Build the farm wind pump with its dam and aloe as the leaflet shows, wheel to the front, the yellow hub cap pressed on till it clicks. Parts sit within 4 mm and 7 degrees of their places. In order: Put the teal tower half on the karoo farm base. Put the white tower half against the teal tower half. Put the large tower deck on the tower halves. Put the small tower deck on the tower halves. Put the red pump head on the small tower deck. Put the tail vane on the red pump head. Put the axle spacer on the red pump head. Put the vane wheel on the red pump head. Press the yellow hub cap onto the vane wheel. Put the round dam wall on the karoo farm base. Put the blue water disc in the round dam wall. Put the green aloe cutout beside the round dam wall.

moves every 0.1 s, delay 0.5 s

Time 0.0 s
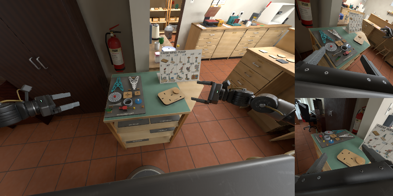C549 R579607361420528553542464583110e659576265 L409598335562538569577489437110e357596231

hold
R500497500 L500497500
R500491500e500492500 L500492500e500492500
R500483500e500483500 L500484500e500483500
R500476500e500476500 L500476500e500476500
R500471499e501472500 L500470499e499473501
R500471499e501473500 L500471499e499473501
R500474500e500475500 L500474500e499475500
R500477500e500477500 L500477500e500476500
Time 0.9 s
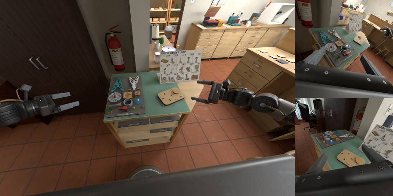C549 R579607361420528553542464583110e660576265 L409598335562538569577489437110e357595231

R500477500e500477500 L500477500e500477500
R500478500e500478500 L500478500e500478500
R500479500e500479500 L500479500e500479500
R500483500e499481500 L500482500e501481499
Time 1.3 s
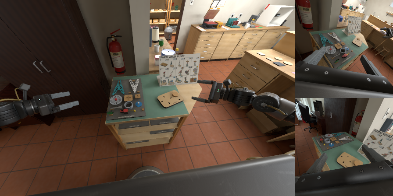C549 R579605361420528553542464583110e660576265 L409597335562538569577489437110e357596232

R500490500e499487500 L500490500e502487498
hold
L500500500
hold
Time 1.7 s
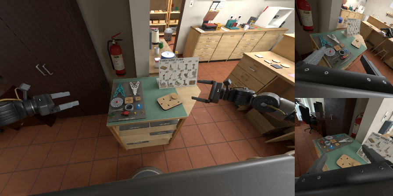C549 R579605361420528553542464583110e660576265 L409597335562538569577489437110e357596231

hold
hold
B501500501
B505500509
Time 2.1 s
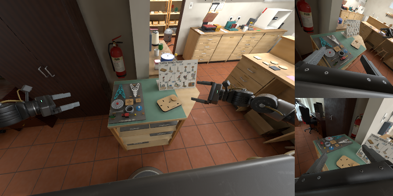C549 R579608361420528553542464583110e659576265 L409599335562538569577489437110e357596231

B511500521
B517501534
R497501504 L497502502 B524501546
B530501556
B535502564
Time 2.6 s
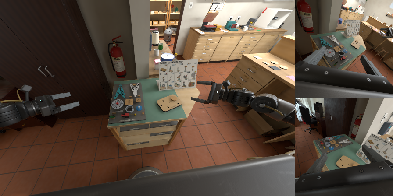C549 R579607361420528553542464583110e659576267 L409598335562538569577489437110e357595231

B538503572
R498499501 B540503576
L498500500 B540503576
B540503574
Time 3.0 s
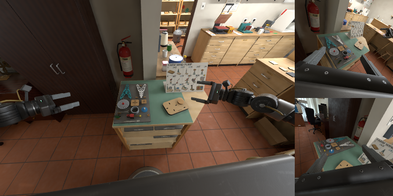C549 R579607361420528553542464583110e658576271 L409598335562538569577489437110e356595230

B538503571
B536502567
B532502560
R501500498 B527502550
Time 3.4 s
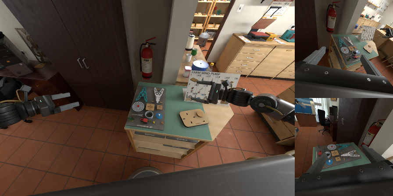C549 R578607361420528553542464583110e659576266 L409598335562538569577489437110e357595231

B521501539
L501499498 B515501527
R502498497 L502498498 B507501514
R503499497 L503498499 B502501510
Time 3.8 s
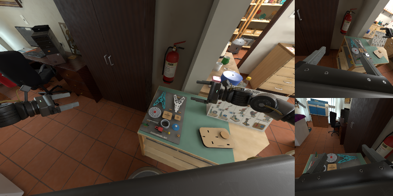C549 R578607361420528553542464583110e658576270 L409598334562538569577489437110e357595228

B500501520
R500499499 L501499498 B500501540
L497501499 B499501554
B499501558
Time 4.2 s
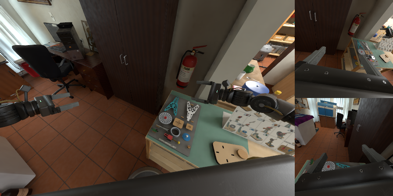C549 R579607361420528553542464583110e660576265 L409599334562538568577488437110e358595230

B500501555
B500501544
B500501526
L504499500
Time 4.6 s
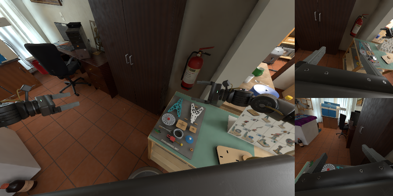C549 R578607361420527553543464583110e657576269 L409598335562539569577489437110e356595228

R503501499
L502500502
hold
hold
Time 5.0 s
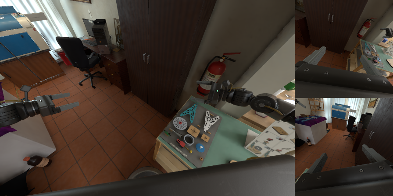C549 R579607361420528553542464583110e660576267 L409598335562538569577488437110e358595230

R500499500 L499500499
hold
hold
hold
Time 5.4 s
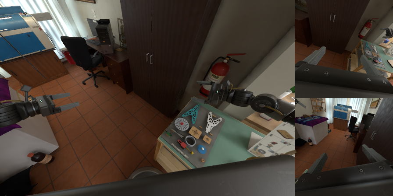C549 R579607361420528553543464583110e659576265 L409598335562538569577489437110e357595231

hold
hold
R502510504498504500460 B500500500
R505522509495509500460
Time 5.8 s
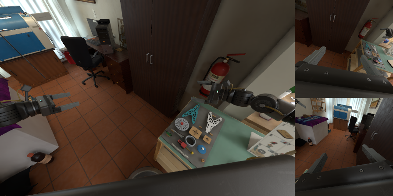C549 R579607361420528553542464583110e660576265 L409598335562538569577489437110e357595231

R508534515493514500460
R509540518491517500463
R510544519491519500500
R510543518491519500500
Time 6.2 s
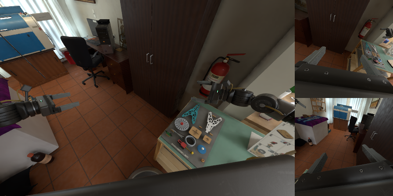C549 R579607361420528553543464583110e660576265 L409598335562538569577489437110e357595231

R510542517491519500500
R509539516491519500500
R508537516491519500500
R508536515490519500500
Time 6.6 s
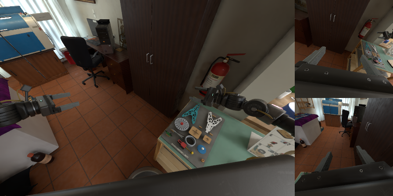C549 R582621367431534564558472577069e657583266 L409598335562538569577489437110e357595231

R507533515490519500500
R506531514491519500500
R505529512491519500500
R505526511490519500500
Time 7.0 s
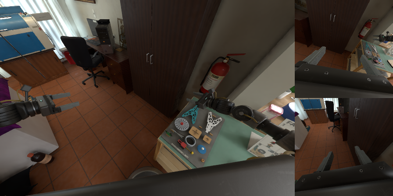C549 R586637374449542575576481562068e652595267 L409598335562538569577489437110e357595231

R505524510490518500500
R505522510490518500500
R506521509489518501500
R505519508489518501500
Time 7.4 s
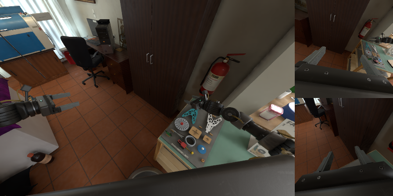C549 R588650379468551580589488543068e644605269 L409598335562538569577489437110e357595231

R506516506489518502500
R506516504489518503500e476513516
R508514503489517503500e476512516
R509513502488517503500
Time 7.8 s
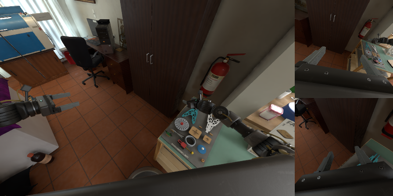C549 R591660384490564576598493519068e634614276 L409598335562538569577489437110e357595231

R510511501487516504500
R511510499487516505500
R512509498487516506500
R514508496487516506500
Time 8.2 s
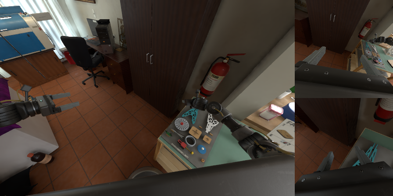C549 R593666386503573568600498498068e628617281 L409598335562538569577489437110e357595231

R515506495487515506500
R515505494487514506500
R516504493486514507500
R517504492486514508500
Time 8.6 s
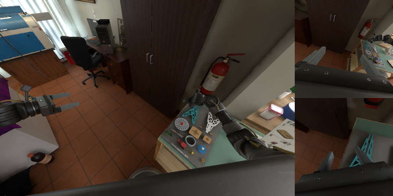C549 R597671386512585551597502474068e617621289 L409598335562538569577489437110e357595231

R518503491485514508500e488485526
R518502490485513508500
R518501490485512508500
R518500490486511507500
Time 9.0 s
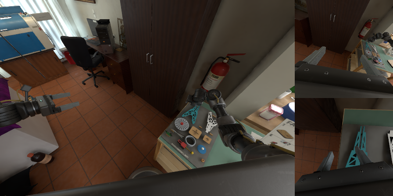C549 R603673384513593533589504455068e609620298 L409598335562538569577489437110e357595231

R515500491489509506500
R510499494492507504500
R506499497
hold
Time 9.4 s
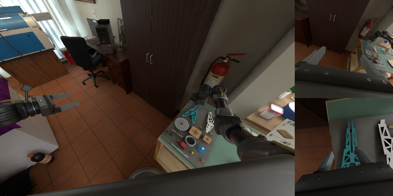C549 R609674380507599515581503441068e606615305 L409598335562538569577489437110e357595231

R500500499
R500500499500500500500
hold
R500506500
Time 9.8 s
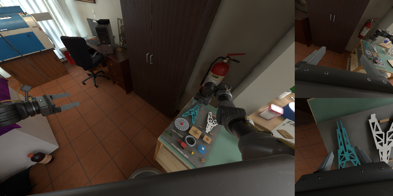C549 R615674377500600500573500432068e608605313 L409598335562538569577489437110e357595231

R500517500
R500526499
R500530500
R500527500500500500500
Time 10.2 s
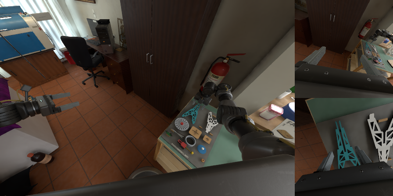C549 R615674377500600500573500432068e608605313 L409598335562538569577489437110e357595231

R500522500
R500513500
hold
R500502500
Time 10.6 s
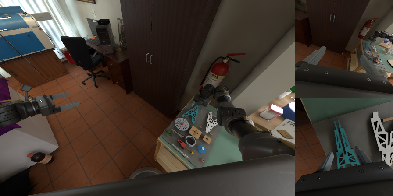C549 R615681377500600500573500432068e608606312 L409598335562538569577489437110e357595231

hold
R500500500500500500460
R500500500500500500460
R500500500500500500460
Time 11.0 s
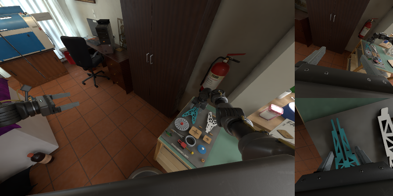C549 R615688377500600500573500432068e607607312 L409598335562538569577489437110e357595231

hold
R500499499500500500460
R500499500500500500490
R501500500500500500490
R500500500500500500490
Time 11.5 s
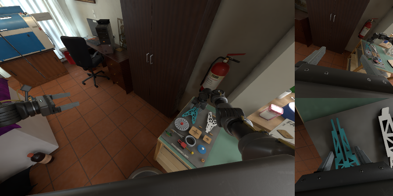C549 R615689377500600500573500432052e607607312 L409598335562538569577489437110e357595231

hold
hold
hold
hold
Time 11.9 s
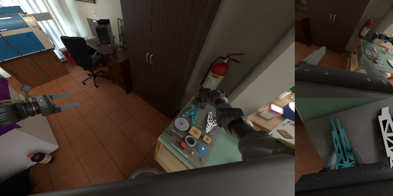C549 R615688377500600500573500432047e607607312 L409598335562538569577489437110e357595231

hold
R501487500
R500475501501499500500
R499466504504497498500
R496467506508494496500e499511491
R494473509512491494500
R492481510514489492500
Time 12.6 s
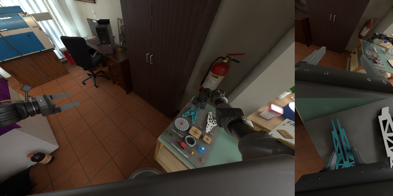C549 R615687377500600500573500432047e607607312 L409598335562538569577489437110e357595231

R491485511515488492500
R491485510515487492500
R490485508514487492500
R489485505514486492500
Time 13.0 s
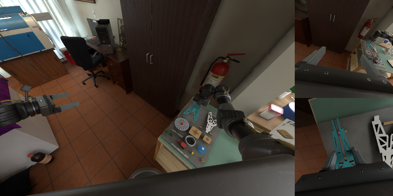C549 R614676379504600508577502436047e608609310 L409598335562538569577489437110e357595231

R487484503514486492500
R487483500514485493500
R485483498514485493500
R484483494513484493500
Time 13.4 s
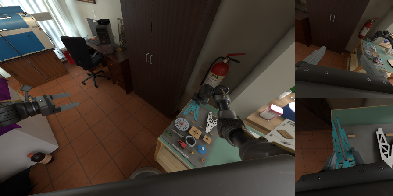C549 R610669383512594531587504452047e610618300 L409598335562538569577489437110e357595231

R482482491512484494500
R481481487512483495500e523499470
R480480483511482496500e523498469
R479479479510481496500
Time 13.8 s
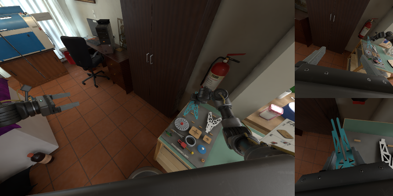C549 R606663384514587548595502468047e614620292 L409598335562538569577489437110e357595231

R480476475509481498500
R480473471508481499500
R481468468505480501500
R482464466502479503500
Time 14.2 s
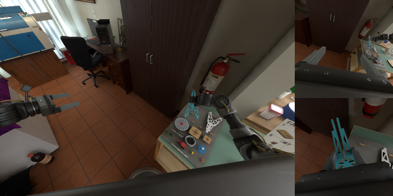C549 R598656379507575565600497492047e626621278 L409598335562538569577489437110e357595231

R484458467499479504500
R484455469496479503500
R483455473495479501500
R482457476495479500500
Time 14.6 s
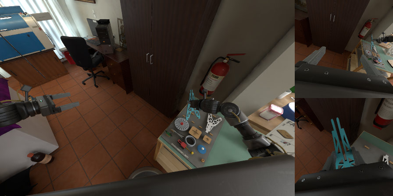C549 R589645368490568573598495518047e636616268 L409598335562538569577489437110e357595231

R480459478496479499500e518453519
R479460479497480499500e515456518
R482468482498483499500e510464514
R487477487499487500500e506474509
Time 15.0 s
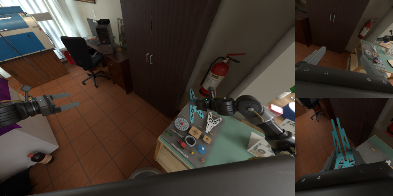C549 R583630357470568567591499542047e645604269 L409598335562538569577489437110e357595231

R494487494499493500500e504484505
R498494498
hold
hold
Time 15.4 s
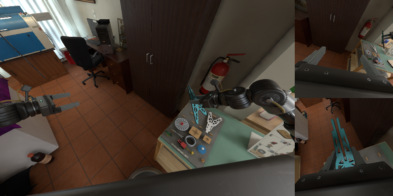C549 R575614347454571552574499567047e653583277 L409598335562538569577489437110e357595231

hold
B500500499
B500500494
B500500486
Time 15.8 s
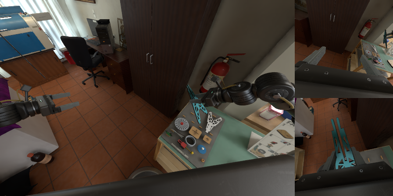C549 R573610345450572549570500571047e654579279 L409598335562538569577489437110e357595231

B500500478
B500500472
R502500500 L502500500 B500500465
B500500459
L501500501 B500500452
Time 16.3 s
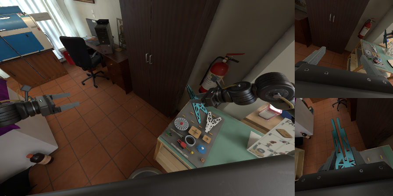C549 R573610345451572549570500571047e655579279 L409598335562538569577489437110e357595231

B500500447
R501500499 B500500441
B500500437
B500500431
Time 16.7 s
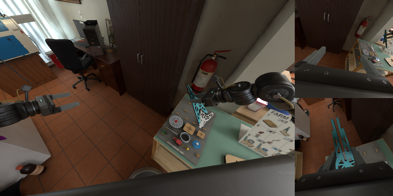C549 R573610345450572549570500571047e655579279 L409598335562538569577489437110e357595231

L501499499 B500500427
B500500424
B500500420
B500500419
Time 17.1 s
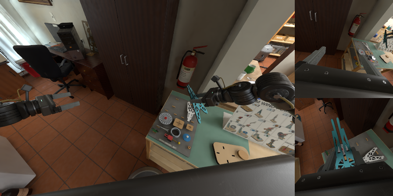C549 R573610345451572549570500571047e653579282 L409598335562538569577489437110e357595228

L501500500 B500500418
L500500500 B500500415
B500500414
R501500499 B500500415
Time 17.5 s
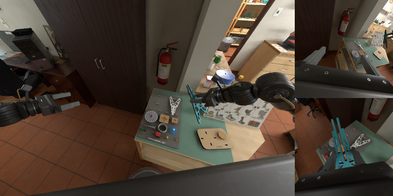C549 R573610345450572549570500571047e655578278 L410598335562538569577489437110e357595231

B500500416
B500500416
B501500417
B501500421
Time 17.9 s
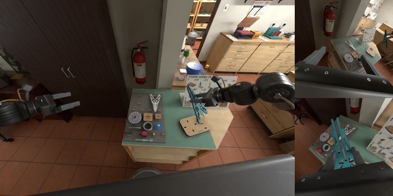C549 R573610345450572549570500571047e655578278 L410598335562538569577489437110e357595232

B500500423
B500500427
B500500433
R499499500 B500500436
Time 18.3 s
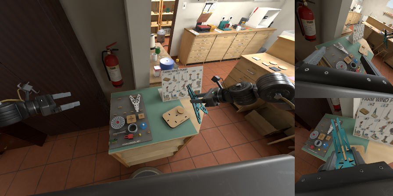C549 R574610345450572549570500571047e653578282 L410598335562538569577489437110e357595227

B500500441
B500500446
L499500500 B500500452
L499500499 B500500458
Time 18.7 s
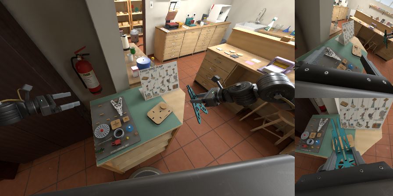C549 R573610345450572549570500571047e655578278 L410598335562538569577489437110e357595232

B500500465
B500500472
R499500500 L499500499 B500500479
B500500486
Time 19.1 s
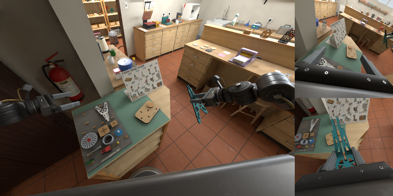C549 R573610345450572549570500571047e655578278 L410598335562538569577489437110e357595231

R498500501 L498500499
hold
hold
L500500500
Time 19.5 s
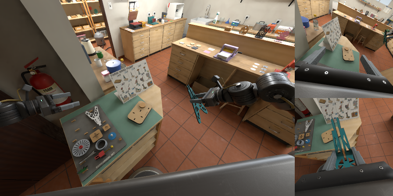C549 R573610345450572549570500571047e654579278 L409598335562538569577489437110e357595231

hold
hold
R488504504500499504500
R474509509499497509500
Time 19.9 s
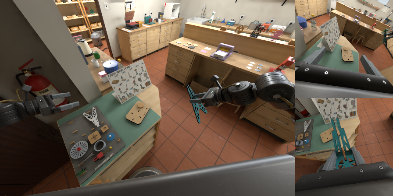C549 R573610346450572549570500571047e654579279 L409598335562538569577489437110e357595231

R458515514498495514500
R448517518498495516500
R443520520499495516500
R443520520500496515500
R444520518501497513500
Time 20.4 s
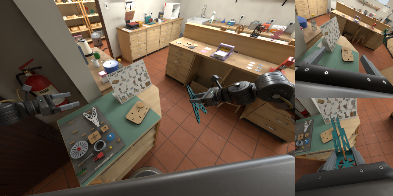C549 R572610346449571549570501572047e653580280 L409598335562538569577489437110e357595231

R444519518503498512500
R444519517505499510500
R443520516507500509500
R442519514510501509500
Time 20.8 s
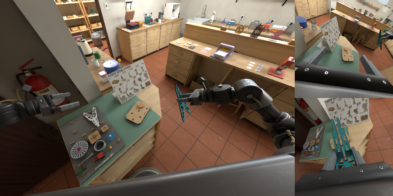C549 R553617352433561543563516576047e642597286 L409598335562538569577489437110e357595231

R441519511513500510500
R442518508515500511500
R441518506517499511500e444535480
R442518503518498511500e444529483
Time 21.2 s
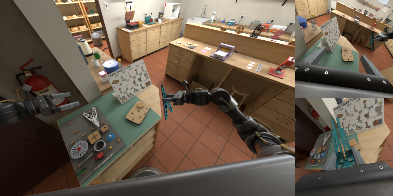C549 R528626360422546542556524579047e621617290 L409598335562538569577489437110e357595231

R442519501518497510500
R448520499517497509500
R456520498515496507500
R474517498509498504500
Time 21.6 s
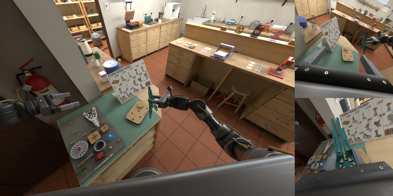C549 R505633365416527547553517583047e601632285 L409598335562538569577489437110e357595231

R490512499504499501500
R499507499
hold
hold
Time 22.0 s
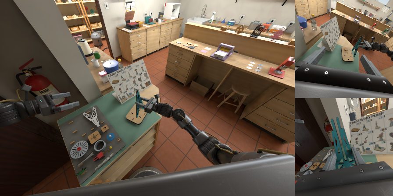C549 R486639365412507548548506588047e586637282 L409598335562538569577489437110e357595231

hold
R500508501e505497505
R501515501e506495508
R502519501e504496506
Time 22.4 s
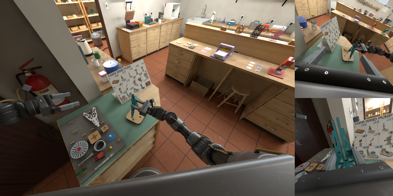C549 R479645364411500546546500589047e580638283 L409598335562538569577489437110e357595231

R501518500
R500515500
R499511500
R499510500e501498504
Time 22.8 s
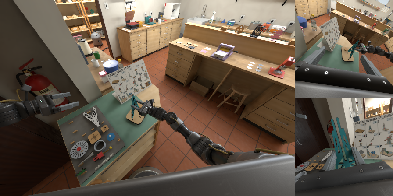C549 R479645364411500546546500589047e580637283 L409598335562538569577489437110e357595231

R500509500e502498505
R501507500e502498503
hold
hold
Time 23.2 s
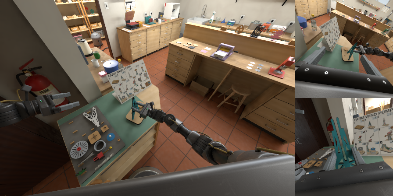C549 R479653365411500546546500589047e580637285 L409598335562538569577489437110e357595231

hold
hold
R500501500500500500519 L499513502499496501460
R502501499 L499527504497491502460
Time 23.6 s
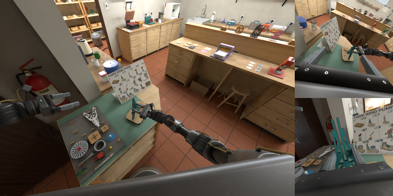C549 R479656365411500546546500589047e581636286 L409598335562538569577489437110e357595231

R511501494 L499542506495486503460
R522500489 L498551508494483504466
R534498484499500499500 L498556510494481504500
R541494482499501498500 L499558510494480503500
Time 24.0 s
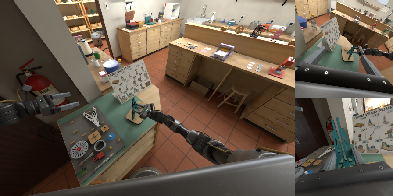C549 R479656365411500546546500589047e581636287 L409598335562538569577489437110e357595231

R546487484496502495500 L500560511494480503500
R548479488494503492500 L500559512494480503500e539544500
R550473492492504490500 L499559513493480503500e544544502
R549472493492505489500 L499556514492480502500
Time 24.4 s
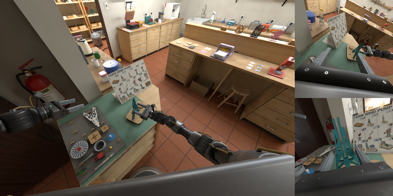C549 R483656363411500546546500589066e585636284 L409613337549544575586488451073e362603229

R550471493492505488500 L500552513492480503500
R549472493492505488500 L500546512491481503500
R550471493492505488500 L499540511490481503500
R550471493491505489500 L498533510489482502500e534518518
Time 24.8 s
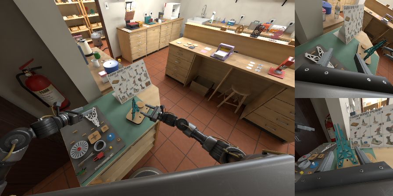C549 R502650357413511549549501587066e608633276 L408638342524553581597489479068e378622228

R550471494491505489500 L496526508488482501500e528513521
R550472493491505488500 L495519506487483500500e522508524
R550471493491504488500 L492513504487484499500e522506527
R551471492491504488500 L491510503486485497500e526506529
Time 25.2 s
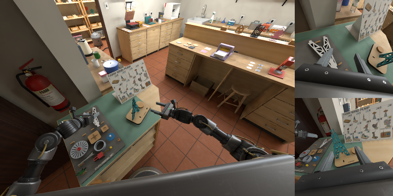C549 R520641354419527552555503584066e622624275 L408656347504561579600491502068e390631230

R551471493491505488500 L490507502486486495500e533507532
R551471493491505488500 L490505501485487494500
R548473493492505489500 L490505500485487493500
R543476493492504490500 L489505500485488492500
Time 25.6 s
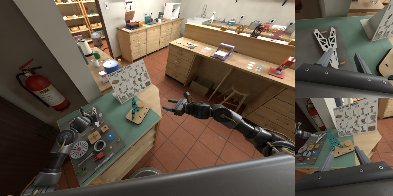C549 R542628351430548553562503579066e644601279 L406668350484574565595495529068e403637241

R530483495494503493500 L489505500485489492500
R519488498496502496500 L489505500484489491500
R508495499 L489505500484489491500
R503498501499500499500 L490504500485490492500
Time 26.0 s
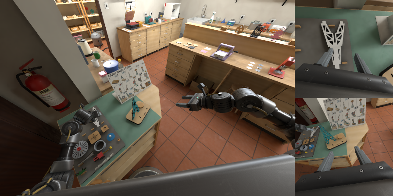C549 R559618348441562552567501575066e652583280 L403670351479585549589496545068e413639250

R500500500 L492503500488492493500
L495502499492495495500
L497501499
hold
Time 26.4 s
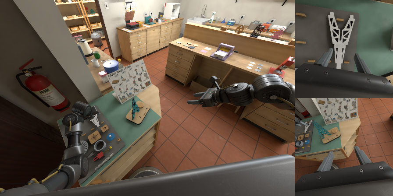C549 R572610346450571549570500571066e657570278 L398672351485596524579497561068e424635268

hold
hold
hold
L499511501499500500500
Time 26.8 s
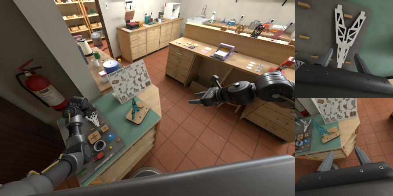C549 R573610346450572549570500571066e657570278 L395674350492599509573499568068e423631275

L499522501
L498528502
L498528502
L499523502
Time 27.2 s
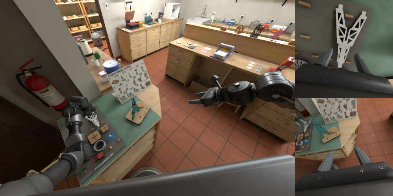C549 R573610346450572549570500571066e657570278 L395674351492599509573500568068e423631275

L499517501
L500509500
hold
R500500500
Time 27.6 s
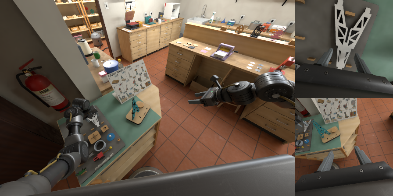C549 R573610346450572549570500571066e657570278 L395683351492599508573500568068e419631274

L499500500500499500460
L499500500500499500460
L500500500500500500460
L500499500500500500460
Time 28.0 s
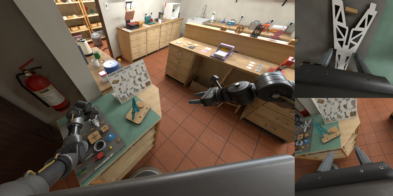C549 R573610346450572549570500571066e657570278 L394688351492599508573500568068e417631274

L500500500500500500460
L500500500500500500490
L500500500500500500490
L500500500500500500490
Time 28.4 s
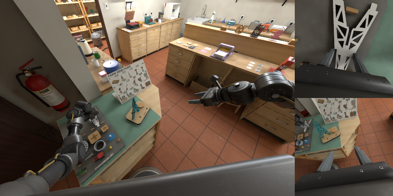C549 R573610346450572549570500571066e657570278 L394688351492599508573500569048e417631274

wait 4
L500488500
L501475500
L508464502502496500500
L518461504504492499500
L528464507507487498500
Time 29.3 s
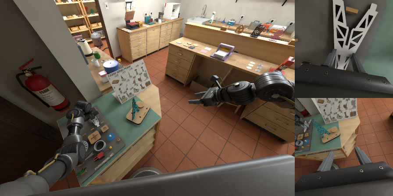C549 R573610346450572549570500571066e657570278 L394688352492599508573500569047e417631274

L534469509509484498500
L536474510510483497500
L535474510511483496500
L534476508512483495500
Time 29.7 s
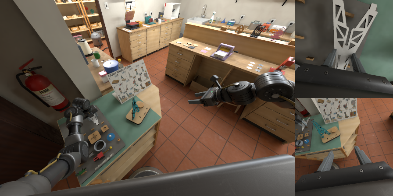C549 R573610346450572549570500571066e657570278 L397676352492599511569498572047e423631275

L533477507512483495500
L532478507512484494500
L530479506512484494500
L528481505512485493500
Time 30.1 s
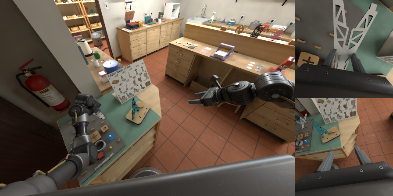C549 R573610346450572549570500571066e657570278 L409666356492598520554487583047e430633274

L527483504512485492500
L526485503512486491500
L524486502513486491500
L523487501513486491500
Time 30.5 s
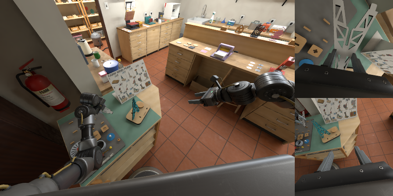C549 R573610346450572549570500571066e657570278 L423656359493593536530468590047e438636270

L522488501513487490500
L521489500512487489500
L520491499512488488500
L519492498512489488500
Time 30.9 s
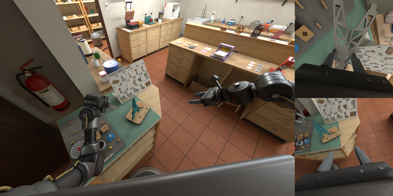C549 R573610346450572549570500571066e657570278 L433650360494587550507451587047e439639265

L518493497512490487500
L517494496512490486500e476501485
L517495496512491485500
L517494495512493484500
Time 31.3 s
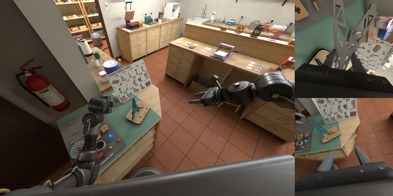C549 R573610346450572549570500571066e657570278 L442645360496578563484438577047e433640259

L516493495511494483500
L517492495510496482500e530510475
L516490496509497482500
L516488496507499481500
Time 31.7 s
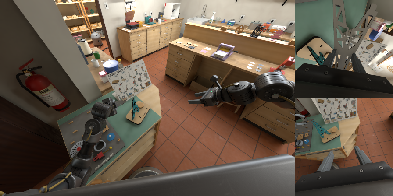C549 R573610346450572549570500571066e657570278 L448643359499569573465432564047e426641255

L516485496506500480500
L516482496505501480500
L517479497505501480500
L517476498503501479500
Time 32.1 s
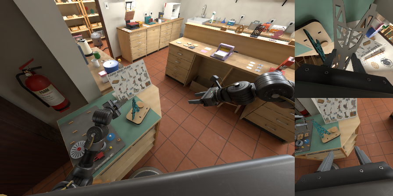C549 R573610346450572549570500571066e657570278 L454640357508557582444434551047e430644247

L518472498503502479500
L517469499502502479500
L518468499501502479500
L518466500501501479500
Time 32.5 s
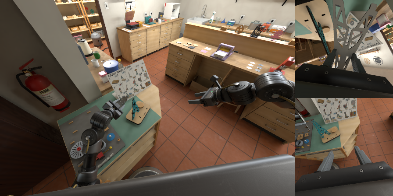C549 R573610346450572549570500571066e657570278 L461634356521546586428447545047e439645242

L519465500500501479500
L520465504500501480500
L521467509499500481500
L521480518499500487500
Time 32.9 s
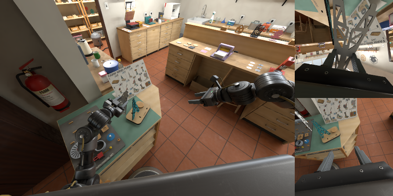C549 R573610346450572549570500571066e657570278 L469621355535534587416471545047e437644247

L519492525500500493500
L513502521
L506504513
L502503505
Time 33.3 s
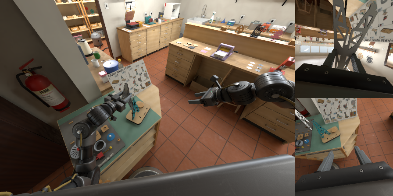C549 R573610346450572549570500571066e657570278 L476608357544523587411494546047e438642255

hold
hold
hold
hold
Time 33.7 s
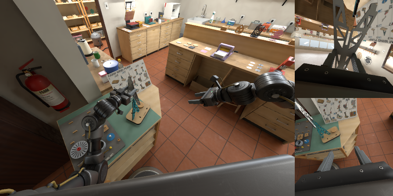C549 R572611346450572549570500571066e657570278 L482607364545520587411500546047e445641259

L499510501499500499500
L498520501
L497529500499500499500
L498530499
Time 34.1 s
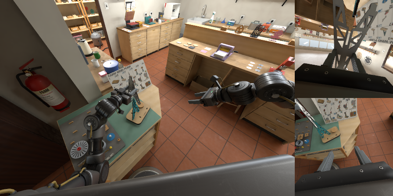C549 R573610346450572549570500571066e657570278 L482607365545520587411500546047e447641259

L499532499
L500530499
L500526500e507503486
L500523500
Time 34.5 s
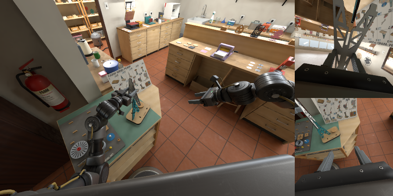C549 R573610346450572549570500571066e657570278 L482612365545521587411501546047e447641257

L500525500
L500530499
L499532499
L500532499
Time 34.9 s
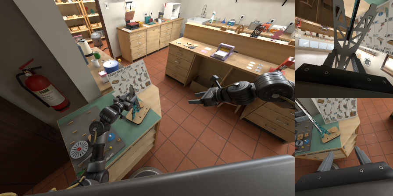C549 R573610346450572549570500571066e657570278 L481624365545521587411501546047e448643250

L500528500
L500522500
L500518500
L499517499
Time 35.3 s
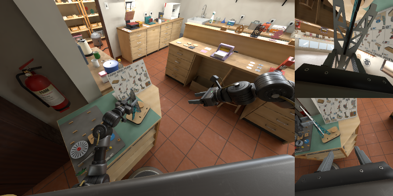C549 R573610346450572549570500571066e657570278 L482634365545521587411501546047e449644246

L500517499
L500516499
L500515500
L499513500
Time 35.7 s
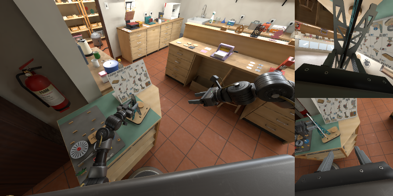C549 R573610346450572549570500571066e657570278 L482645365545521587411501546047e449645243

L499512500
L500511499
L500507500
hold
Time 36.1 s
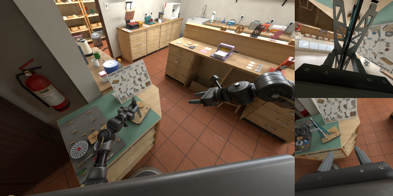C549 R573610346450572549570500571066e657570278 L482652365545521587411501546047e449645242

hold
L500501500500500500519
hold
hold
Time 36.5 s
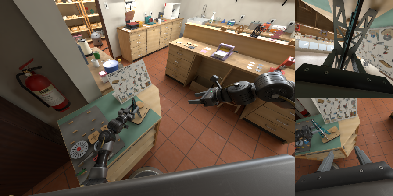C549 R573610346450572549570500571066e657570278 L482656365545520587411501546047e449645242

hold
L498500498
L493498489
L487495478499500500500
L481493467499501503500
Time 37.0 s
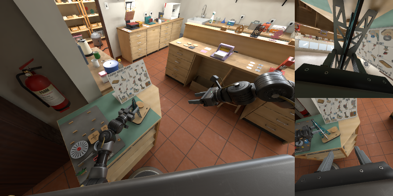C549 R573610346450572549570500571066e657570278 L482656365545520587411501546062e449645242

L478492463500503507521e481503470
L480496470499506513500
L483499480499508517500
L485502488499508519500
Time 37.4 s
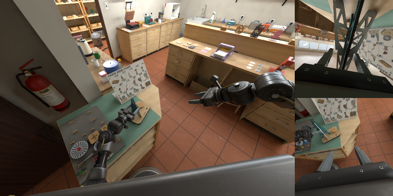C549 R573611346450572549570500571066e657570278 L480656362545521587411501546066e447646238

L485503490499508519500
L485503490498508519500
L485503489498509520500
L485504488498508520500
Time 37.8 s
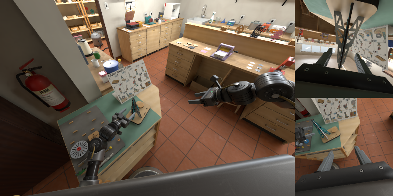C549 R573610346450572549570500571066e657570279 L473653351546526585413494549077e441646230

L484505489498508519500
L483504490498508519500
L482505490497508519500
L481506489497508520500
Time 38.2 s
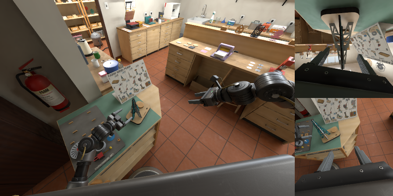C549 R573610346450572549570500571066e657570278 L467655346546541578425471560087e426645231

L480508489497508520500
L479509488497508520500
L478510488497508519500e479491509
L476511487497508519500e480491506
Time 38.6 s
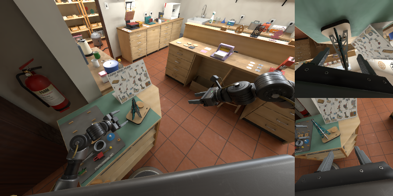C549 R573610346450572549570500571066e657570278 L460656341542555572442455568087e415642234

L475512487497508519500
L473513485497508520500
L472514484498509520500
L472514484498509519500
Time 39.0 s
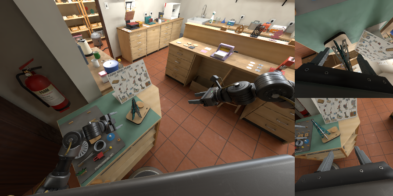C549 R573610346450572549570500571066e657570278 L453659337533568566463445575087e405639238

L473513484498509519500
L473512485498508519500
L475511485498508520500
L477510486498508520500
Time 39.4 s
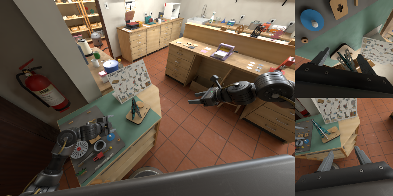C549 R573610346450572549570500571066e657570278 L444663332522576561484441579087e399636238

L478509487498509519500e491495488
L479508488497508519500e489494490
L480507489497508519500e481487494
L483506490497508519500e472479503
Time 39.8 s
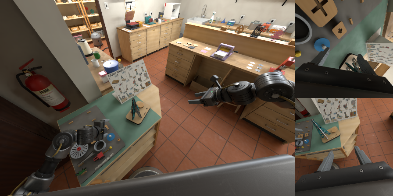C549 R573610346450572549570500571066e657570278 L432669325507582557512443581087e392632234

L483505490496508519500
L484504491496508520500
L485504492496508519500
L484504492495508519500
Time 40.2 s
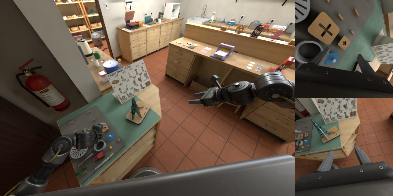C549 R573610346450572549570500571066e657570278 L423672320491584554535452580087e387629231

L486505492495508519500e491481528
L488504492495508519500e496488525
L487503494495508518500e499492521
L491503495495506514500e504500510
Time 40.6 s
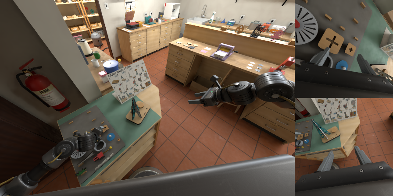C549 R573610346450572549570500571066e657570278 L417674317475582552555468577087e374617241

L494502496497504510500e504501506
L497501498498502505500e502501503
L499500499499501502500
L500500499
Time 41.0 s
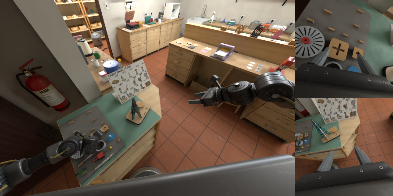C549 R573610346450572549570500571066e657570278 L412675314461577550567486573087e371611249

hold
hold
L497509505
L493519509
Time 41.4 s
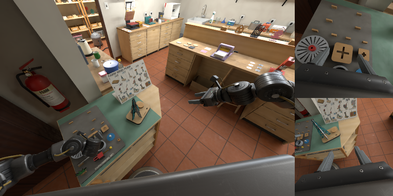C549 R573610346450572549570500571066e657570278 L409676313454573550573500569087e372611252

L490524513
L489524513
L491519510
L492514507
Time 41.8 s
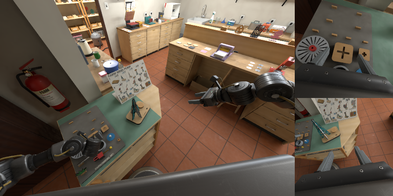C549 R573611346450572549570500571066e657570278 L409677313453573549573500568087e372611253

L495507503
L498503501
hold
L500500500500500500460
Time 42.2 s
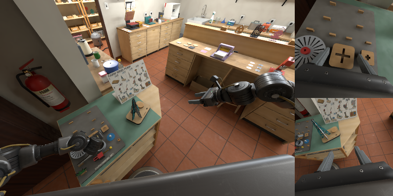C549 R573611346450572549570500571066e657570278 L406684317453573550573500568087e373606264

L500500500501500500460
L500500500501500500460
L500500500500500500460
L500500499499500500490
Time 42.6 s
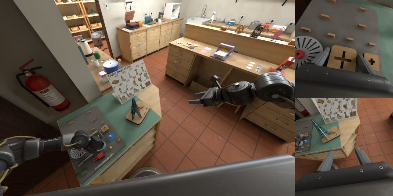C549 R573611346450572549570500571066e657570278 L404688319453573549573500568087e374603270

L500500499500500500490
L500499500500500500490
hold
L500500500
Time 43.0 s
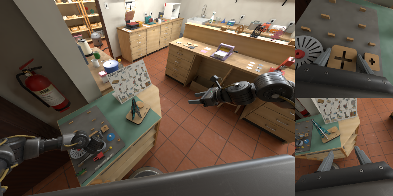C549 R573611346450572549570500571066e657570278 L404688319453573550573500569077e374602270

hold
hold
hold
hold
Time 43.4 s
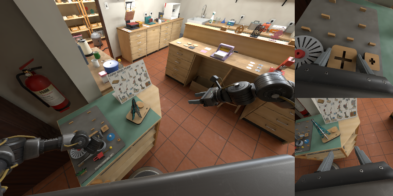C549 R573611346450572549570500571066e657570278 L404688319453573550573500569077e374603270

hold
L501489500
L502476501500501499500
L508465509501505499500
L517461518502510499500
L528460528503515499500
L535463532503518498500
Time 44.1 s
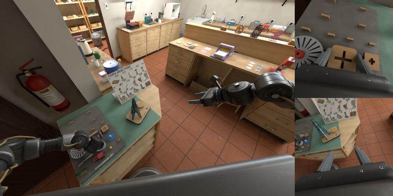C549 R573611346450572549570500571066e657570278 L404688319453573549573500569077e373603268

L540465535503519498500
L541466534503520499500
L542467532503520499500
L543466530503520500500
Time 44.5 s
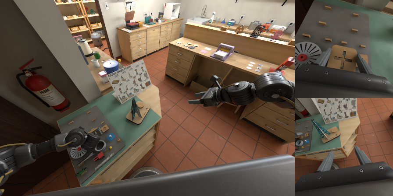C549 R573610346450572549570500571066e657570279 L408677322458573553577499564077e371606262

L544468529502520500500
L545468528502520500500e516490531
L544468527501520500500e516486533
L545467526501520500500e518484532
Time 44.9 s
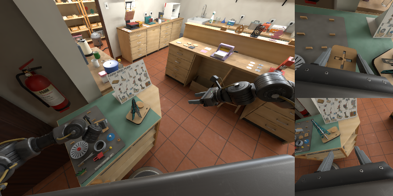C549 R573611346450572549570500571066e657570278 L422663334474572564590495543077e373604267

L545467524500520501500
L546467523499520501500
L547468523499520501500
L548470522499520502500
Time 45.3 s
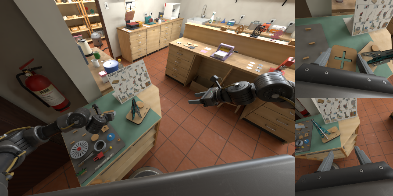C549 R573610346450572549570500571066e657570278 L439650346492570571598494517077e379601279

L549472522499520503500
L549476521498519503500
L540490517498515503500
L529503512499511502500
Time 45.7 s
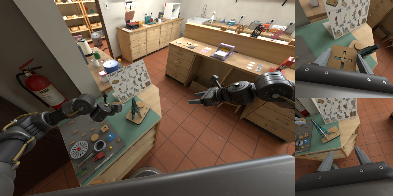C549 R573610346450572549570500571066e657570278 L456638356511569571599495490077e386594291

L515511505500506501500
L504510501
L499506499
L499503499500500500500
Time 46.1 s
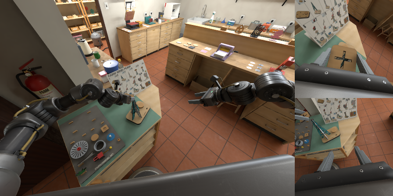C549 R573610346450572549570500571066e657570278 L477626366528572564592498461077e400586305

hold
hold
hold
L500508500
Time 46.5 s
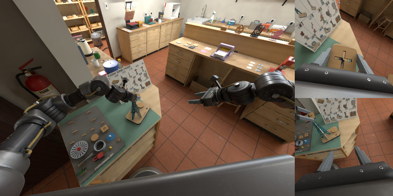C549 R573610346450572549570500571066e657570278 L483629368531573561589500455077e402588306

L500517500500501500500
L500526500
L500530500500500499500
L500532500
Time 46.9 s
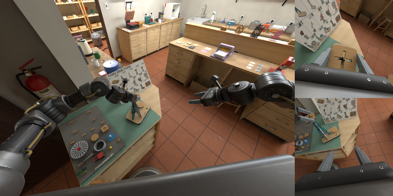C549 R573610346450572549570500571066e657570278 L483630368531573561589500454077e402588306

L499532500
L499532499
L499529499
L499523499
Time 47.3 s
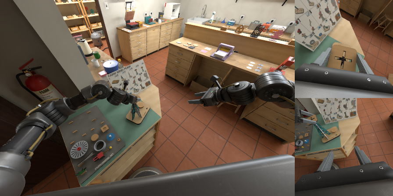C549 R573610346450572549570500571066e657570278 L483635368532573560589500454077e402591304

L500516500
L500511500
L500511500
L500510499
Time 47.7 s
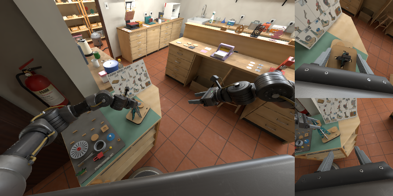C549 R573610346450572549570500571066e657570278 L483648368532573560589499454077e402599299

L500509500
L500506500
hold
hold
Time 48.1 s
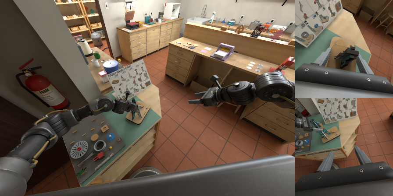C549 R573610346450572549570500571066e657570278 L483656368532573561589499454077e402602297

hold
hold
L500501500500500500515
hold
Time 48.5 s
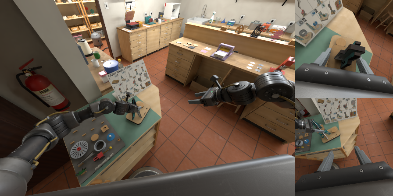C549 R573610346450572549570500571066e657570278 L483659368532573561589499454077e402604296

hold
hold
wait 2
L498494495
L494486489
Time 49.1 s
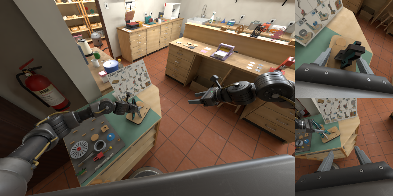C549 R573610346450572549570500571066e657570278 L483659368532573561589499454092e403604296

L487479481500501500500
L481476474
L471484471499503501474
L461500472498505502500
L453514474497507502500
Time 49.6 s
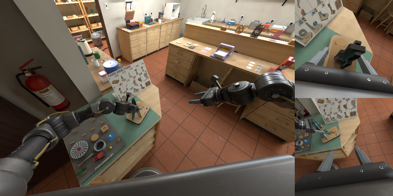C549 R573610346450572549570500571066e657570278 L483659368532573561589499454092e402604296

L450521474497508502500
L449522475497508502500
L450523474497508502500
L451522475497508502500
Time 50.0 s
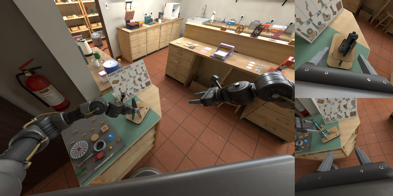C549 R573610346450572549570500571066e657570278 L474651357533573559588500452092e389600290

L451522475497508502500
L450522475498508502500
L449523475498508502500
L451522475498507502500
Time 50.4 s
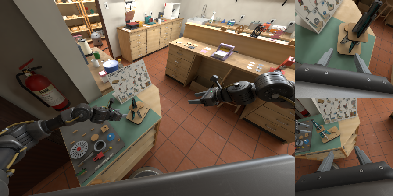C549 R573610346450572549570500571066e657570278 L458657349536576554583500444066e377598279

L454520476497507502500
L463516481498506501500
L474511487498504501500
L485507492499502501500
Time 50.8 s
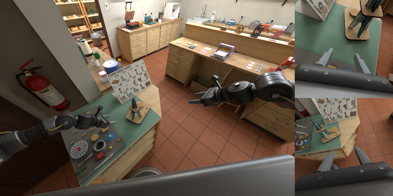C549 R573610346450572549570500571066e657570278 L438666339539579547576500435066e365594265

L494503497
hold
hold
hold
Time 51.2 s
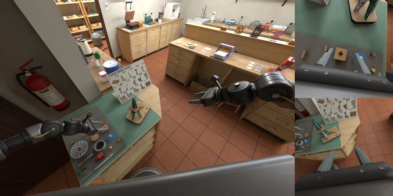C549 R573610346450572549570500571066e657570278 L421674330542581541570500429066e359590256

hold
L504509504
L508518508
L511525510
L510524510
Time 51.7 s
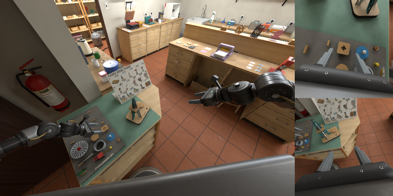C549 R573610346450572549570500571066e657570278 L417676328542582539569500427066e358589254

L509520507
L506514505
L503508503
hold
hold
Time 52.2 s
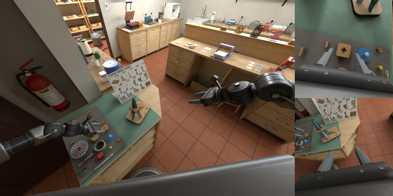C549 R573610346450572549570500571066e657570278 L420683331542582539569500427066e363595258

L499500500500500500460
L500500500500500500460
L500500500500500500460
L500499500500500500460
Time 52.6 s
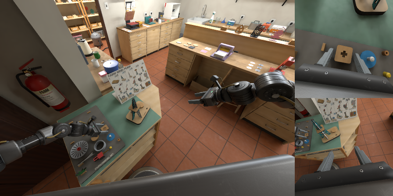C549 R573610346450572549570500571066e657570278 L422688333542582539569500427066e365598260

L500499500500500500490
L500499500500500500490
L500500500500500500490
hold
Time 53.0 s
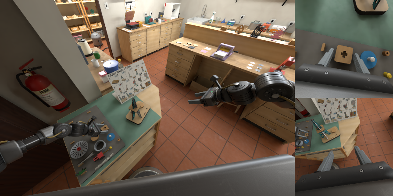C549 R573610346450572549570500571066e657570278 L422688333542582539569500427050e365598260

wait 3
L500488500
L502475501
L512463507500498500500
L525459512500496500500
L535459518500495500500e506491523
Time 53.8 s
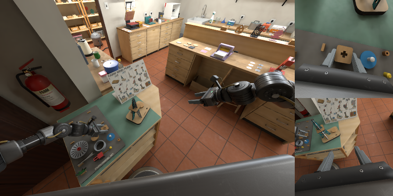C549 R573610346450572549570500571066e657570278 L422688333542582539569500427049e365598260

L539461521500494500500
L542462522500494500500
L542462522500493500500
L542462522500493500500
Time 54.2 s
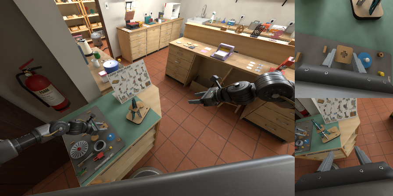C549 R573610346450572549570500571066e657570278 L424680334541582540569500428049e363594260

L542462522500493500500
L542461522500494500500
L542461523500494500500
L542461523500493501500
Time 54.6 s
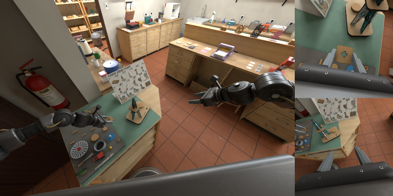C549 R573610346450572549570500571066e657570278 L438664341538582543575500434049e367592270

L542461522500493501500
L542462522500493500500
L541465521500493500500
L534478518500494500500
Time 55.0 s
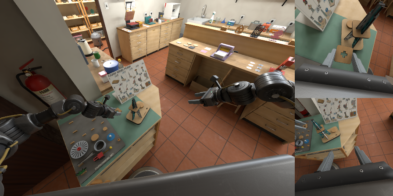C549 R573610346450572549570500571066e657570278 L456647351534582547581500442049e380588290

L525494513500496501500
L514505507500498500500
L505508502
L499507499
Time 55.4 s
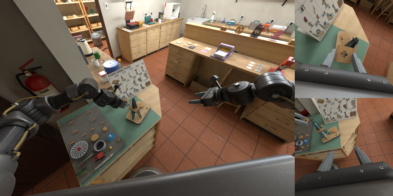C549 R573610346450572549570500571066e657570278 L472633360529582550586500449049e397579306

L498503499500500500500
L500500500
hold
hold
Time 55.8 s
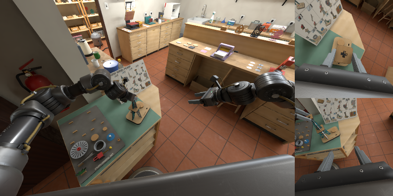C549 R572610346450572549570500571066e656570278 L481630364526582551589500454049e405578311

hold
L499503500
L499507500500500499500
L500509500
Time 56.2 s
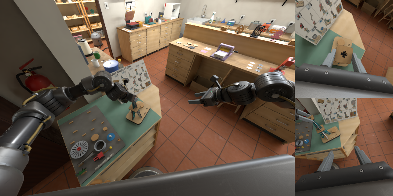C549 R573610346450572549570500571066e657570278 L481631364526582551589500454049e405579311

L500509500
L500511500
L500513500
L499513499
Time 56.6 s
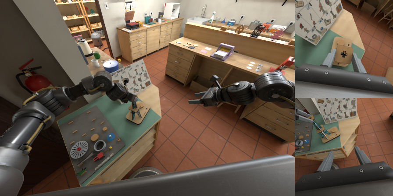C549 R573610346450572549570500571066e657570278 L481632364526582551589500454049e405580310

L499511499
hold
L500502500
hold
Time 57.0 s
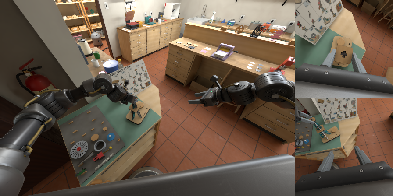C549 R573610346450572549570500571066e657570278 L481636365527582551589500454049e404583309

hold
L500501500499500500515
hold
hold
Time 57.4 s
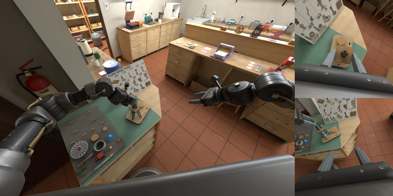C549 R573610346450572549570500571066e657570278 L481640364527582551589500454049e404585308

hold
hold
L500499500
L498494497
L495485491
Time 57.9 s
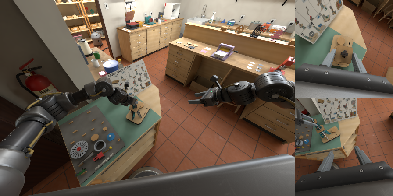C549 R573610346450572549570500571066e657570278 L481640364527582550589499454058e404585308

L491477484e488483501
L486473476e481472501
L480483468500502500474e474476494
L474500461500504500500e466493483
L471517457500506500500
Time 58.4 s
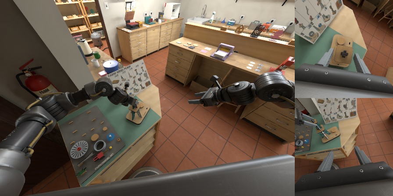C549 R573610346450572549570500571066e657570278 L481639364527582550589499454064e403583308

L469525456499507500500
L469527457499507500500
L470527457500507500500
L471526457500507500500
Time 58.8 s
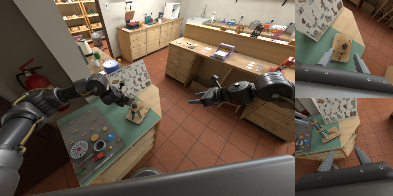C549 R573610346450572549570500571066e657570278 L476631356527582551588499453058e397576308

L471526457500507500500
L471526457500506500500
L471526457500506500500
L470526458500506500500
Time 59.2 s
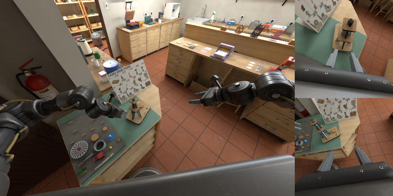C549 R573610346450572549570500571066e657570278 L465638339531582548584499446038e382582295

L470526458500507500500
L470526457500507500500
L471525457500507500500
L470526457500507500500
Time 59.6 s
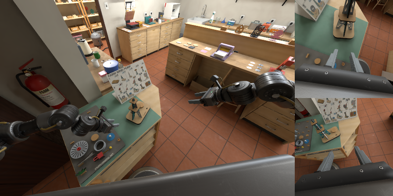C549 R573610346450572549570500571066e657570278 L453648322535582545579500439038e367589274

L470526457501507500500
L471525459501506500500
L475522464500505500500
L480518472500504500500
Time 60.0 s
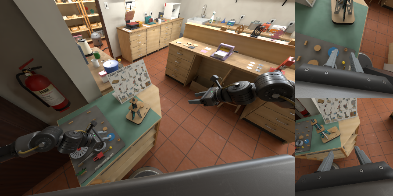C549 R573610346450572549570500571066e657570278 L442659306539582542573500432038e357589250

L487511481500503500500
L493506490
hold
hold
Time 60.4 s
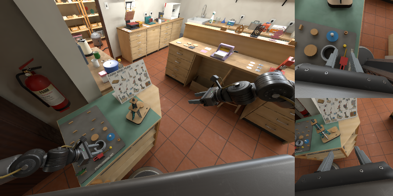C549 R573610346450572549570500571066e657570278 L429670287543582538567500425038e351582230

hold
L505509504
L509519507e507519511
L512525509
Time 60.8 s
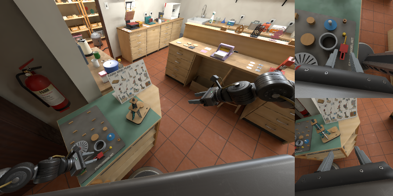C549 R573610346450572549570500571066e657570278 L425674280544582537564500423038e351579227

L511524510500501500500
L509520508
L507515506
L504508503
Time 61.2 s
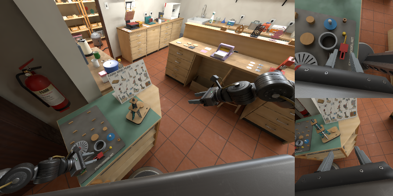C549 R573610346450572549570500571066e657570278 L426676281544582537564500423038e352583229

hold
hold
L500500500500500500462
hold
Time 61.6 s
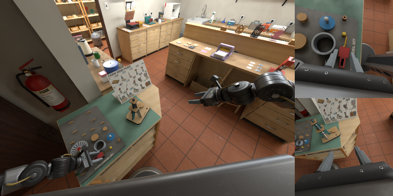C549 R573610346450572549570500571066e657570278 L429684284544582536563500423038e355590232

hold
hold
hold
hold
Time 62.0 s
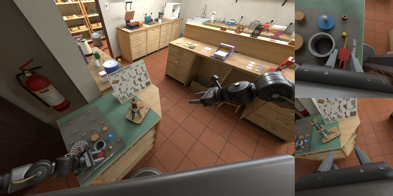C549 R573610346450572549570500571066e657570278 L430686285544582536563500423038e356592233

L500487500
L501474503500500499500
L507467517500504495500
L516468531500509490500
L523471543500512486500
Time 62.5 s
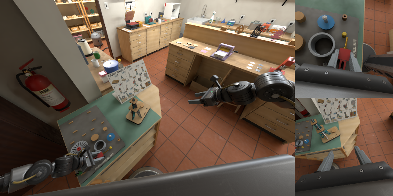C549 R573610346450572549570500571066e657570278 L430686285544582536563500422031e356592233

L526474548500514485500
L528476549501515485500
L529476546501516486500
L530475543501516487500
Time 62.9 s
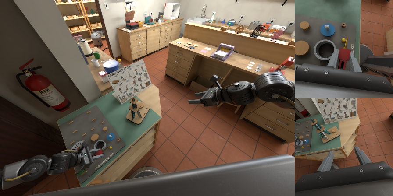C549 R573610346450572549570500571066e657570279 L432677289549580535561498421031e354588234

L530474542500517488500e523505553
L530473542499519490500e527499559
L528473542499520493500
L526471542499520497500
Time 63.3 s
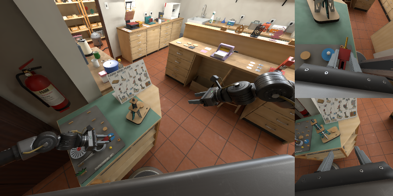C549 R573610346450572549570500571066e657570278 L444666309571566522540487409031e358591250

L523469542499520500500
L522467542500521502500
L521466541501521504500
L521465540504520506500
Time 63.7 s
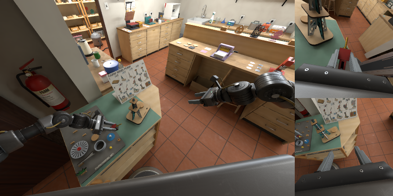C549 R573610346451572549570500571066e657570278 L454657324583556506518483403031e365593267

L522464539507518508500
L523466534509516510500
L524468529511515511500e555444529
L524471524513514512500e547448520
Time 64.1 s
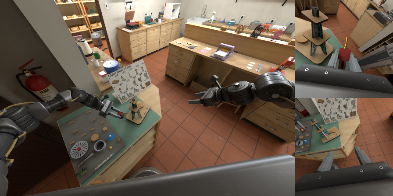C549 R573610346451572549570500571066e657570278 L463645340581555482491482402031e381584293

L522475520514512512500
L519487516512508510500
L515500512510506508500
L509510506506504505500
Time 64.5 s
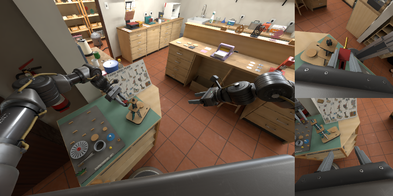C549 R573611346450572549570500571066e657570278 L472630356567567469467490406031e411559317

L504511503
L499508501
hold
hold
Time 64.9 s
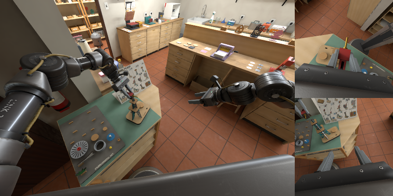C549 R572610346450572549570500571066e657570278 L479623362554579472457498410031e422548320

hold
hold
L502503499
L503507499
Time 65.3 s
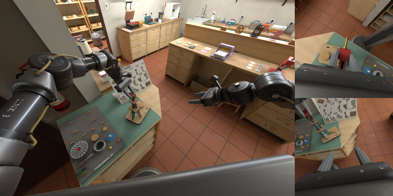C549 R573610346450572549570500571066e657570278 L481627364551582474454500411031e427548321

L502509499
L501509500
L500508500
L500509499
L500509499
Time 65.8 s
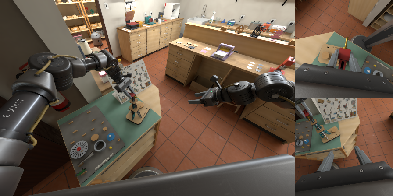C549 R573610346450572549570500571066e657570278 L481627364551582474454500411031e427549321

L500508499
L500505500
hold
hold
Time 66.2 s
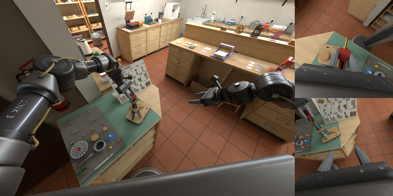C549 R573610346450572549570500571066e657570278 L482631363551582474454500411031e428551321

hold
L500501500500500500515
hold
hold
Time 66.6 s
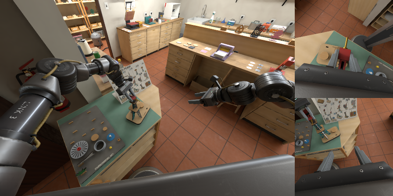C549 R573610346450572549570500571066e657570278 L482634363551582474454500411031e428553321

hold
hold
hold
L496493502
L490483505
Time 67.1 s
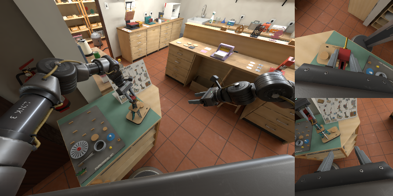C549 R573610346450572549570500571066e657570278 L482634363551582474454500411046e428553321

L480475504500498501500
L472473498499495503500
L465482485498491505474
L463499470498487507500
L462513458499483509500
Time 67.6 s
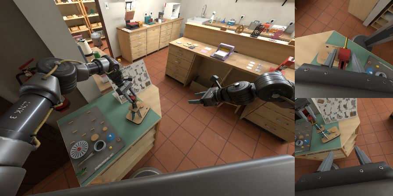C549 R573610346450572549570500571066e657570278 L481632364551582474454500411046e428553321

L463518453499482510500
L464518453499481510500
L465519453498482510500
L465521453498482511500
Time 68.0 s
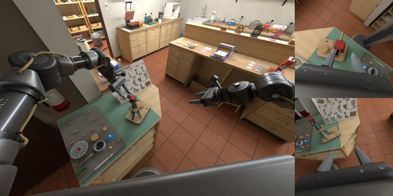C549 R572611346450572549570500571066e656570278 L468625359548585478465496406041e411546317

L465522453498482510500
L464524453498482510500
L464526453498482510500
L464527454498482510500
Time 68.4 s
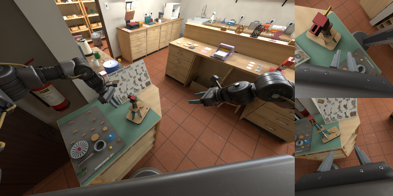C549 R573610346450572549570500571066e657570278 L454632341540591489490492401020e387551305

L465529455498483510500
L466530456498483510500
L467532456498483510500
L466533456498483509500
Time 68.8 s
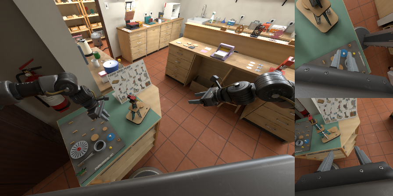C549 R573610346450572549570500571066e657570278 L440641323529596495516490402020e373555293

L466533457498483509500
L467532457499484509500e487515475
L468532457499484510500e490515478
L472528462499486509500
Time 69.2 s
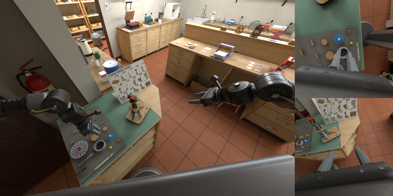C549 R573610346450572549570500571066e657570278 L427653306517599499540492409020e364561282

L478521471499489507500
L486513482499493504500
hold
hold
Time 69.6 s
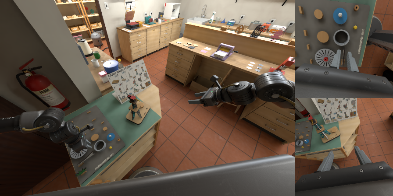C549 R573610346450572549570500571066e657570278 L414666289505600499560496420020e359568272

hold
hold
L500500500
L499506500
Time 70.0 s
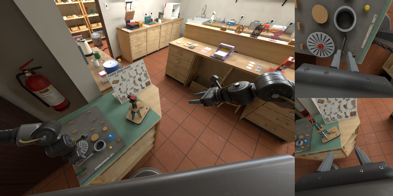C549 R573610346450572549570500571066e657570278 L408672281499600498569500427020e358571268

L498516500
L498525500
L498528501
L499526501501500501500
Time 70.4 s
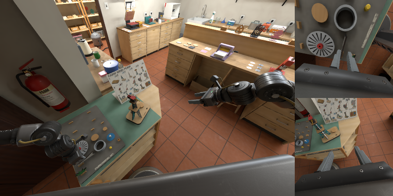C549 R573610346450572549570500571066e657570278 L408672280499600498569500427020e357571267

L499520500
L500513499
L500506499
hold
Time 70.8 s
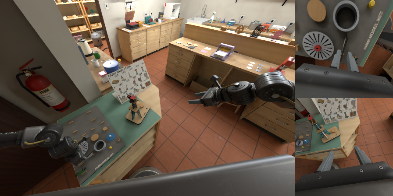C549 R573610346450572549570500571066e657570278 L407679281499600498569499427020e358574267

hold
L500500500500500500480
hold
hold
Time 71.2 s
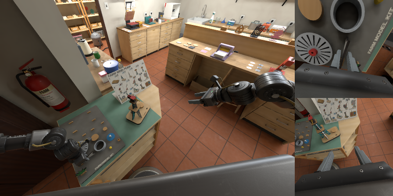C549 R573610346450572549570500571066e657570278 L407686281498600499569500427020e360580267

hold
hold
hold
hold
hold
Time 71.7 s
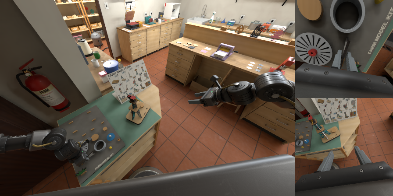C549 R573610346450572549570500571066e657570278 L407686281498600499569501427006e360580267

L500487500
L501475501500500499500
L505465503500495497500e493478499
L511464505501489495500e493477499
L516467507501484493500
L519472509501482492500
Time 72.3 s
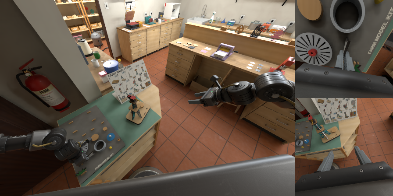C549 R573610346450572549570500571066e657570278 L407685280498600499569501427005e360579267

L520476510501482491500
L520476511501481491500
L520477512500481491500
L521477514500480492500
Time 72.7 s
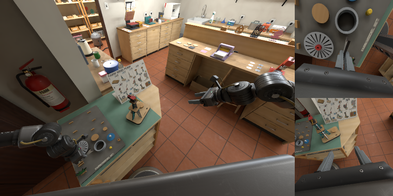C549 R573611346450572549570500571066e657570278 L411671282504600500577497436005e357571266

L521478515499480492500
L522478516498480492500
L522478517497481493500
L523477518496481494500
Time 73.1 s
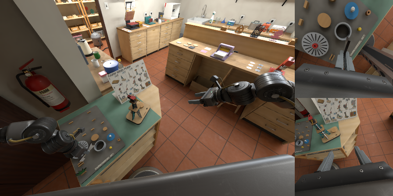C549 R573611346450572549570500571066e657570278 L419662287515599504590488458005e356567265

L525475520495481494500
L527473521494480494500e513484526
L528470522493481494500
L530468523492481495500
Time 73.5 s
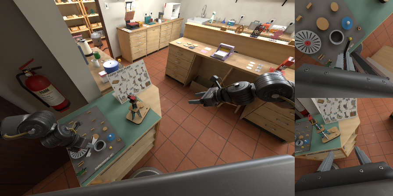C549 R573611346450572549570500571066e657570278 L426654292523597507596479480005e356565267

L531466525491481495500
L532466525491482496500
L533464528490482496500
L533463530489482497500
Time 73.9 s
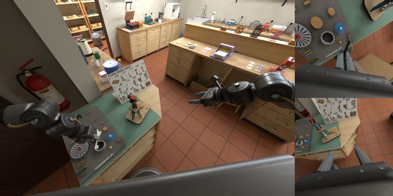C549 R573611346450572549570500571066e657570278 L437643301529595507595470511005e361559278

L532463533489482498500e530474529
L531465535490482499500e531474527
L528468540490482501500e535475527
L526472545491482503500e542477528
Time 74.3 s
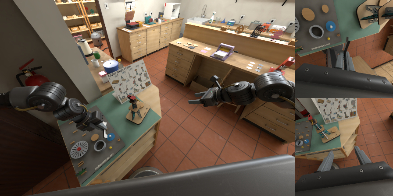C549 R573611346450572549570500571066e657570278 L448631309533594504588468534005e367553286

L521478551492482506500
L515487555494483509500
L509495558496484512500e559479526
L503503560498486515500e566477523
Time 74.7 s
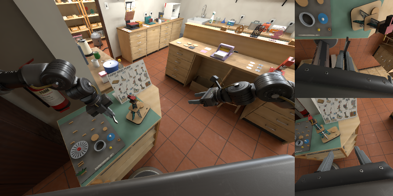C549 R573611346450572549570500571066e657570278 L460617322535594498576473559005e378543298

L497510561501487517500e572483521
L493516559503489517500e573491517
L492522547504492514500
L493526533504495511500
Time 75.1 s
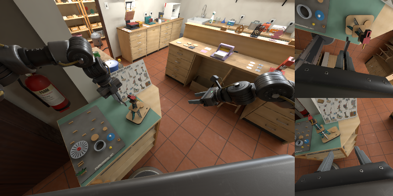C549 R573610346450572549570500571066e657570278 L467609343528596495561486578005e396535309

L494524517
L495518506
hold
L498504499
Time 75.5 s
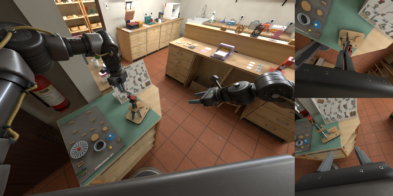C549 R572610346450572549570500571066e656570278 L466615367506600498548499588005e428529318

hold
hold
hold
L500504500499500501500
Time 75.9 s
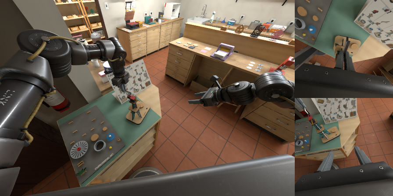C549 R573610346450572549570500571066e657570278 L465622372501600500546499589005e435534320

L500507500
L501509500500499501500
L501508500
L500508499
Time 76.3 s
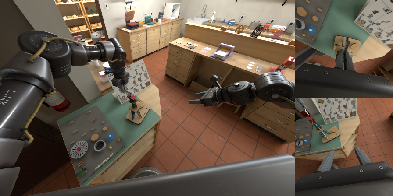C549 R573610346450572549570500571066e657570278 L465622372501600500546499589005e434534320

L500509499
L500511500
L500509501
hold
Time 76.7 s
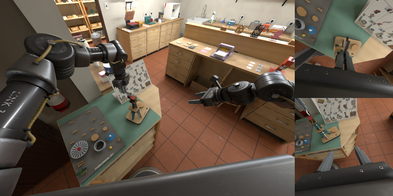C549 R573610346450572549570500571066e657570278 L465625372499600500546500589005e436536321

hold
L500500499
hold
hold
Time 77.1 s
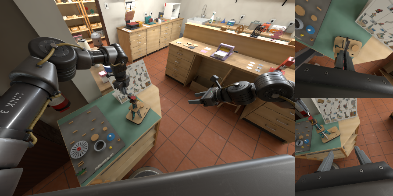C549 R573610346450572549570500571066e657570278 L465628372499600500546500589005e436538321

hold
R490507498499497500466 L500501500500500500515
R478514495498495499500 L500499500
R464523491498492498500 L500488500
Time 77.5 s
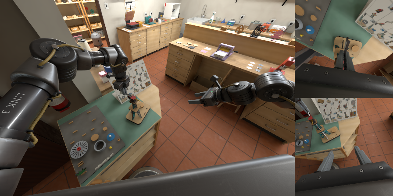C549 R573610346450572549570500571066e657570278 L465629372500600500546500589005e436539321

R456528489497491498500 L499476500500501500500
R452531487497491498500 L495465497502504500500
R451530486498493498500 L490464492503507501500
R451529485498494499500e465531528 L484472487506512502500
R450528484499496499500e465527527 L480485483508515503500
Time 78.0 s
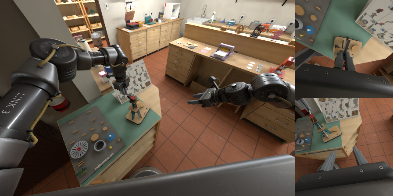C549 R569613345449573546568501574048e655574281 L465629372500600500546500589015e436539321

R451527485499497499500e463527523 L477495481509517502500e458482486
R450527485e458531520 L477498481509518502500
R450527485499498500500e458528518 L477499481509519502500
R451527483e459524517 L478499481509518503500
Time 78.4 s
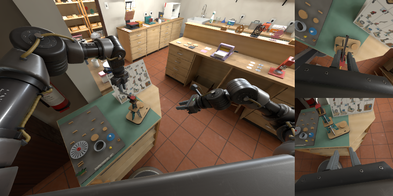C549 R549626340446576537558502581032e639591296 L463616370499600503551498586020e428527318

R452527482500498499500e457525513 L477498481510518503500
R452527482e453528508 L478498481510518503500
R451527482499498499500e451529502 L478498481509518502500
R451527482499497498500 L478499481509518502500
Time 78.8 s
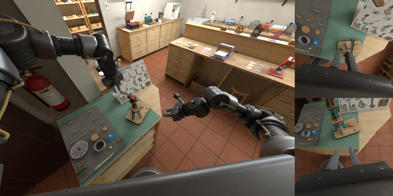C549 R530637334445576534555503584032e624602304 L455614363498599516570490571020e412522312

R451527482499496497500 L478499481509518503500
R451527482499496497500 L478499481509518503500
R451526482499496497500 L479497481509518503500
R451527482499496497500 L479498480509518503500
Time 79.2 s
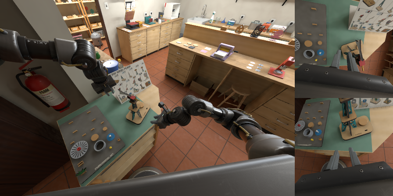C549 R513646328445577532553502585032e611609308 L447613357499596528584486552020e401519307

R451526482499496497500 L479498480510518502500
R451527482499496497500 L479499480510518502500
R452525484500496497500 L479498480509518502500
R454524485500497498500 L479498480509519503500
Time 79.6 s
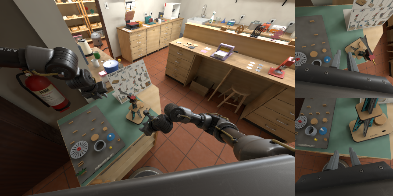C549 R491658320446580528549502587032e587621306 L437612348505591541595484525020e383520295

R464519488500498498500 L480498481509518503500
R474514491 L480498480510518503500
R487507496500499500500 L480498480510518503500
L481498479510518503500
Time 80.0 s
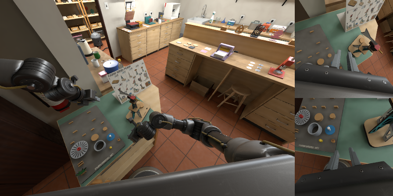C549 R474668314448582524544501590032e573626303 L430611342512586550599485502020e371524285

L482498481509517502500
L485498484507515502500
L489498489505511501500
L494499494503507501500
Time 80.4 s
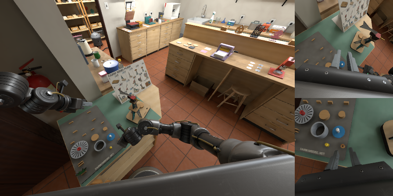C549 R459676309450584522541500591032e559627301 L421611333523579557596491474020e354536260

L497500497
L499500499501501500500
hold
hold
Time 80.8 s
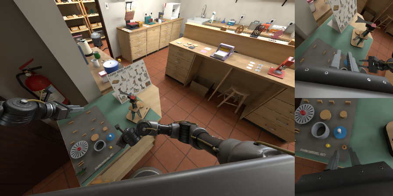C549 R458676309450584522541500591032e559627301 L415610326533574559588499453020e348545242

hold
R495509501
R490519504
R487525506
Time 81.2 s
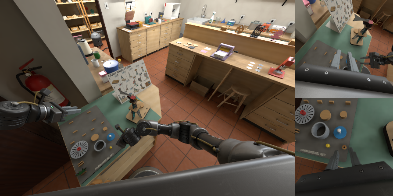C549 R458676309450584522541500591032e559627301 L413610325535572559586500449020e347546238

R488525506
R490521504
R493516503
R496508502500500500500e494502496
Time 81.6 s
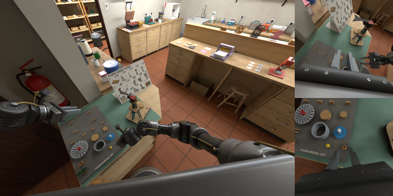C549 R457678309450584522541500591032e558626301 L413610325535572560586500449020e347546239

hold
hold
R500499500500501500468
hold
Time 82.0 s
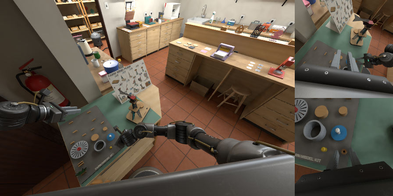C549 R453687311450584522541500591032e555626301 L413610325535572560586500449020e347546239

R500500500500500500500
hold
hold
hold
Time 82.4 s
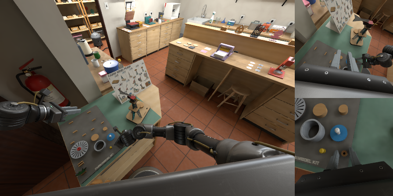C549 R452689312450584522541500591032e553626300 L413610325535572560586500449020e347546239

hold
R501488500
R502476501499501501500
R504469504496506504500
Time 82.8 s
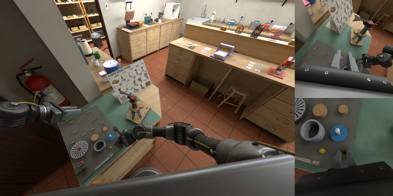C549 R452689312450584522541500591017e553626300 L413610325535572560586500449020e347546239

R509473507493510507500
R512478509491513510500
R513483511491514511500
R513486511491515511500
R513487511490515511500
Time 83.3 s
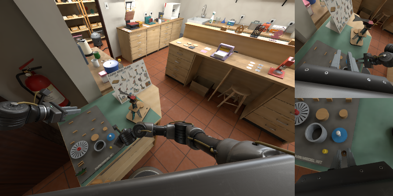C549 R453681312449583522544503590017e555626301 L413610325535572560586500449020e347546239

R513487510490514512500
R512486511490514512500e521509487
R513486511491514511500
R514486511491515511500
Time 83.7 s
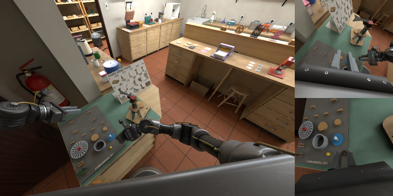C549 R457674316442579522558520579017e563629299 L413610325535572560586500449020e347546239

R514486511491515511500
R514486512490515511500
R513486512490514512500
R513486512490514512500
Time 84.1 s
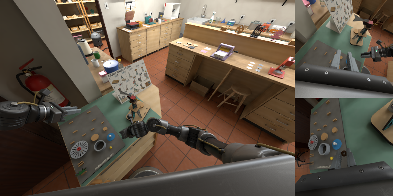C549 R462669320436573523566538565017e570631296 L413610325535572560586500449020e347546239

R514486511490515511500
R514486512491515511500
R514487512491515511500
R514486512491515511500
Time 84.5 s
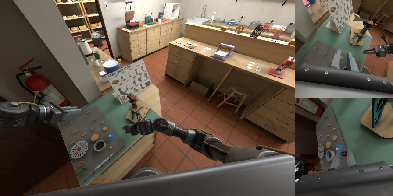C549 R467664324431567527570555545017e577634291 L413610325535572560586500449020e347546239

R514486512490514511500
R514486512490514512500
R514486512490515512500
R515486512491515511500
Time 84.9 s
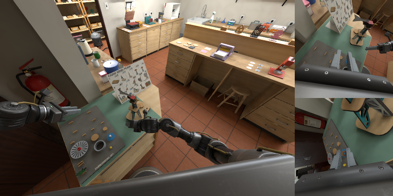C549 R473658329427559534567572520017e584636284 L413610325535572560586500449020e347546239

R515486512491515511500
R515487512490515511500
R515487512490514511500
R515487512490514511500
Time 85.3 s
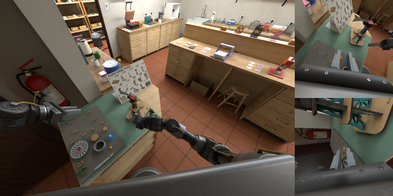C549 R478652334425552541556583497017e587638279 L413610325535572560586500449020e347546239

R515486512490515511500
R515486512491515511500e496505486
R515486512491515511500e495505487
R515487512491515511500e496504489
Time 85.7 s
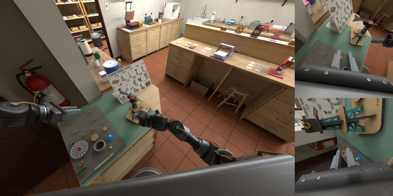C549 R483648338427548548543588478017e588639276 L413610325535572560586500449020e347546239

R515487512490514511500e496503491
R516487512490514511500e495503492
R516487513490515511500e494503493
R516487512490515511500
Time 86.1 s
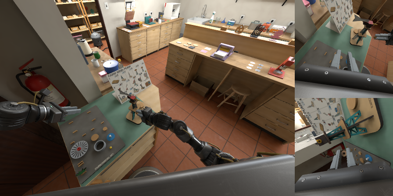C549 R489643343430544556524588460017e589640272 L413610325535572560586500449020e347546239

R516487512490515511500
R514488512491514511500
R505490514492512509500
R494493515494509507500
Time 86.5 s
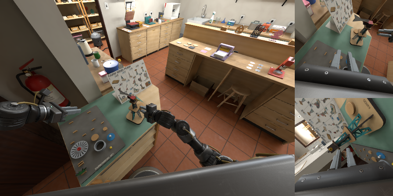C549 R496637348436542564499583444017e587642268 L413610325535572560586500449020e347546239

R489496513497506504500
R489499508
R494500504
hold
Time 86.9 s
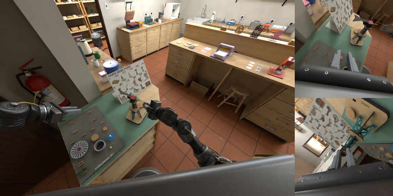C549 R501633352442542570478575437017e585643267 L413610325535572560586500449020e347546239

hold
hold
hold
R496500501
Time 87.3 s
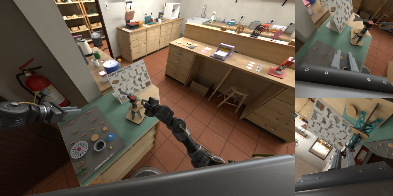C549 R497632357445542572470571436017e577643268 L413610325535572560586500449020e348546239

R492500503499499500500 L500500500
R490500504
R491500504
hold
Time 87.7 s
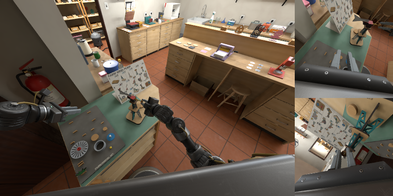C549 R497631357445542572470571436017e576643268 L413610325535572560586500449020e347546239

R498500501
hold
hold
hold
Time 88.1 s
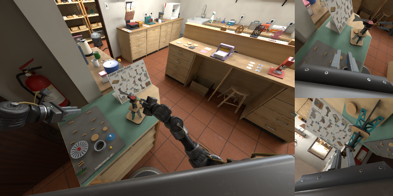C549 R494632358444543571471570435017e574643270 L413610325535572560586500449020e347546239

R496500502
R492500504
R489500506
R489500506
R489501505
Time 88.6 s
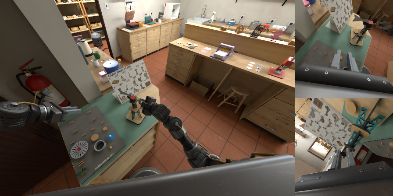C549 R493632359444542571471570435017e573643270 L413610325535572560586500449020e347546239

R491501504500501500500
hold
hold
R500499500
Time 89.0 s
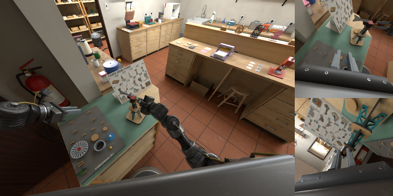C549 R490632361444543571471570435017e570642272 L413610325535572560586500449020e347546239

hold
hold
R500500500
R500500500500500500515
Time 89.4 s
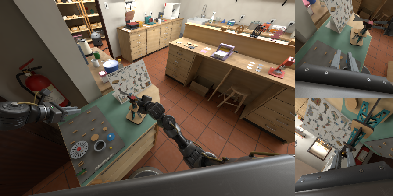C549 R487632362445543572470570435017e567642273 L413610325535572560586500449020e347546239

hold
hold
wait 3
R501499499
R506496493
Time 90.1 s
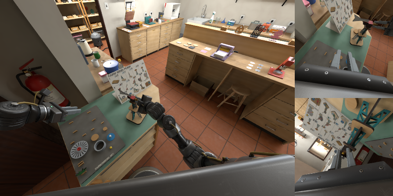C549 R487632362445543572470570435018e567642273 L413610325535572560586500449020e347546239

R511492486
R516486479
R519481475
R516472479
R510466486
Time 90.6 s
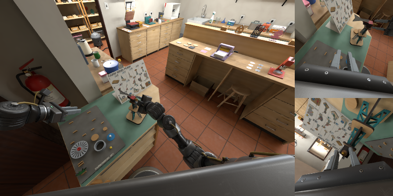C549 R487632361445543572470570435032e568642272 L413610325535572560586500449020e347546239

R504468494
R502477499
R500488501
R500495501
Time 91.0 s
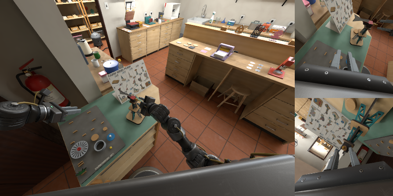C549 R493627355445543572470570435032e572643269 L413610325535572560586500449020e347546239

hold
hold
hold
B500500502
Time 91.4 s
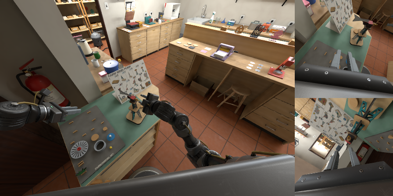C549 R496615351445542572470571436032e573640278 L413610325535572560586500449020e347546239

B500500510
B500500521
B500500533
L498500498 B500500544
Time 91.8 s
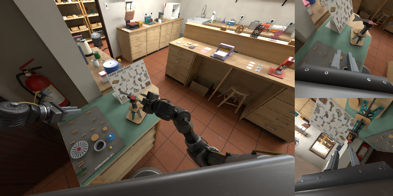C549 R495614351445543572470570436032e573639280 L413610325535572560586500449020e347546239

R498500499 B500500554
B500500560
R499500499500499500500 B500500567
L500499499 B500500573
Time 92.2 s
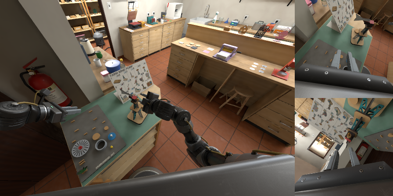C549 R495614351445543572470570435032e572639280 L413610325535572559586500449020e347546236

B500500578
B500500579
B500500580
B500500578
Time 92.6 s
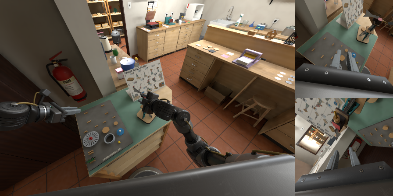C549 R495614351445543572470570435032e572639281 L413610325535572560586500449020e347546234

R500500500 B500500575
B500500571
B500500564
L501500500 B500500556
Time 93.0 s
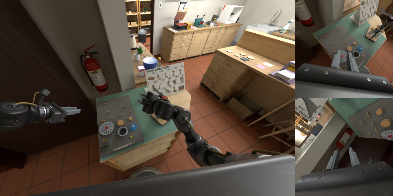C549 R495614351444543571471570435032e572639283 L413610324535572560586500449020e347546233

B500500548
R502500500 B500500539
Re497501498 L502500501 B500500528
B500500516
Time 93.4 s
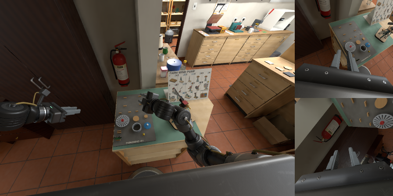C549 R495614351444543571471570435032e574639281 L413610324535572560586500449020e347546238

R502500500500501500500 L502500502
hold
hold
hold
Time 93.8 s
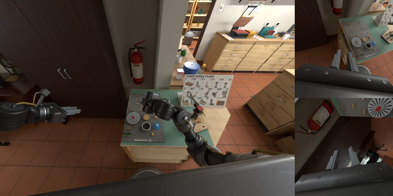C549 R495614351444543571471570435032e573639281 L413610324535572560586500449020e347546237

hold
R499502500501498498510
R498506500502496496500
R498511500503494492500
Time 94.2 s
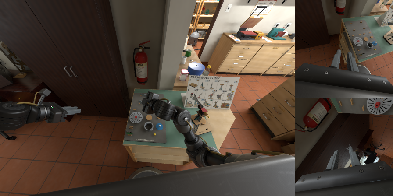C549 R495614351445543572471570435032e572640279 L413610325535572560586500449020e347546239

R497515500503492489500
R496518500504489486500
R495520500505488485500
R495521500505487484500
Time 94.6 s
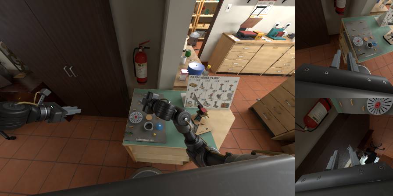C549 R495615351444543571473571436040e573639280 L413610325535572560586500449020e347546239

R494521500505487484500
R495521500505488484500
R495521500505488484500
R495520499504488485500
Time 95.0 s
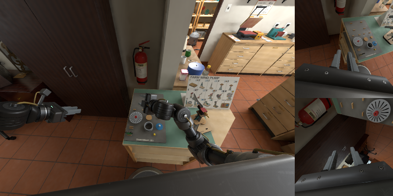C549 R494619351443547568488577437042e576637284 L413610325535572560586500449020e347546239

R495520500504487485500
R496521500505488484500
R496521500505487484500
R496520500505488484500
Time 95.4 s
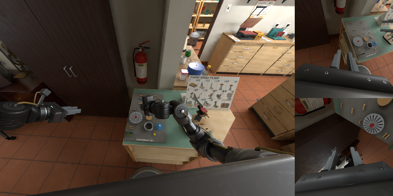C549 R492628351444555562516581443042e578634290 L413610325535572560586500449020e347546239

R496520501505488485500
R496520500505488484500
R497520500505488485500
R496519500505487485500
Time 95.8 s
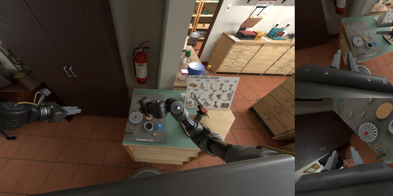C549 R490636351446562556541578453042e579631295 L413610325535572560586500449020e347546239

R497521501505487484500
R496520501505488484500
R496520500505488484500
R496520500505488485500
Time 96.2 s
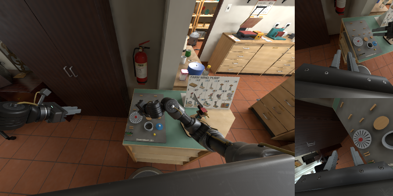C549 R489644351451570553564570467042e578628300 L413610325535572560586500449020e347546239

R497520501505488485500
R497519501505488484500
R497518501505488484500
R496519500505487485500
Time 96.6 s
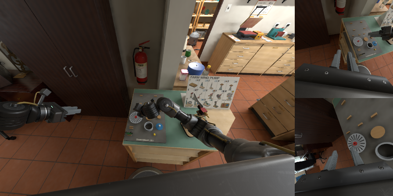C549 R487651351458576550581556484042e576624305 L413610325535572560586500449020e347546239

R497519501505487485500
R497519501505488485500
R497518501505489485500
R497515501504490487500
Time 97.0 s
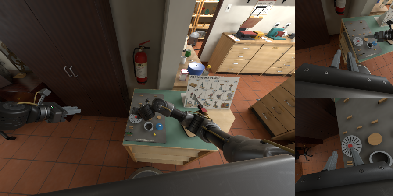C549 R485660352467581549594535504042e571620310 L413610325535572560586500449020e347546239

R499511501503492490500
R499507500502495494500
R500505500501497496500
R500503500
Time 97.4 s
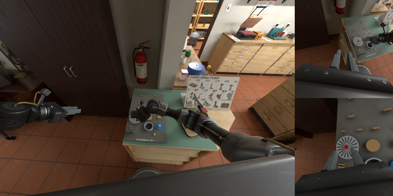C549 R484668352476583550596515522042e567615314 L413610325535572560586500449020e347546239

R500501500500499499500
R500500500
hold
hold
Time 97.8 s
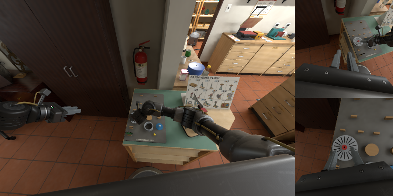C549 R483672353481584552595502531042e564614316 L413610325535572560586500449020e347546239

R498509505
R496519510
R495525513
R495525513
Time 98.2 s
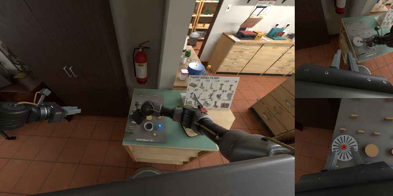C549 R483673353482584552594500533042e563613316 L413610325535572560586500449020e347546239

R496520511
R498515508
R499508504
hold
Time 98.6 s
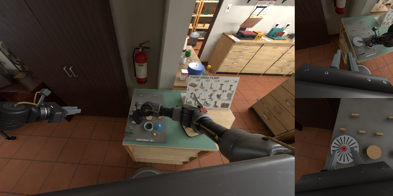C549 R482677355482584551595500533042e562612317 L413610325535572560586500449020e347546239

hold
R500500500500500500460
R500500500500500500460
R500500500500500500460
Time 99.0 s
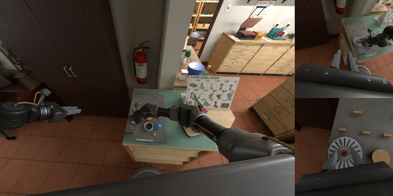C549 R481685359482584551594500533042e559611317 L413610325535572560586500449020e347546239

R500500499500500500472
hold
hold
hold
hold
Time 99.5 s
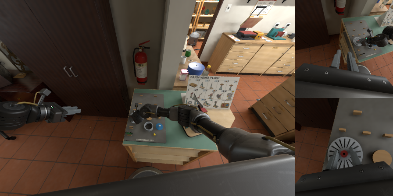C549 R481685359482584551594500533022e559611317 L413610325535572560586500449020e347546239

R501488500
R501476500
R500462501
R500457500
R501460501
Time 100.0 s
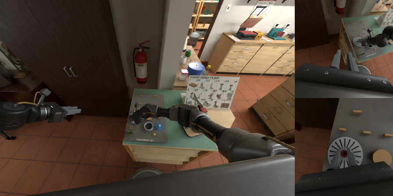C549 R481685359482584551594500533021e559611317 L413610325535572560586500449020e347546239

R501470501
R500484501
hold
hold
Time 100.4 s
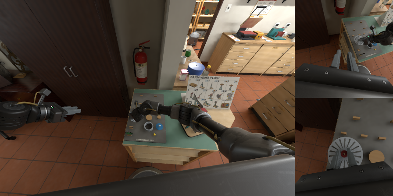C549 R481673359482584551594500533021e560609319 L413610325535572560586500449020e347546239

hold
B500500497
B500500486
B500500469
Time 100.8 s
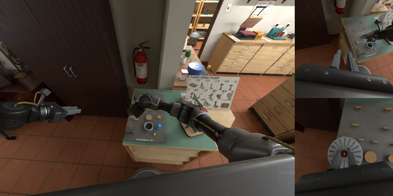C549 R481665359482584551594500533021e559609319 L413610325535572560586500449020e347546239

R502500501 L502500501 B500500453
R504500501 B500500442
L504500502 B500500433
R502500500 B500500430
L501499500 B500500429
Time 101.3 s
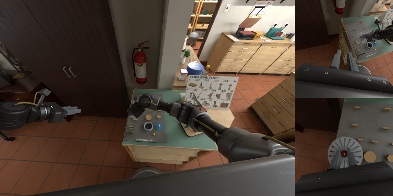C549 R481665359482584552594500533021e561609319 L413610325535572560586500449020e348546242

B500500434
B500500441
B500500454
L499500499 B500500468
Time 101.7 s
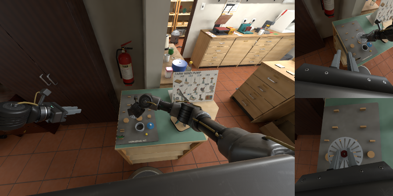C549 R481665359482584551594500533021e559609319 L413610325535572559586500449020e347546239

R498499499 B500500483
L497500497
hold
R499500499
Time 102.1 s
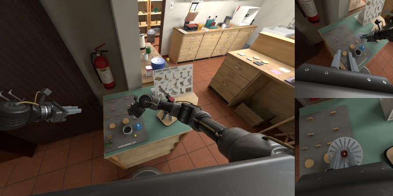C549 R481665359482584551594500533021e561609318 L414610325535572559586500449020e347546242

hold
hold
hold
hold
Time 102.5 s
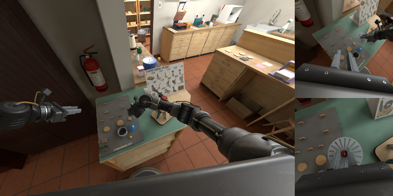C549 R481665359482584551594500533021e559609319 L413610325535572559586500449020e347546239

hold
R509496497501500505500
R519491495502501510500
R530487492503502515500
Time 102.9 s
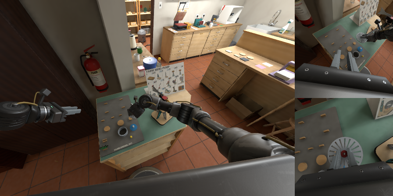C549 R481665359482584551594500533021e559609319 L413610325535572560586500449020e347546239

R535483490504502519500
R536482488504502521500
R535481488504502521500
R532480488504503521500
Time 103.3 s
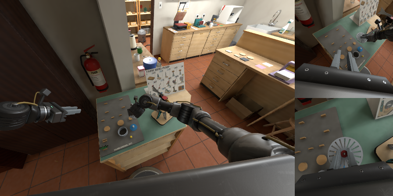C549 R483664359479583552595503533021e567610319 L413610325535572560586500449020e348546239

R529480489504504521500
R527480488505506521500
R527480488505507520500
R526481487506508519500
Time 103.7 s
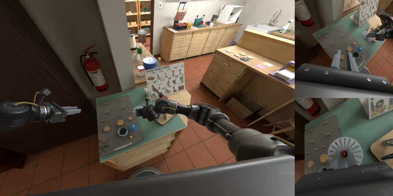C549 R494659355464575556593521530021e586610317 L413610325535572560586500449020e347546239

R525482486507509519500
R525483485508510518500
R525484485509511517500
R527486485509512517500
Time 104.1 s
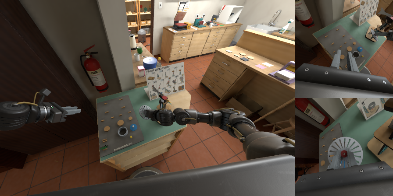C549 R507650350448558563584547526021e614610305 L413610325535572560586500449020e347546239

R529488485509513516500
R532488488509514516500
R533488491509514515500
R533489496509513515500
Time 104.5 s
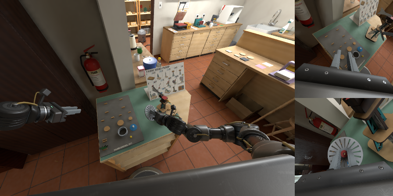C549 R515644345443542571574563522021e621616292 L413610325535572560586500449020e347546239

R533489501509513515500
R533490506509513515500
R533490509508513515500
R533490512508513515500
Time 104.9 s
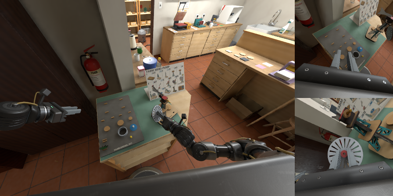C549 R526639339449521583562576519021e624623275 L413610325535572560586500449020e347546239

R531489516508512515500
R521491521507510513500e487511494
R510494524506508510500
R500497520503505505500
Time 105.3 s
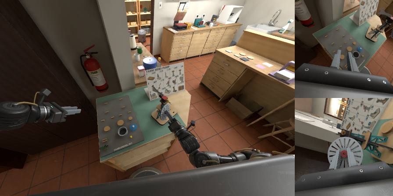C549 R541634340464500593547586519021e625626264 L413610325535572560586500449020e347546239

R496499513
R496500506
R498500502
hold
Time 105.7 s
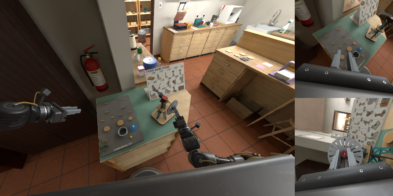C549 R550630345477486596535591521021e623628262 L413610325535572560586500449020e347546239

hold
hold
R497500502
R494500505500501500500
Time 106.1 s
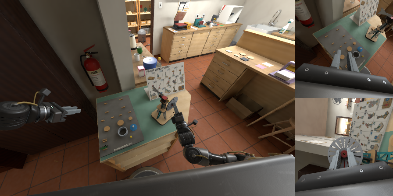C549 R550629351482483597531592522021e618631263 L413610325535572560586500449020e347546239

R493500507
R494500507
R496500505
hold
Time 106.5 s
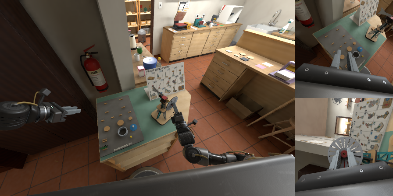C549 R550629351482483597531592522021e618631264 L413610325535572560586500449020e347546239

hold
hold
hold
R497500503
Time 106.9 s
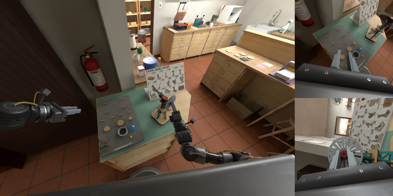C549 R547630354483483597532592522021e615632265 L413610325535572560586500449020e347546239

R494500506
R493500508499500500500
R495501507
R497501504
R499500501
hold
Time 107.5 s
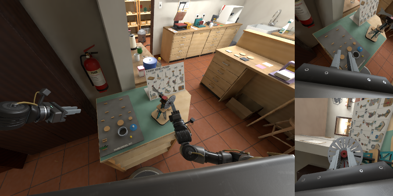C549 R546630354483483597532592522021e614633266 L413610325535572560586500449020e347546239

hold
hold
R500500500500500500517
hold
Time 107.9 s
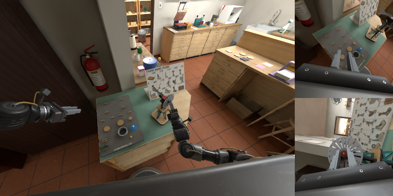C549 R544630357483484597532592521021e612633268 L413610325535572560586500449020e347546239

hold
hold
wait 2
R501501493
R503503482
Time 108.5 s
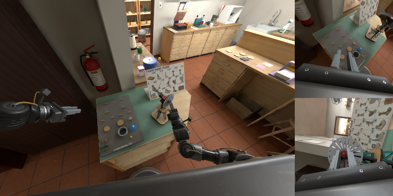C549 R544630357483484597532592521027e612633268 L413610325535572560586500449020e347546239

R502506470500499498500
R499510461499497495500
R491513463498494492494e511497483
R482515473497492488500
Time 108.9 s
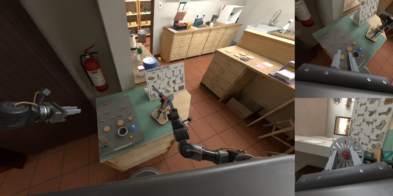C549 R544630357483484597532592521038e612633267 L413610325535572560586500449020e347546239

R475516484497490484500
R472517490496489483500
R472517490496489483500
R472517489496489483500
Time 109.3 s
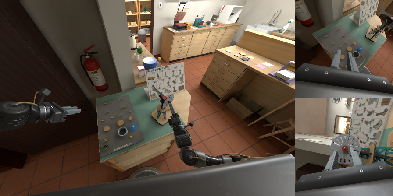C549 R544633345480486597535591521038e616633259 L413610325535572560586500449020e347546239

R472516488496489482500
R472516489495489483500
R472517490495489483500e497498515
R473517490495489483500
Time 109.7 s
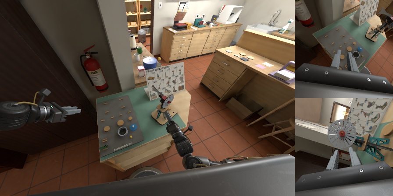C549 R535639338466496594550584522032e618632260 L413610325535572560586500449020e347546239

R473517489495489483500
R473517488495488483500
R474517488496489483500
R474517488496489483500
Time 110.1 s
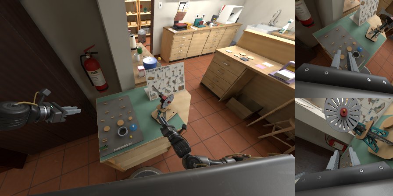C549 R524646334453510588565571526032e616632264 L413610325535572560586500449020e347546239

R474517488495489483500
R474517489495489483500
R474517489495489482500
R475517488495489483500
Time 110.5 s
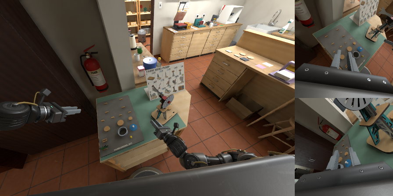C549 R513652329445527579575557533032e613632269 L413610325535572560586500449020e347546239

R476516488495489483500
R476516488496489483500e477498524
R476516488496489483500e475498525
R475517488495489483500e474499521
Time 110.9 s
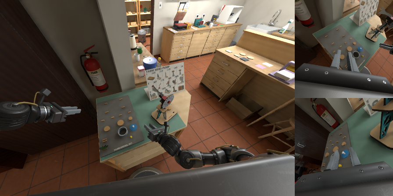C549 R503659325443545569581540542032e606634275 L413610325535572560586500449020e347546239

R475517488495489483500e472503512
R476516488495489482500
R479514488496489484500
R482512490496491486500
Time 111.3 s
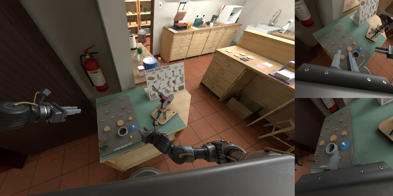C549 R495665321445559559582526551032e600634280 L413610325535572560586500449020e347546239

R487510491496493489500
R491507494497495492500
R495504496
hold
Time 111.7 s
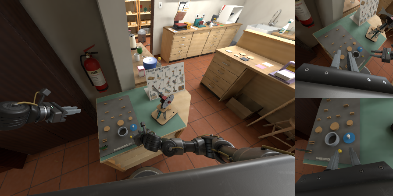C549 R484672316454576546577508563032e585636285 L413610325535572560586500449020e347546239

R500501499
hold
hold
R496509504
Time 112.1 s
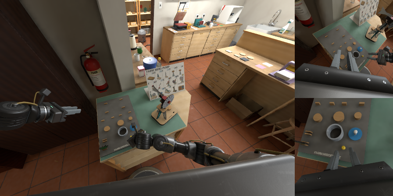C549 R479676313462584539572500569032e576640278 L413610325535572560586500449020e347546239

R493519508
R491525510500499499500
R491524510
R492520508
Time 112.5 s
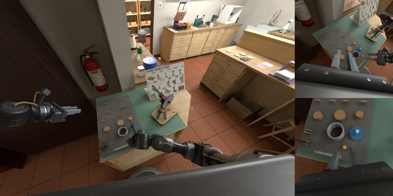C549 R479676313462584539572500570032e575640278 L413610325535572560586500449020e347546239

R494514506
R497508503
hold
hold
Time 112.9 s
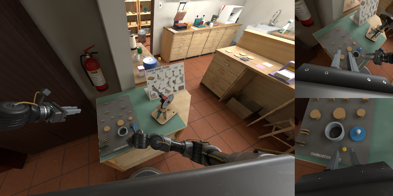C549 R476683316462584539571500570032e573639281 L413610325535572560586500449020e347546239

R500500499500500500468
hold
hold
hold
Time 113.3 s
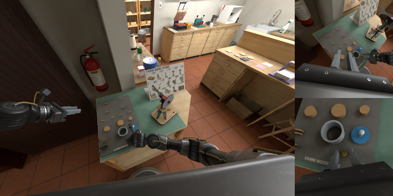C549 R474688318462584539571500570032e571638283 L413610325535572560586500449020e347546239

hold
hold
R501487500500500501500 L508501503500501500480
R503475501501501502500 L517502507
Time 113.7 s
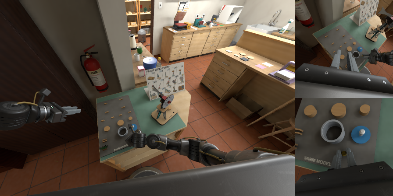C549 R474689318462584539571500570016e571638282 L413610325535572560586500449020e347546239

R511469504502504507500e517500498 L532503513500503500500
R519471508503507512500 L544505518500504500500
R526475510504509516500 L553506521500505501500
R528478512504510517500 L556506522499505501500e527488567
R529482512504511518500 L557506523499505500500e534489568
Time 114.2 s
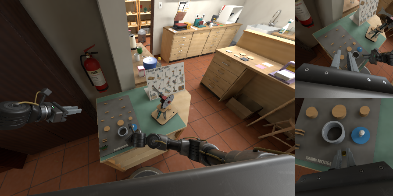C549 R474686318462584539571500570015e571638283 L415610326536572559586500449013e348546240

R528482512504511518500 L556507522500505500500e538492564
R529481512505511518500 L556506521500505500500
R529481511505511518500 L556506521500505500500
R530481511505511518500 L556506522500505500500
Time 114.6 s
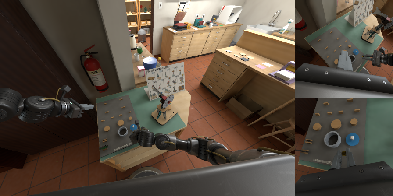C549 R481675320453575546577509563015e582637283 L432612332538573557583500444000e352542259

R530482512505511518500 L556506522500505500500e548500545
R530481512505511518500 L555506522500505500500e550500541
R530481511505511518500 L555506522500504500500e552500537
R531481511505511517500 L555507522500504500500
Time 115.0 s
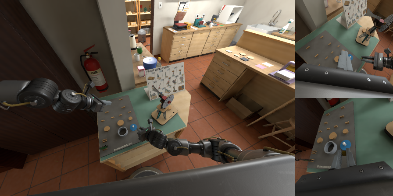C549 R492667325444561557581526553015e597634282 L454615341542573554579500439000e367539284

R531481511505511518500 L556506523500505500500
R531481511505511518500 L556506522500505501500
R531482510505510518500 L555506522500505501500
R531481511505511518500 L556506522500505500500
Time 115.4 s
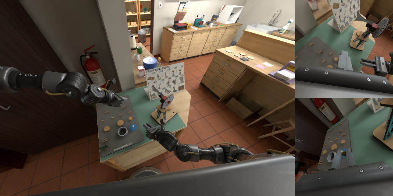C549 R505659330441541569579544542015e610633272 L478618351545574550574500433000e390539306

R531481510505511517500 L553507522500505500500e552510515
R531481511505511517500 L545512520e547511511
R532482510504510517500 L535516519501502500500
R532482510504511518500 L523519515
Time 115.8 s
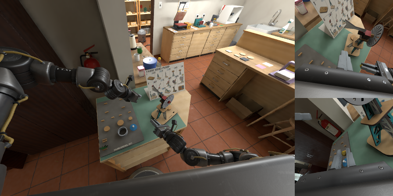C549 R517652334444522580572560534015e617631266 L500620360548574547570500428000e411542316

R531482509504511518500 L514516512
R531482510505511518500 L505511506500500500500
R532481510505511518500e500502494
R533482509505511517500
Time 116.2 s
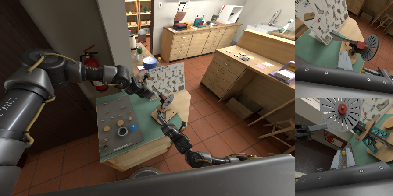C549 R530645338452505588561574529015e621630261 L518625368550575544566500425000e429547321

R531483510504510517500 L499500500
R521486515504509514500
R509489519503507511500
R499493517502504506500
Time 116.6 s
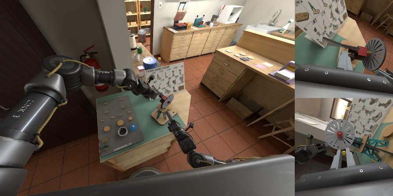C549 R542638342466490594545586525015e622630256 L522630371550574544566500425000e434551322

R495497512
R496499505
R498500501
hold
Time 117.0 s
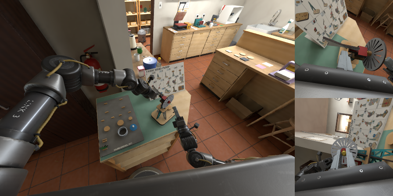C549 R551632348480480596530592526015e618632256 L522630372550574544566500425000e433551322

hold
hold
R497500502499501500500 L503504502
R495499503 L506509504500501500500
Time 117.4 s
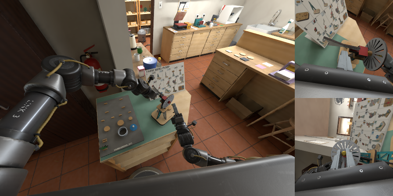C549 R550631351482479596528592526015e616634258 L522630372550574544566500425000e434551322

R495499504 L509512505
R496499504500500499500 L509511506500501499500
L508508503
L505505499
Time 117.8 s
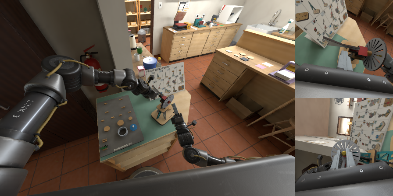C549 R549631351482479596529592525015e616634258 L522630372550574544566500425000e434551322

R498500500
R497499501
R497500502 L501499499
R497500503
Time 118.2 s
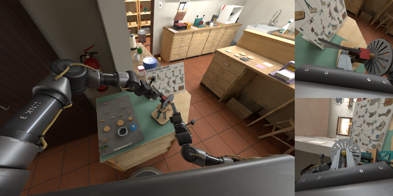C549 R548631352483480596529592525015e614634259 L525634374551574543565500424000e437554322

R498500503
R498500503 L501500499
R497500504 L501500498
R497500504 L502500498
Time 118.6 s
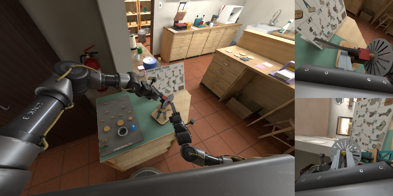C549 R547631353483480596529592525015e613635260 L526635373551574543565499424000e438556322

R496500504 L503500497
R496500504499500500500 L504500496
R496500504
R496500504 L505500495499502500500
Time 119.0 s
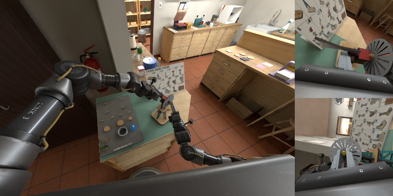C549 R546631354483480596529592525015e612635260 L527635373551574543565500424000e438556322

hold
L505500495
R499501501 L504500497
R500501499 L502500499
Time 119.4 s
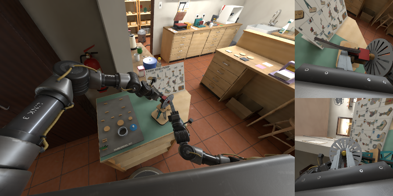C549 R546631355484480597529592524015e611636261 L526635373550574544566500425000e438556322

R502500497 L500500501
R502500497 L497500503
L496500504
hold
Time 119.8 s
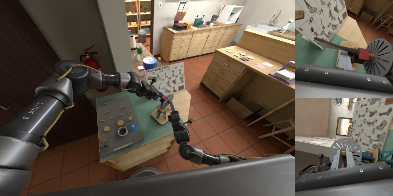C549 R546631355484480597529593524015e611636261 L526635373550574544566501425000e439555322

L499500501
hold
hold
R500500500 L494491495
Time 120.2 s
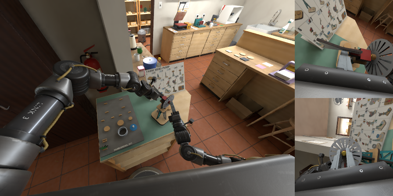C549 R546631354483480597529593524015e612635260 L526635374551574543564500424000e438555322

R499500501500500500517 L487482490
L480474485
R499500498 L475474482500499500540
R502502487 L466476480500498500540
R503505475500500499500 L457482478500497500540e455479490
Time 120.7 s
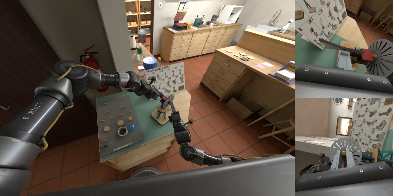C549 R546631354483480597529593524015e612635260 L525634374551574543564500423000e437555322

R499510465500498496500 L450488477500496500540e451484487
R491512462500495493540 L446491477500496500538e449488484
R481514471500491489540 L444494477500495500500e449491481
R472514484500489485540 L444494478500495499500e448491477
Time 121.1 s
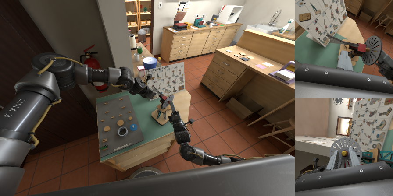C549 R547631352483480597529593524032e612635259 L516624367551574544566500424013e425547321

R468515494500487483528 L445495479500495499500e449494474
R467514496499487483500 L445495480500495500500
R468514496499487482500 L444495478500495500500
R467514495499487482500e504494521 L444494477500495500500
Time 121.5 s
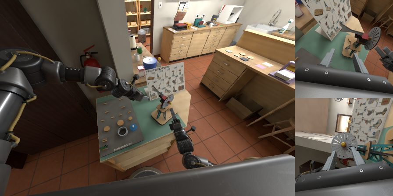C549 R544636340476482595535590526060e616634252 L495620359548574547570500428066e406541315

R467514494499487483500 L446493477500495500500
R467514494499487483500 L445494477500495500500
R468515495499487482500 L445495478500495500500e456500450
R469515495500487483500 L446495479500495500500e459502447
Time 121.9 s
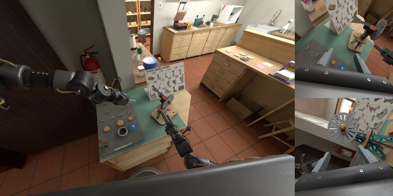C549 R531641337457490590550580533088e618632256 L474618350545573551575500433066e386540303

R469515494499486483500 L446494478500495500500e462503443
R470515494499487483500 L445493478500495500500e465504438
R469515494499487482500 L445494477500495500500e468508433
R469515494499487482500 L446494478500495499500e475511434
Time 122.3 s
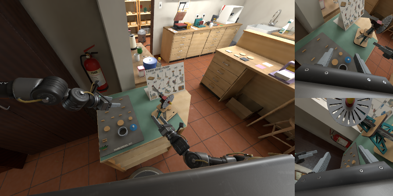C549 R518647335441503581562567542088e618631265 L452615341542573554579500439066e367540285

R470515494499487483500 L452495480500496500500e481510440
R471516494499487483500 L459496484500496500500
R471515494499487483500 L472496490
R471516494499487482500 L483498494500498500500
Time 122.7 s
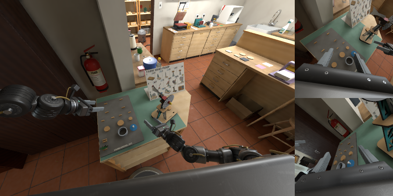C549 R508652333432517571567554551088e616630271 L434613333539572557582500443066e356541268

R471515494499487482500 L493499498
R471515494499487482500
R472515495499487483500
R472515494498487483500 L500500500
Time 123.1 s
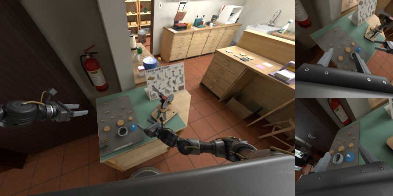C549 R495659331426536557567536564088e610628284 L415611326536572559586500448066e348546241

R472516494499487482500
R472515494499487482500
R473515494499487482500
R474514494499487483500
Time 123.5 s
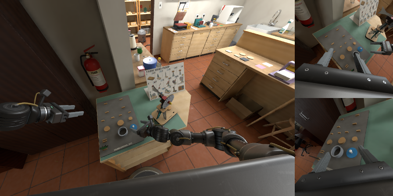C549 R483665328428553544562521575088e599626296 L413611325535572560586500449066e347547238

R478512495499489485500
R483509496499491488500
R489506497499494491500
R493504497499496494500
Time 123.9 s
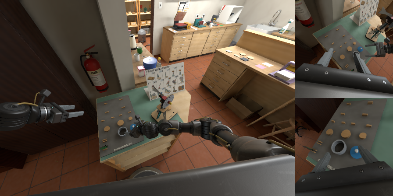C549 R472671326436570532552508585088e583621307 L413611325535572560586500449066e347547238

R496502498
hold
hold
hold
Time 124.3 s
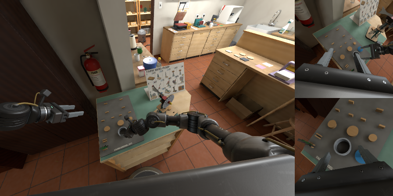C549 R465675324445580524541501591088e569618312 L413611325535572560586500449066e347547238

R496510502
R491519504
R488525505
R487524505501500500500
R490521504
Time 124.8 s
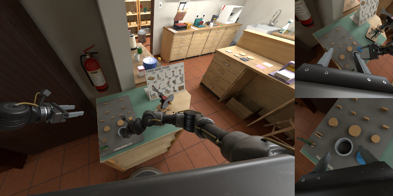C549 R464676324447582523540500592088e566617313 L413611325535572560586500449066e347547238

R493515503
R497508502500500500500
hold
R500500500
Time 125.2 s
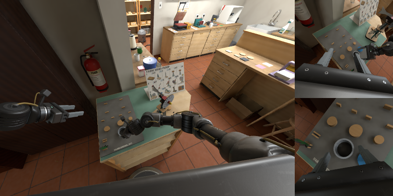C549 R460683325447582522540501592088e561619311 L413611325535572560586500449066e347547238

R500499500500500500460
R500499500500500500460
R500500500500500500460
R500500500500500500460
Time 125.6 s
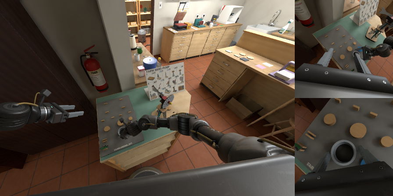C549 R458688327447582523540500592088e559619310 L413611325535572560586500449066e347547238

R500500500500500500490
R500500500500500500490
R500500500500500500490
hold
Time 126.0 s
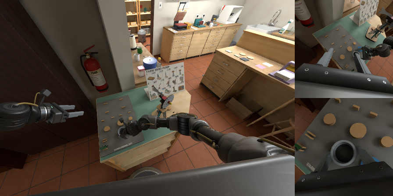C549 R458688326447582523540500592072e558619310 L413611325535572560586500449066e347547238

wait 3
R501488500
R504476499
R518468499501499502500
R535471496502497503500
R550476496503496504500
R556481495503495504500
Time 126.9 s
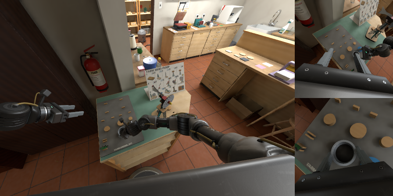C549 R458687326447582523540500592070e559619310 L413611325535572560586500449066e347547238

R559486496503495504500
R559489497503495504500
R560493498502495503500
R561497500501495502500
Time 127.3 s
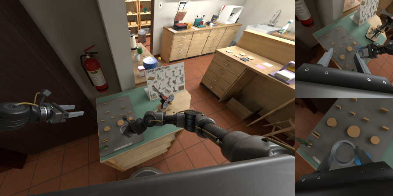C549 R467677326445580523538499593070e568617313 L413611325536572560586500449066e348547238

R561502503501495501500
R561506506500496501500
R560506509500497501500
R558505512500498501500
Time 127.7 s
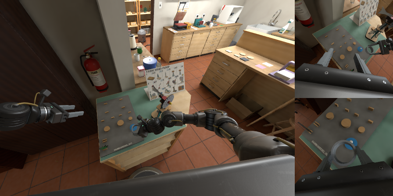C549 R492671324439576523531497595070e599612311 L413611325536572560586500449066e347547238

R559503515500498501500
R557502517
R557500522500499502500
R554499525501499502500
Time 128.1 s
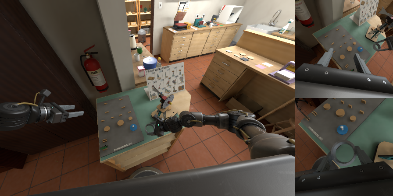C549 R515672326437575519526497597070e621605304 L413611325536572560586500449066e347547238

R552498532501498501500
R547497538500498500500
R537497546499497498500
R526499551499496497500
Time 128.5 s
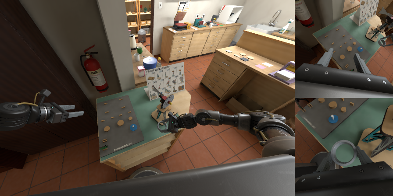C549 R535673332436574518524497597070e633598298 L413611325536572560586500449066e347547238

R512500556498494495500
R502502558498494494500
R491502559498494493500
R485504555497494493500
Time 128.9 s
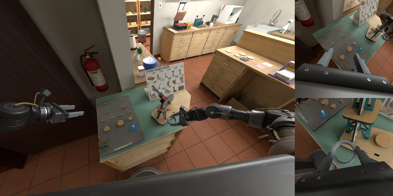C549 R554672345434573517522497598070e640590296 L413611325535572560586500449066e347547238

R484510546498494494500
R487516535499496495500
R493517519500498496500
R497513507
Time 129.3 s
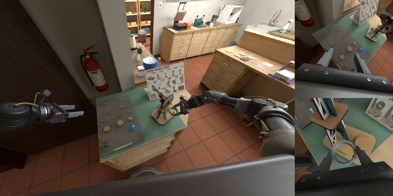C549 R559673367437577510514498599070e630588308 L413611325535572560586500449066e347547238

R500508500
R501504499500500500500
hold
hold
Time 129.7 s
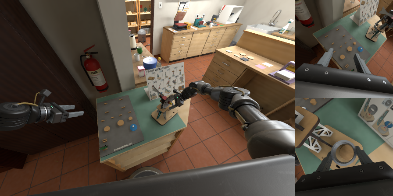C549 R554677383442581504507500600070e606587325 L413611325535572560586500449066e347547238

hold
hold
R500503499
R500506499
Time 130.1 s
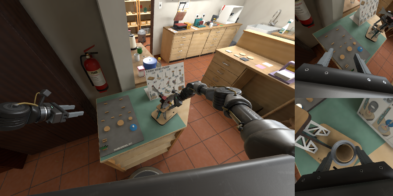C549 R553679384443582504507500600070e599588327 L413611325535572560586500449066e347547238

R499508499
R499508499
R500508500
R501508500
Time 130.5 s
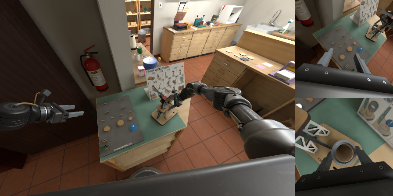C549 R553680384443582504507500600070e599589327 L413611325535572560586500449066e347547238

R500507500
R500507500
R500505500
hold
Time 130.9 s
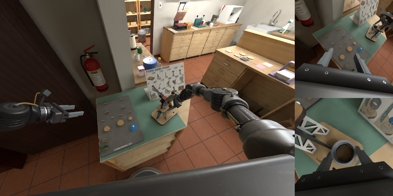C549 R553683384443582504507500600070e597590327 L413611325535572560586500449066e347547238

hold
R500500500500499500514
hold
R500500500
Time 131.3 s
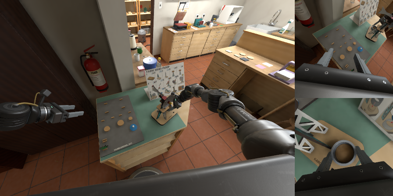C549 R553686384443582504507500600070e593592327 L413611325535572560586500449066e347547238

hold
R501498499
R507490499
R514480498
R520472493500501502500
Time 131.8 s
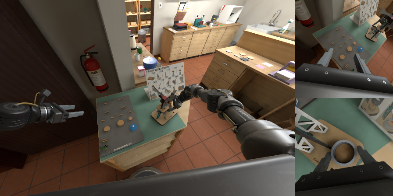C549 R553686384443582503506500600084e593592327 L413611325535572560586500449066e347547238

R519471483500502503460
R510481466501503506460
R498494451501504509460
R490502443502505510460
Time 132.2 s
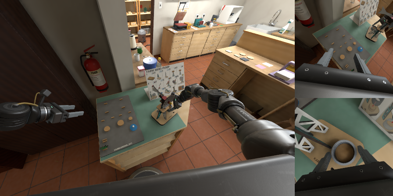C549 R555684384443582503506500600084e598590326 L413611325536572560586500449066e347547238

R485503443502506509500
R481501445503508508500
R476500447503510506500
R470498451503511504500
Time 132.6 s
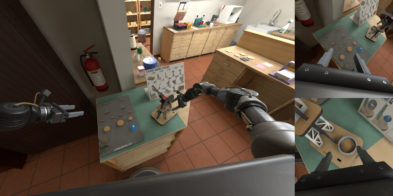C549 R560675375439579506509499600063e621588316 L413611325536572560586500449066e347547238

R463496458502511503500
R455495466501509502500
R448495474500507502500
R443496481499504501500
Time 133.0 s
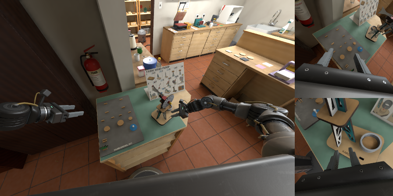C549 R555676356432573513517498599030e633593302 L413611325536572560586500449066e347547238

R441498486497502500500e465522520
R441498492496501498500
R440499495496501496500
R440500498496501495500
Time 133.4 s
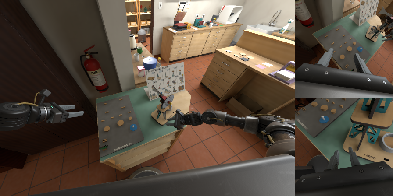C549 R541674339432569525531496595030e637599293 L413611325535572560586500449066e347547239

R442502501496502493500
R443502503496502492500
R446501503497503491500
R457501503497502493500
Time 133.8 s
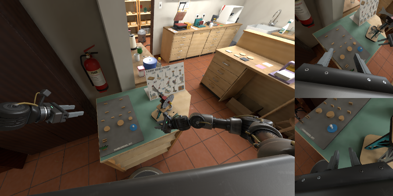C549 R516673333434571525535499594030e620609301 L413611325535572560586500449066e347547238

R470501502498502495500
R485500502499501497500
hold
hold
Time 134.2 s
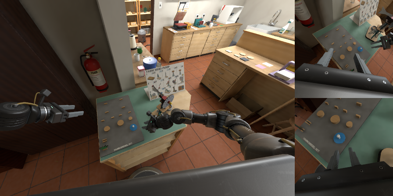C549 R493674333441578523537501593030e595613312 L413611325535572560586500449066e347547238

hold
hold
R495510502
R490520504
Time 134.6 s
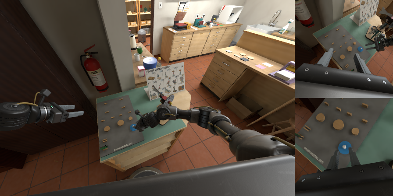C549 R483674334447582522539500592030e584612316 L413611325535572560586500449066e348547238

R487526506
R488525506
R490521505
R492515504
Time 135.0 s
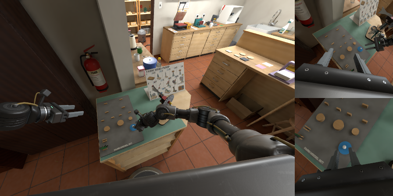C549 R483674334447582522539500592030e583613316 L413611325535572560586500449066e347547238

R495508502
hold
hold
R501500500500501500470
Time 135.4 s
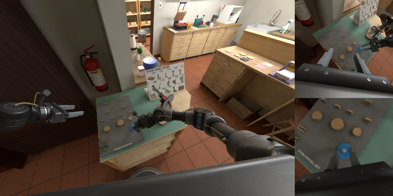C549 R478684336447582522539500592030e577616313 L413611325535572560586500449066e347547238

hold
hold
hold
hold
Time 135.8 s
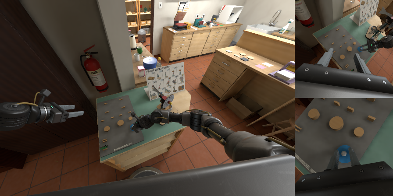C549 R476687337447582522539500592030e576617313 L413611325535572560586500449066e347547238

hold
R501487500
R504475499
R520470498
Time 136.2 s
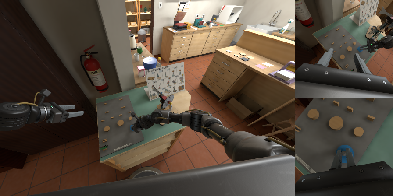C549 R476687337447582523540500592014e576617313 L413611325535572560586500449066e347547238

R538476495500499501500
R553482492500499502500
R558487490500500503500
R560490489501500503500
R560491489502500503500
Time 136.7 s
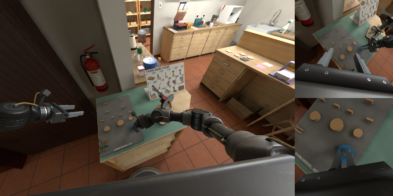C549 R478681337447582523540500592014e579614315 L413611325535572560586500449066e347547238

R560491489503501504500
R560491491503502504500
R560491497504502504500
R560491505504502504500
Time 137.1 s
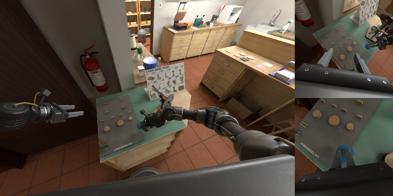C549 R494674334446581523540501592014e596611313 L413611325536572560586500449066e347547238

R559492515502502504500
R556492524
R550493533499501501500
R544494539
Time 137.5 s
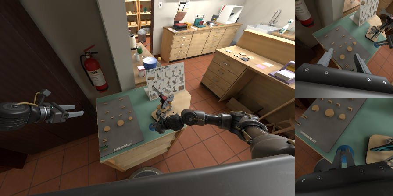C549 R521670330442577527541499591014e627605299 L413611325536572560586500449066e347547238

R537496547498501499500
R529498553497500498500
R517501557497500496500
R507503561497500495500
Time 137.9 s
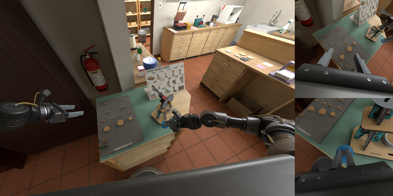C549 R543667337439574530543499590014e641594292 L413611325535572560586500449066e347547238

R495505560497501494500
R488507558498501494500
R487514547499500494500
R489520534499500495500
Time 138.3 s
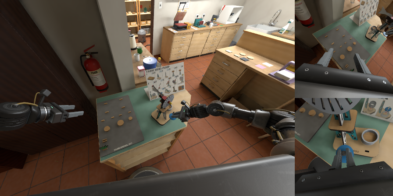C549 R556666352440575529544501590014e641590295 L413611325535572560586500449066e347547238

R494520518
R498515507
hold
R500503499
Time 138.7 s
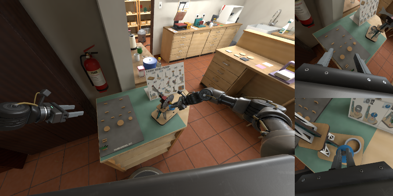C549 R555668378446580526544501590014e623590313 L413611325535572560586500449066e347547238

hold
hold
hold
R500504499501500499500
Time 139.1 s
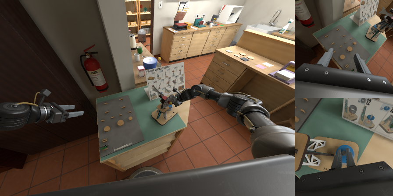C549 R553675385448582525544500590014e615592317 L413611325535572560586500449066e347547238

R500508498501501499500
R500510497
R500510499
R500510500
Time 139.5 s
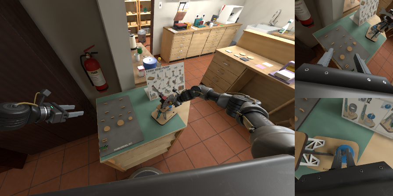C549 R553675385449582525544500590014e615592317 L413611325535572560586500449066e347547238

R500510500
R500506500
hold
hold
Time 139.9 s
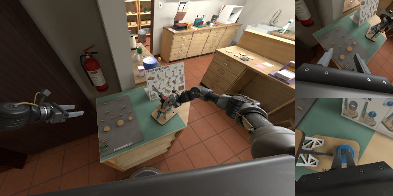C549 R552678384449582526545499589014e615594317 L413611325535572560586500449066e347547238

R500502499500500500512
hold
hold
hold
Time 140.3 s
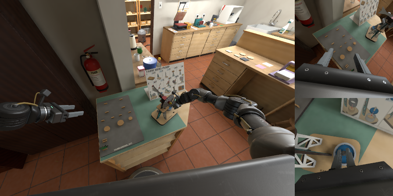C549 R553681385449582526545499589014e613595317 L413611325535572560586500449066e347547238

hold
hold
R503494499
R508485496
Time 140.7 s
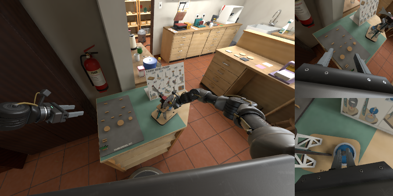C549 R553681385449582526545499589016e613596317 L413611325535572560586500449066e347547238

R514475493
R518467491
R517459491
R511451494
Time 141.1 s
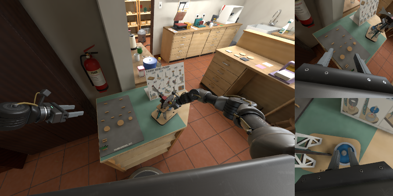C549 R553681384449582526545499589026e613596316 L413611325535572560586500449066e347547238

R505446497
R501445499
R500444500
R500443501
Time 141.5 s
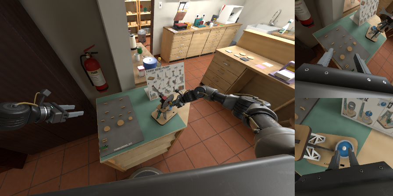C549 R559669381449582527545499589026e624589313 L413611325535572560586500449066e347547238

R500444500
R500444500
R499444500
R499448500e502470505
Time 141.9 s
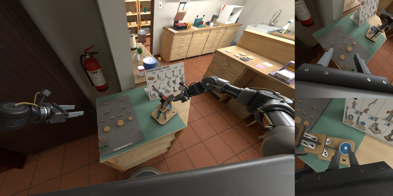C549 R560650380449582527545499589026e629581312 L413611325535572560586500449066e347547238

R499455500e501475504
R500467500e500482503
R500481500
R500492500
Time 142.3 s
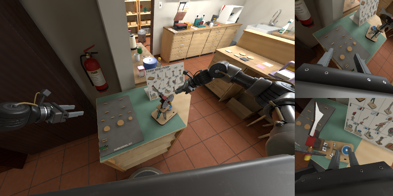C549 R560628380449582527545499589026e632571313 L413611325535572560586500449066e347547238

R500498500
hold
hold
B500500502
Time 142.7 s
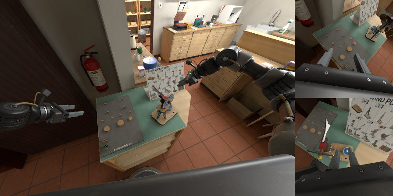C549 R560612380449582527545499589026e633561315 L413611325535572560586500449066e347547238

B500500508
B500500518
B500500528
R498500500 L498500499 B500500537
R498499500500499499500 B500500546
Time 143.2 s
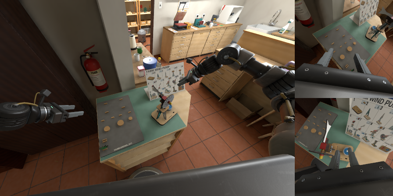C549 R560611380449582526545499589026e633560315 L413611325535572560586500449066e347547238

R498499500 L498500499 B500500553
B500500560
R499500500 L499500499 B500500566
B500500572
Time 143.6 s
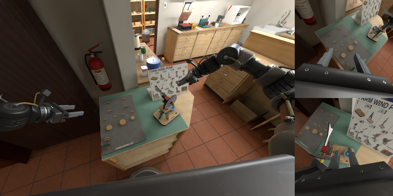C549 R560612380449582526545499589026e631560317 L413611325535572560586500449066e346547235

B500500576
B500500579
L499500499 B500500581
B500500582
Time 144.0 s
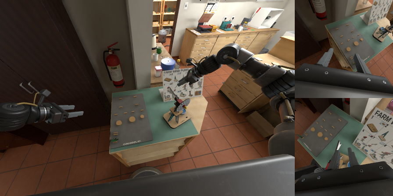C549 R560611380450582526544499590026e630560319 L412611325535572560586500449066e347547233

R500500499 B500500582
B500500580
B500500578
B500500574
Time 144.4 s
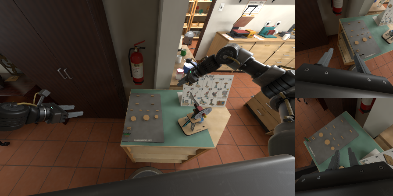C549 R560612381450582526544499590026e632560315 L412611325535572560586500449066e347547237

B500500571
B500500565
B500500557
B500500550
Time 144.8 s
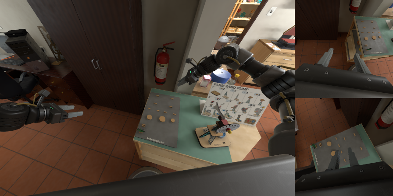C549 R559612381450582526544499590026e632560315 L412611324535572560586500449066e347547237

R502500500 L502499500 B500500543
B500500534
R502500500 L502500501 B500500525
B500500516
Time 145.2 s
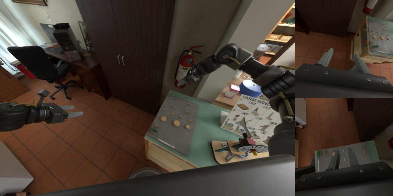C549 R559612381450583526544499590026e633560315 L412611324536572560586500449066e347547237

R503500499 L502500501 B500500507
hold
hold
R500500500
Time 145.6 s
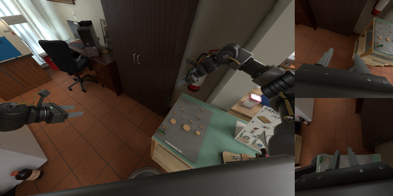C549 R560612381450583526544499590026e632560316 L412611325536572560586500449066e347547237

hold
L499500500
hold
hold
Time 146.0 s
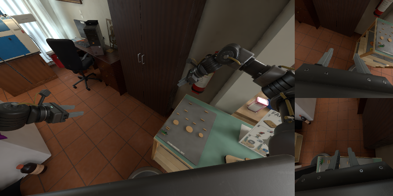C549 R560612380450582526544499590026e633560315 L413611325536572560586500449066e347547238

hold
R499506493
R496514486500501500500
R492525474500503500500
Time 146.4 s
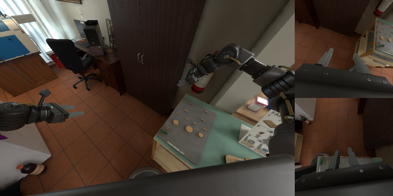C549 R560612380450582526544499590026e633560315 L413611325535572560586500449066e347547238

R489532466500504501500
R488539459500504501500
R488540458500504501500
R488541458500504500500
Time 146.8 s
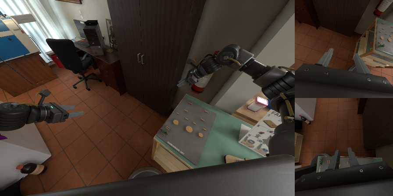C549 R560613379450582526544499590026e633561315 L413611325535572560586500449066e347547238

R488541458500504500500
R487541458500504501500
R488541458499504501500
R488541457499504501500
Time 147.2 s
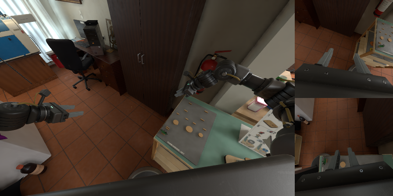C549 R556626366451582528549499587026e637568309 L413611325535572560586500449066e347547238

R488541457500504500500
R488541457500504500500
R488540459500504500500
R488538461500504501500e497530480
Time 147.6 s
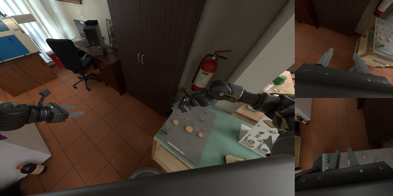C549 R551642349452582531554499584026e640577303 L413611325535572560586500449066e347547238

R489534465500503501500
R493524474500502500500
R496516483500501500500
R498507492
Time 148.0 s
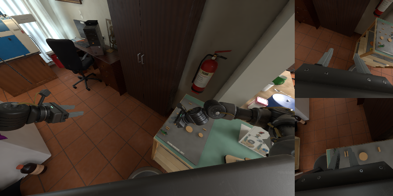C549 R546660331454582534559500581026e640592295 L413611325535572560586500449066e347547238

hold
hold
hold
hold
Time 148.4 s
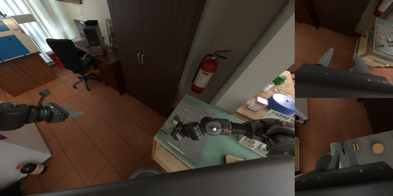C549 R543670321455582535561500579026e639599290 L413610325535572560586500449066e347547238

R496509505
R491519509500501500500
R488526511
R489525511
R491521508
R493515506
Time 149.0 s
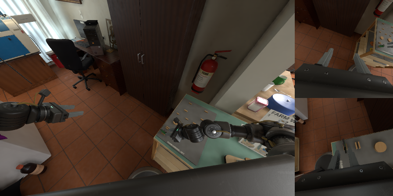C549 R542671319455582535562500579026e638601288 L413610325535572560586500449066e347547238

hold
R499503501
hold
R500500500500500500474
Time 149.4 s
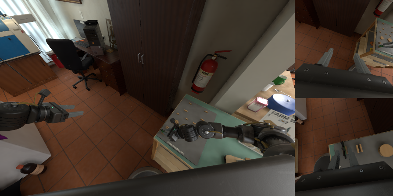C549 R538681323455582535562500578026e632608289 L413610325535572560586500449066e347547238

hold
hold
hold
hold
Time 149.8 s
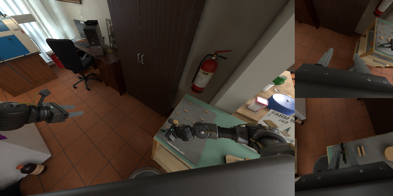C549 R537683325455582535562500578026e631609289 L413610325535572560586500449066e347547238

hold
hold
hold
R500487500
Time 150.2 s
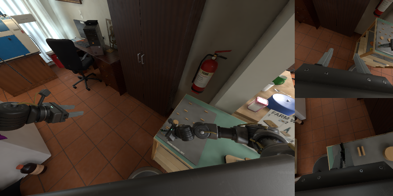C549 R537683325455582535562500578006e631609289 L413610325535572560586500449066e347547238

R502475497500500501500
R510471486497498503500
R521477472494496505500
R531485460491494507500
R536491452490493508500
R538494449490494508500
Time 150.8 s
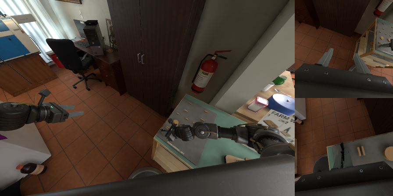C549 R537681325455582536562500578006e632607290 L413610325535572560586500449066e347547238

R538493449491496506500
R537492449494499504500
R536491449497501502500
R535491450500503499500
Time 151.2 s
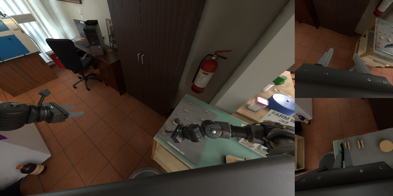C549 R546672313448581526558511581006e645596282 L413611325536572560586500449066e347547238

R535492450503504498500
R535495450505505497500
R536497451506505497500
R538499452507504497500
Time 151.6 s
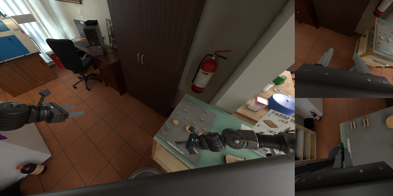C549 R560670293441579516553523581006e657582268 L413610325536572560586500449066e347547238

R540500453507502497500
R542502454508501498500
R543504456507500499500
R545505458507499499500
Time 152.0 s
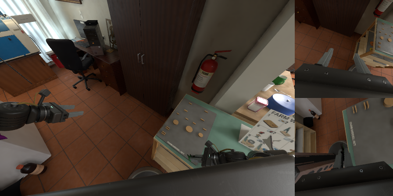C549 R572667276443580520557520580006e662572259 L413610325536572560586500449066e347547238

R546505461506498499500
R549506463505497500500
R551507467504496500500
R555507473504494500500
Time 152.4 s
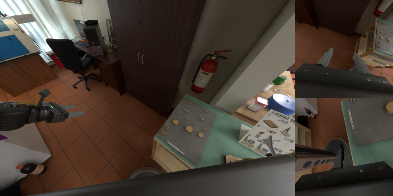C549 R590667256447579530560510579006e664565252 L413610325536572560586500449066e347547238

R557507479503493499500
R559506487502493499500
R560506495501493498500
R560505505500492497500
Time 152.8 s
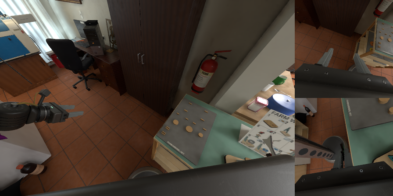C549 R608669241446577535558504582006e664566249 L413610325536572560586500449066e347547238

R560504512499492496500
R559503520498492495500
R556503524498492495500
R551505526498493495500
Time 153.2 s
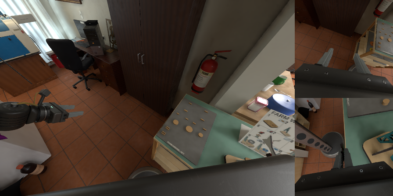C549 R628671233444576533551500586006e664567247 L413610325536572560586500449066e347547238

R542508523498494496500e497517499
R526511515
R510511507
R501507500
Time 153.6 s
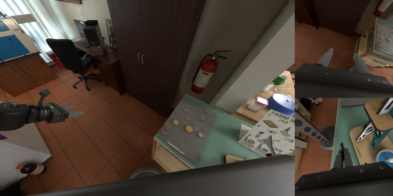C549 R654672238444579524539500592006e664567247 L413610325535572560586500449066e347547238

hold
hold
R500500500
hold
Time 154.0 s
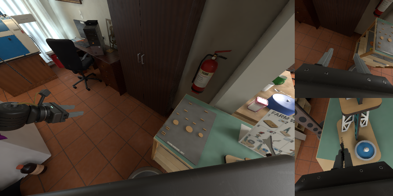C549 R668676245445582518532500595006e662574246 L413611325535572560586500449066e347547238

R500501500
R500504500
R500509501500499499500
R500511501
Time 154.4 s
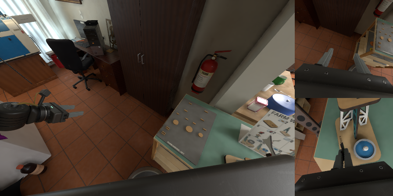C549 R668677245446582519533500594006e662575245 L413611325535572560586500449066e347547238

R501511501
R501510500
R500509500
R500509500
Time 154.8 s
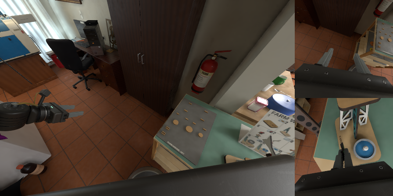C549 R668677245446582519533500594006e662575245 L413611325535572560586500449066e347547238

R500510500
R501507500
hold
R500501500
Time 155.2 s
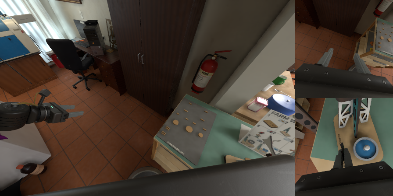C549 R668682246446582518532500595006e661580243 L413611325535572560586500449066e347547238

hold
hold
R500501500500500500514
hold
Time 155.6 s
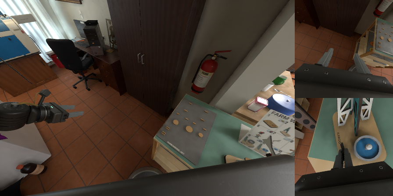C549 R668685246446582518532500595006e660583242 L413611325535572560586500449066e347547238

hold
hold
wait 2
R501498500
R507489498
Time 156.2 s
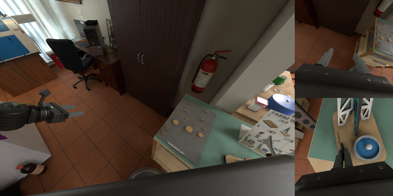C549 R668685246446582519532500595006e660583241 L413611325535572560586500449066e347547238

R513478495e504488492
R517466492e508476492
R514457492500500501540e509465497
R501450495500500500540
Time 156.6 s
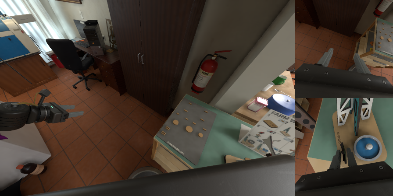C549 R668685246446582519532500595020e660583241 L413611325535572560586500449066e347547238

R488448497500500500540
R483456499500500500540
R486468499500500501532
R492483499
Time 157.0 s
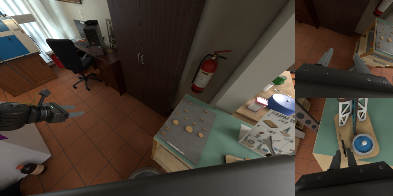C549 R674673243446582519532500595020e662575239 L413611325535572560586500449066e347547238

R497494499
hold
hold
hold
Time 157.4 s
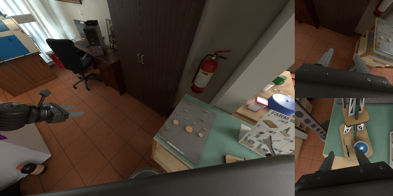C549 R670657242446582518532500595070e665559249 L413611325535572560586500449066e347547238

hold
hold
hold
hold
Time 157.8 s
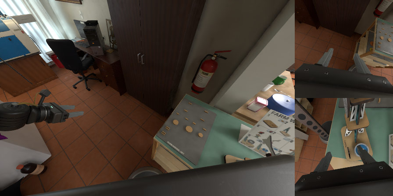C549 R668655242446582519532500595080e664556253 L413611325535572560586500449066e347547239

hold
hold
hold
hold
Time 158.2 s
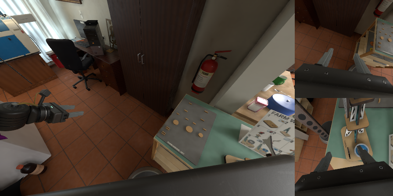C549 R668655242446582519532500595080e665556252 L413611325535572560586500449066e347547238

hold
hold
hold
hold
hold
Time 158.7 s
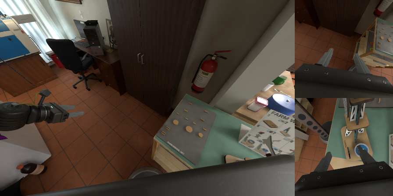C549 R668655242446582519532500595080e665556252 L413611325535572560586500449066e347547238

hold
hold
hold
hold
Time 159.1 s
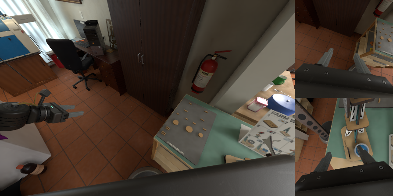C549 R668655242446582519532500595080e665556252 L413611325535572560586500449066e347547238

done
